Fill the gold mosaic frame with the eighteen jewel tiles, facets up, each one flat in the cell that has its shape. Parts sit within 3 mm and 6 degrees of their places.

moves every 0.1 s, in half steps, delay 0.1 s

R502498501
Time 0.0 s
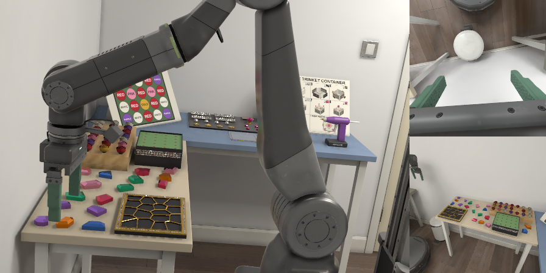C516 R444608479500600500494500400110e519496469

B500498500
B500494500
R502500501 B500487500
B499481500
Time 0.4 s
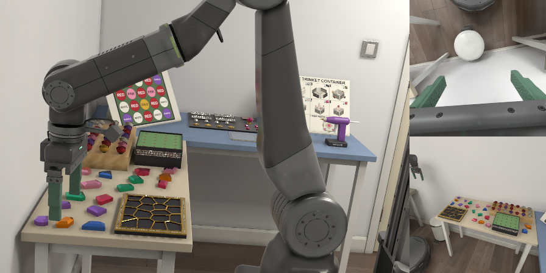C516 R444608482500600500494500400110e519496472

B499474500
B499468500
B499462500
B498457499
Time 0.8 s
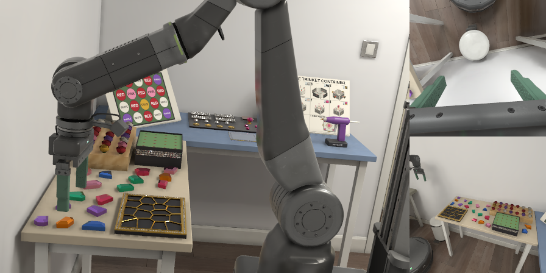C516 R446608497500600500494500400110e521496485

B498452499
B498447500
B498443500
B498439499
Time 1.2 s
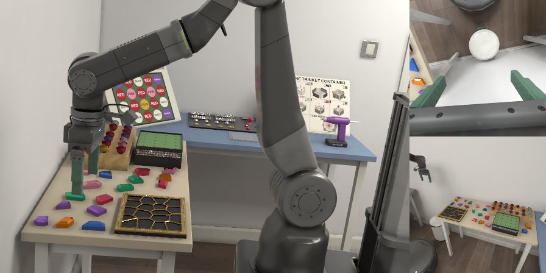C516 R448608517500600500494500400110e523496507

B498435499
B497432500
B497430500
B497428499
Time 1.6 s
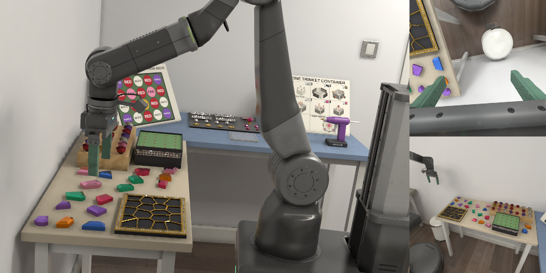C516 R451608546500600500494500400110e526496535

B498426499
B498425499
B497425500
B497426500
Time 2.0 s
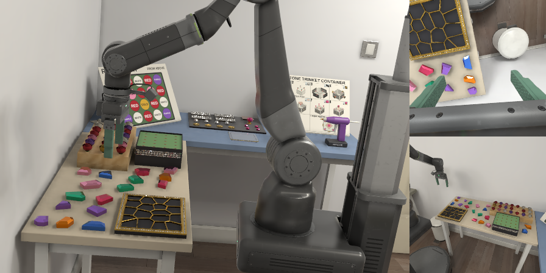C516 R454608578500600500493500400110e529496567

B497427500
B497428499
B498429499
B498432499
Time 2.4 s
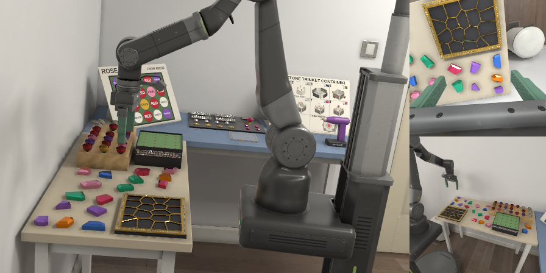C516 R457608613500600500493500400110e532496598

B498436500
B497440500
B498443500
B498447499
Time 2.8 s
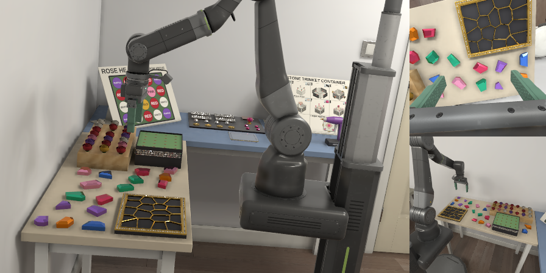C516 R460608638500600500493500400110e535496624

B498452499
B498458500
B499464500
B499470500
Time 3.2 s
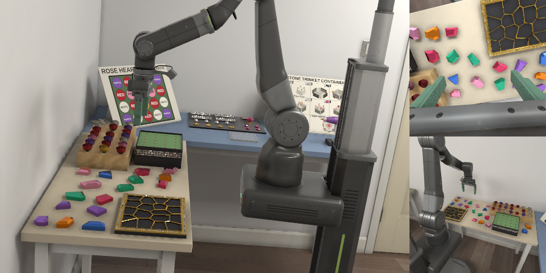C516 R462608654500600500493500400110e537496642

B499475500
B500481500
B500488499
hold
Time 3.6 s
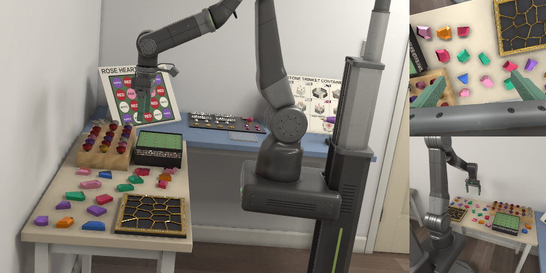C516 R463608662500600500493500400110e538496651

hold
hold
hold
hold
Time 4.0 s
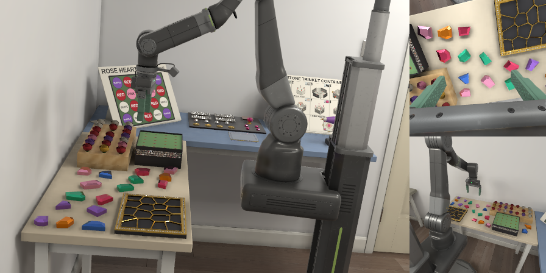C516 R463608662500600500493500400110e538496651

R497498492500484500460
R489498480500466500460
R479500466500442500460
R472500457500424500500
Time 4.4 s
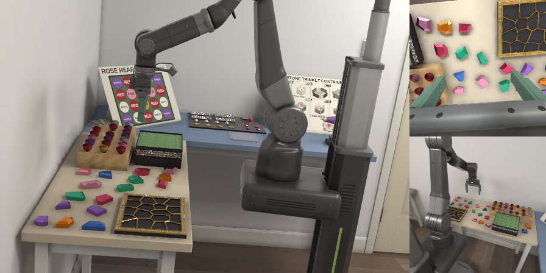C516 R460608658500600500517500401096e536497650

R467500452500414500464
R466500450500410500500
R467500448499408502500
R467506448497408501500
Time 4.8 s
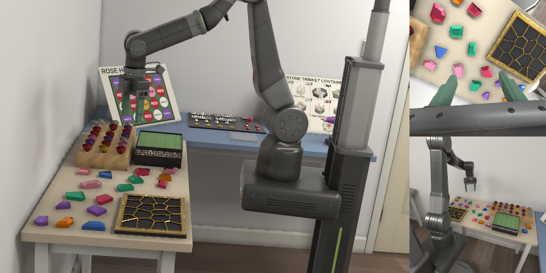C516 R453608648500600500574500432060e531499645

R467524448500408500500
R466548450500408500500
R469576453500414500500
R473598459499424502500
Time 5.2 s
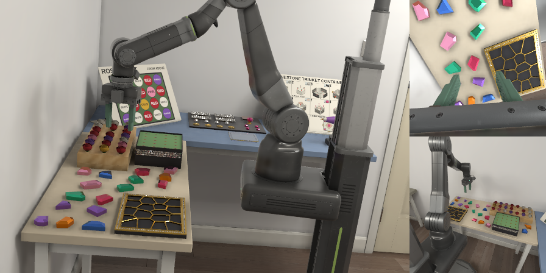C516 R445621636501600501600499500060e520505639

R479612466499438502500
R484616474499452502500
R490618483500466500500
R492612488499476502500
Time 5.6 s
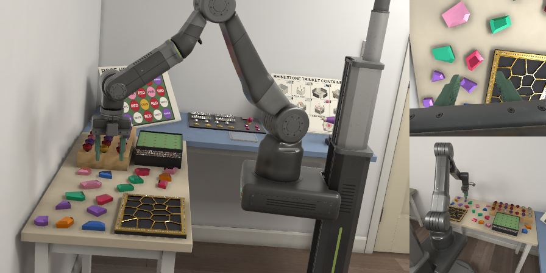C516 R441646630501600501595499532060e505517633

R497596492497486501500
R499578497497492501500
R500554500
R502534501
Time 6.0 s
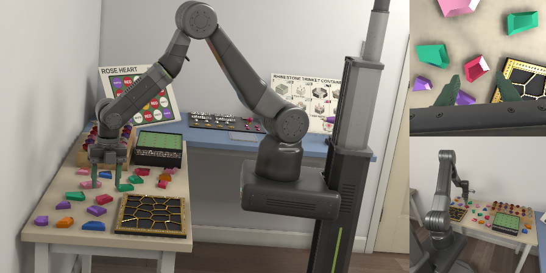C516 R440661630500600500593500537060e496528630

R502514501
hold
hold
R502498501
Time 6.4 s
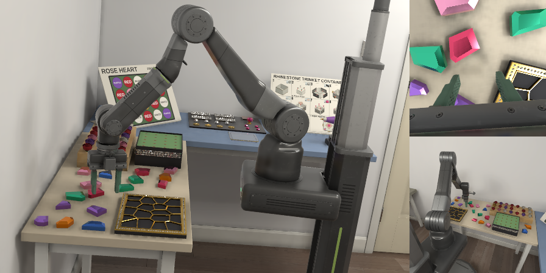C516 R440662630500600499593500537060e495529629

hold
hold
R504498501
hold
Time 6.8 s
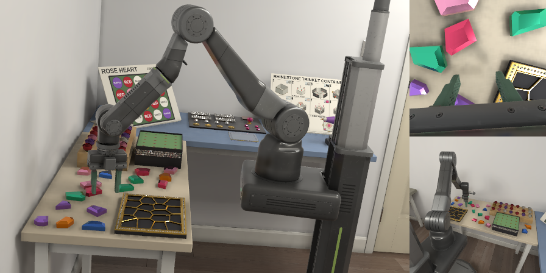C516 R440662630500600500593500537060e495529629

hold
hold
R494490510502502501500
R485482522502506501500
R472484536500512500500
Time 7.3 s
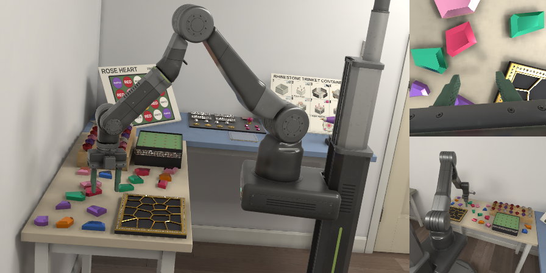C516 R439661632500600500594500535060e495528631

R462492547500516500500
R461500549500516500500
R468506541500514500500
R481510527500510500500
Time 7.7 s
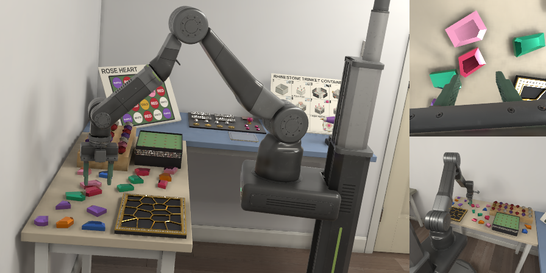C516 R431661641500600500597500525060e491531637

R490512515
R495506507
hold
hold
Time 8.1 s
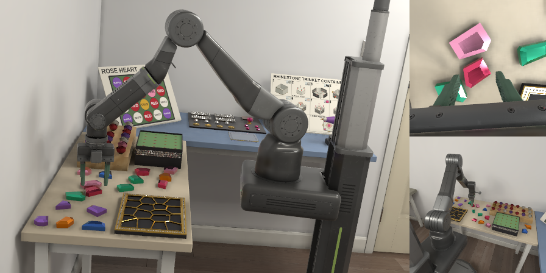C516 R429662643500600500597500523060e489533638

hold
R502512501
R502526501
R503528499
R503522499500500500483
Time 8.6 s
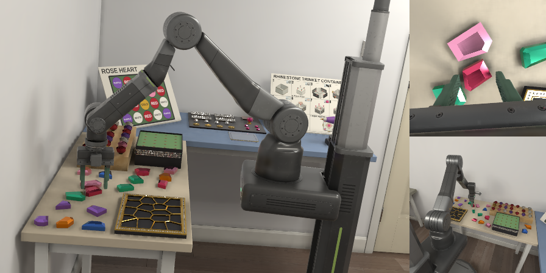C516 R429667643500600500597500523060e487536637

R502512501
hold
R502500501
hold
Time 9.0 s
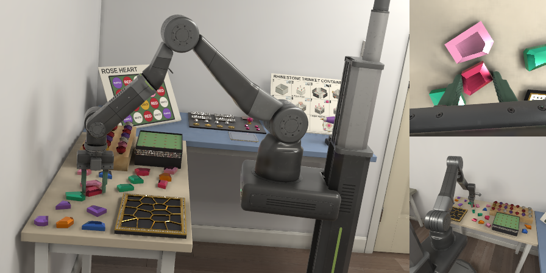C516 R429668643500600500597500523050e487537637

hold
R502500501500500500492
hold
R502496501
R503482497500502500500
R512464492499510502500
R535450473499532502500
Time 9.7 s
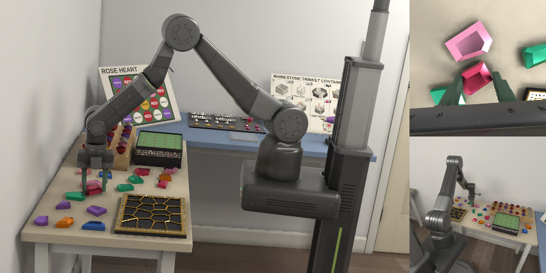C516 R431664641500600500599500517050e489534637

R561444451500556500500
R581450433500574500500
R590462426500584500500
R593476423499590497500
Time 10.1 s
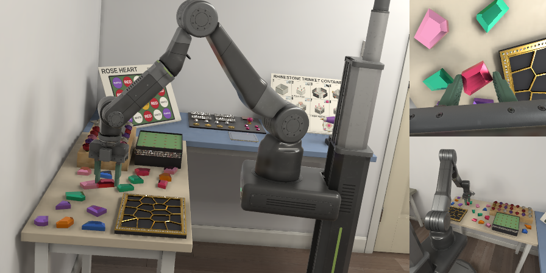C516 R446655629499600500595501470050e501522630

R595484424499590497500
R595492424498590499500
R596496422500592500500
R597502420500592500500
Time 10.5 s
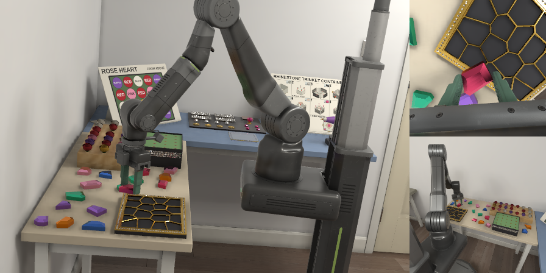C516 R466653612500600500556501417050e513515620

R596504422498592499500
R594508426498590499500
R588512430498584499500
R576514440498572499500
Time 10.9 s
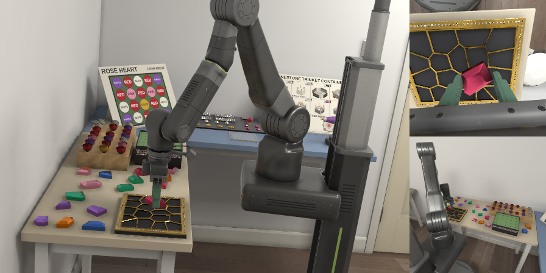C516 R485655596500600501494500400050e524513609

R561516451498558499500
R539518468498538499500
R524518484500522500500
R511510494500510500500
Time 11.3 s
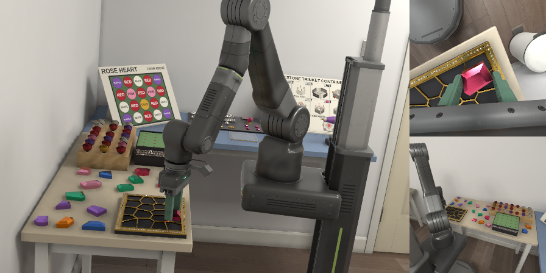C516 R494659589500600500464500407050e528515602

hold
hold
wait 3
R499500502
hold
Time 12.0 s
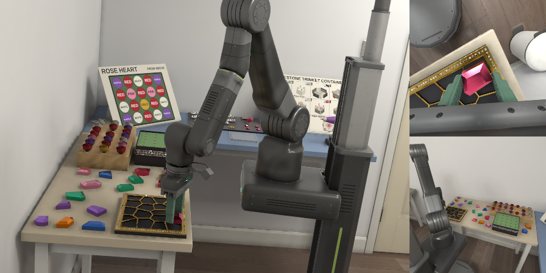C516 R495659588500600500463500407050e528515601

hold
R501498503
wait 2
R502506501
R502516501
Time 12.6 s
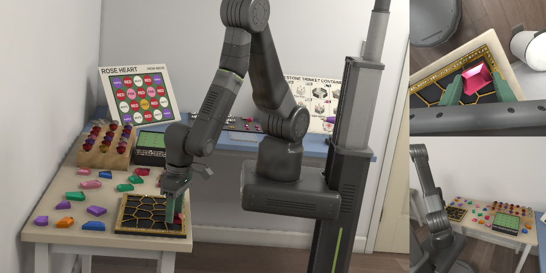C516 R495661588500600500463500407050e528516601

R502518501
R502514501
R502510501
R501510503
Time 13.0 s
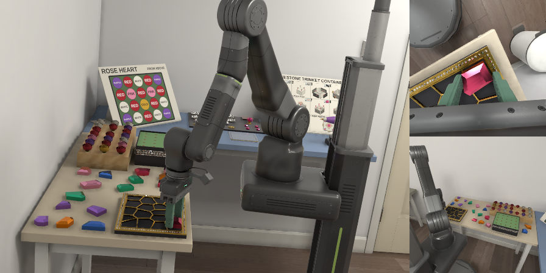C516 R495663588500600500463500407050e526518599

R501508503
R501506503500500500514
R502502501500500500505
R500500500
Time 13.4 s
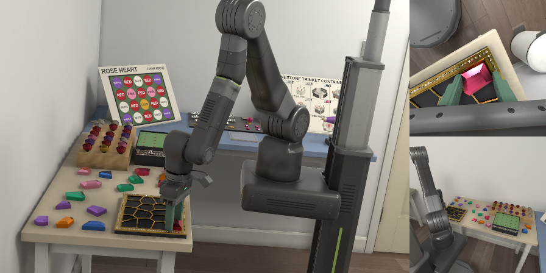C516 R495665588500600500463500407050e525519598

hold
R501500503
hold
hold
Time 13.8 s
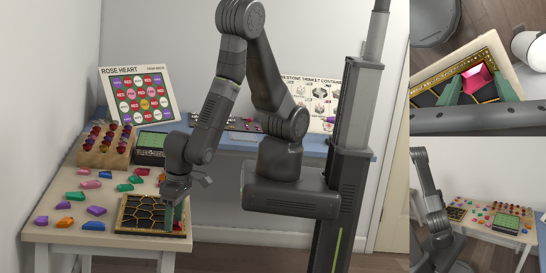C516 R495665588500600500463500407055e525520598

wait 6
R502492501
R499484502
R491474505500492500500
R477470510500482500503
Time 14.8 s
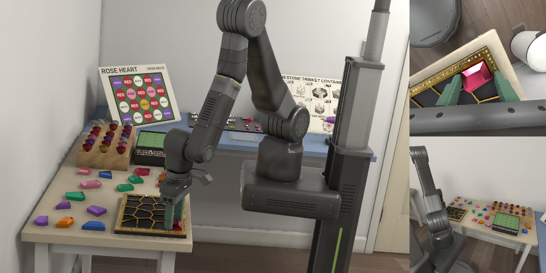C516 R494662588500600500465500406055e526518600

R446472521498462499500
R416478531498440499500
R398486539500426500500
R390492542502420501500
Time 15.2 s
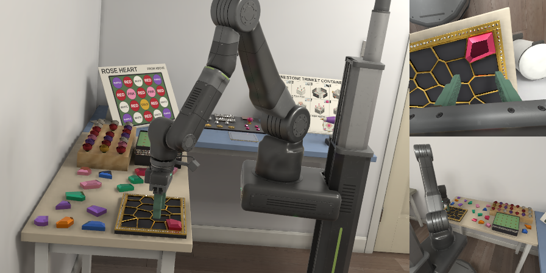C516 R478658594500600500504500400058e519517608

R388496543500418500500
R390500542500418500500
R393504541499422502500
R398508539499426502500
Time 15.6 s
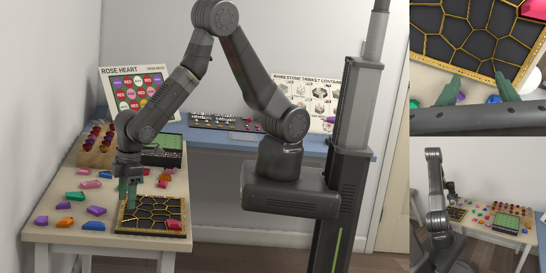C516 R452658604501600500564499423058e506524614

R415512535499436502500
R433514527501450503500
R457516517501466503500
R477516510499480502500
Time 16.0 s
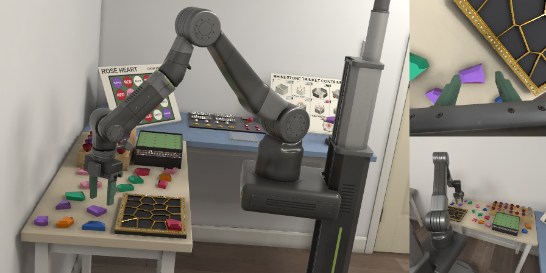C516 R439662609500600500586500449058e497531618

R491508505
hold
R502498501
hold
hold
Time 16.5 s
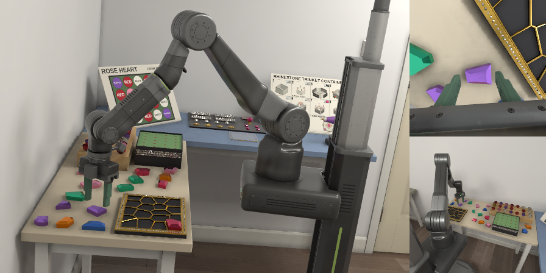C516 R438663609500600500587500450058e496532618

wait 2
R504498500
hold
R502496501
hold
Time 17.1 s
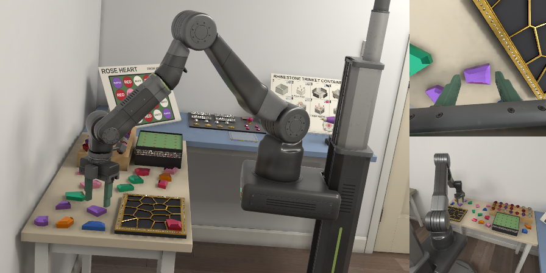C516 R438662609500600500587500450058e496532618

hold
R500512500
R500524500
R499526502
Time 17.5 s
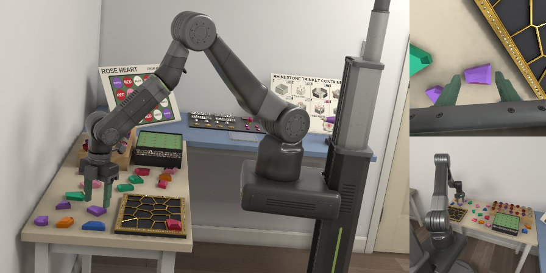C516 R438666609500600500587500450058e495534617

R501520503500500500483
R502512501
R502504501
hold
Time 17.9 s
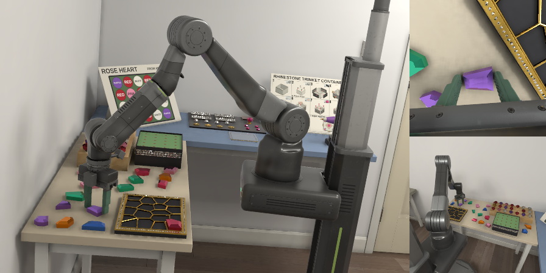C516 R438668609500600500587500450048e494536617

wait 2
R502500501500500500492
hold
R504496501
R504484501
R510468497500504500500
R536452486500520500500
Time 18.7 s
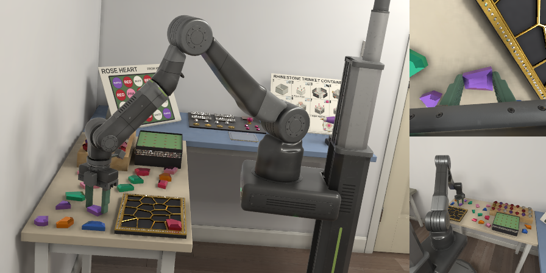C516 R438666609500600500586500450047e495534617

R564446476500536500500
R584452467500550500500
R598468460500558500500
R606484456500562500500
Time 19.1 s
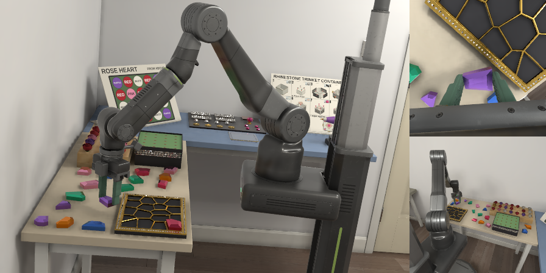C516 R455656601500600500564500423047e508522614

R606494456501562498500
R600502460501560498500
R595506463498556499500
R582510468498548499500
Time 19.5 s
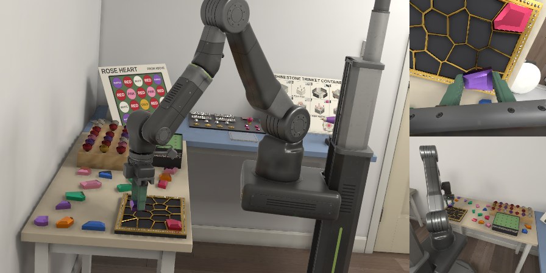C516 R476656592500600500525500403047e519517607

R564512476498538499500
R543514485500526500500
R525514493500514500500
R512508498
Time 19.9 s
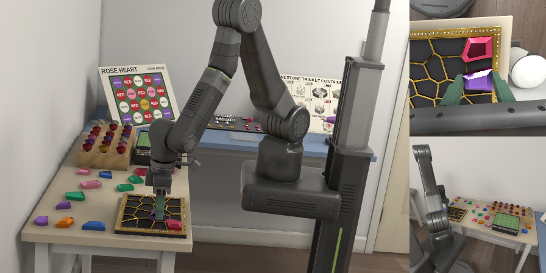C516 R486659588500600500505500400047e523517603

hold
hold
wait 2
R500506500500502500500
R500514500
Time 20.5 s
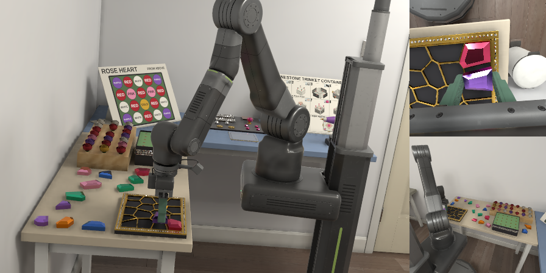C516 R486660588500600500504500400047e523518602

R500516500
R501514503
R501512503
R501510503
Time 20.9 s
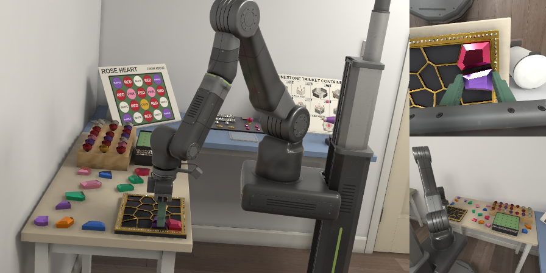C516 R486664588500600500504500400047e521520600

R502506501
R502504501500500500514
R502502501500500500505
R501502503
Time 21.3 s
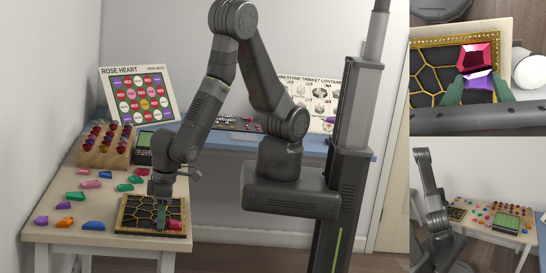C516 R486665588500600500504500400047e521521600

hold
hold
hold
hold
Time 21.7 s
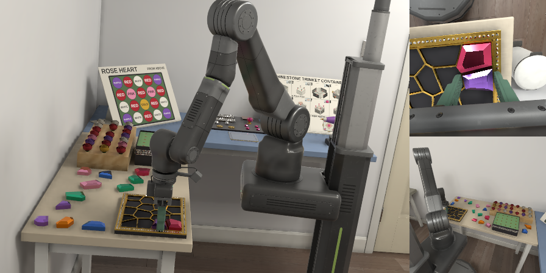C516 R486665588500600500504500400052e520521599

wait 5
R502498501
R502492501
R501484503
R501476513499502502500
R500470528499504502500
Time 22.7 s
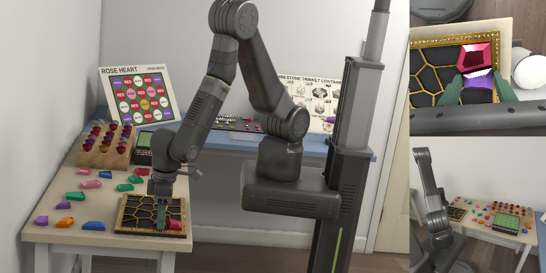C516 R486663588500600500504500400052e522519601

R498470559500510500500
R498476590500514500500
R497482609500518500500
R497486615500518500500
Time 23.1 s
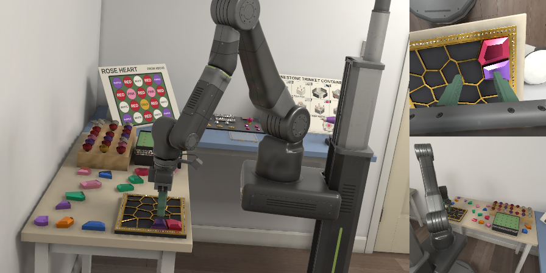C516 R485657606500600500494500400052e521513612

R496490617500520500500
R495494619500520500500
R495498619500518500500
R495500619502518501500
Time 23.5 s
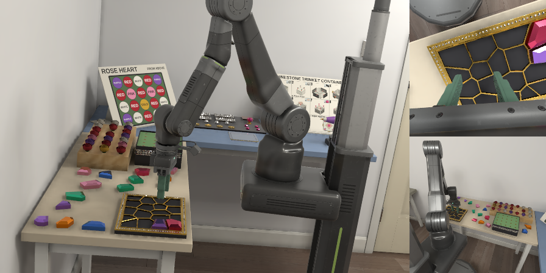C516 R484656628500600499481499402052e516511628

R495502619502520501500
R498506618502520501500
R498510613502518501500
R496512606502516501500
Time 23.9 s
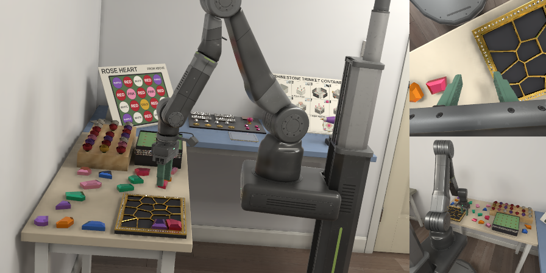C516 R483657655500600499466499406052e511511643

R497516589502514501500
R498518570502512501500
R498518547503508499500
R500516528
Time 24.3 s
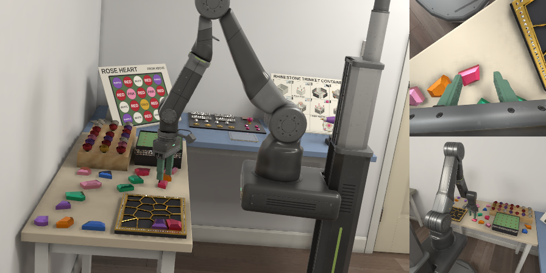C516 R483661671500600500458500409052e506514654

R500510511500502500500
hold
hold
hold
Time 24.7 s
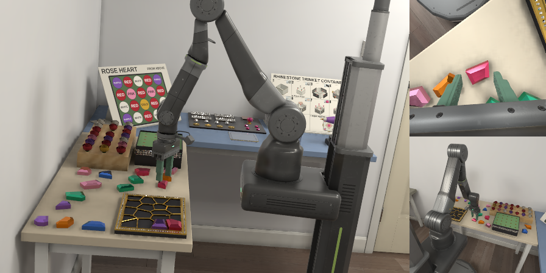C516 R483662672500600500457500410052e504515656

hold
R502512501
R502524501
R502526501
R502520501500498500483
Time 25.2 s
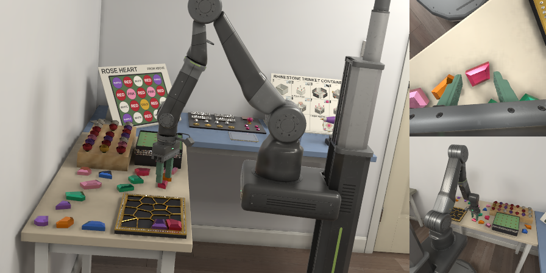C516 R482666672500600500457500410052e501519656

R502512501
hold
R503500499
hold
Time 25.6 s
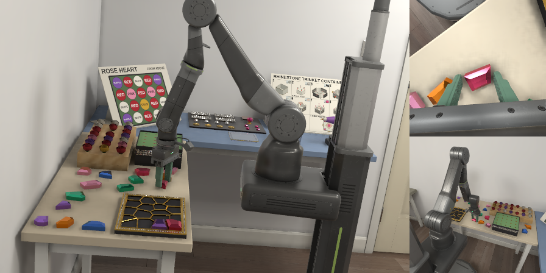C516 R483668672500600500458500409043e499520656

hold
hold
R500500500500500500492
R501496498
R500480496500496500500
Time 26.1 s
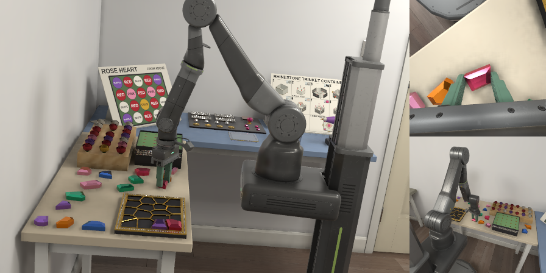C516 R482668672500600500458500409043e500520656

R496462488500486500500
R486450466500458500500
R472450441500428500500
R464462428500412500500
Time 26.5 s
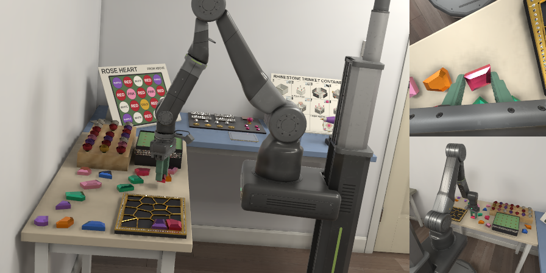C516 R479659665500600500486500401043e507513650

R461476424500406500500
R461488424499404502500
R462496422499404502500
R463502425498406499500
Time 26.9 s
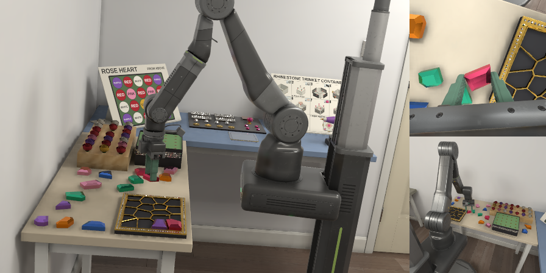C516 R470656647500600501561500421043e509513640

R464506428498410499500
R469510438500422500500
R477512450499436502500
R484512465499454502500
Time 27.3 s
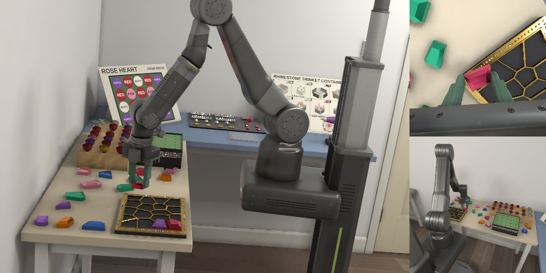C516 R463658634500600500593500463043e506517632

R491512479500472500500
R496508490500486500500
hold
hold
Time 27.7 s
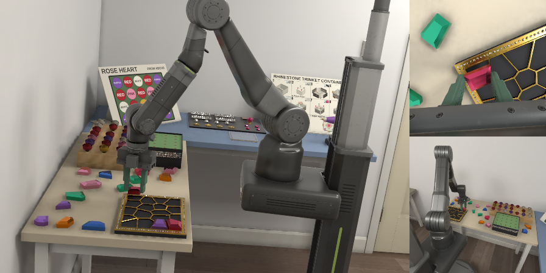C516 R462660632500600500596500472043e505519629

hold
R501504503
R501510503
R501514503
R502514501
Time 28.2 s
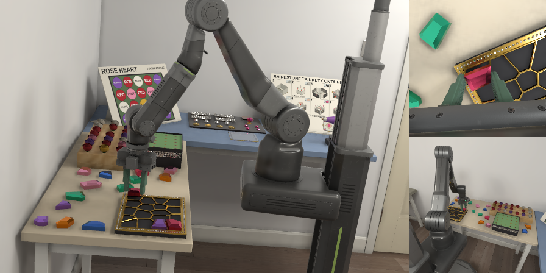C516 R462662633500600500596500472043e503520629

R502512501
R502510501
R502506501
R502504501500500500514
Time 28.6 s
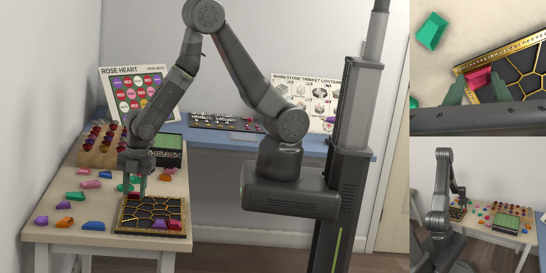C516 R462664632500600500596500472043e502522629

R502502501500500500505
hold
hold
hold
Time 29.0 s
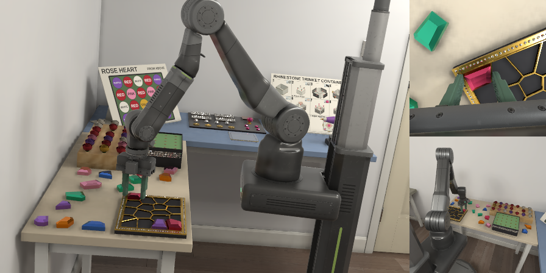C516 R462665632500600500596500472048e501522628

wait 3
R502500501
hold
R501498503
R501492503
R500484500
R490476494
R473470487500498500497
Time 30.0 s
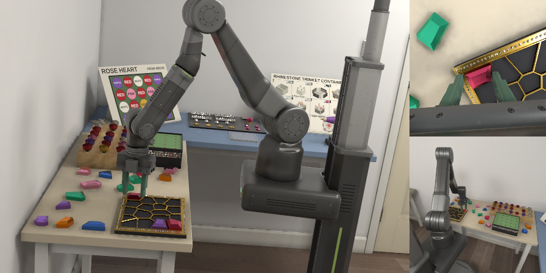C516 R461662632500600500596500472048e503521629

R441472474500496500507
R412478462498496499500
R394488453498494499500
R388494451499494502500
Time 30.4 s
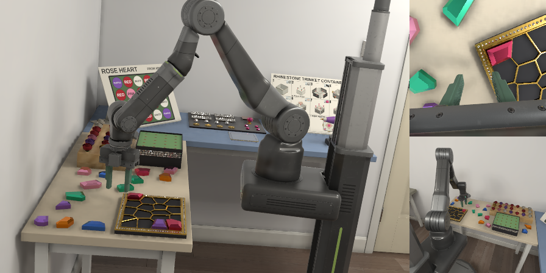C516 R444658625501600500597499475048e499525627

R388500451499496502500
R394506453499496502500
R410512462499496502500
R430514470
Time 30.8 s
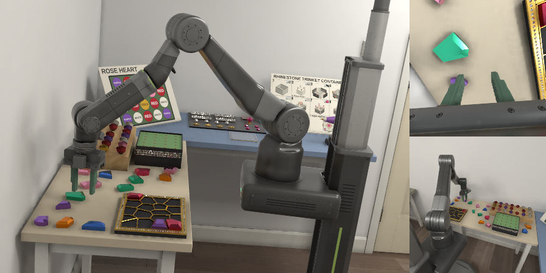C516 R422659615501600500598499479045e490538622

R454516481499498502500
R474516490
R489510496
hold
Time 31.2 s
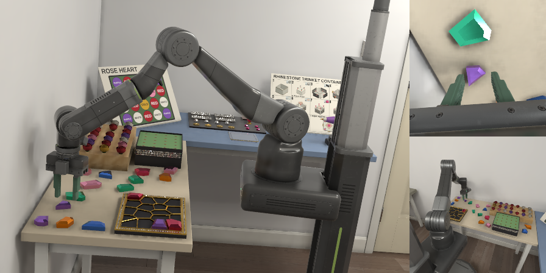C516 R414662611500600500598500480045e486545621

hold
hold
R502510501
R502522501500498500500
R502526501
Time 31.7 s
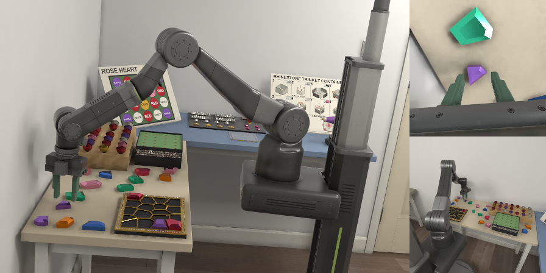C516 R414665611500600500598500480045e485547620

R501518503500500500483
R501510503
R502504501
R502500501
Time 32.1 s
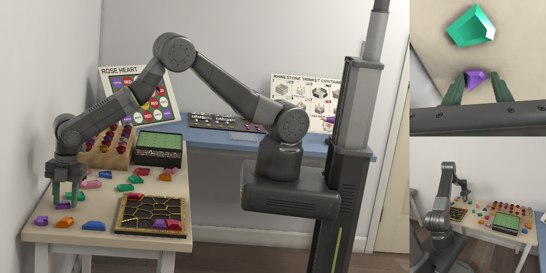C516 R414668611500600500598500480035e484549620

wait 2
R502500501500500500491
hold
R502496501
R504484501
R511468500
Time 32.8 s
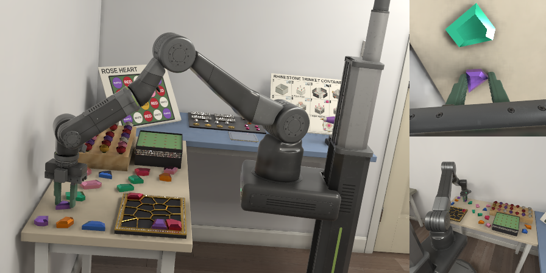C516 R414667611500600500598500480035e485548620

R536452491499496502500
R563446482500490500500
R588452475500486500500
R600468471500486500500
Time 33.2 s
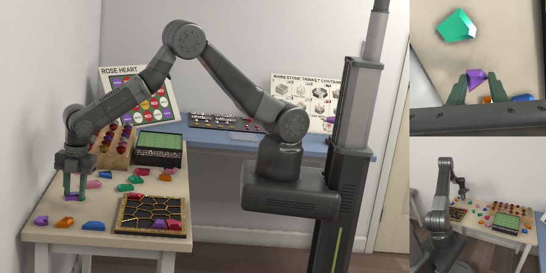C516 R426657608500600500599500486035e493535619

R607484470500486500500
R609494470501484498500
R604502471501486498500
R595506471498486499500
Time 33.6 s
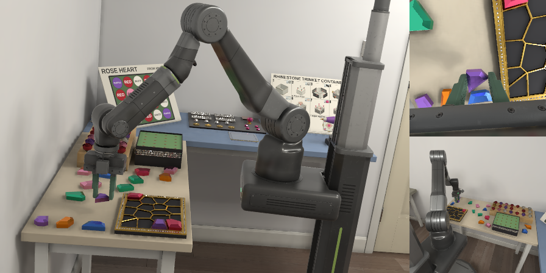C516 R451656600500600500600500498035e505525614

R581510476498488499500
R565512483500492500500
R543514489501494498500
R526512495
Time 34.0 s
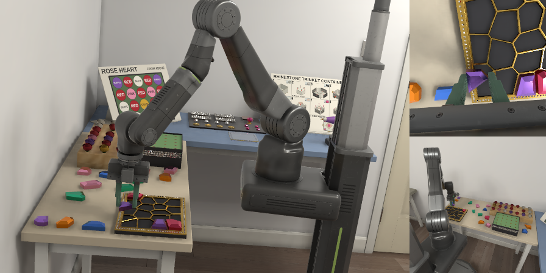C516 R463659597500600500600500504035e511522610

R511508500
hold
R502498501
hold
hold
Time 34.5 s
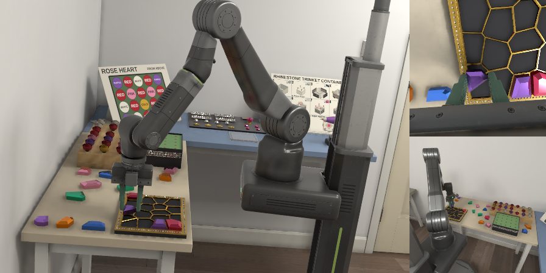C516 R464660596500600500600500504035e511522609

R501504503
R501512503
R501514503
R502514501
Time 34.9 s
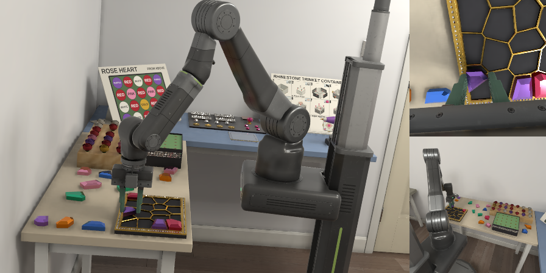C516 R463662597500600500600500504035e510524609

R502512501
R502508501499500502500
R501506503
R501504503500500500514
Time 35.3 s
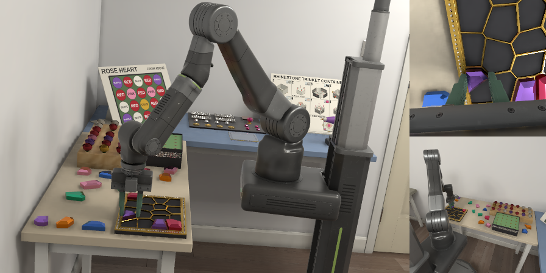C516 R463664596500600500600500504035e509525608

R502502501500500500505
R502500501
hold
hold
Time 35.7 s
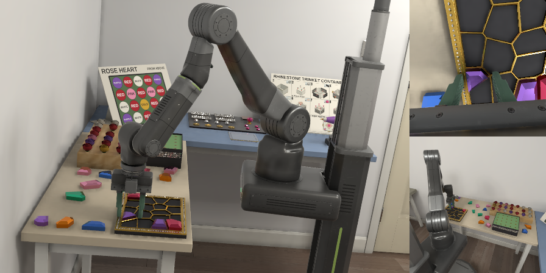C516 R463665596500600500600500504040e508526608

hold
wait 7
R501492503
R500484504
R499474514
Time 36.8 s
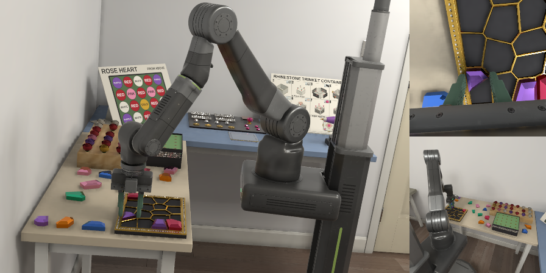C516 R463663597500600500600500504040e509525608

R493470529500498500512
R480470561500496500500
R468474591500494500500
R460480611500494500500
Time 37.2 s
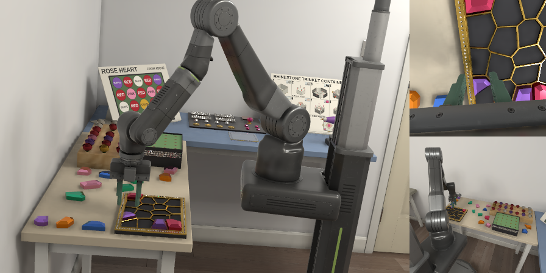C516 R459658609500600500600500507040e508521617

R459486617500492500500
R459490617500492500500
R459492617500492500500
R459496617502492501500
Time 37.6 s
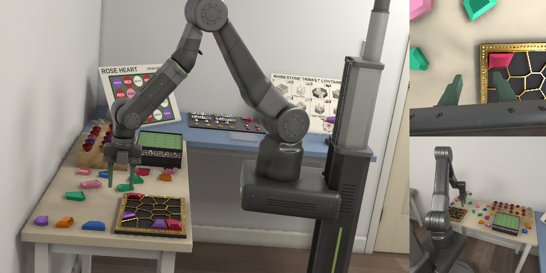C516 R450655633500600499599500513052e502520632

R459500617502492501500
R458504617502492501500
R458506617500492500500
R461510614499494502500
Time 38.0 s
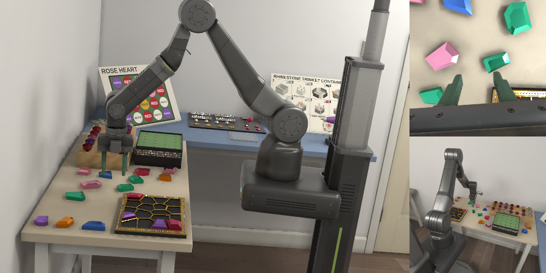C516 R440656658501600500598500519052e496524647

R463512608501494503500
R467514592502494501500
R473518573502494501500
R485520548
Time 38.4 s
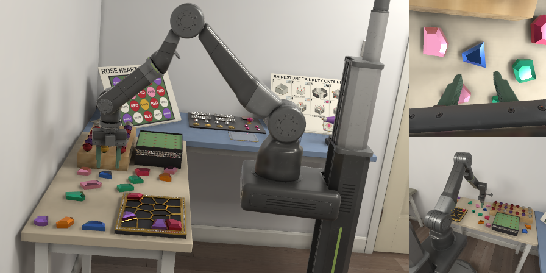C516 R433660680500600500597500523052e490531659

R491516527
R498510510
R499502502
R501498498500500500500
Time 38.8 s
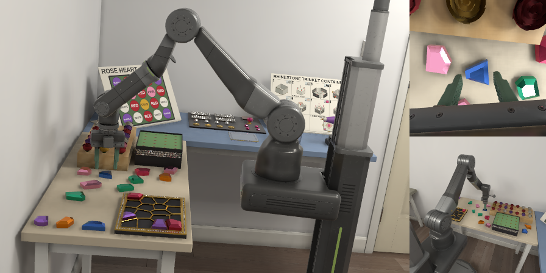C516 R432662682500600500597500523052e488533661

hold
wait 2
R502498501
R502506501
R500518500
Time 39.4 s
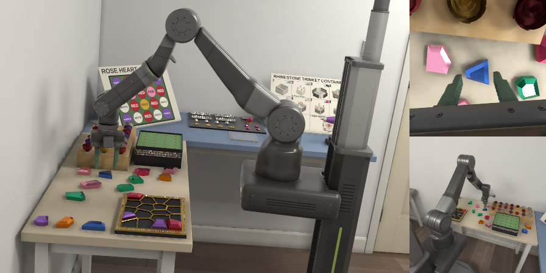C516 R432663682500600500597500523052e488533661

R501524498
R501522498
R501516498500500500483
hold
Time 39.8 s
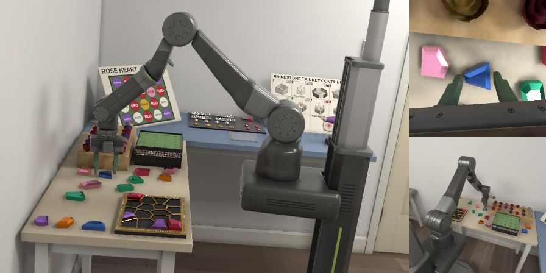C516 R432668682500600500597500523052e486536661

R502502501
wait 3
R503500499500500500491
hold
R503490497500498500500
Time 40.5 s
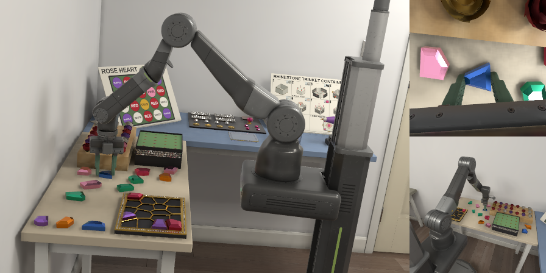C516 R432668682500600500597500523042e486537661

R506474496500496500500
R521456480499486502500
R545446458499466502500
R567448434500450500500
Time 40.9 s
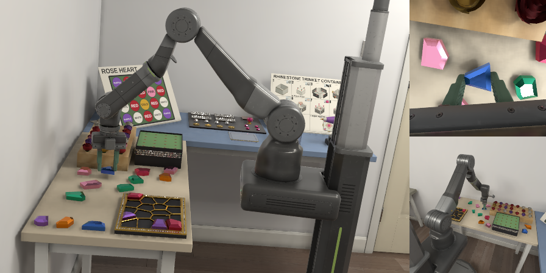C516 R438659676499600500592501540042e491529658

R581460422501440498500
R585476418500436500500
R588486415500434500500
R590492415500432500500
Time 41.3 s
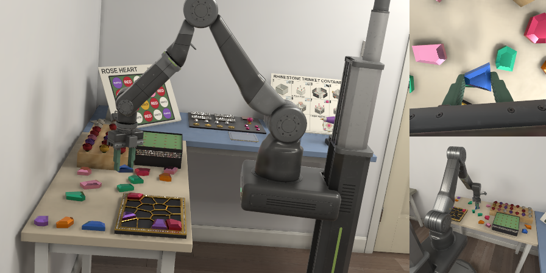C516 R456654658499600500563500578042e502518648

R590498415500432500500
R587504417499434497500
R585508418499436497500
R577512427498444499500
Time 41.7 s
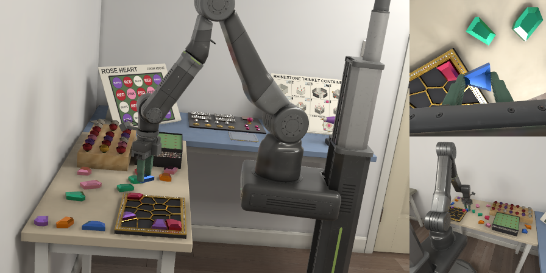C516 R474656640500600500519500598042e510513636

R564514442498454499500
R547516458500466500500
R530518473500478500500
R516514487498488499500
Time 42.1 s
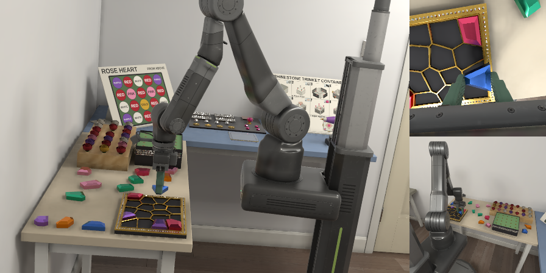C516 R483659632500600501498499600042e513513627

R506506496
hold
hold
R498506499
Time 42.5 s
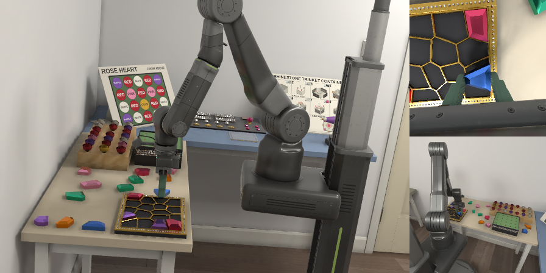C516 R483660632500600500496500600042e512513627

R498512499
R500516500500502500500
R502514501
R502510501
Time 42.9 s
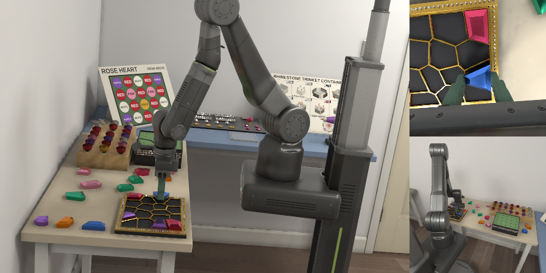C516 R483663631500600500497500600042e510516625

R502508501
R502508501
R502506501499500502515
R500504500499500502505
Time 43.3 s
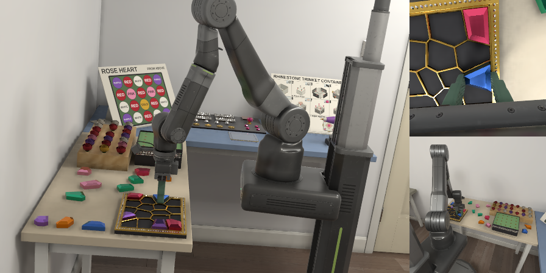C516 R483665631500600500497500600042e508517625

hold
hold
R500500500500500500500
hold
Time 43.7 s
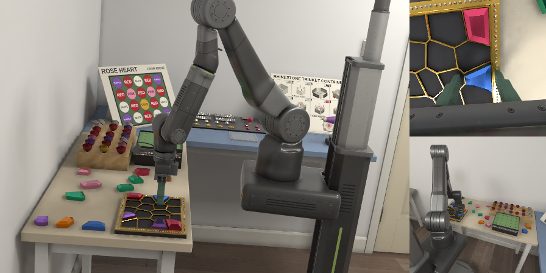C516 R483665631500600500497500600047e508518625

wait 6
R502498501
R502492501
R499484502
R488474502500506500500
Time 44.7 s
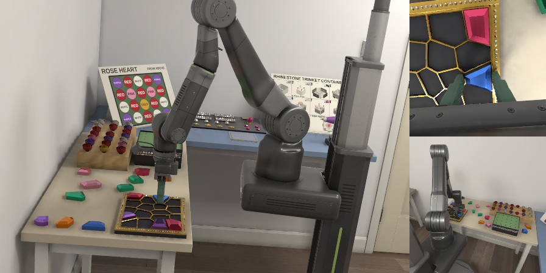C516 R483664631500600500497500600047e509516625

R471470501500516500517
R437472501500534500500
R403476500500550500500
R382484500500560500500
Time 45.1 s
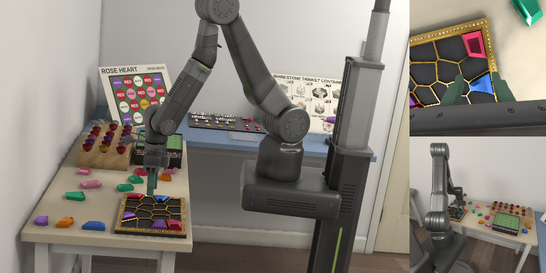C516 R470658631500600500520500598047e509515629

R375490500500564500500
R375496500500564500500
R375500500502564501500
R378504498501564503500
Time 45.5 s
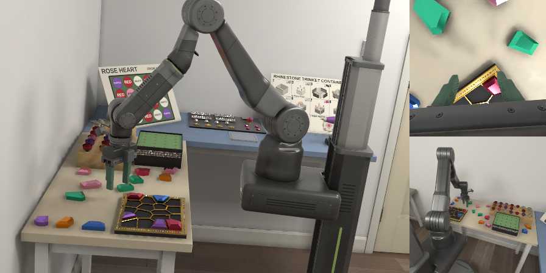C516 R443657631501600500563500578064e498524631

R384508499499560502500
R402514502499552502500
R422516501499542502500
R449516499499528502500
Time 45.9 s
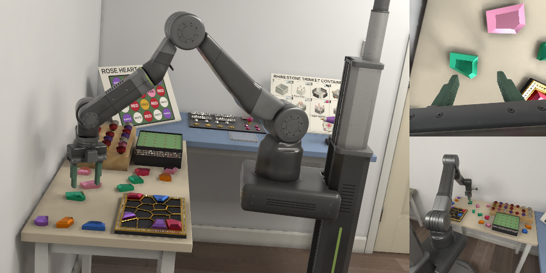C516 R421660631500600500588500548064e488537631

R470516501500516500500
R488510502
hold
R502498501499500502500
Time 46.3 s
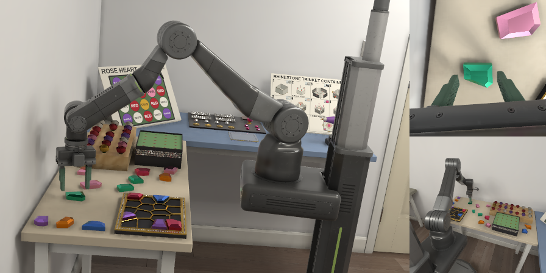C516 R417662631500600500591500542064e485541631

hold
R502500501
R503510499
R503522499502498501500
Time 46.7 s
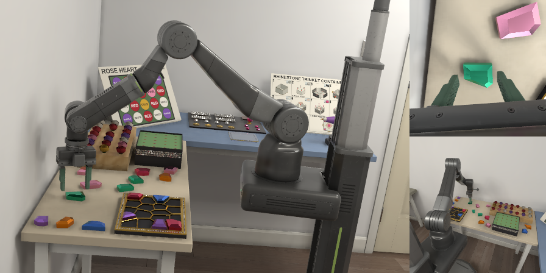C516 R417663631500600500591500541064e485541631

R502524501
R502520501500500500483
R502512501
hold
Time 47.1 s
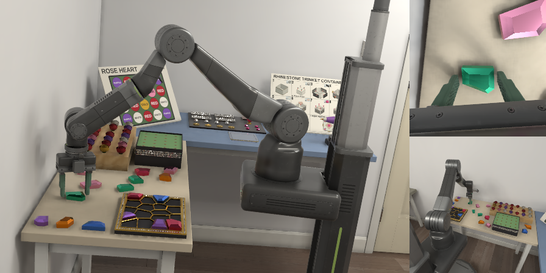C516 R417668631500600500591500542054e483544630

R502500501
hold
R502500501499500502492
hold
R502500501500500500500
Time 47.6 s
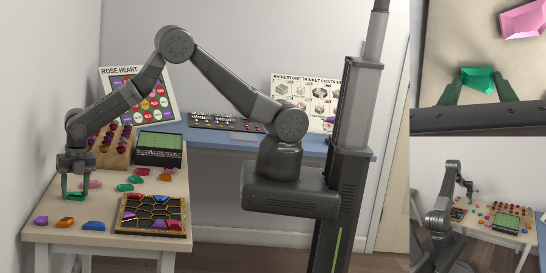C516 R417668631499600500591500542054e484544631

R502498501
R506482500500502500500
R517462500499510502500
R551446501499534502500
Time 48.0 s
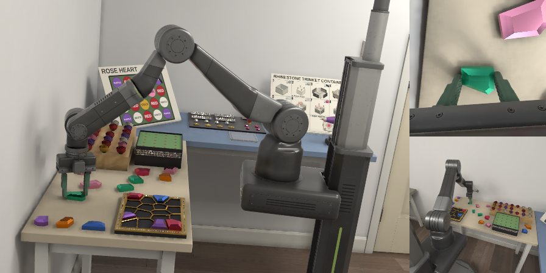C516 R418666630500600500591500541054e485541631

R588446501500560500500
R611454502501576498500
R622468502499584497500
R627482499498588499500
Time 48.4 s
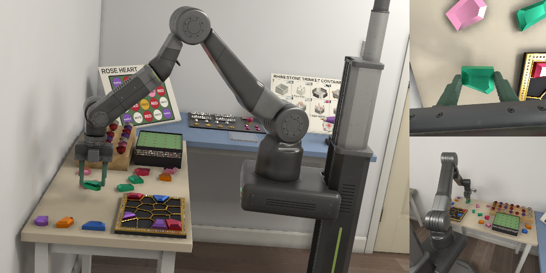C516 R436656631499600500600501496054e498524631

R629490500500590500500
R631496501501590498500
R629500500499590497500
R627506499498588499500
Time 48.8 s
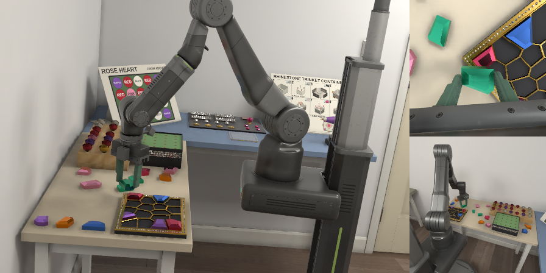C516 R464654630499600500577501436054e511514629

R622510502500584500500
R605514501501572498500
R584516501499558497500
R556518501498540499500
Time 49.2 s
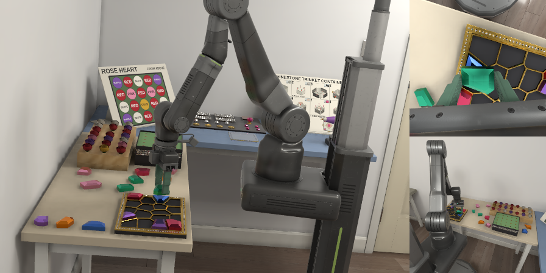C516 R489657630500600500525500403054e517511626

R532518500500524500500
R515510500500510500500
hold
hold
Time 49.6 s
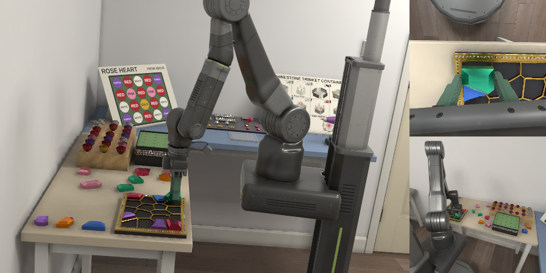C516 R494660630500600500515500401054e516512624

hold
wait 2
R501506503500502500500
R500512504
R501516503
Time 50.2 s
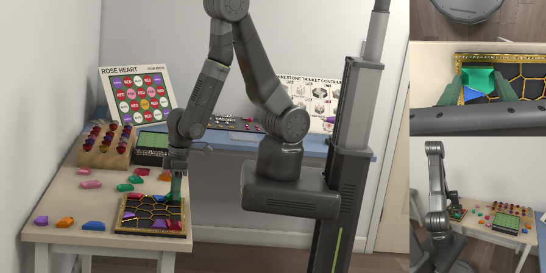C516 R493661631500600500514500401054e515513623

R502514501
R502512501
R502510501
R502506501
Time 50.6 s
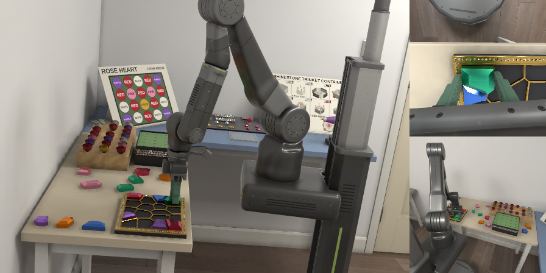C516 R494664631500600500514500401054e512515622

R500504500500500500514
R499504502500500500505
R501502503
hold
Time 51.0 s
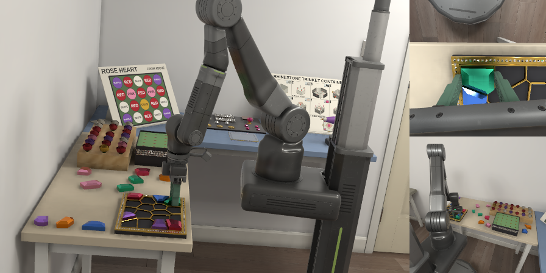C516 R493665631500600500514500401054e511516622

hold
hold
hold
hold
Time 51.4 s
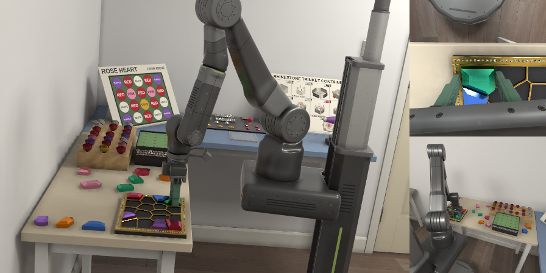C516 R493665631500600500514500401059e511516622

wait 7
R502492501
R501484503
R501476513500494500500
R500470532500486500495
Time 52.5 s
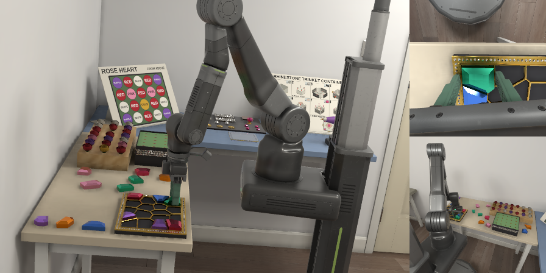C516 R493663631500600500514500401059e514514623

R495472567500472500500
R493476598500458500500
R490482617500450500505
R489488625500448500500
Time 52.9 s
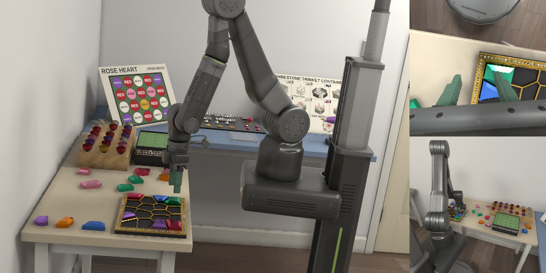C516 R492658647500600500537500407054e514509639

R490494627502446501500
R490496627502446501500
R491500626502446501500
R489504625502446501500
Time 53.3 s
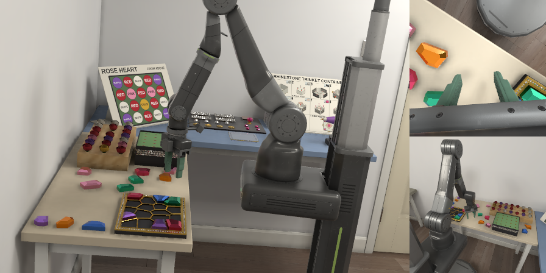C516 R490656673500600499570499429054e512510659

R490510621502448501500
R492512617502450501500
R492516600502456501500
R494518579502466501500
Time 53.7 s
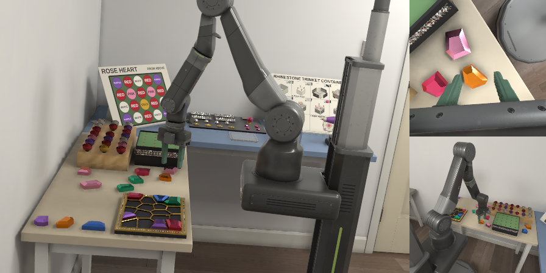C516 R487659701500600499593500462054e510514676

R496518552502478501500
R499516530502486501500
R500510511
R501504503
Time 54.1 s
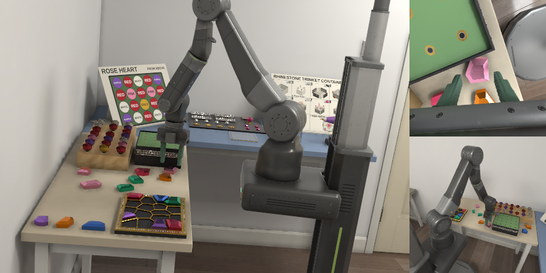C516 R487662709500600499597500474054e508518682

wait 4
R501498498
hold
R501498496
hold
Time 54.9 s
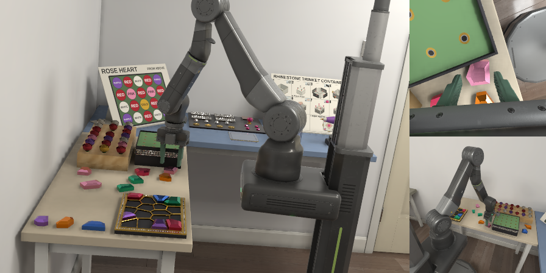C516 R486663709500600500596500474054e508518682

R501498498
hold
R500506500
R502516501
R502524501
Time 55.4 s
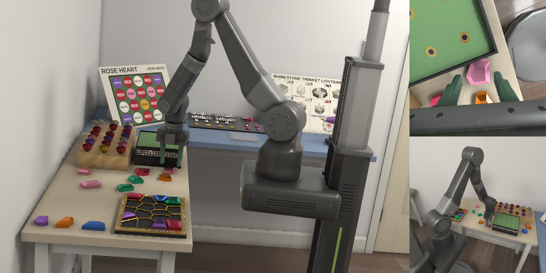C516 R486664709500600500596500474054e506519683

R501522498
R501516498500500500483
hold
R502502501
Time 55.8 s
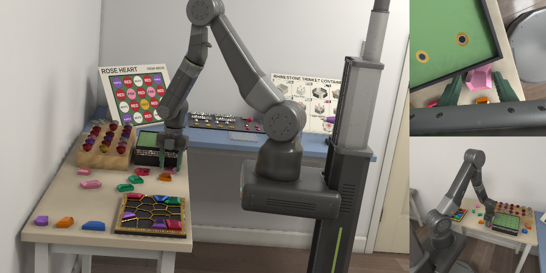C516 R486668708500600499596500474054e504522684

hold
hold
hold
hold
R501498498502500501492
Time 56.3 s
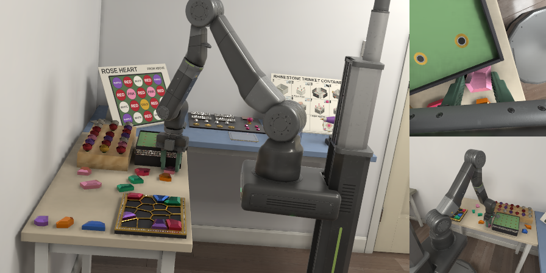C516 R486668709500600500596500474044e504522684

R500490496502502501500
R500474494500506500500
R497460475500522500500
R487452445500550500500
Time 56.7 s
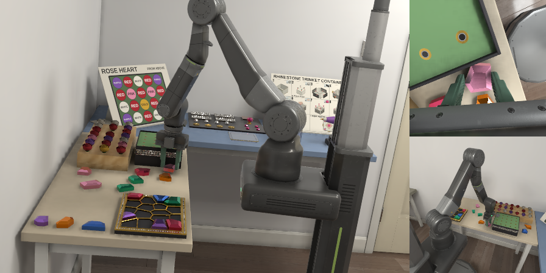C516 R486663707500600500594500466044e507518681

R481452419500572500500
R478462409498582499500
R478472405498586499500
R476480404498588499500
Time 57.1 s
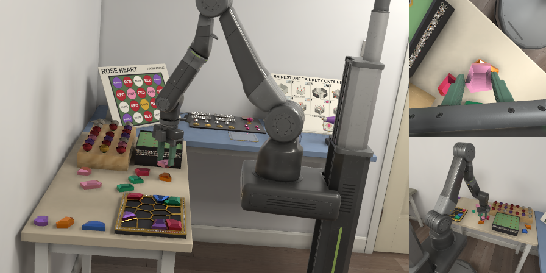C516 R481655689500600500561500421044e510512666

R476486404500590500500
R476490404499590502500
R478494405499590502500
R477498407497588501500
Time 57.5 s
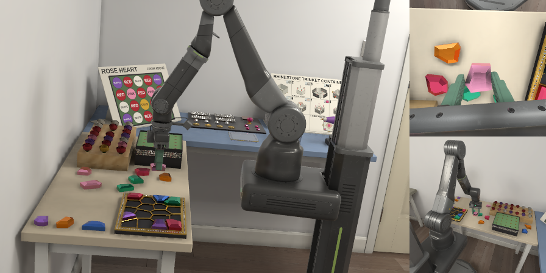C516 R476653668500600501500501400044e511510652

R475500406498588499500
R476502404498590499500
R476504404499590502500
R477506407499590502500
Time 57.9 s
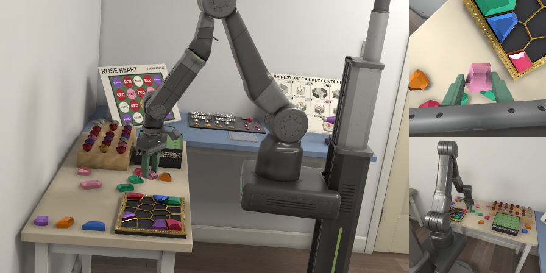C516 R470654648500600501439500421044e510512640

R478508409497588501500
R477510411498584499500
R480512421500576500500
R484514433499564502500
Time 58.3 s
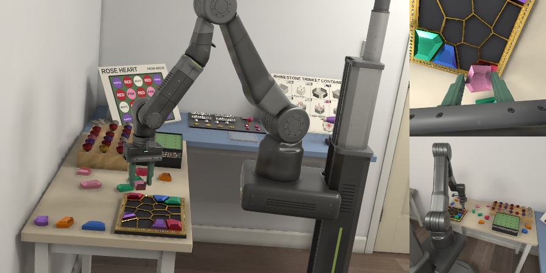C516 R465656629501600501404501470044e509516628

R490514451499546502500
R493516469498530499500
R497512486498516499500
R500506496499506502500
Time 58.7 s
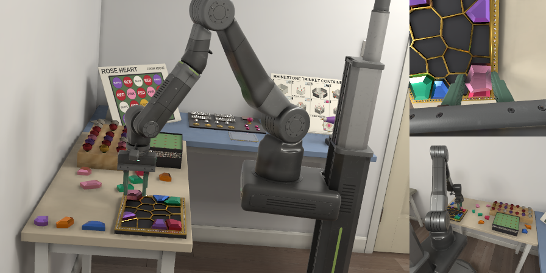C516 R463660621501600500400501495044e507519623

hold
hold
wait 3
R502498505
hold
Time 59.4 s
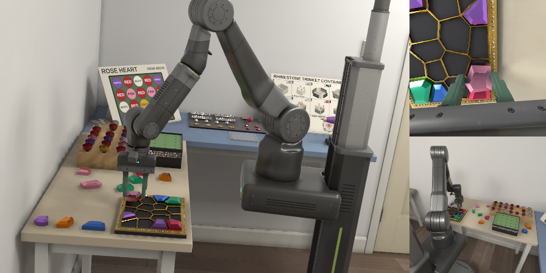C516 R463660621500600500400500495044e507519623

hold
hold
R502504501
R504512500
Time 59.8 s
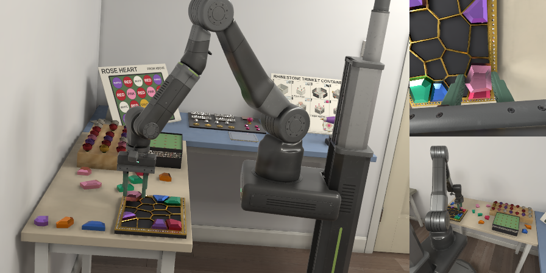C516 R463661622500600500400500495044e506519623

R503514499
R502512501
R502512501
R504510501
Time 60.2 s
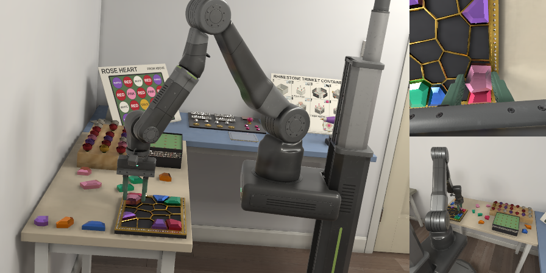C516 R464664621500600500400500495044e505522622

R502506501
R502504501500500500514
R502502501500500500505
R502502501
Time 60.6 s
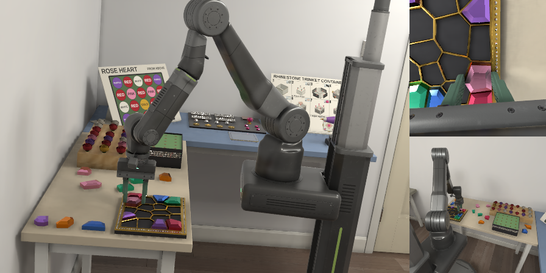C516 R464665621500600500400500495044e504523622

hold
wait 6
R501496503
R501490503
R501484503
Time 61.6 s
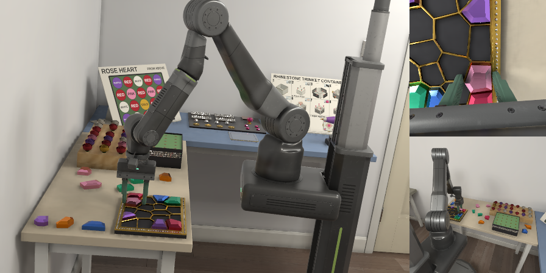C516 R464665622500600500400500495049e504522622

R504476510500494500500
R509472525500486500512
R518472557500470500500
R526476586500452500500
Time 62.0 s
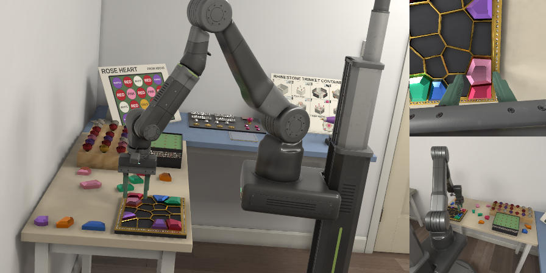C516 R465660625500600500401500488049e507518627

R533482606500442500500
R535488611500438500500
R534494613500436500500
R536496614500436500500
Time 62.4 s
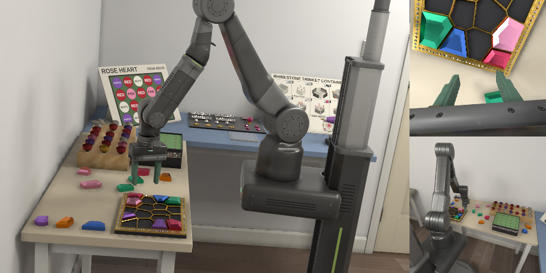C516 R471657647500600500415499448061e508513641

R536500614500436500500
R534504613502436501500
R532508608503440499500
R531510601503444499500
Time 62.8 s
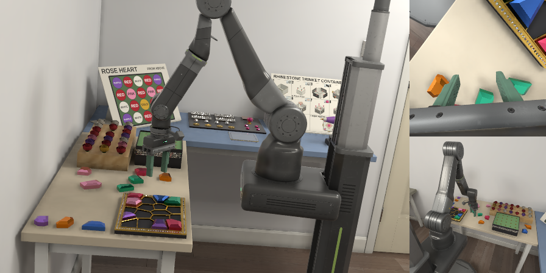C516 R479657674500600499452499412061e508513657

R528514587502450501500
R523516567502460501500
R514518545503474499500
R507516525501486498500
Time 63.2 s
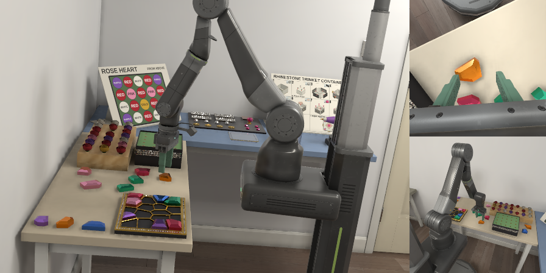C516 R483661689500600500480500402061e506515668

R504510510500494500500
hold
hold
hold
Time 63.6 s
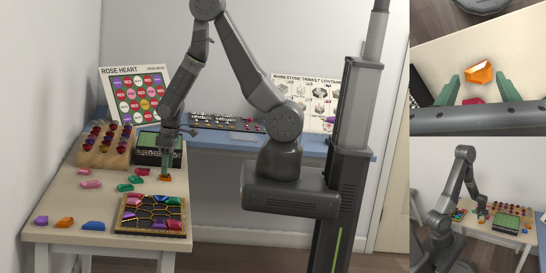C516 R484662690500600500482500402061e505516669

hold
hold
R501498496
hold
hold
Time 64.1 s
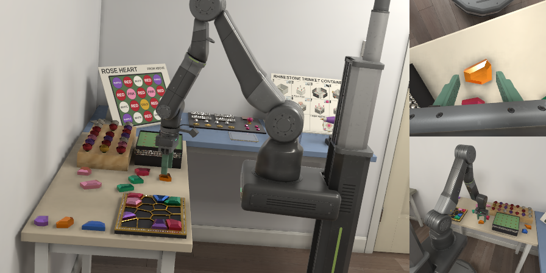C516 R484662690500600500482500402061e505516669

hold
R500512500
R500524500
R500526500
R500520500500500500483
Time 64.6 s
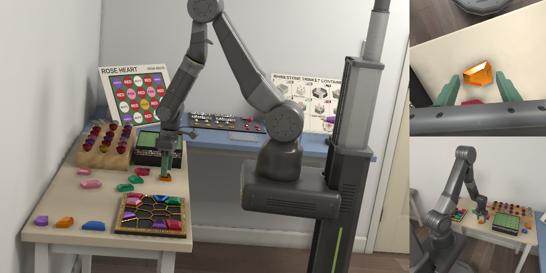C516 R484666690500600500482500402061e502519670

R501512498
R501506498
hold
hold
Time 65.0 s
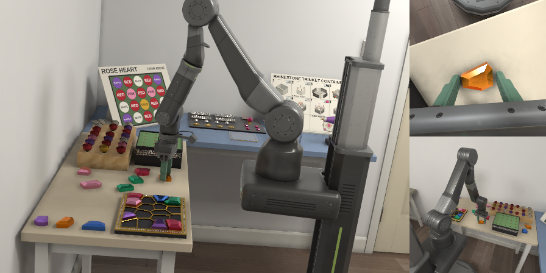C516 R483668690500600500482500402051e500521670

R502500501
hold
R502498501502500501492
R503496499
R502482494
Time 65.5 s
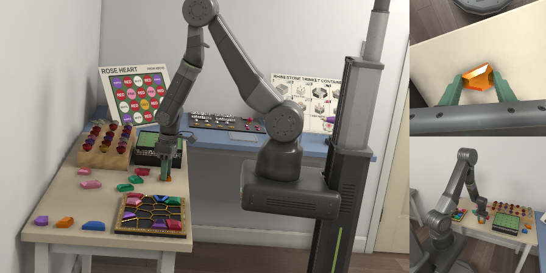C516 R483668690500600500482500402051e500521670

R500464485500498500500
R493448454500496500500
R487446419500492500500
R484456395500490500500
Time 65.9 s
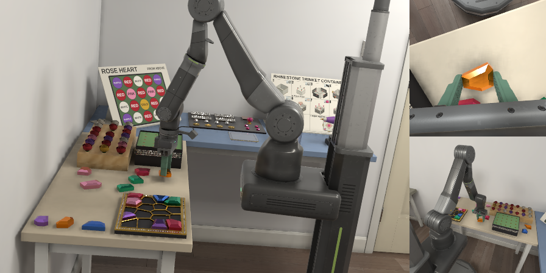C516 R482659681500600501485501401051e507513661

R482470383498488499500
R480484378498488499500
R481496376498488499500
R480504378497488501500
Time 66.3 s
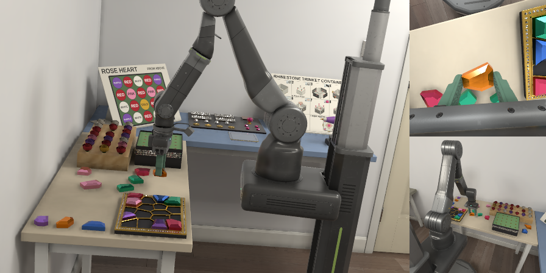C516 R478655655500600501494501400051e511511644

R482508385497490501500
R484512401500492500500
R487516419500492500500
R491518447497494501500
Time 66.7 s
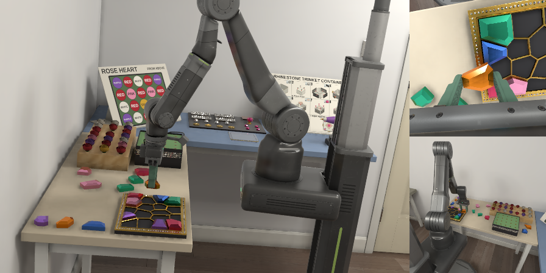C516 R474657636500600501500501400051e511514630

R497516471
R500510489
hold
hold
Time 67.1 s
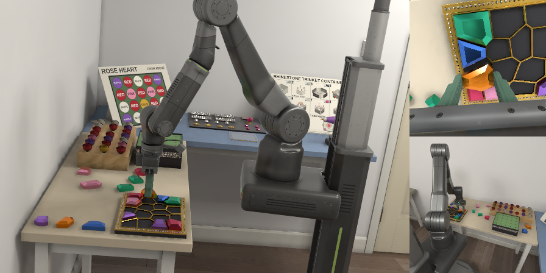C516 R473660630500600500502500400051e509516627

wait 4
R501498503
hold
hold
hold
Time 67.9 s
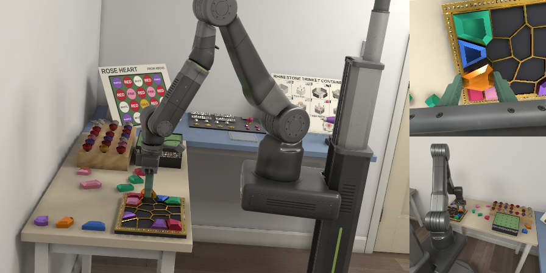C516 R473660630500600500502500400051e509516627

R504506500500498500500
R504512500
R504516500500498500500
R502514501
R502512501
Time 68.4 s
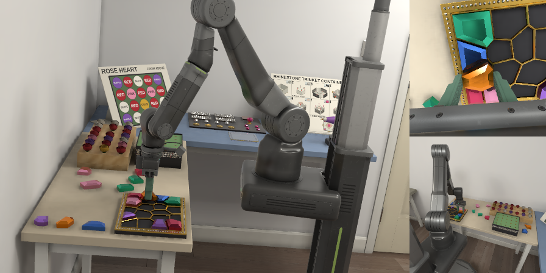C516 R474663630500600500503500400051e507518626

R502508501
R502506501
R502504501500500500515
R502504501500500500505
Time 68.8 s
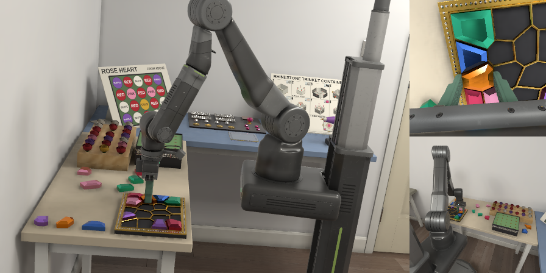C516 R474665630500600500503500400051e506519625

hold
hold
hold
hold
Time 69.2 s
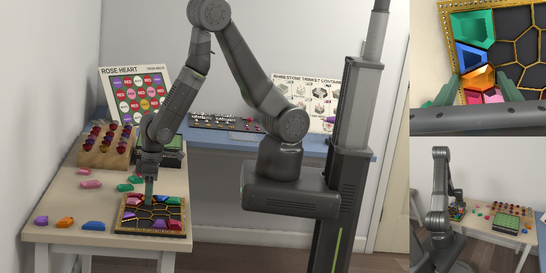C516 R474665630500600500503500400056e505520625

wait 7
R502492501
R501482503
R501468507
R503456519500500500505
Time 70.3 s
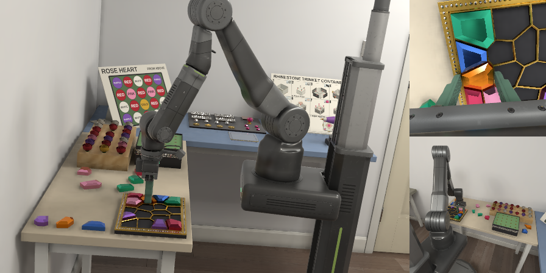C516 R474662630500600500503500400056e508517627

R503446551500496500500
R505442584500492500500
R504448607500490500500
R505458616500490500505
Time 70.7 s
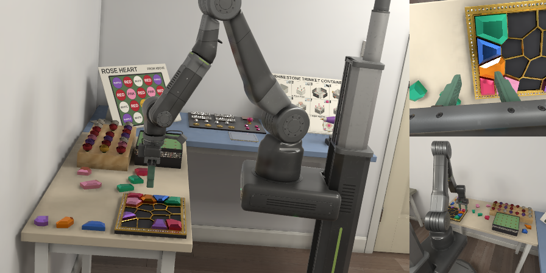C516 R474652643500600500507500400061e515509639

R505468623500490500497
R506474625502488501500
R506478625502488501500
R504484624503488499507
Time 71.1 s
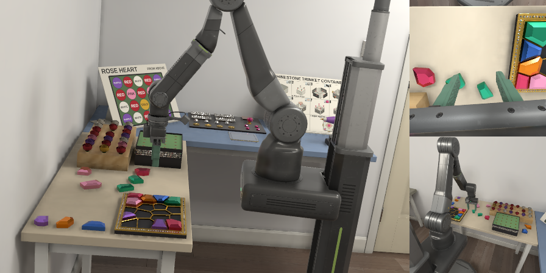C516 R475645669500600499515499401061e518506655

R504488624503488499500
R505490627502488501500
R505492627502488501500
R503496626503488499500
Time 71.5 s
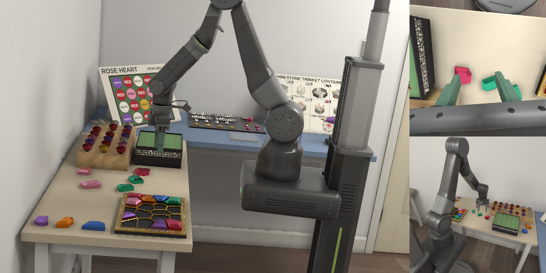C516 R476642699500600499524499403058e519507670

R503500626503490499500
R503500626502490501500
R506502625500488500500
R504502624500488500500
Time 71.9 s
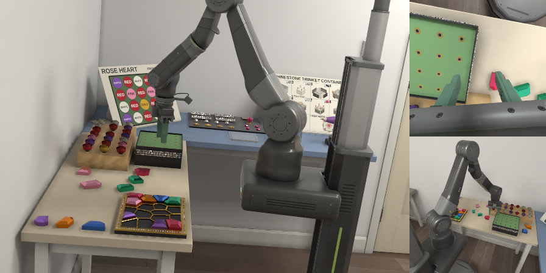C516 R476642726500600499532499405058e518511685

R504504624502488501500
R504504624502488501500
R504504624503488499500
R504504624503490499500
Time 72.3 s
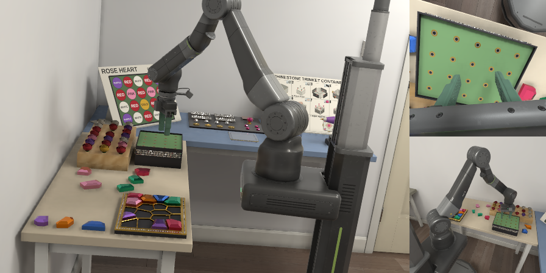C516 R477643753500600499541499409058e516519700

R505506623502490501500
R506510619502490501500
R506512608502490501500
R503514594502490501500
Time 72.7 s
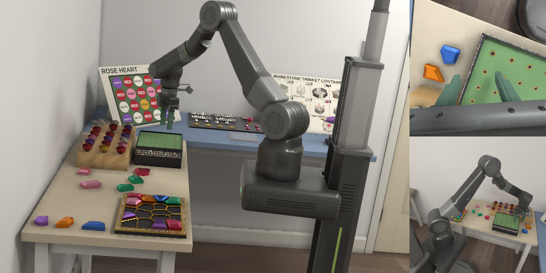C516 R478645775500600500547499412058e516531715

R502524565
R502538538502496501500
R502554516
R502562505
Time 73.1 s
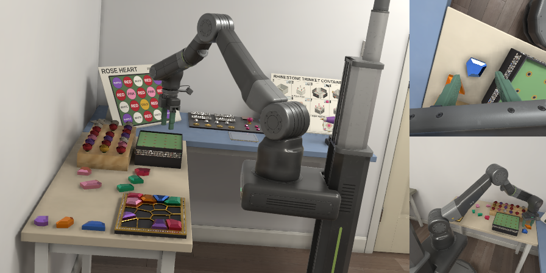C516 R478652788500600500551500414058e514540722

R501554498
R501536496
R501516496
hold
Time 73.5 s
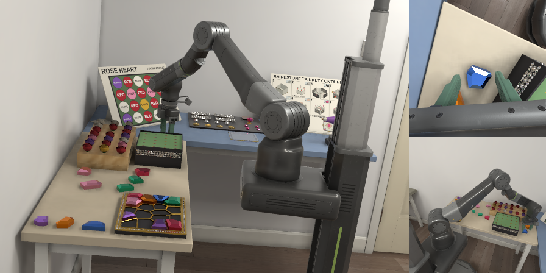C516 R478662788500600500551500414058e512545725

hold
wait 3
R501496496
hold
hold
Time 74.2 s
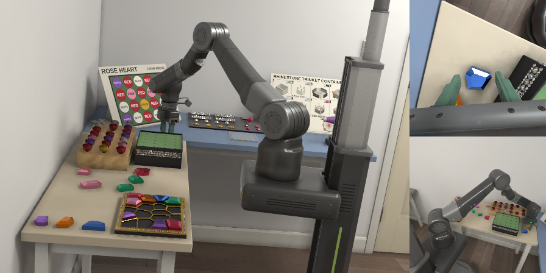C516 R478662788500600500551500414058e512545724

hold
R501510496
R500520494
R500522496
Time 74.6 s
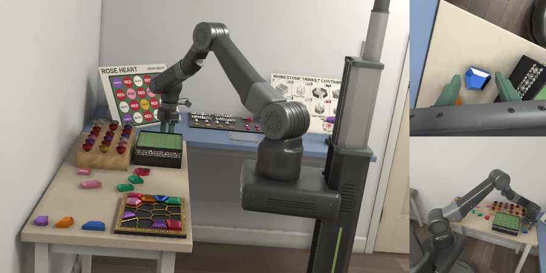C516 R478665787500600500551500414058e512546725

R501516498500500500483
R503510499
hold
R501500498
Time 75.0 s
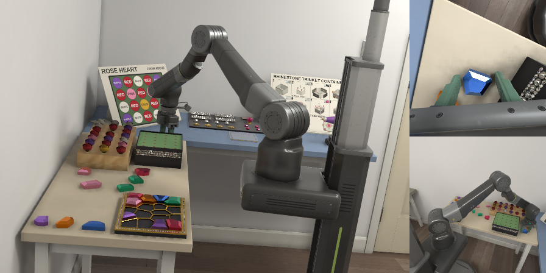C516 R478667788500600500551500414048e511548725

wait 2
R501498498500500500492
hold
R503496499
R503480499
R503456499
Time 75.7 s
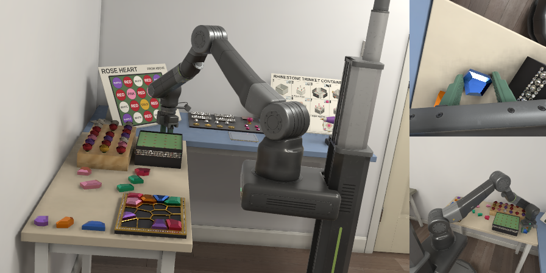C516 R478666788500600500551500414048e511547725

R501426498
R502408494
R501412481500504500500
R500428463500512500500
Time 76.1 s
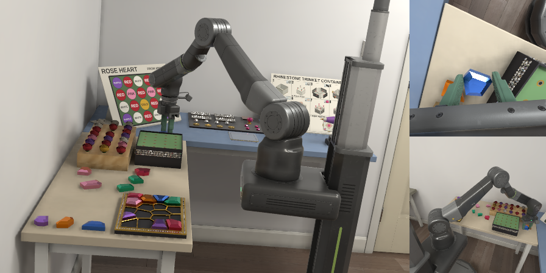C516 R478650786500600500550500413048e515537720

R499450426500522500500
R497468393500532500500
R499482374500538500500
R498492372498540499500
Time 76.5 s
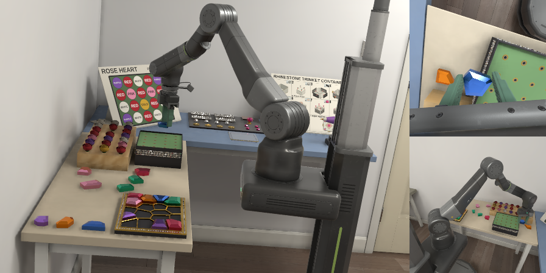C516 R477642766500600501530501405048e517524707

R498498372498540499500
R498500370500540500500
R498498370499540502500
R498496370499540502500
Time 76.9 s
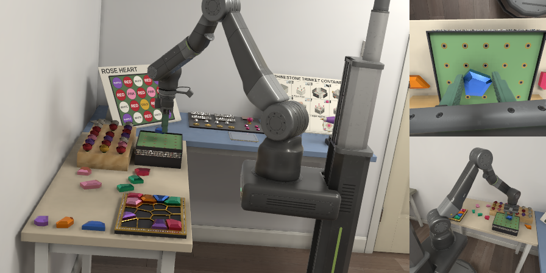C516 R476642739500600501501501400048e517515692

R498498372498540499500
R498498370498540499500
R498498370498540499500
R498498370499540502500
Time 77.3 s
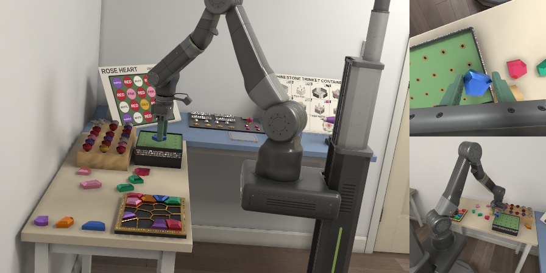C516 R476642712500600500471500404048e518509677

R498498372499542502500
R498498372498542499500
R498498372498540499500
R498500370499540502500
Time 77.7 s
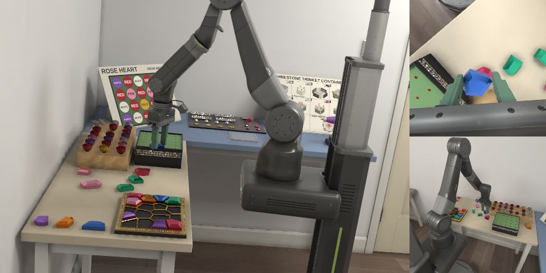C516 R475642684500600501444501417048e519505661

R498502370499540502500
R498506372498540499500
R495510373498540499500
R495512373497540501500
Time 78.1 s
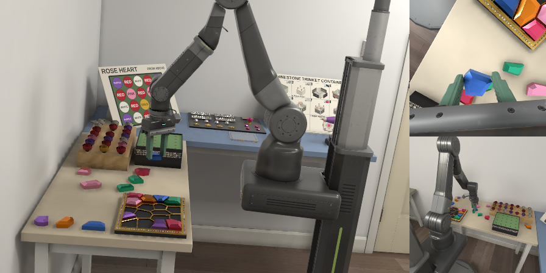C516 R474643657500600501422501437048e520505646

R496516371497540501500
R497522374497540501500
R497530378500538500500
R496534386500536500500
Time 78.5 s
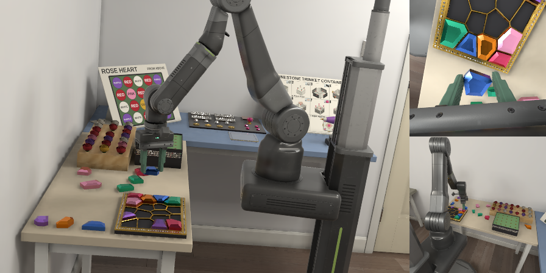C516 R474647634500600501409500459048e518508631

R495540405497530501500
R497542428497522501500
R498538456498514499500
R497530480
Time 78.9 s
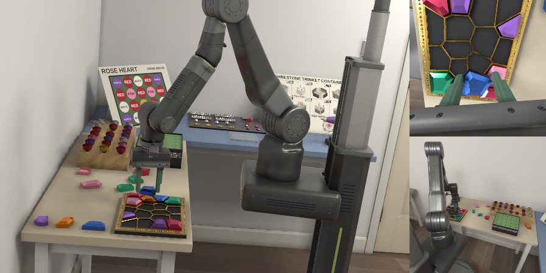C516 R473657614500600501402500479048e514515619

R500516496
R502504501499500502500
R502498501
hold
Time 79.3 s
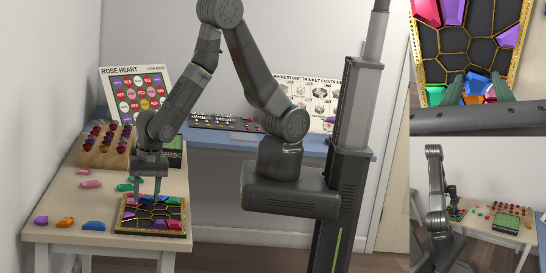C516 R473659614500600500402500480048e513517618

hold
hold
R501498503
R500500504
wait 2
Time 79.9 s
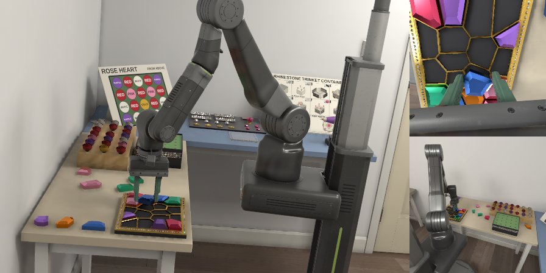C516 R473659614500600500402500480048e512517618

hold
R504504501
R504510500
R504514500
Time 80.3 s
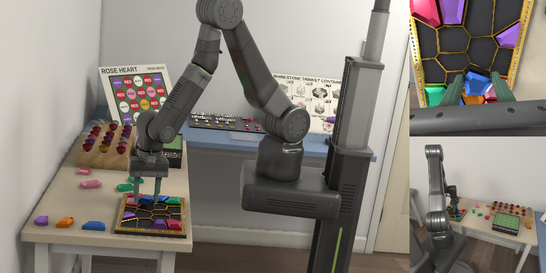C516 R473660614500600500402500480048e512518617

R502514501
R502512501
R502508501
R502506501
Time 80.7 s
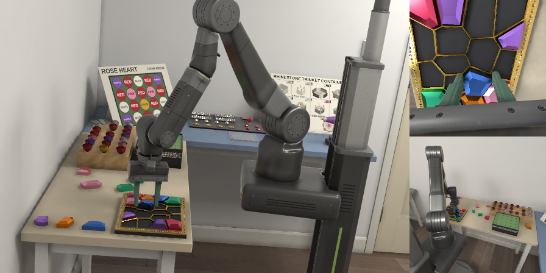C516 R473663614500600500402500480048e510520616

R501504503500500500515
R501502503500500500505
hold
R504500501
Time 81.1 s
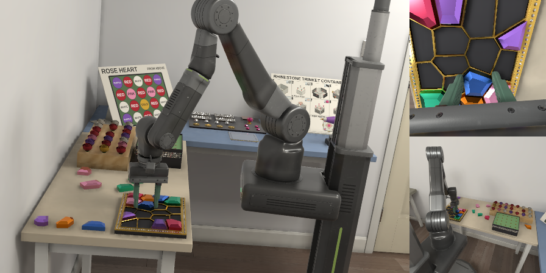C516 R473664614500600500402500480055e509520616

hold
R502500501
hold
hold
hold
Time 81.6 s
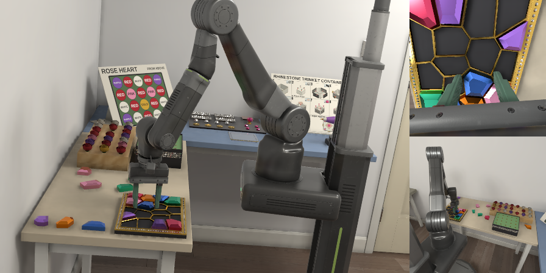C516 R473664614500600500402500480053e509520616

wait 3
R502496501
R502490501
R500484504
R497478514500488500500
R490476526500470500488
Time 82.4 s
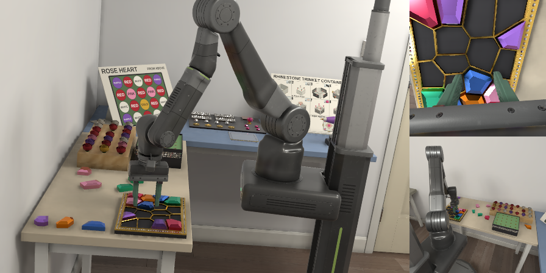C516 R472661615500600500404500473053e511518617

R480478546500446500500
R469482565500424500500
R465486576500412500500
R464492580500408500500
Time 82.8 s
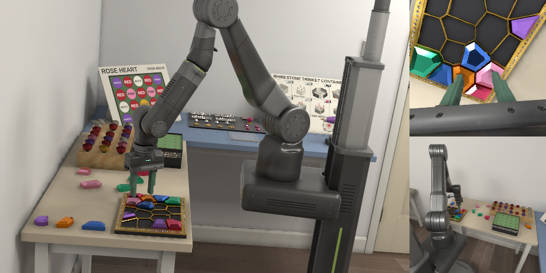C516 R467658627500600500426500432041e508517627

R464496580500408500500
R464500578500408500500
R465504576502408501500
R467508573502412501500
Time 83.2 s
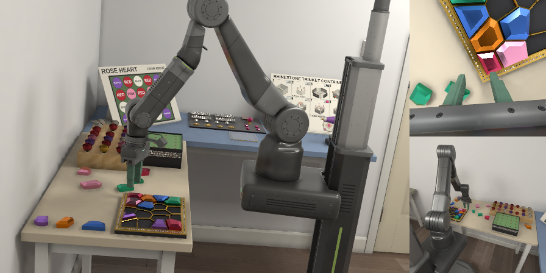C516 R459658643500600500485500401041e503518637

R472510564500424500500
R477512551500438500500
R484514535501456503500
R489514522501474503500
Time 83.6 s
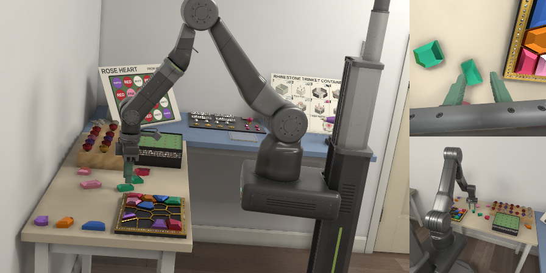C516 R453661655500600500533500406041e498522644

R496508511500488500500
hold
hold
hold
hold
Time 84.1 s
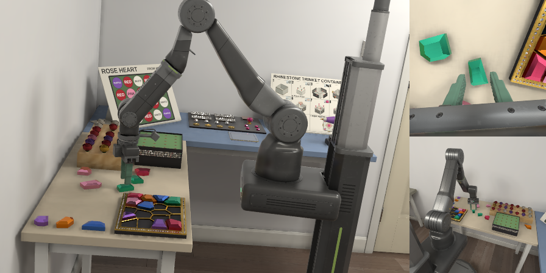C516 R453662656500600500536500407041e497523645

hold
R503498499
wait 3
R500512500
R500526500
R500528500
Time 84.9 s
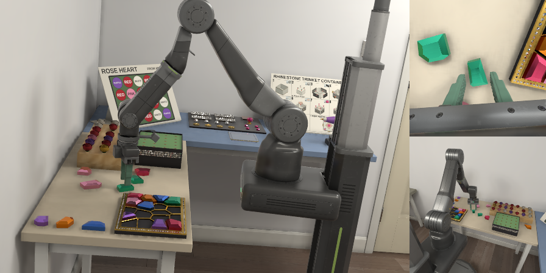C516 R452666656500600500536500407041e495525644

R500520500502500501483
R503512499
R503506499
hold
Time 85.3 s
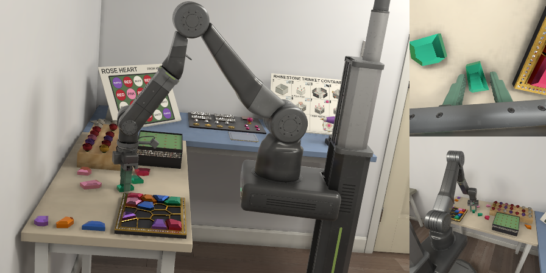C516 R452668656500600501536500407031e493527644

hold
hold
R502500501499500502492
hold
R502496501
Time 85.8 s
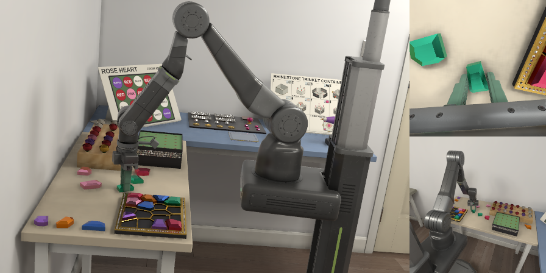C516 R452668656500600500536501407031e493527644

R503480497500506500500
R505462487500516500500
R508452464500544500500
R512452442498572499500
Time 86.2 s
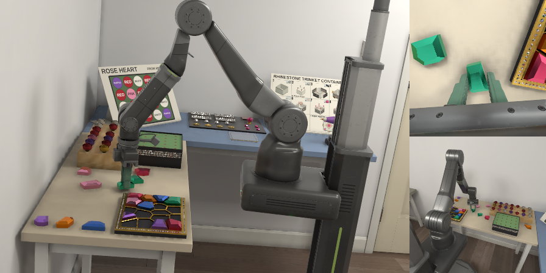C516 R453662652499600500521500402031e498522642

R516462429498590499500
R517474425500596500500
R516484422500596500500
R518492423498596499500
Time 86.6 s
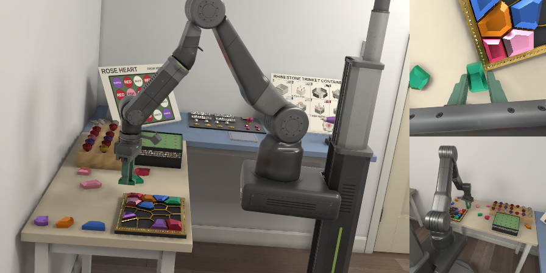C516 R456656638500600501463500407031e505518633

R517498425498598499500
R517500425500598500500
R516504427500596500500
R516508429499592502500
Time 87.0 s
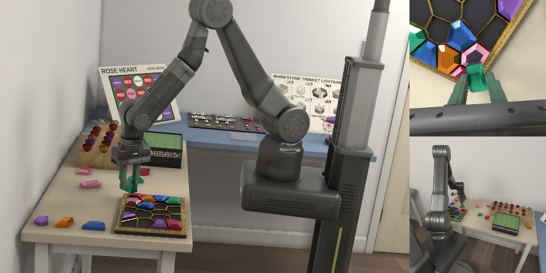C516 R459656622500600501411501454031e508518624

R514510439499580502500
R511510451499566502500
R509512467498548499500
R506512479498530499500
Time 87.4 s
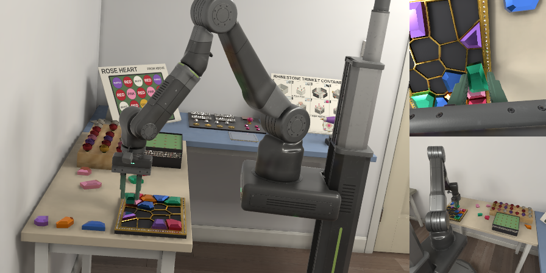C516 R461658610500600501400500507031e509520617

R504508491500514500500
hold
hold
hold
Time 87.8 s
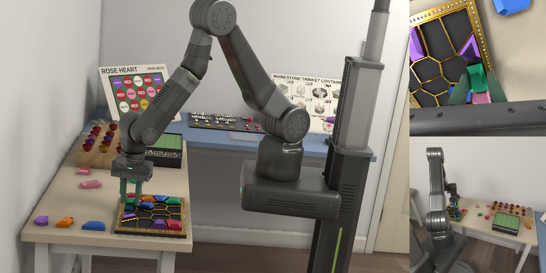C516 R462660608500600501401500517031e508521615

hold
hold
R503498503
R502498505
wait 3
R502504501
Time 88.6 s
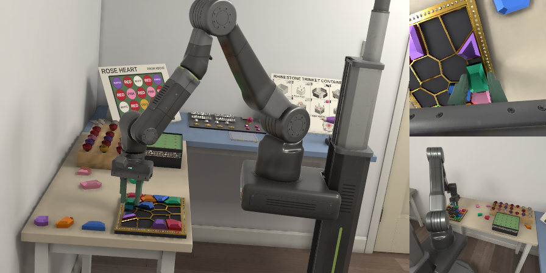C516 R462660608500600501401500517031e508521616

R503510499
R503514499
R502512501
R501510503
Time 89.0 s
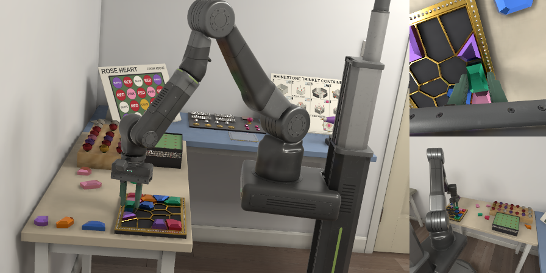C516 R462663608500600501401500517031e507523615

R501508503
R502508501
R502506501499500502515
R502502501499500502505
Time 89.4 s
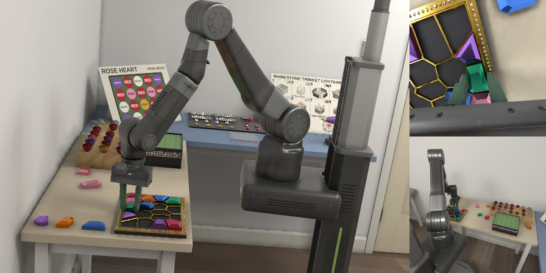C516 R462665608500600500401500517031e506525614

hold
hold
hold
hold
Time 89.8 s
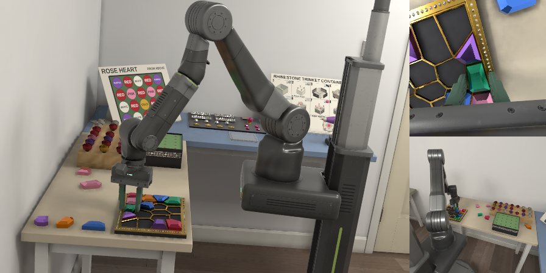C516 R462665608500600500401500517036e506525614

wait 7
R502492501
R500484500
R493476495500502500500
R479472487500504500505
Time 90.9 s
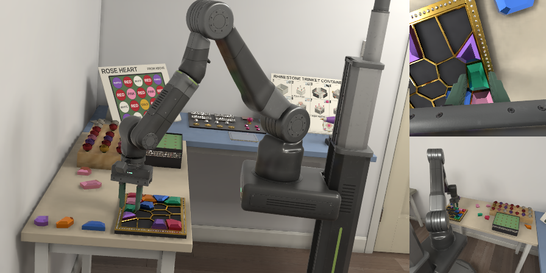C516 R461661607500600500402500518036e507523615

R451474472500506500500
R424478454498510499500
R406488443498512499500
R402494439500514500500
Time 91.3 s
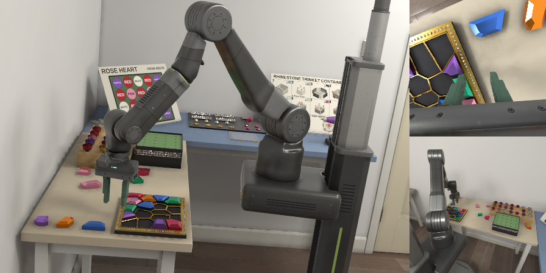C516 R444658597500600500403500525041e503527613

R405500440500514500500
R410504445499512502500
R424510454499510502500
R439514465499508502500
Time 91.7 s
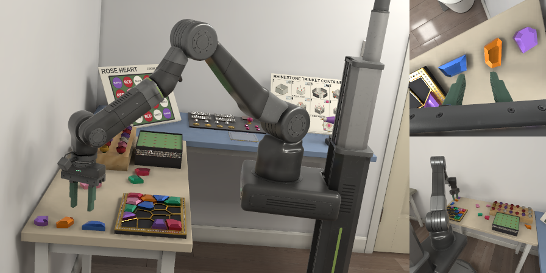C516 R426660585500600500406500533041e495541607

R460514477
R479514487499502502500
R493508495
R498502499
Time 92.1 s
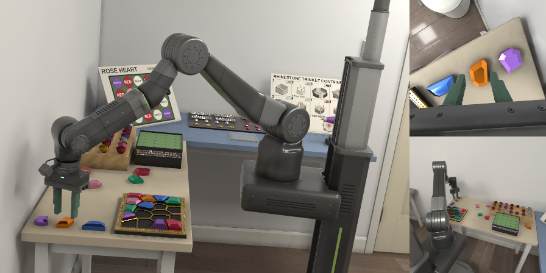C516 R421662583500600500406500535041e492548605

hold
hold
R502510501500502500500
R500522500
R500526500
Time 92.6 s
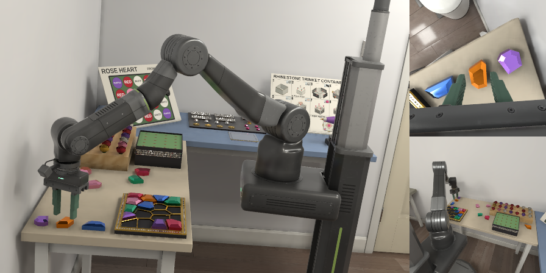C516 R421664583500600500406500535041e491549605

R501518503500500500483
R501510503
hold
R502500501
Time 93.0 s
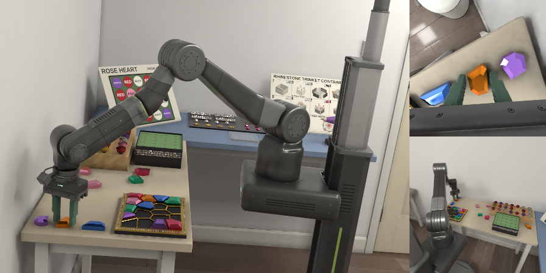C516 R421668583500600500406500535031e490551604

hold
R502500501500500500492
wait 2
R504498501
R507482503500496500500
R517462507500486500500
R548446521500458500500
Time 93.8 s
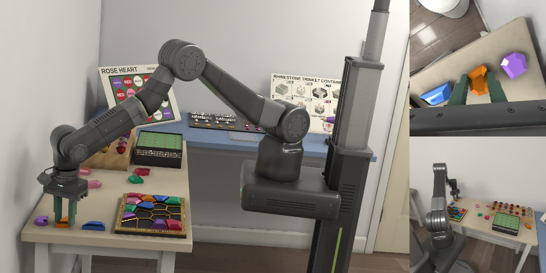C516 R421666583500600500406500533031e492548605

R579444534500430500500
R599454542498412499500
R604468546500406500500
R606482547501404498500
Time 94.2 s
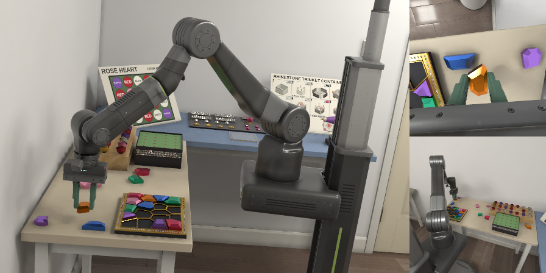C516 R438656590500600500402499481031e503530610

R609490546501404498500
R609496546501404498500
R608500548500404500500
R606506547500404500500
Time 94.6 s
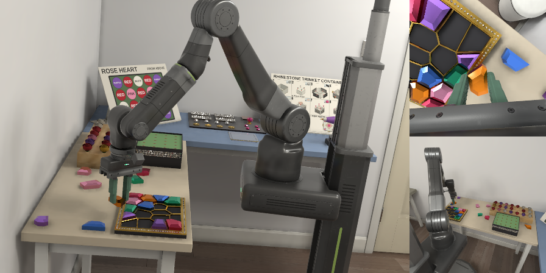C516 R461654599500600500438500421031e513518614

R601508543501408498500
R588512538501420498500
R572514531500436500500
R549516522500456500500
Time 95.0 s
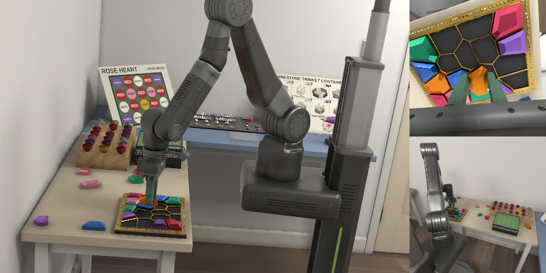C516 R482657609500600500501500400031e519514615

R531516515500472500500
R514512508
hold
hold
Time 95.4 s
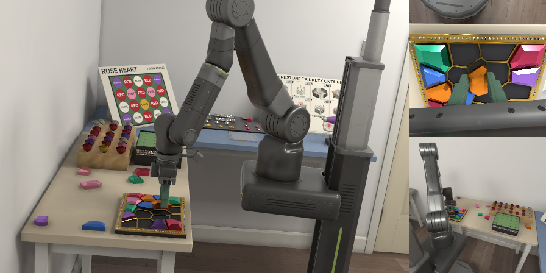C516 R486660610500600500514500401031e519514614

R502498501500500500500
hold
R501504503500498500500
R501512503500496500500
R501516503500496500500
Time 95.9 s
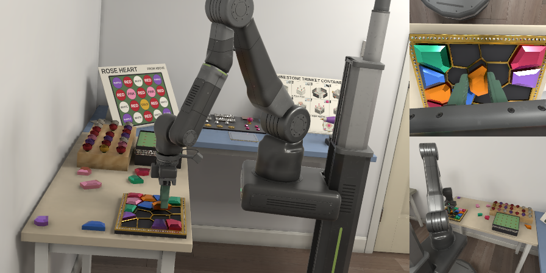C516 R486661610500600500516500401031e518515613

R502514501
R502510501
R502508501
R501506503
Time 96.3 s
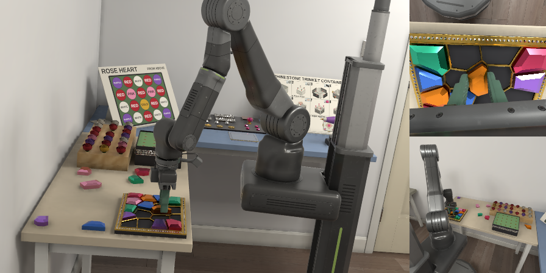C516 R486664610500600500516500401031e516517612

R501506503500500500515
R501504503500500500505
hold
hold
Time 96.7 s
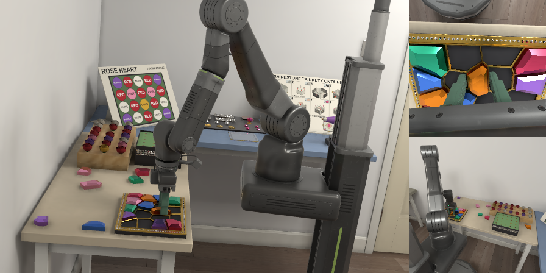C516 R486665611500600500516500401046e515518611

hold
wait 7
R502498501
R502492501
R501484503
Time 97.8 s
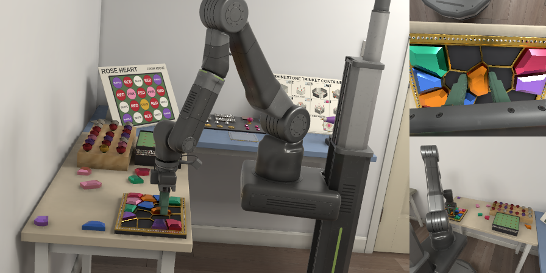C516 R486664610500600500516500401036e515518611

R497476512
R491472527500498500524
R480472556500494500500
R467476584500490500500
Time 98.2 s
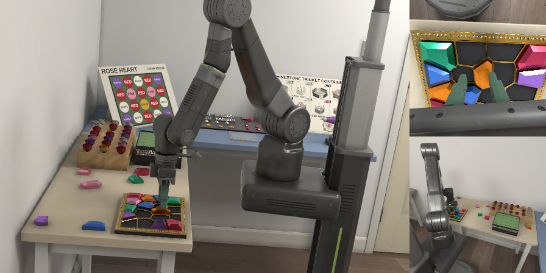C516 R484659616500600500518500402039e517514618

R459484602500488500500
R456488610500488500500
R455492611500488500500
R455496611502488501500
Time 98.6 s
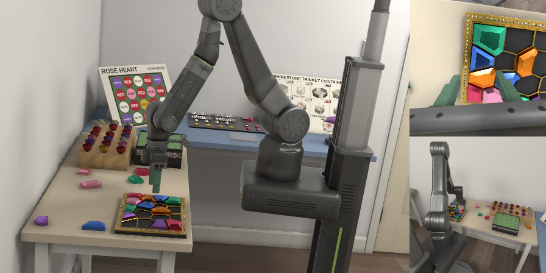C516 R475656639501600499527499404060e511513634

R456502610502486501500
R456504610502486501500
R456508605501488503500
R460510600501488503500
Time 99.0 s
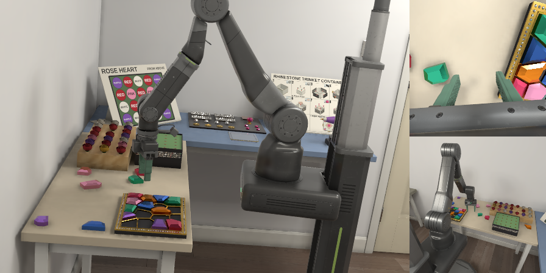C516 R465657662500600500536500407060e504516648

R467514584502490501500
R473516567502492501500
R483518543
R492516525500498500500
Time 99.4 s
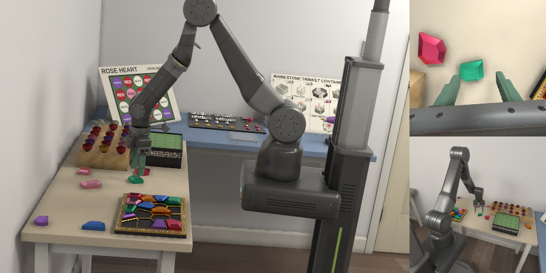C516 R459661677500600500541500409060e499521658

R496510509
hold
hold
hold
hold
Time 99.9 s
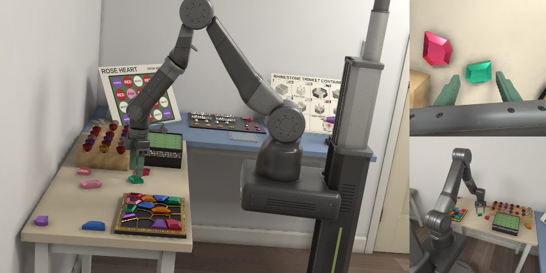C516 R458662677500600500542500409060e498522659

hold
R501498498
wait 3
R503512499
R503524499
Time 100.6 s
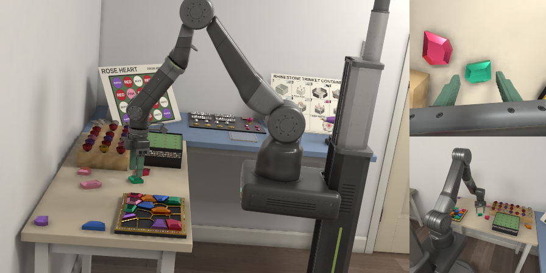C516 R458663677500600500542500409060e497522659

R503526499
R502520501500500500483
R502512501
hold
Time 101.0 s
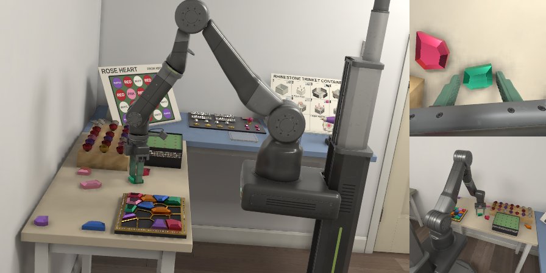C516 R458668677500600500542500409060e494526659

hold
R500500500
hold
R503500499500500500492
R503500499
R503498499
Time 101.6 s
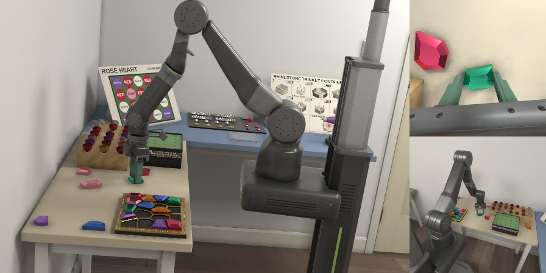C516 R458668677500600500542500409050e494526659

R501484496500498500500
R504466489500494500500
R516452461500482500500
R526448431500470500500
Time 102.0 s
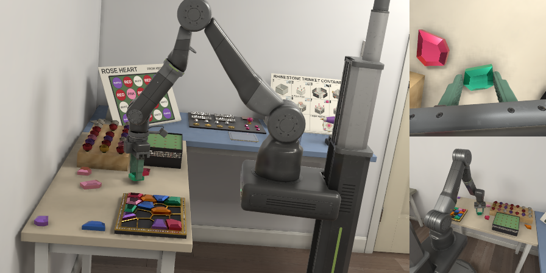C516 R460662674500600500547500412050e498521656

R532454405500460500500
R536466394500454500500
R540478389500452500500
R540486389498452499500
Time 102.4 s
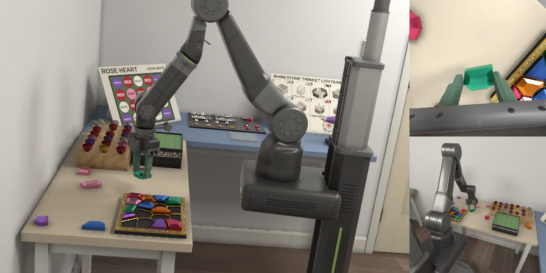C516 R468654649500600501576500435050e508513642

R540492389498450499500
R538496388498450499500
R541500387498450499500
R541506387498450499500
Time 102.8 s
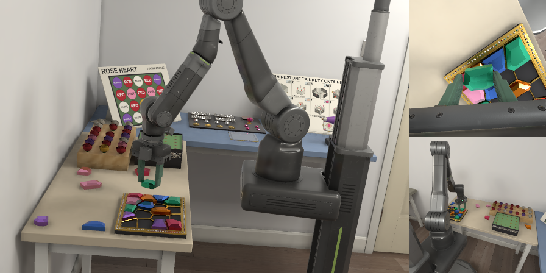C516 R475654628500600501593500462050e515512627

R539510391499452502500
R536512398499456502500
R530514415498462499500
R522516434498470499500
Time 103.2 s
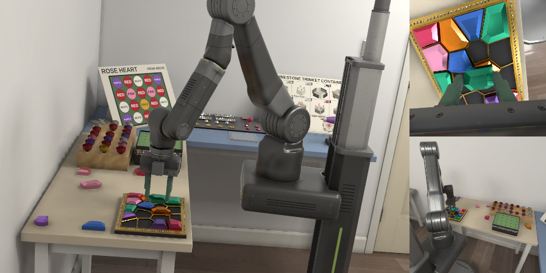C516 R483657605500600501600500496050e520513614

R515518457498480499500
R510516474498488499500
R504508489
hold
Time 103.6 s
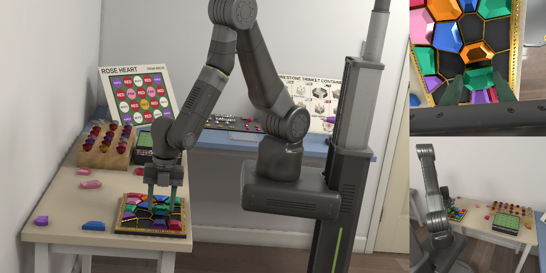C516 R485660600500600500600500504050e520516608

R501500503
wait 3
R501498503
R500498504
hold
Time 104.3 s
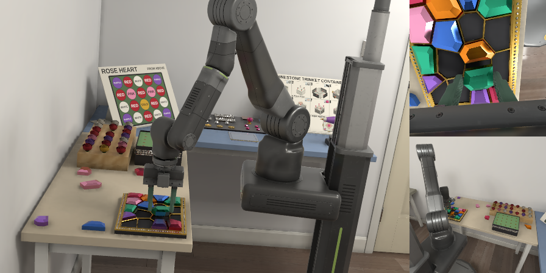C516 R485660600500600500600500504050e520516608

hold
hold
R502504501
R501512503
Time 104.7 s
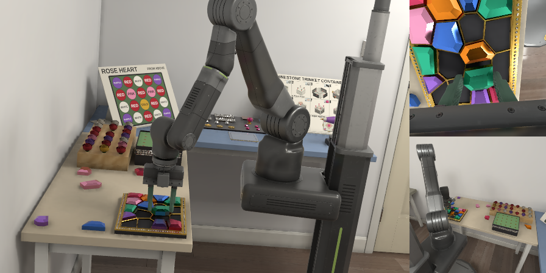C516 R485660600500600500600500504050e520516608

R501514503
R501514503
R502510501
R502510501
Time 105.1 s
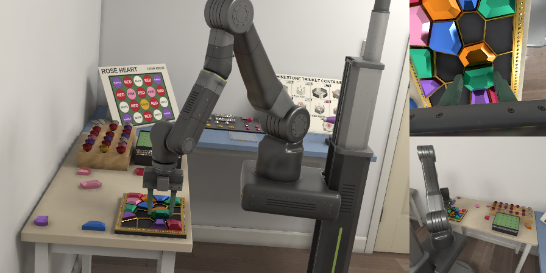C516 R485663600500600500600500504050e518518607

R501506503
R501504503500500500514
R502502501500500500505
R502502501
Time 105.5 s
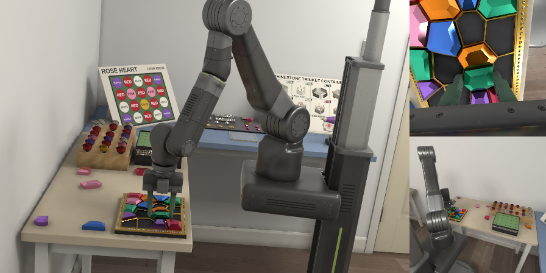C516 R485665600500600500600500504050e517520606

hold
hold
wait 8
R501492503
R499484502
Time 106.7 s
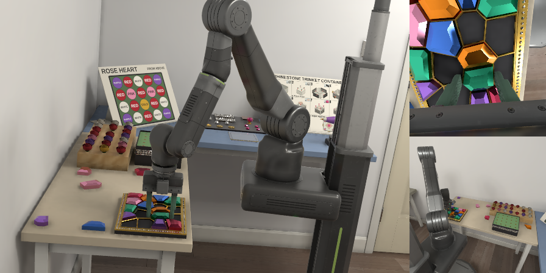C516 R485665600500600500600500504055e517519606

R491476496
R477472488500498500516
R448474475500494500500
R419478461500490500500
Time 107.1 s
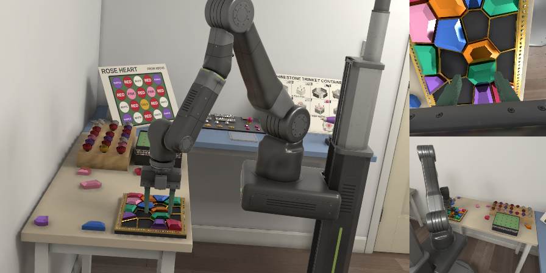C516 R481660598500600500600500505055e518518608

R401488452500488500500
R395494449499488502500
R397500450499488502500
R405506453500490500500
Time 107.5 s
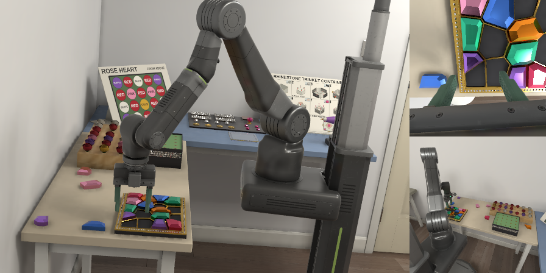C516 R460658588500600500599500514071e510526606

R419512461500492500500
R437514470499492502500
R458514481
R478514489499496502500
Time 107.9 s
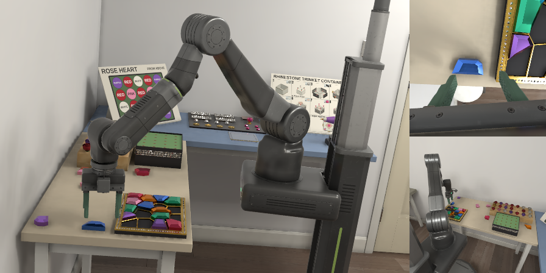C516 R443661580500600501598500520071e503535602

R491508496
hold
R502498501
hold
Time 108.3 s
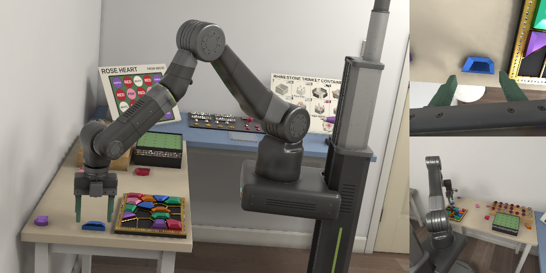C516 R441662579500600500598500521071e502537602

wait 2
R501508503
R501520503
R501522503
R502516501500500500483
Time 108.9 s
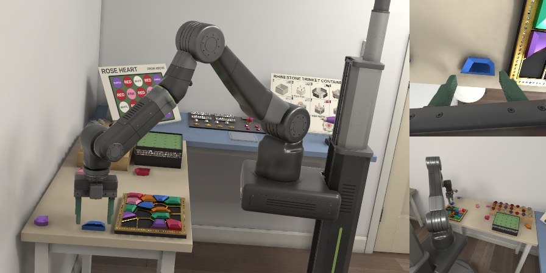C516 R441665579500600500598500521071e501539601

R502510501
hold
hold
hold
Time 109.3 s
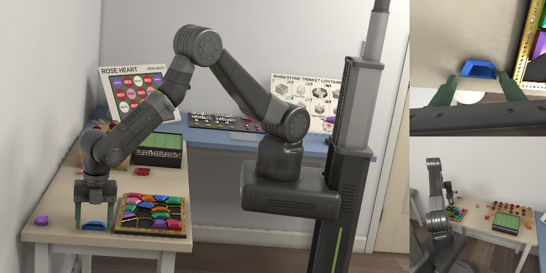C516 R441667579500600500598500521061e500540601

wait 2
R502498501500500500492
R504496501
R507480505500498500500
R516460509500490500500
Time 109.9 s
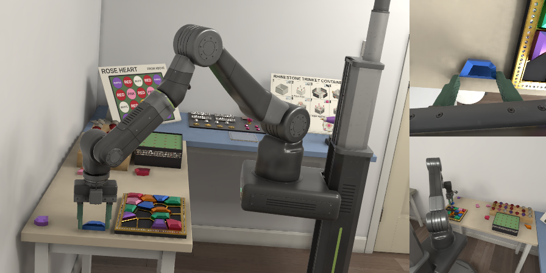C516 R442666579500600500598500522061e501539601

R546448519500466500500
R580444532500440500500
R604454542500422500500
R615470546500412500500
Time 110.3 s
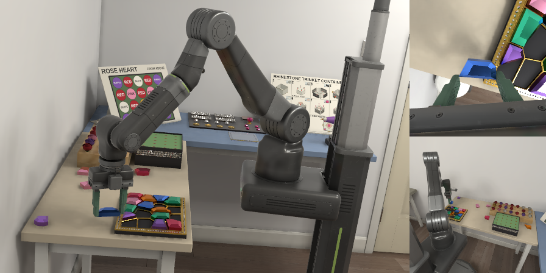C516 R456656585499600500582500557061e511525606

R621486548501408498500
R621494548501408498500
R619502548501410498500
R613508545501414498500
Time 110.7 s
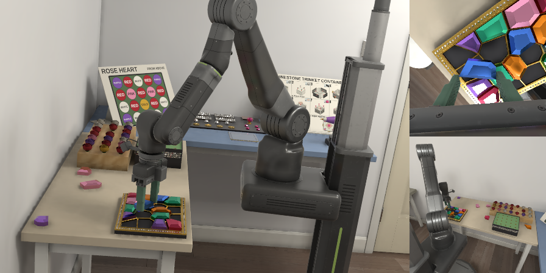C516 R485655596500600501520500598061e523514609

R598512539500426500500
R577514533498440499500
R553516523499458497500
R531516515501476498500
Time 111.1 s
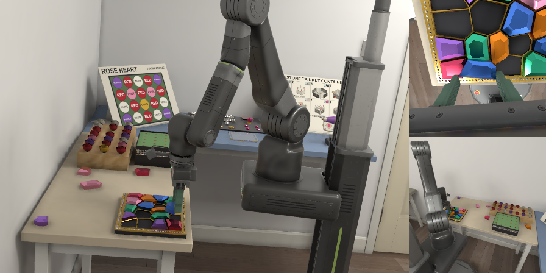C516 R498657602500600500483500599061e528511608

R515510506500490500500
hold
hold
hold
R501506503500500500500
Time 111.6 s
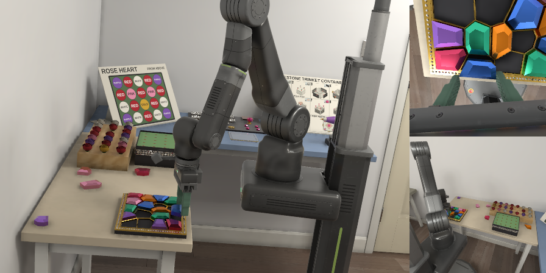C516 R500659602500600500478500598061e528512607

R499514502
R499518502
R499514502
R501510503
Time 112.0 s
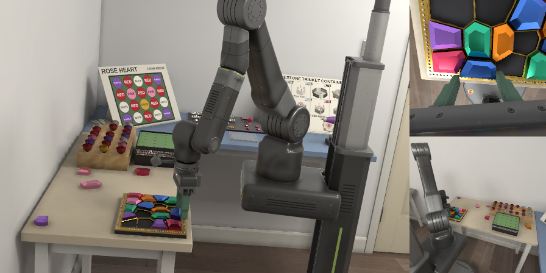C516 R500663602500600500478500598061e525515605

R502506501
R502502501
R501500503500498500514
R501500503500498500505
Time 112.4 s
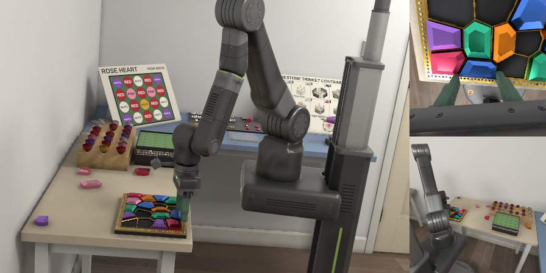C516 R500663602500600500477500597061e525515604

hold
hold
hold
hold
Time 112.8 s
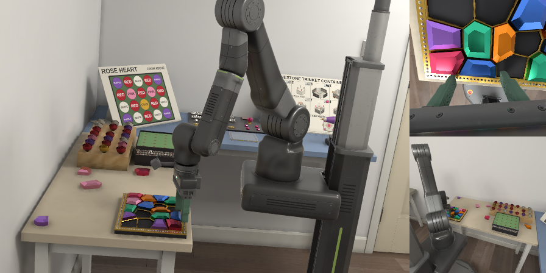C516 R500663602500600500477500597066e525516604

hold
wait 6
R501492503
R499484504500502500500
R488478513500510500500
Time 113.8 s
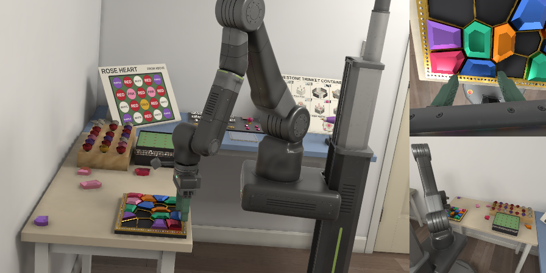C516 R500662602500600500478500598066e526514605

R474474528500520500485
R449474551500534500500
R427476570499550502500
R415482584500558500500
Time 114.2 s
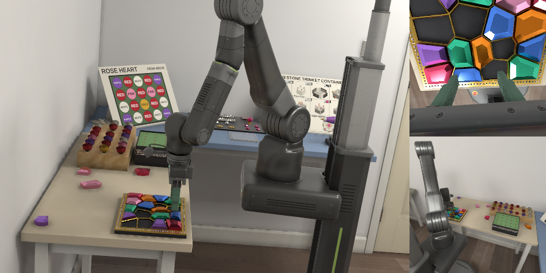C516 R490657612500600500502500600063e522511616

R411486587500560500500
R410490589502562501500
R410492589502564501500
R409494588502562501500
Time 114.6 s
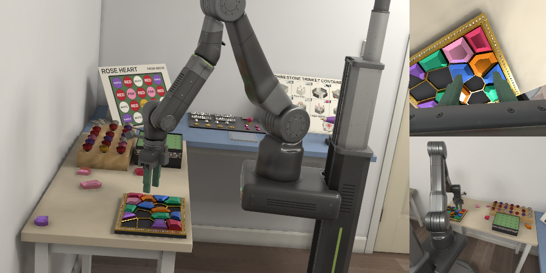C516 R470654630501600499546500589051e512513629

R409496586502562501500
R411500587502562501500
R411500587501562503500
R410502589501562503500
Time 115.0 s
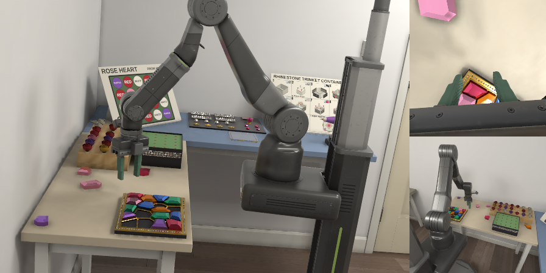C516 R448654651500600499584500554051e502519641

R411504587502562501500
R409506586502562501500
R412508585502562501500
R415512584500562500500
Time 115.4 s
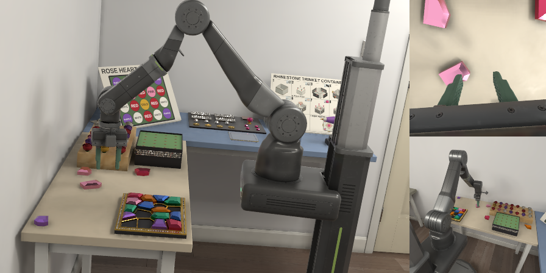C516 R429656670501600500599499510051e492528652

R419516579499558502500
R429518569501548503500
R446518554502538501500
R464518535502526501500
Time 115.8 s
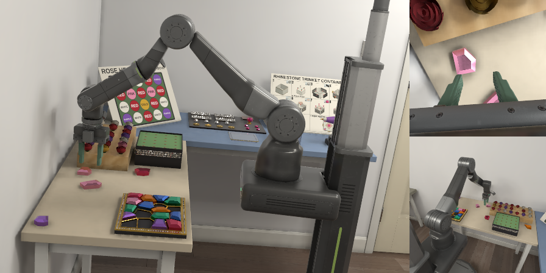C516 R415660683501600500597499477051e483540661

R479518520499514502500
R493510508499506502500
hold
hold
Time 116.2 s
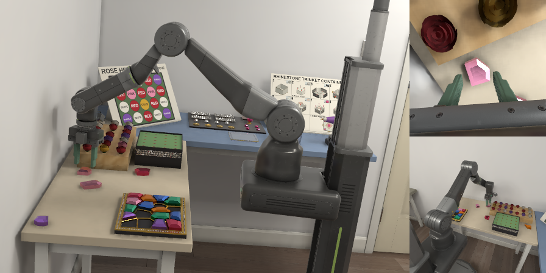C516 R413662685500600500596500472051e481544663

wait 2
R501500498
R501498496
hold
R503498499
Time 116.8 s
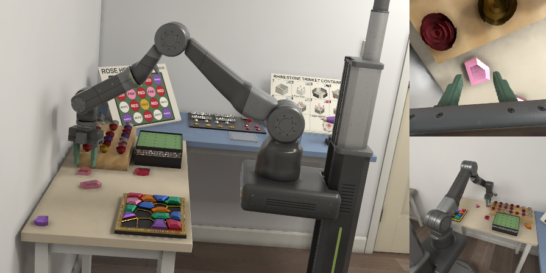C516 R413662685500600500596500473051e481544662

hold
hold
R503512499
R503524499
R503526499
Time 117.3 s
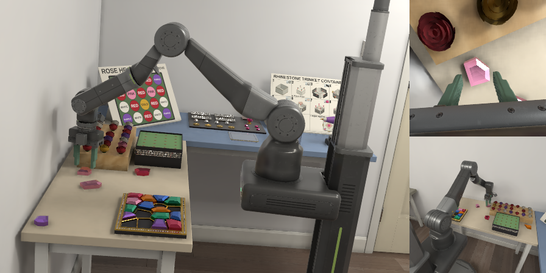C516 R413666685500600500596500473051e480546662

R502520501500500500483
R502512501
hold
hold
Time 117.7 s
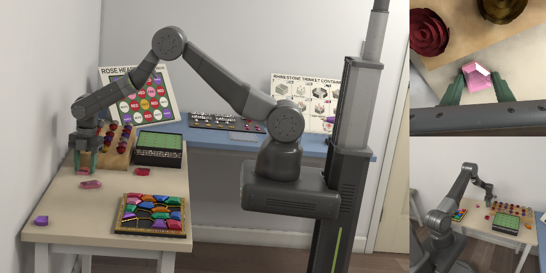C516 R413668685500600500596500473042e479548662

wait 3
R503500499500500500490
R503496499
R506482496500504500500
R513464490502512501500
R536450469502536501500
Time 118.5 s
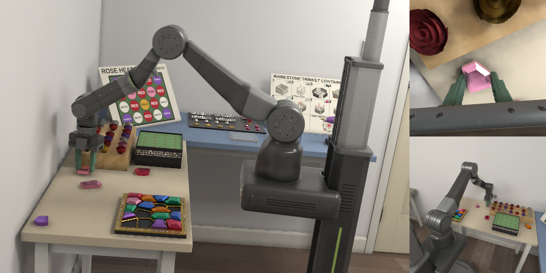C516 R415665684500600500595500469041e481544662

R562446447500564500500
R581454433500582500500
R587466429500590500500
R587476427498592499500
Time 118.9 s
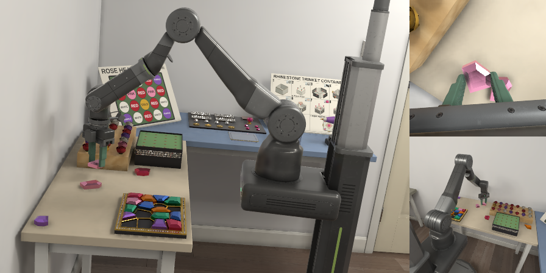C516 R430655671499600501564501423041e491529654

R587482427498592499500
R589488428499592497500
R589490428499594497500
R587494427500594500500
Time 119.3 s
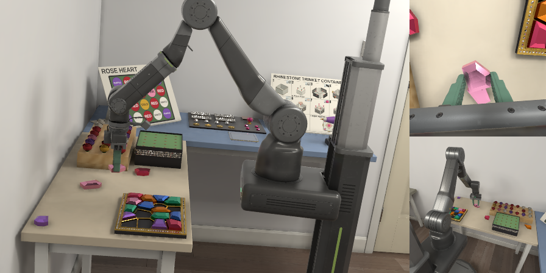C516 R448653656500600500502500400041e501519645

R587498427500592500500
R587500427500592500500
R588502430498594499500
R589506428498594499500
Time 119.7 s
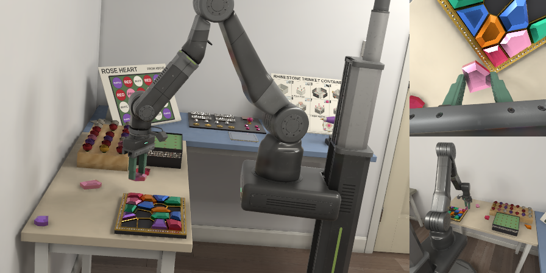C516 R467653640500600501438501422041e510513635

R587508427500592500500
R586510431500590500500
R583512434499588502500
R570514444497576501500
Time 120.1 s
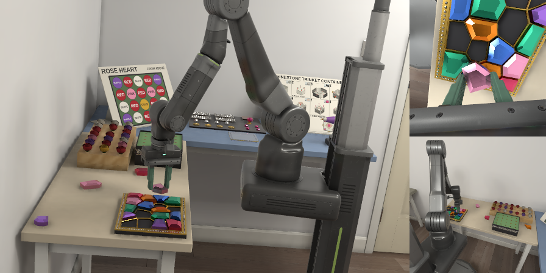C516 R487656623500600501401500483041e518510624

R557518454498560499500
R538518470498542499500
R524516484500526500500
R511510494
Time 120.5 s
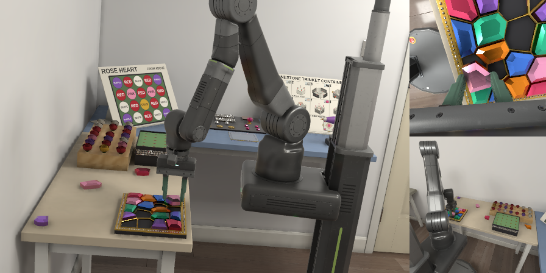C516 R494659618500600500400500510041e521512616

hold
R500500500498500499500
hold
hold
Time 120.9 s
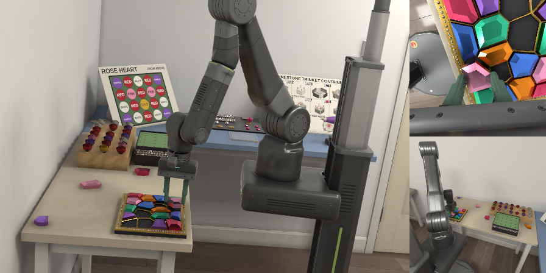C516 R494660617500600500401500511041e520512616

R501498503
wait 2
R501500503
hold
R501498503
R501498503
hold
R502502501
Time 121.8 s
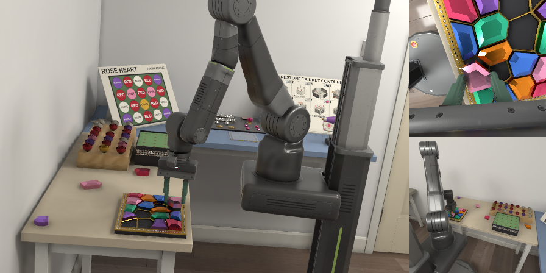C516 R494660618500600500401500511041e520512616

R502508501500502500500
R502512501
R500514500
R502514501
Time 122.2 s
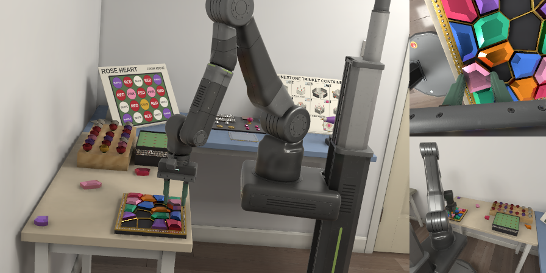C516 R494662618500600500401500512041e518514615

R502512501
R502508501
R500504500
R501504503500500500515
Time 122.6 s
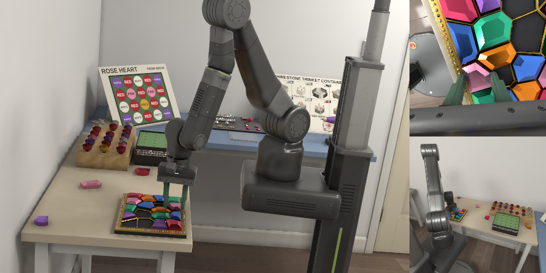C516 R494665617500600500401500512041e516516613

R501502503500500500505
hold
R502500501
hold
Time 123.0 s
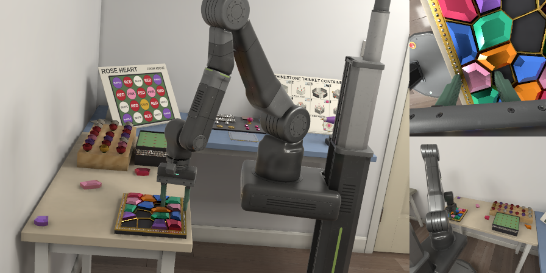C516 R494665618500600500401500512056e516517613

hold
hold
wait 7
R502494501
R501488503
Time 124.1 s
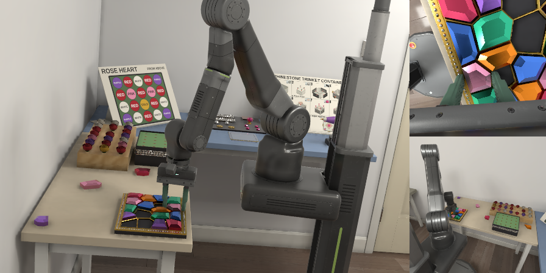C516 R494665617500600500401500512046e516516613

R494480500500496500500
R483472495500488500500
R457468483500472500505
R425472472500452500500
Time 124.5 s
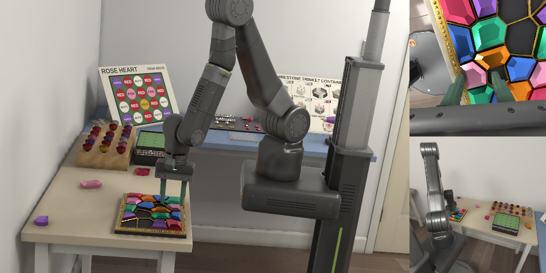C516 R487659615500600500400500497046e519513616

R397478461500434500500
R386484456500426500500
R384488456500424500500
R384492456499424502500
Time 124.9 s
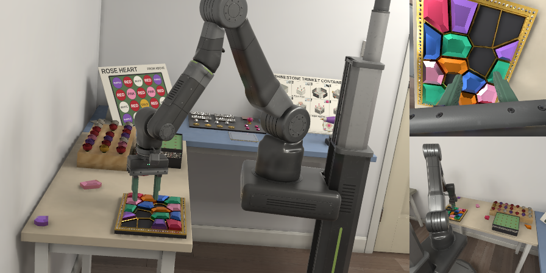C516 R463656605501600500416501446051e512518616

R382496455499424502500
R382498455500424500500
R384500456500424500503
R384504456499424502500
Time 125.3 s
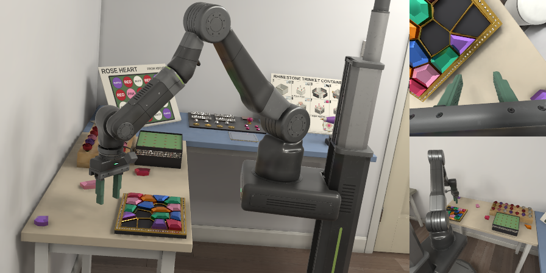C516 R438656596501600501458501409051e502529612

R385508458497426501500
R387510459497426501500
R399514462499434502494
R416516467499444502500
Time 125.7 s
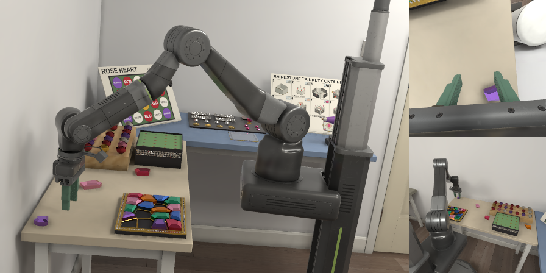C516 R415659587501600500508500400052e490547609

R440518478499460502500
R464518488499476502500
R483514493499488502500
R494504498
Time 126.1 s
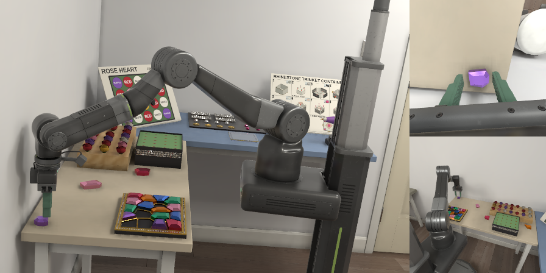C516 R407662584500600500524500403048e486558607

hold
hold
R502498501500500500500
hold
hold
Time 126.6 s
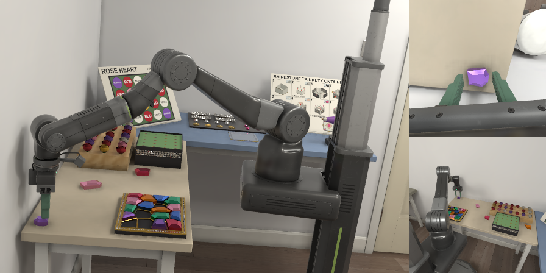C516 R407662584500600500524500403048e485559607

R502508501
R502520501
R502522501500498500500
R502518501500498500484
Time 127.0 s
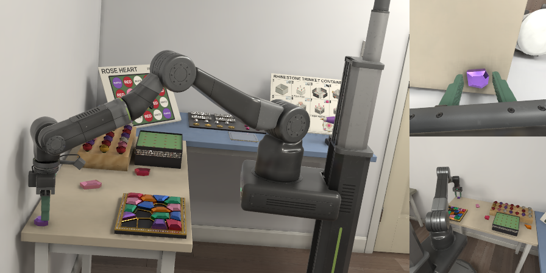C516 R407665584500600500524500403048e485561606

R504510501
R502504501
R502498501
hold
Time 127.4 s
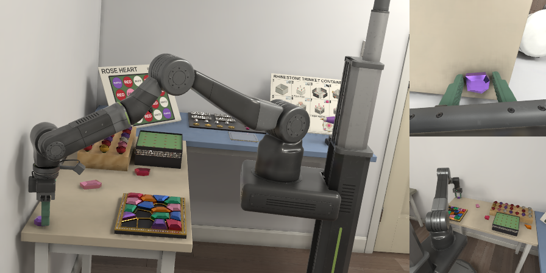C516 R407668584500600500525500403043e484562606

hold
hold
R501498503499500502492
R501494503
R507480505500496500500
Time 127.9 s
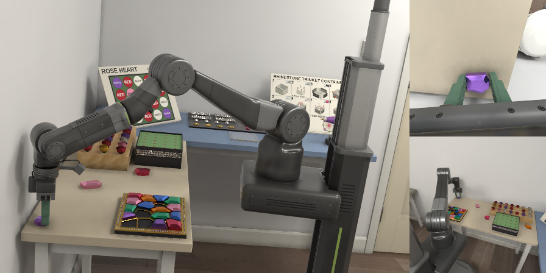C516 R407668584500600500525500403039e485561606

R514462508500484500500
R538452517500456500500
R562450529500430500500
R576458537500414500500
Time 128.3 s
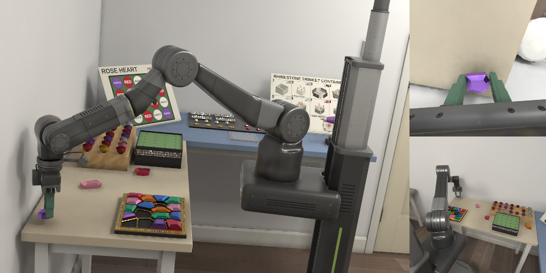C516 R413660586499600500546500411039e490549608

R579468538501408498500
R579480538501406498500
R579484540501404498500
R581488541500404500500
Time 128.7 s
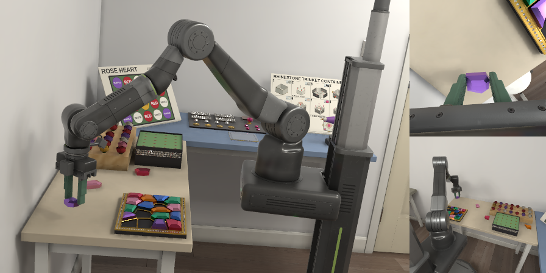C516 R429654594500600500591500460039e498533613

R581490539500406500500
R579494538500406500500
R579498540501406498500
R579500540501406498500
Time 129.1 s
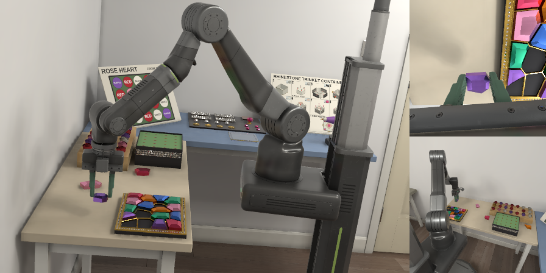C516 R448653604500600500593500536039e506523616

R579502538500404500500
R579502538500404500500
R579504540500406500500
R579508540500408500500
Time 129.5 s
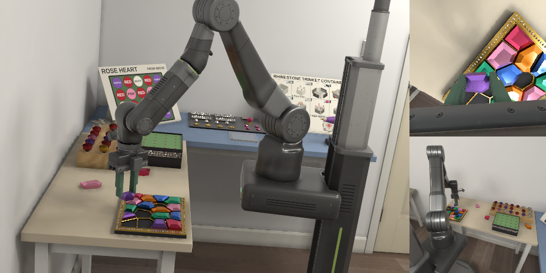C516 R462654611500600500555500584039e512516619

R576510537500412500500
R565512531500424500500
R552514525500438500500
R537516519501456498500
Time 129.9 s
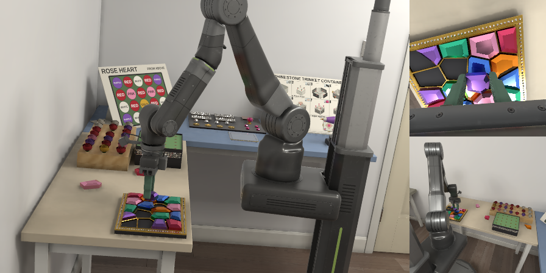C516 R477657618500600500498500600039e515514620

R523514513500472500500
R512508507500486500500
hold
hold
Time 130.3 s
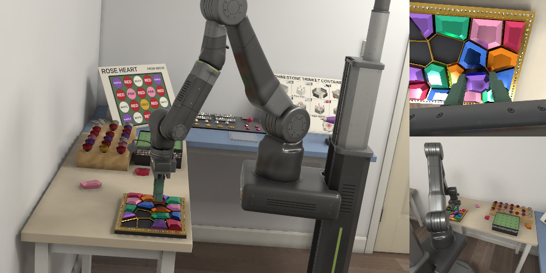C516 R481659620500600500480500598039e515514620

hold
R500506500
R500514500
R500514500
R500510500
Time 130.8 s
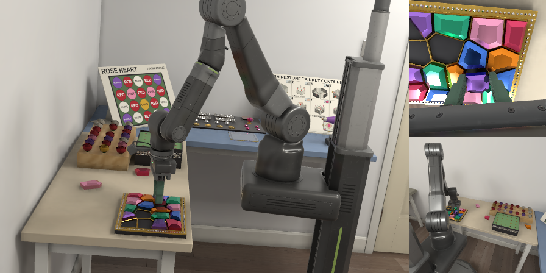C516 R481661620500600500480500598039e513516619

hold
R502502501500500500514
R502500501500500500505
hold
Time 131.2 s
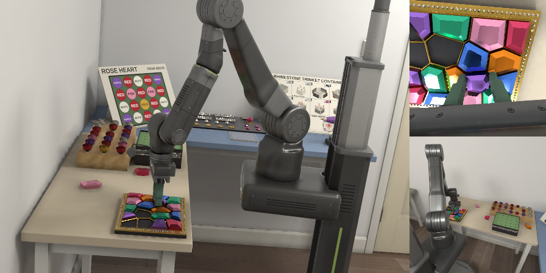C516 R481662619500600500480500598039e512517618

hold
hold
hold
hold
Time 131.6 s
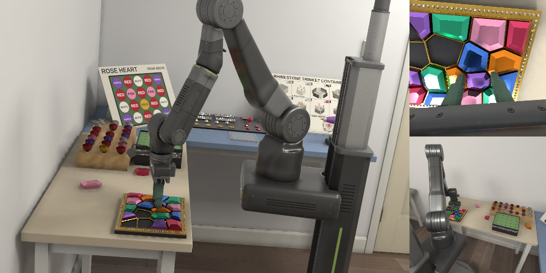C516 R481662619500600500480500598044e512517618

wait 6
R501492503
R500484504
R501472513500502500500
R500462528500508500505
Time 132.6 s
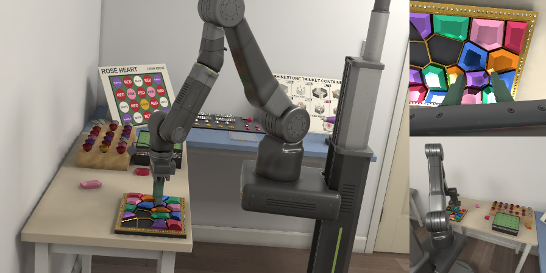C516 R481659621500600500480500598044e514514620

R494454562499516502500
R489454592499526502500
R487460613500532500500
R486468621500534500500
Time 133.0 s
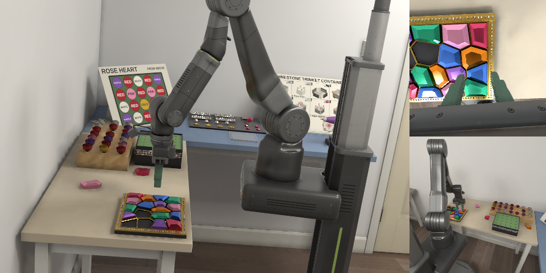C516 R478649641500600500500500600044e518508634

R487476624500534500500
R486482626503534499500
R486486626503534499500
R484490625502534501500
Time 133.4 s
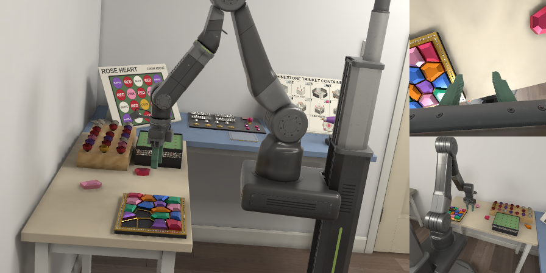C516 R475646664500600500522500597049e517506650

R484492625502536501500
R484496627502536501500
R484498627500536500500
R486498626501534498500
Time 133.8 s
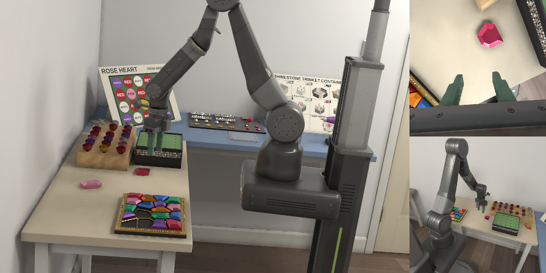C516 R471645694500600499550501587049e515508666

R486500626503534499500
R484500627502536501500
R484500625502536501500
R486500626502534501500
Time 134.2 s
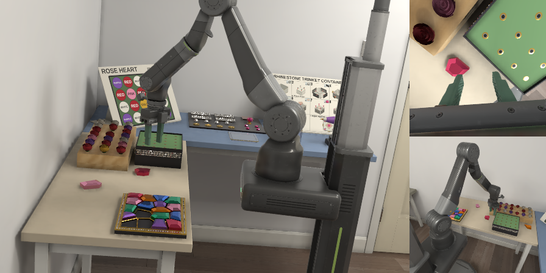C516 R468645718500600499568501573049e512514681

R487498624502534501500
R485498623502536501500
R485498623503536499500
R485500623501534498500
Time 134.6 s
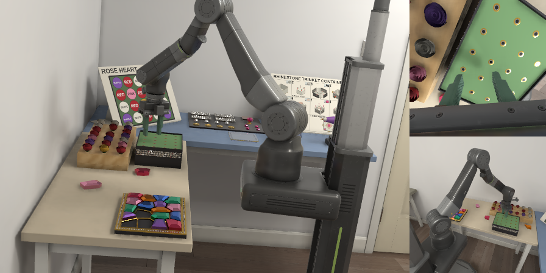C516 R465645745500600500585500553049e510522696

R485500623500534500500
R485500623502534501500
R485498623502534501500
R487504620502534501500
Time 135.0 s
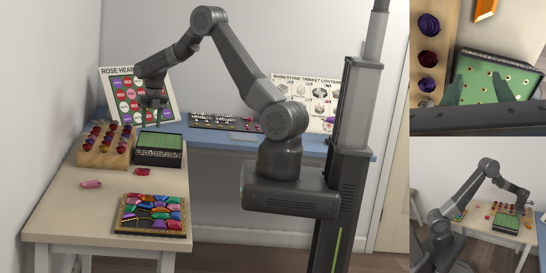C516 R461645772500600499595500530049e508535711

R488524611502532501500
R489548597502528501500
R491562570502520501500
R494564541502512501500
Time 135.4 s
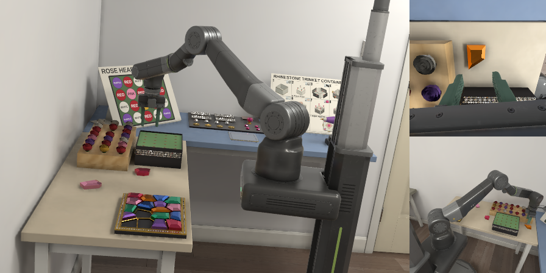C516 R459654792500600499599500510049e505554723

R498550516502506501500
R500534504
R500514500
hold
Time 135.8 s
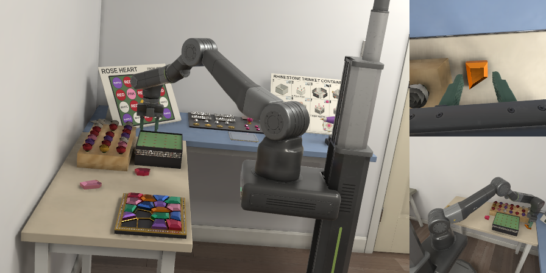C516 R458662795500600500600500507049e503561726

hold
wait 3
R502498494
hold
hold
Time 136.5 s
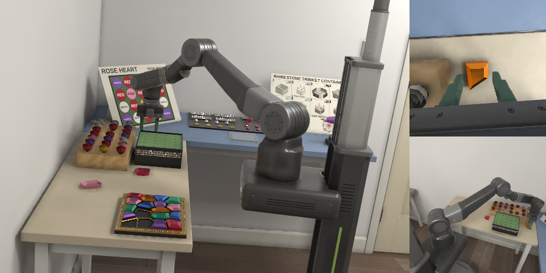C516 R458662795500600500600500508049e503560726

hold
R503510499
R503522499
R501526498500502500500
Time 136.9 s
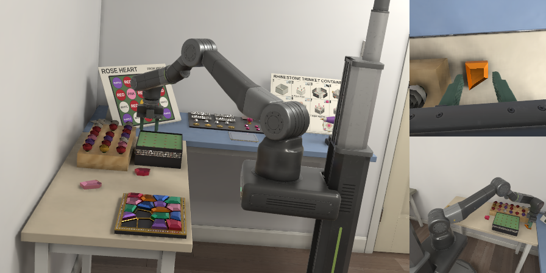C516 R458665795500600500600500508049e503562726

R501518498500502500483
R501510498
hold
hold
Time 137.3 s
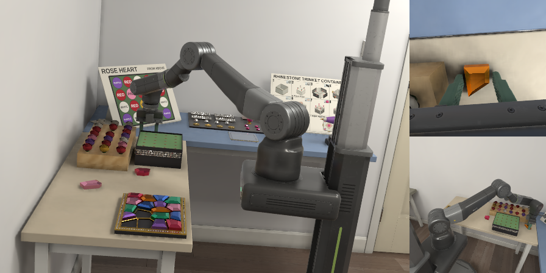C516 R458668795500600500600500507049e502564727

hold
hold
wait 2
R501496498
R501478498
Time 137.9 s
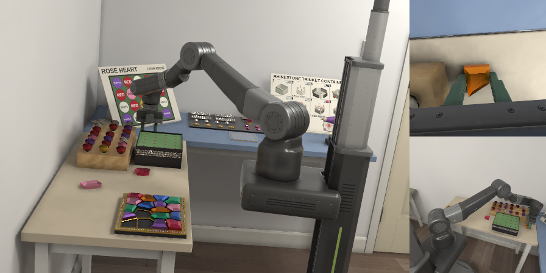C516 R458668795500600500600500507039e502564727

R503456499
R503428497500500500492
R502412494
R501416477500508500500
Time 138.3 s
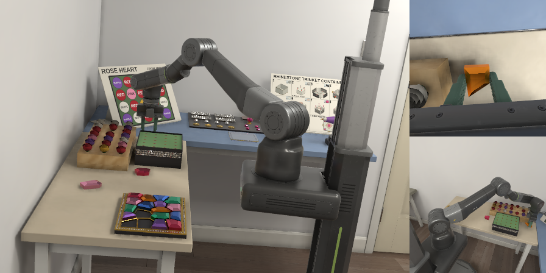C516 R458657795500600500600500507039e504556724

R503436454500520500500
R503456417500534500500
R504472387500548500500
R505484370500554500500
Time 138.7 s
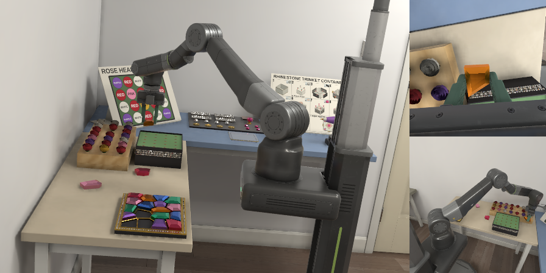C516 R459645782500600500599500488039e507539714

R505492369500556500500
R505498369498556499500
R505498369498556499500
R505498369500556500500
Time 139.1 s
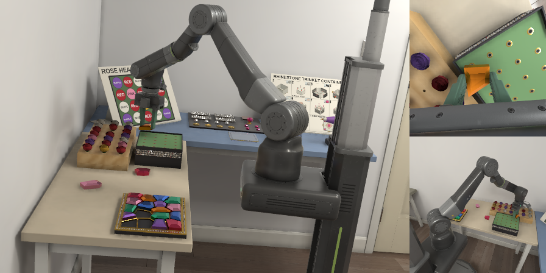C516 R459644754500600500586500449039e508526699

R506498367500556500500
R505498369498556499500
R505498369498558499500
R503498368500558500500
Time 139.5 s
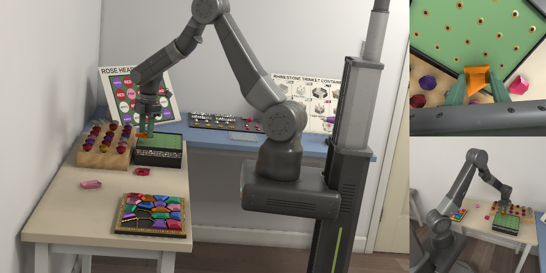C516 R460644723500600500553500415039e509517683

R503498368499556502500
R505498369499556502500
R507498369498556499500
R505498369498556499500
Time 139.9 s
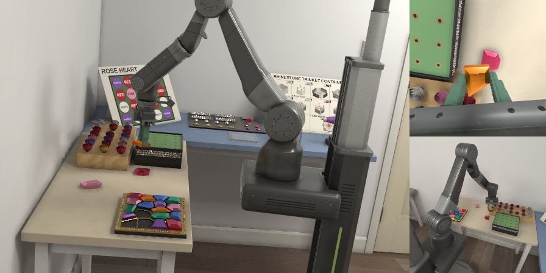C516 R461644695500600501515501401039e510512667

R503498370498558499500
R505498370500558500500
R505498370499556502500
R505500369497556501500
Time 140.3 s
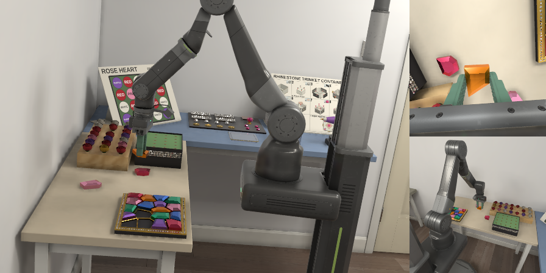C516 R462644667500600501473501404039e512509652

R503502368497558501500
R503504370498558499500
R503506370498556499500
R503508370499556502500
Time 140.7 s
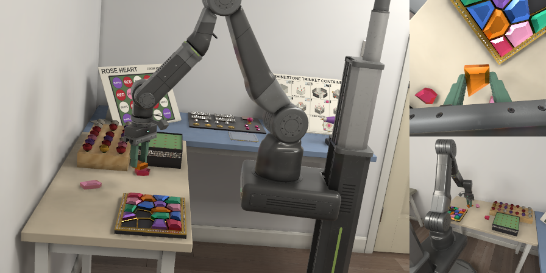C516 R463645639500600500436501423039e514510637

R505512370499556502500
R505516370498556499500
R502518372498556499500
R502524376497556501500
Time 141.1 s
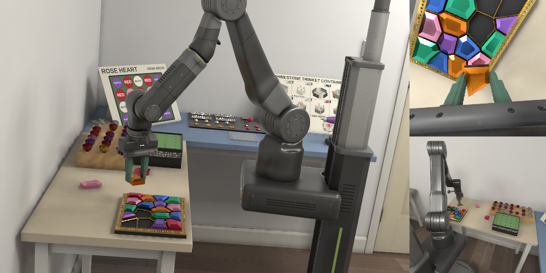C516 R463648615500600501413501451039e515514621

R505528381497552501500
R503534400498544499500
R501536423500534500500
R500532452499522502500
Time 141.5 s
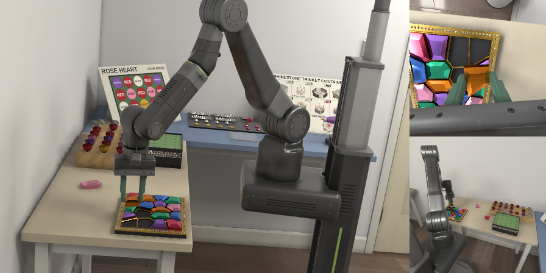C516 R464656590500600501401501486039e514521607

R502526475497512501500
R501514492
hold
hold
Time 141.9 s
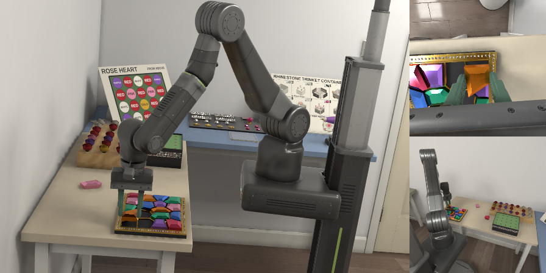C516 R464660586500600500400500492039e513524604

hold
hold
R501498503
R500498504
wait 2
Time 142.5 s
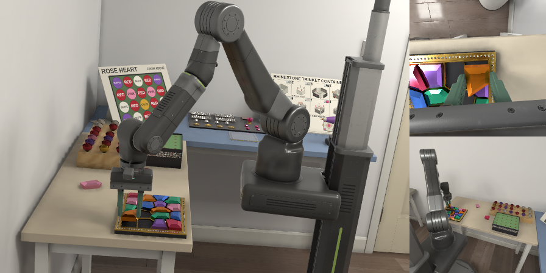C516 R464660587500600500400500492039e512524605

R503498503
hold
R501500503
R504506501
R504512501
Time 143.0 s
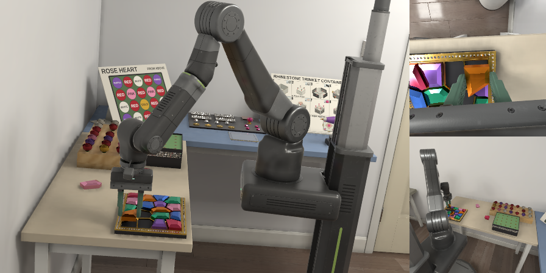C516 R464660587500600500400500492039e512524604

R504514501
R504514501
R504512501
R502508501
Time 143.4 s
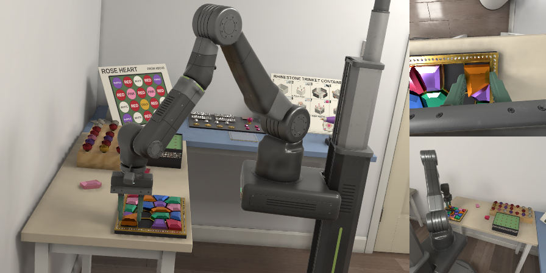C516 R464664587500600500400500492039e511526603

R501506503
R501504503500500500515
R502502501500500500505
R502500501
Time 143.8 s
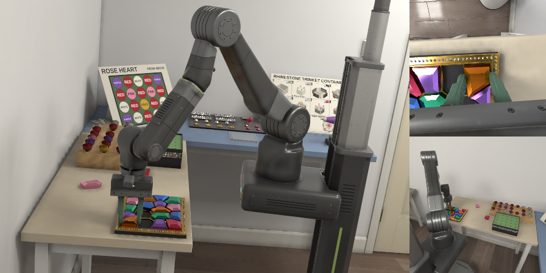C516 R464665587500600500400500492053e510527603

hold
hold
hold
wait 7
R502492501
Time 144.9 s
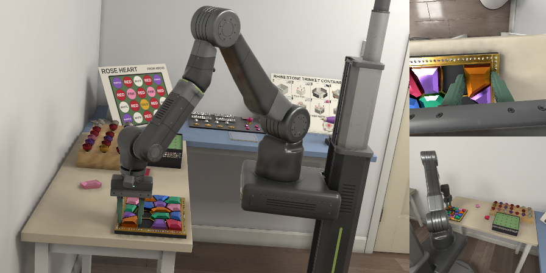C516 R464665587500600500400500492044e510527603

R501484503
R495474513500496500500
R486468529500492500528
R468470558500484500500
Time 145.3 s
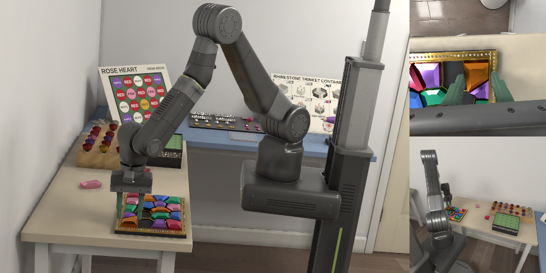C516 R463660590500600500401500489044e511524606

R452476586500476500500
R443482604500472500500
R441486610500470500500
R438492611501470503500
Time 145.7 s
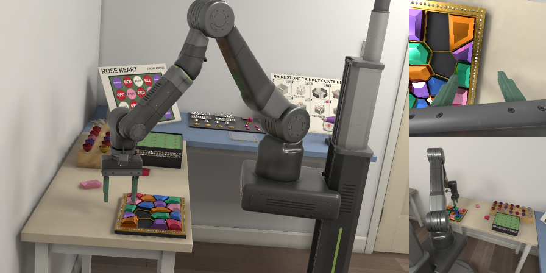C516 R451656610500600500405500470072e505523619

R438496611502470501500
R438500611500470500500
R441504610500468500500
R442506608502470501500
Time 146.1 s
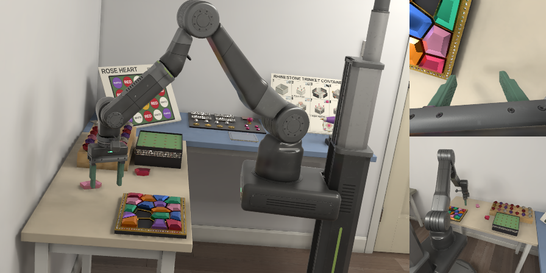C516 R438657633500600499414500449072e496526633

R444510602502472501500
R452514588499476502500
R463518571499480502500
R475518546502486501500
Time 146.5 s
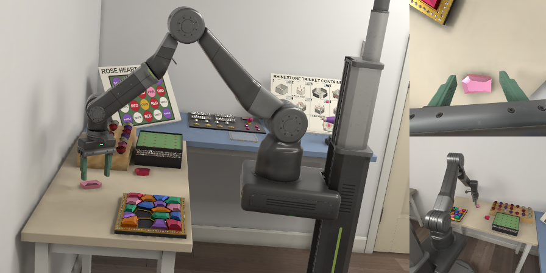C516 R427660652500600499425500434072e489532644

R487516527502492501500
R496510511
hold
hold
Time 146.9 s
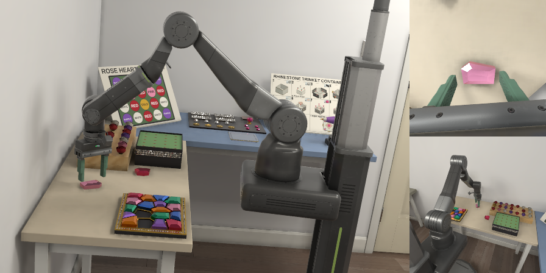C516 R425662656500600500427500431072e487535645

hold
hold
hold
R501498498
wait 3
R502510501
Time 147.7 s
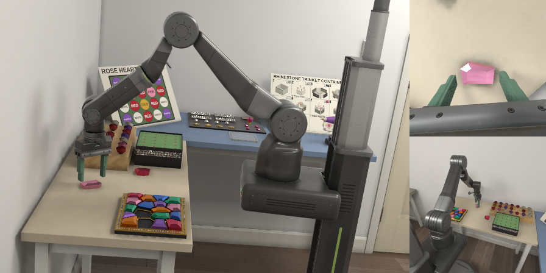C516 R425662656500600500427500432072e487535645

R503522499
R503526499
R503522499500500500483
R502512501
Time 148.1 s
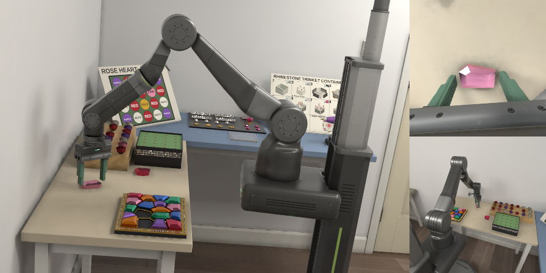C516 R425667655500600500427500432072e485538645

R500504500
hold
R502500501
hold
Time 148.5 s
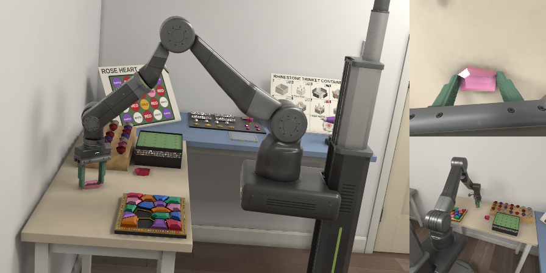C516 R425668655500600500427500432062e484539645

R502500501500500500492
hold
R502498501
R505484498500498500500
R511466489500496500500
R527450465500486500500
R548446440500474500500
R562452419500466500500
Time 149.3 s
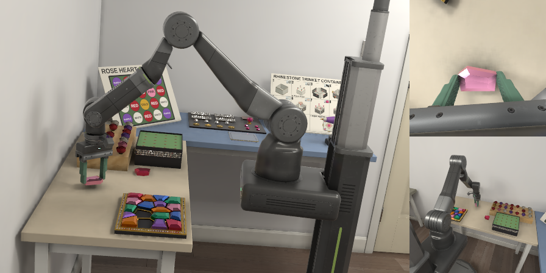C516 R429661650500600500432500426062e491530641

R571466410500462500500
R574478407500460500500
R575486405498458499500
R575492405499458497500
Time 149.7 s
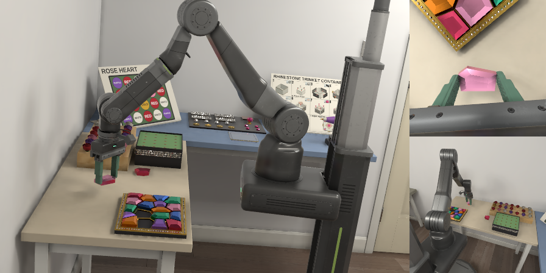C516 R444654631499600501456500410062e502521630

R575496405500460500500
R577500406500460500500
R575504405498460499500
R571508408498460499500
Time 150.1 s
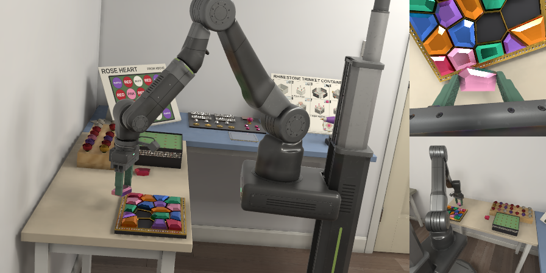C516 R459654611500600501485501401062e511518617

R569510414498462499500
R559514427500468500500
R546516443500476500500
R532518463498484499500
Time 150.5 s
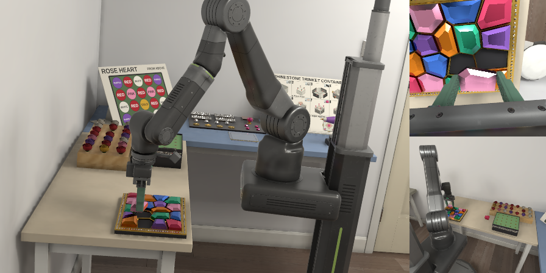C516 R473657593499600501511501401062e518519607

R519516480498490499500
R509508493
hold
hold
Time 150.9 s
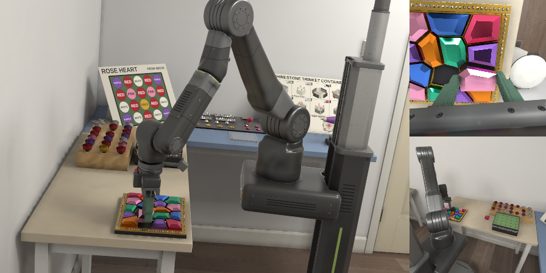C516 R476660589500600500517500401062e518520604

hold
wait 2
R499506502
R499512502
R501514503
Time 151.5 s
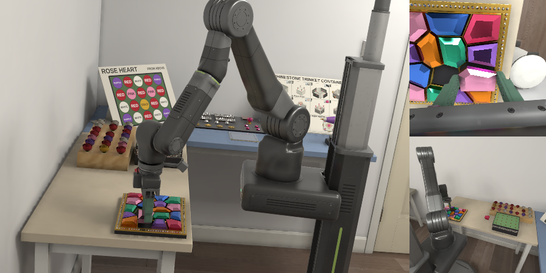C516 R476661589500600500517500401062e517521604

R503514503
R501512503
R502508501
R502506501
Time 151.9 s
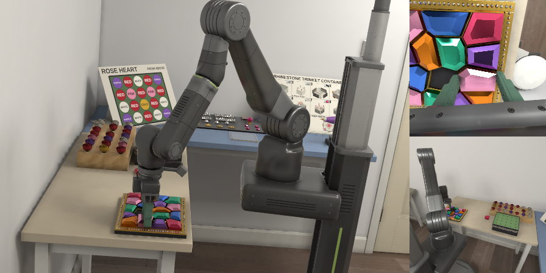C516 R476664589500600500517500401062e516523602

R502506501500500500514
R501502503500500500505
R501500503
hold
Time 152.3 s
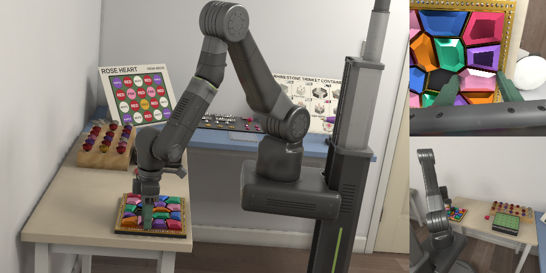C516 R476665589500600500517500401076e515523602

R502500501
hold
hold
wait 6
R501492503
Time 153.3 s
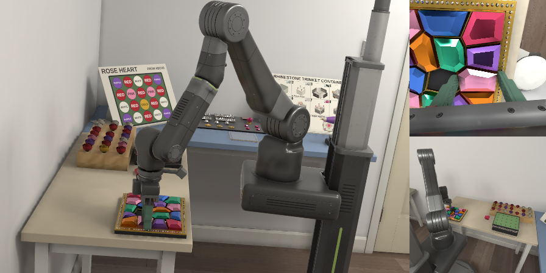C516 R476665589500600500517500401067e515523602

R500484504
R500474515
R498466532500500500490
R492466568500502500500
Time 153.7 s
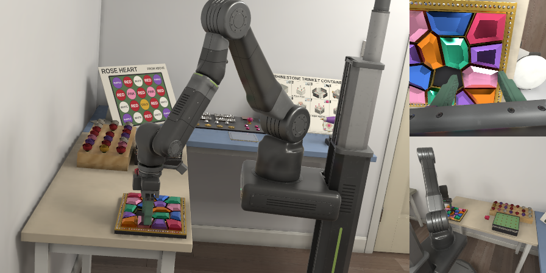C516 R475660592500600500517500401067e517520606

R489472603500504500500
R488480622500504500500
R486484626500504500500
R485488628502504501500
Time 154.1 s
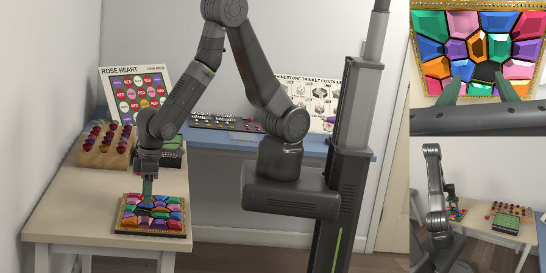C516 R473656616500600499514499401057e514514621

R485492630502504501500
R487496630502504501500
R487498630500504500500
R485498630502504501500
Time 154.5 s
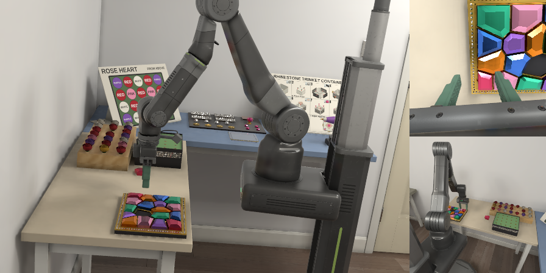C516 R469655647500600499511499401057e510513637

R485502630502504501500
R485504630
R485508630502504501500
R486512626502504501500
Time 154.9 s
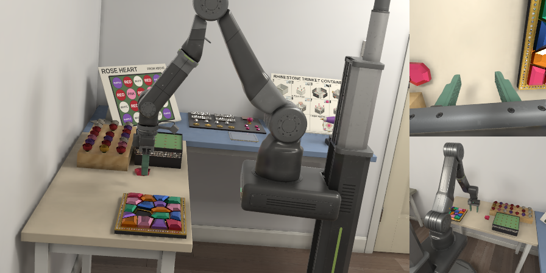C516 R466656671500600499508499400057e505515654

R487514620502504501500
R489518603
R490520584503502499500
R493520555
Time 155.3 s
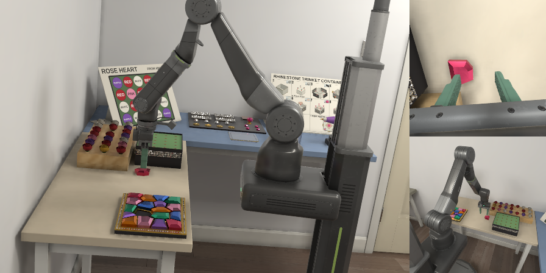C516 R463659693500600500506500400057e501520669

R496518531502502501500
R499512513
hold
hold
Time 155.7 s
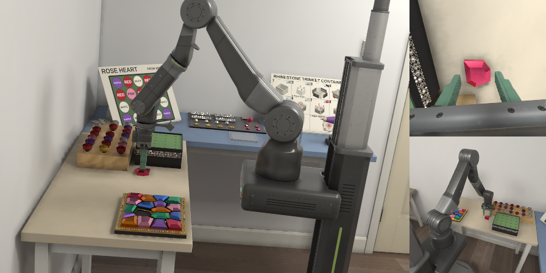C516 R462662697500600500505500400057e499522672

hold
R501510496
R501520496
R503522499
R503518499500500500482
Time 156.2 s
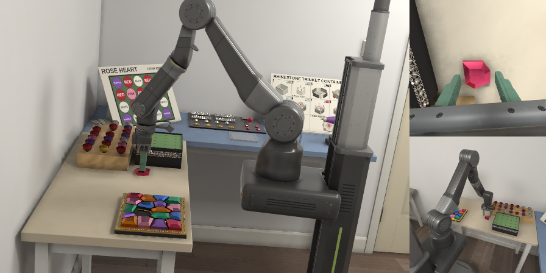C516 R463666697500600500505500400057e497525672

R501510498
R501504498
hold
hold
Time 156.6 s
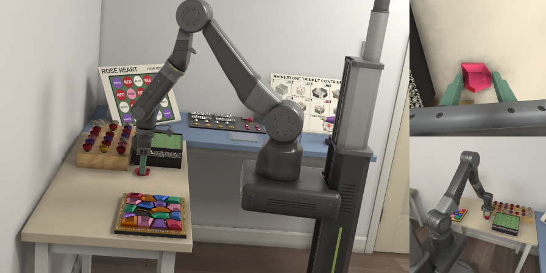C516 R462667697500600500505500400047e496526672

hold
R502500501500500500491
hold
R503498499
R502484494500498500500
R503468486500494500500
R506452459500482500500
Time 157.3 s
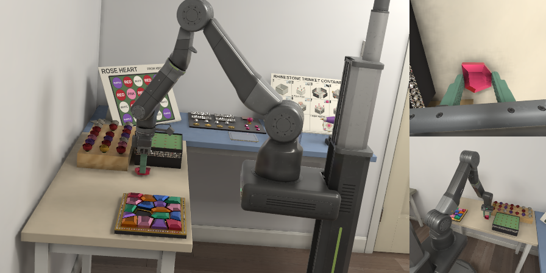C516 R463664696500600500507500400046e498523671

R507448428500470500500
R512454401500460500500
R512464389498456499500
R514476385498452499500
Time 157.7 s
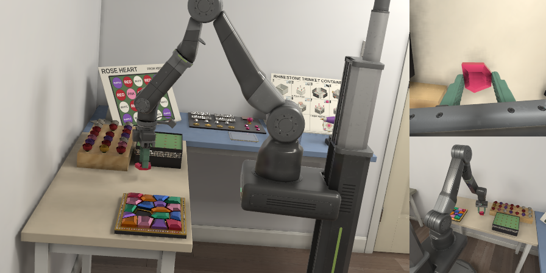C516 R465654674500600500538500407046e505515658

R515484383500452500500
R515490381500452500500
R513492382498452499500
R515496383498450499500
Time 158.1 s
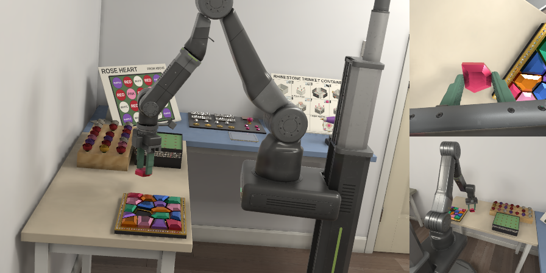C516 R468652649500600501568500427046e510512642

R515500383497450501500
R515504381497452501500
R515508383498452499500
R513510387498452499500
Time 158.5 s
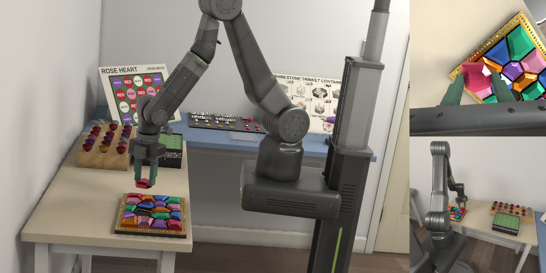C516 R471654624500600501590500456046e513513627

R512512395498456499500
R510516411500464500500
R509518430500472500500
R505518455498480499500
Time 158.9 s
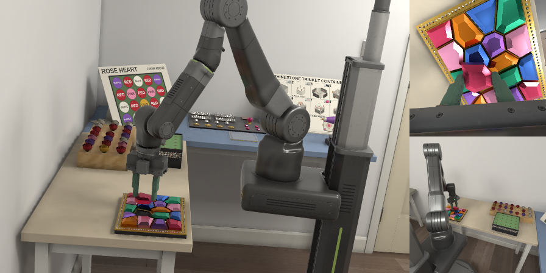C516 R472657607500600501598500478046e515516615

R503516475497488501500
R502508490
R503502499
hold
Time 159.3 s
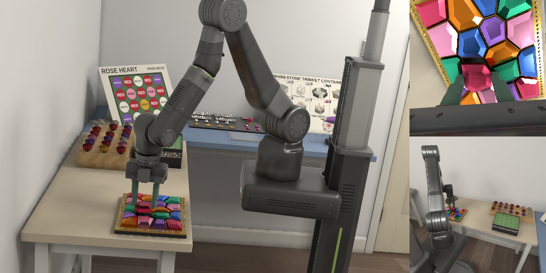C516 R473659604500600500599500483046e514518612

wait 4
R501498503
hold
hold
hold
R503504503
R502510505
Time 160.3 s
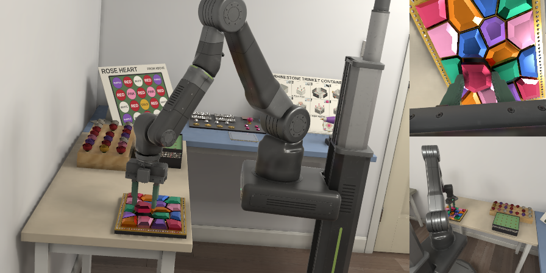C516 R473660604500600500599500483046e514518612

R500512504
R501512503
R502506501
R502502501500500500514
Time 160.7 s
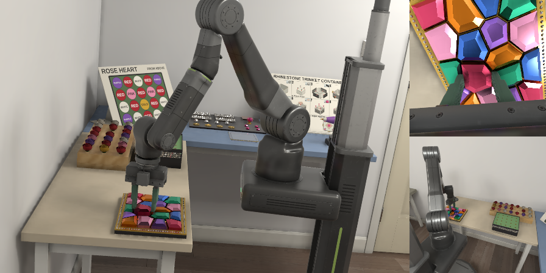C516 R472662604500600500599500483046e512520611

R502498501500500500505
hold
hold
hold
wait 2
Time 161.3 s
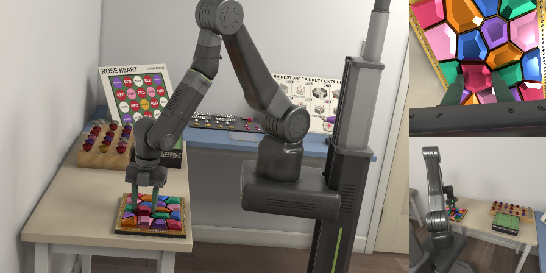C516 R472662604500600500599500483052e512520611

hold
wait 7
R502492501
R501484503
R503466503
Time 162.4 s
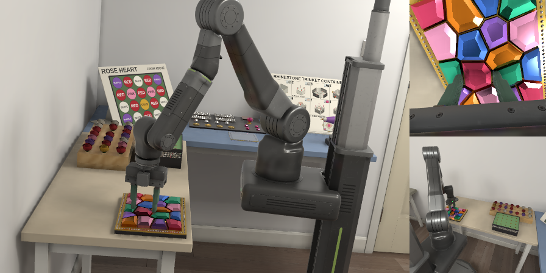C516 R472661604500600500599500483051e513519612

R505448509
R510426517
R515410527500500500539
R521400539
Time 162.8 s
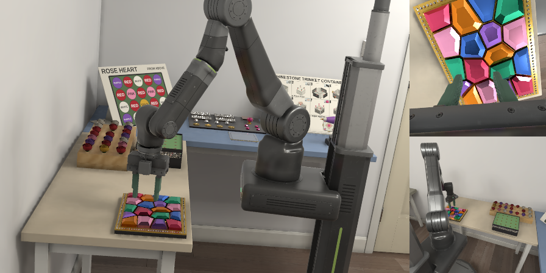C516 R474646607500600500599500483051e522509619

R523400544
R523406546
R523414544
R518426535
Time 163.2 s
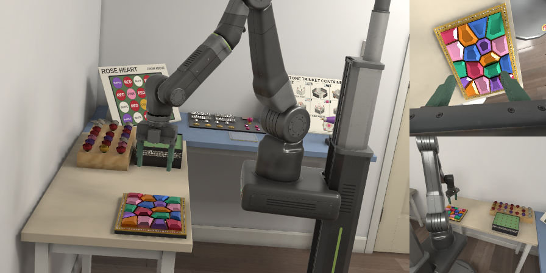C516 R479626616500600500599500483090e538498632

R514440525
R509458516
R506472511
R502486505
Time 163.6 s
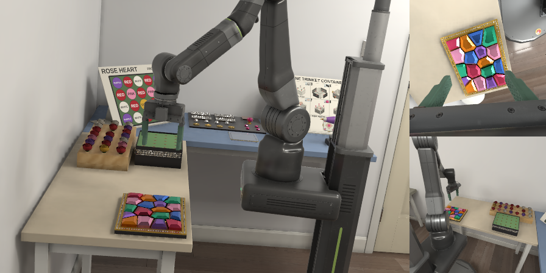C516 R481617620500600500599500483090e546495638

hold
hold
hold
hold
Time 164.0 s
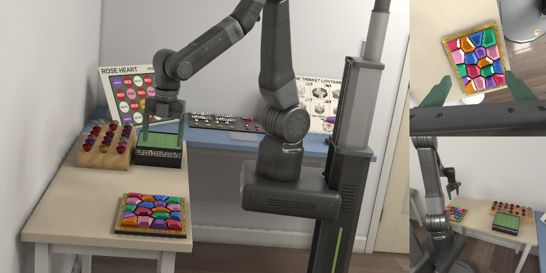C516 R481616621500600500599500483090e547494638

hold
hold
hold
hold
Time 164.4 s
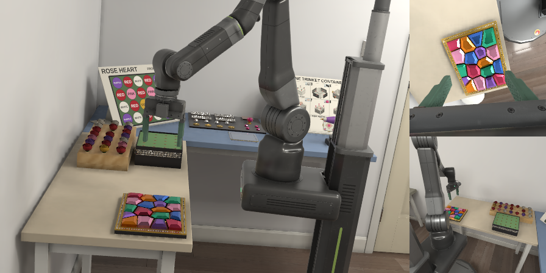C516 R481616621500600500599500483090e546494638

hold
hold
hold
hold
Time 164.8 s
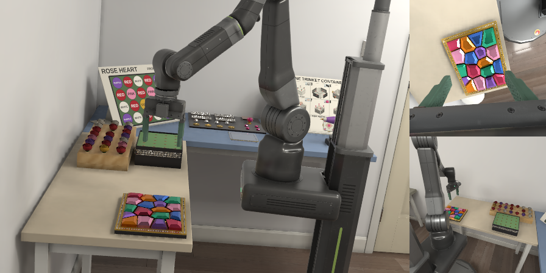C516 R481616621500600500599500483090e546494638

done
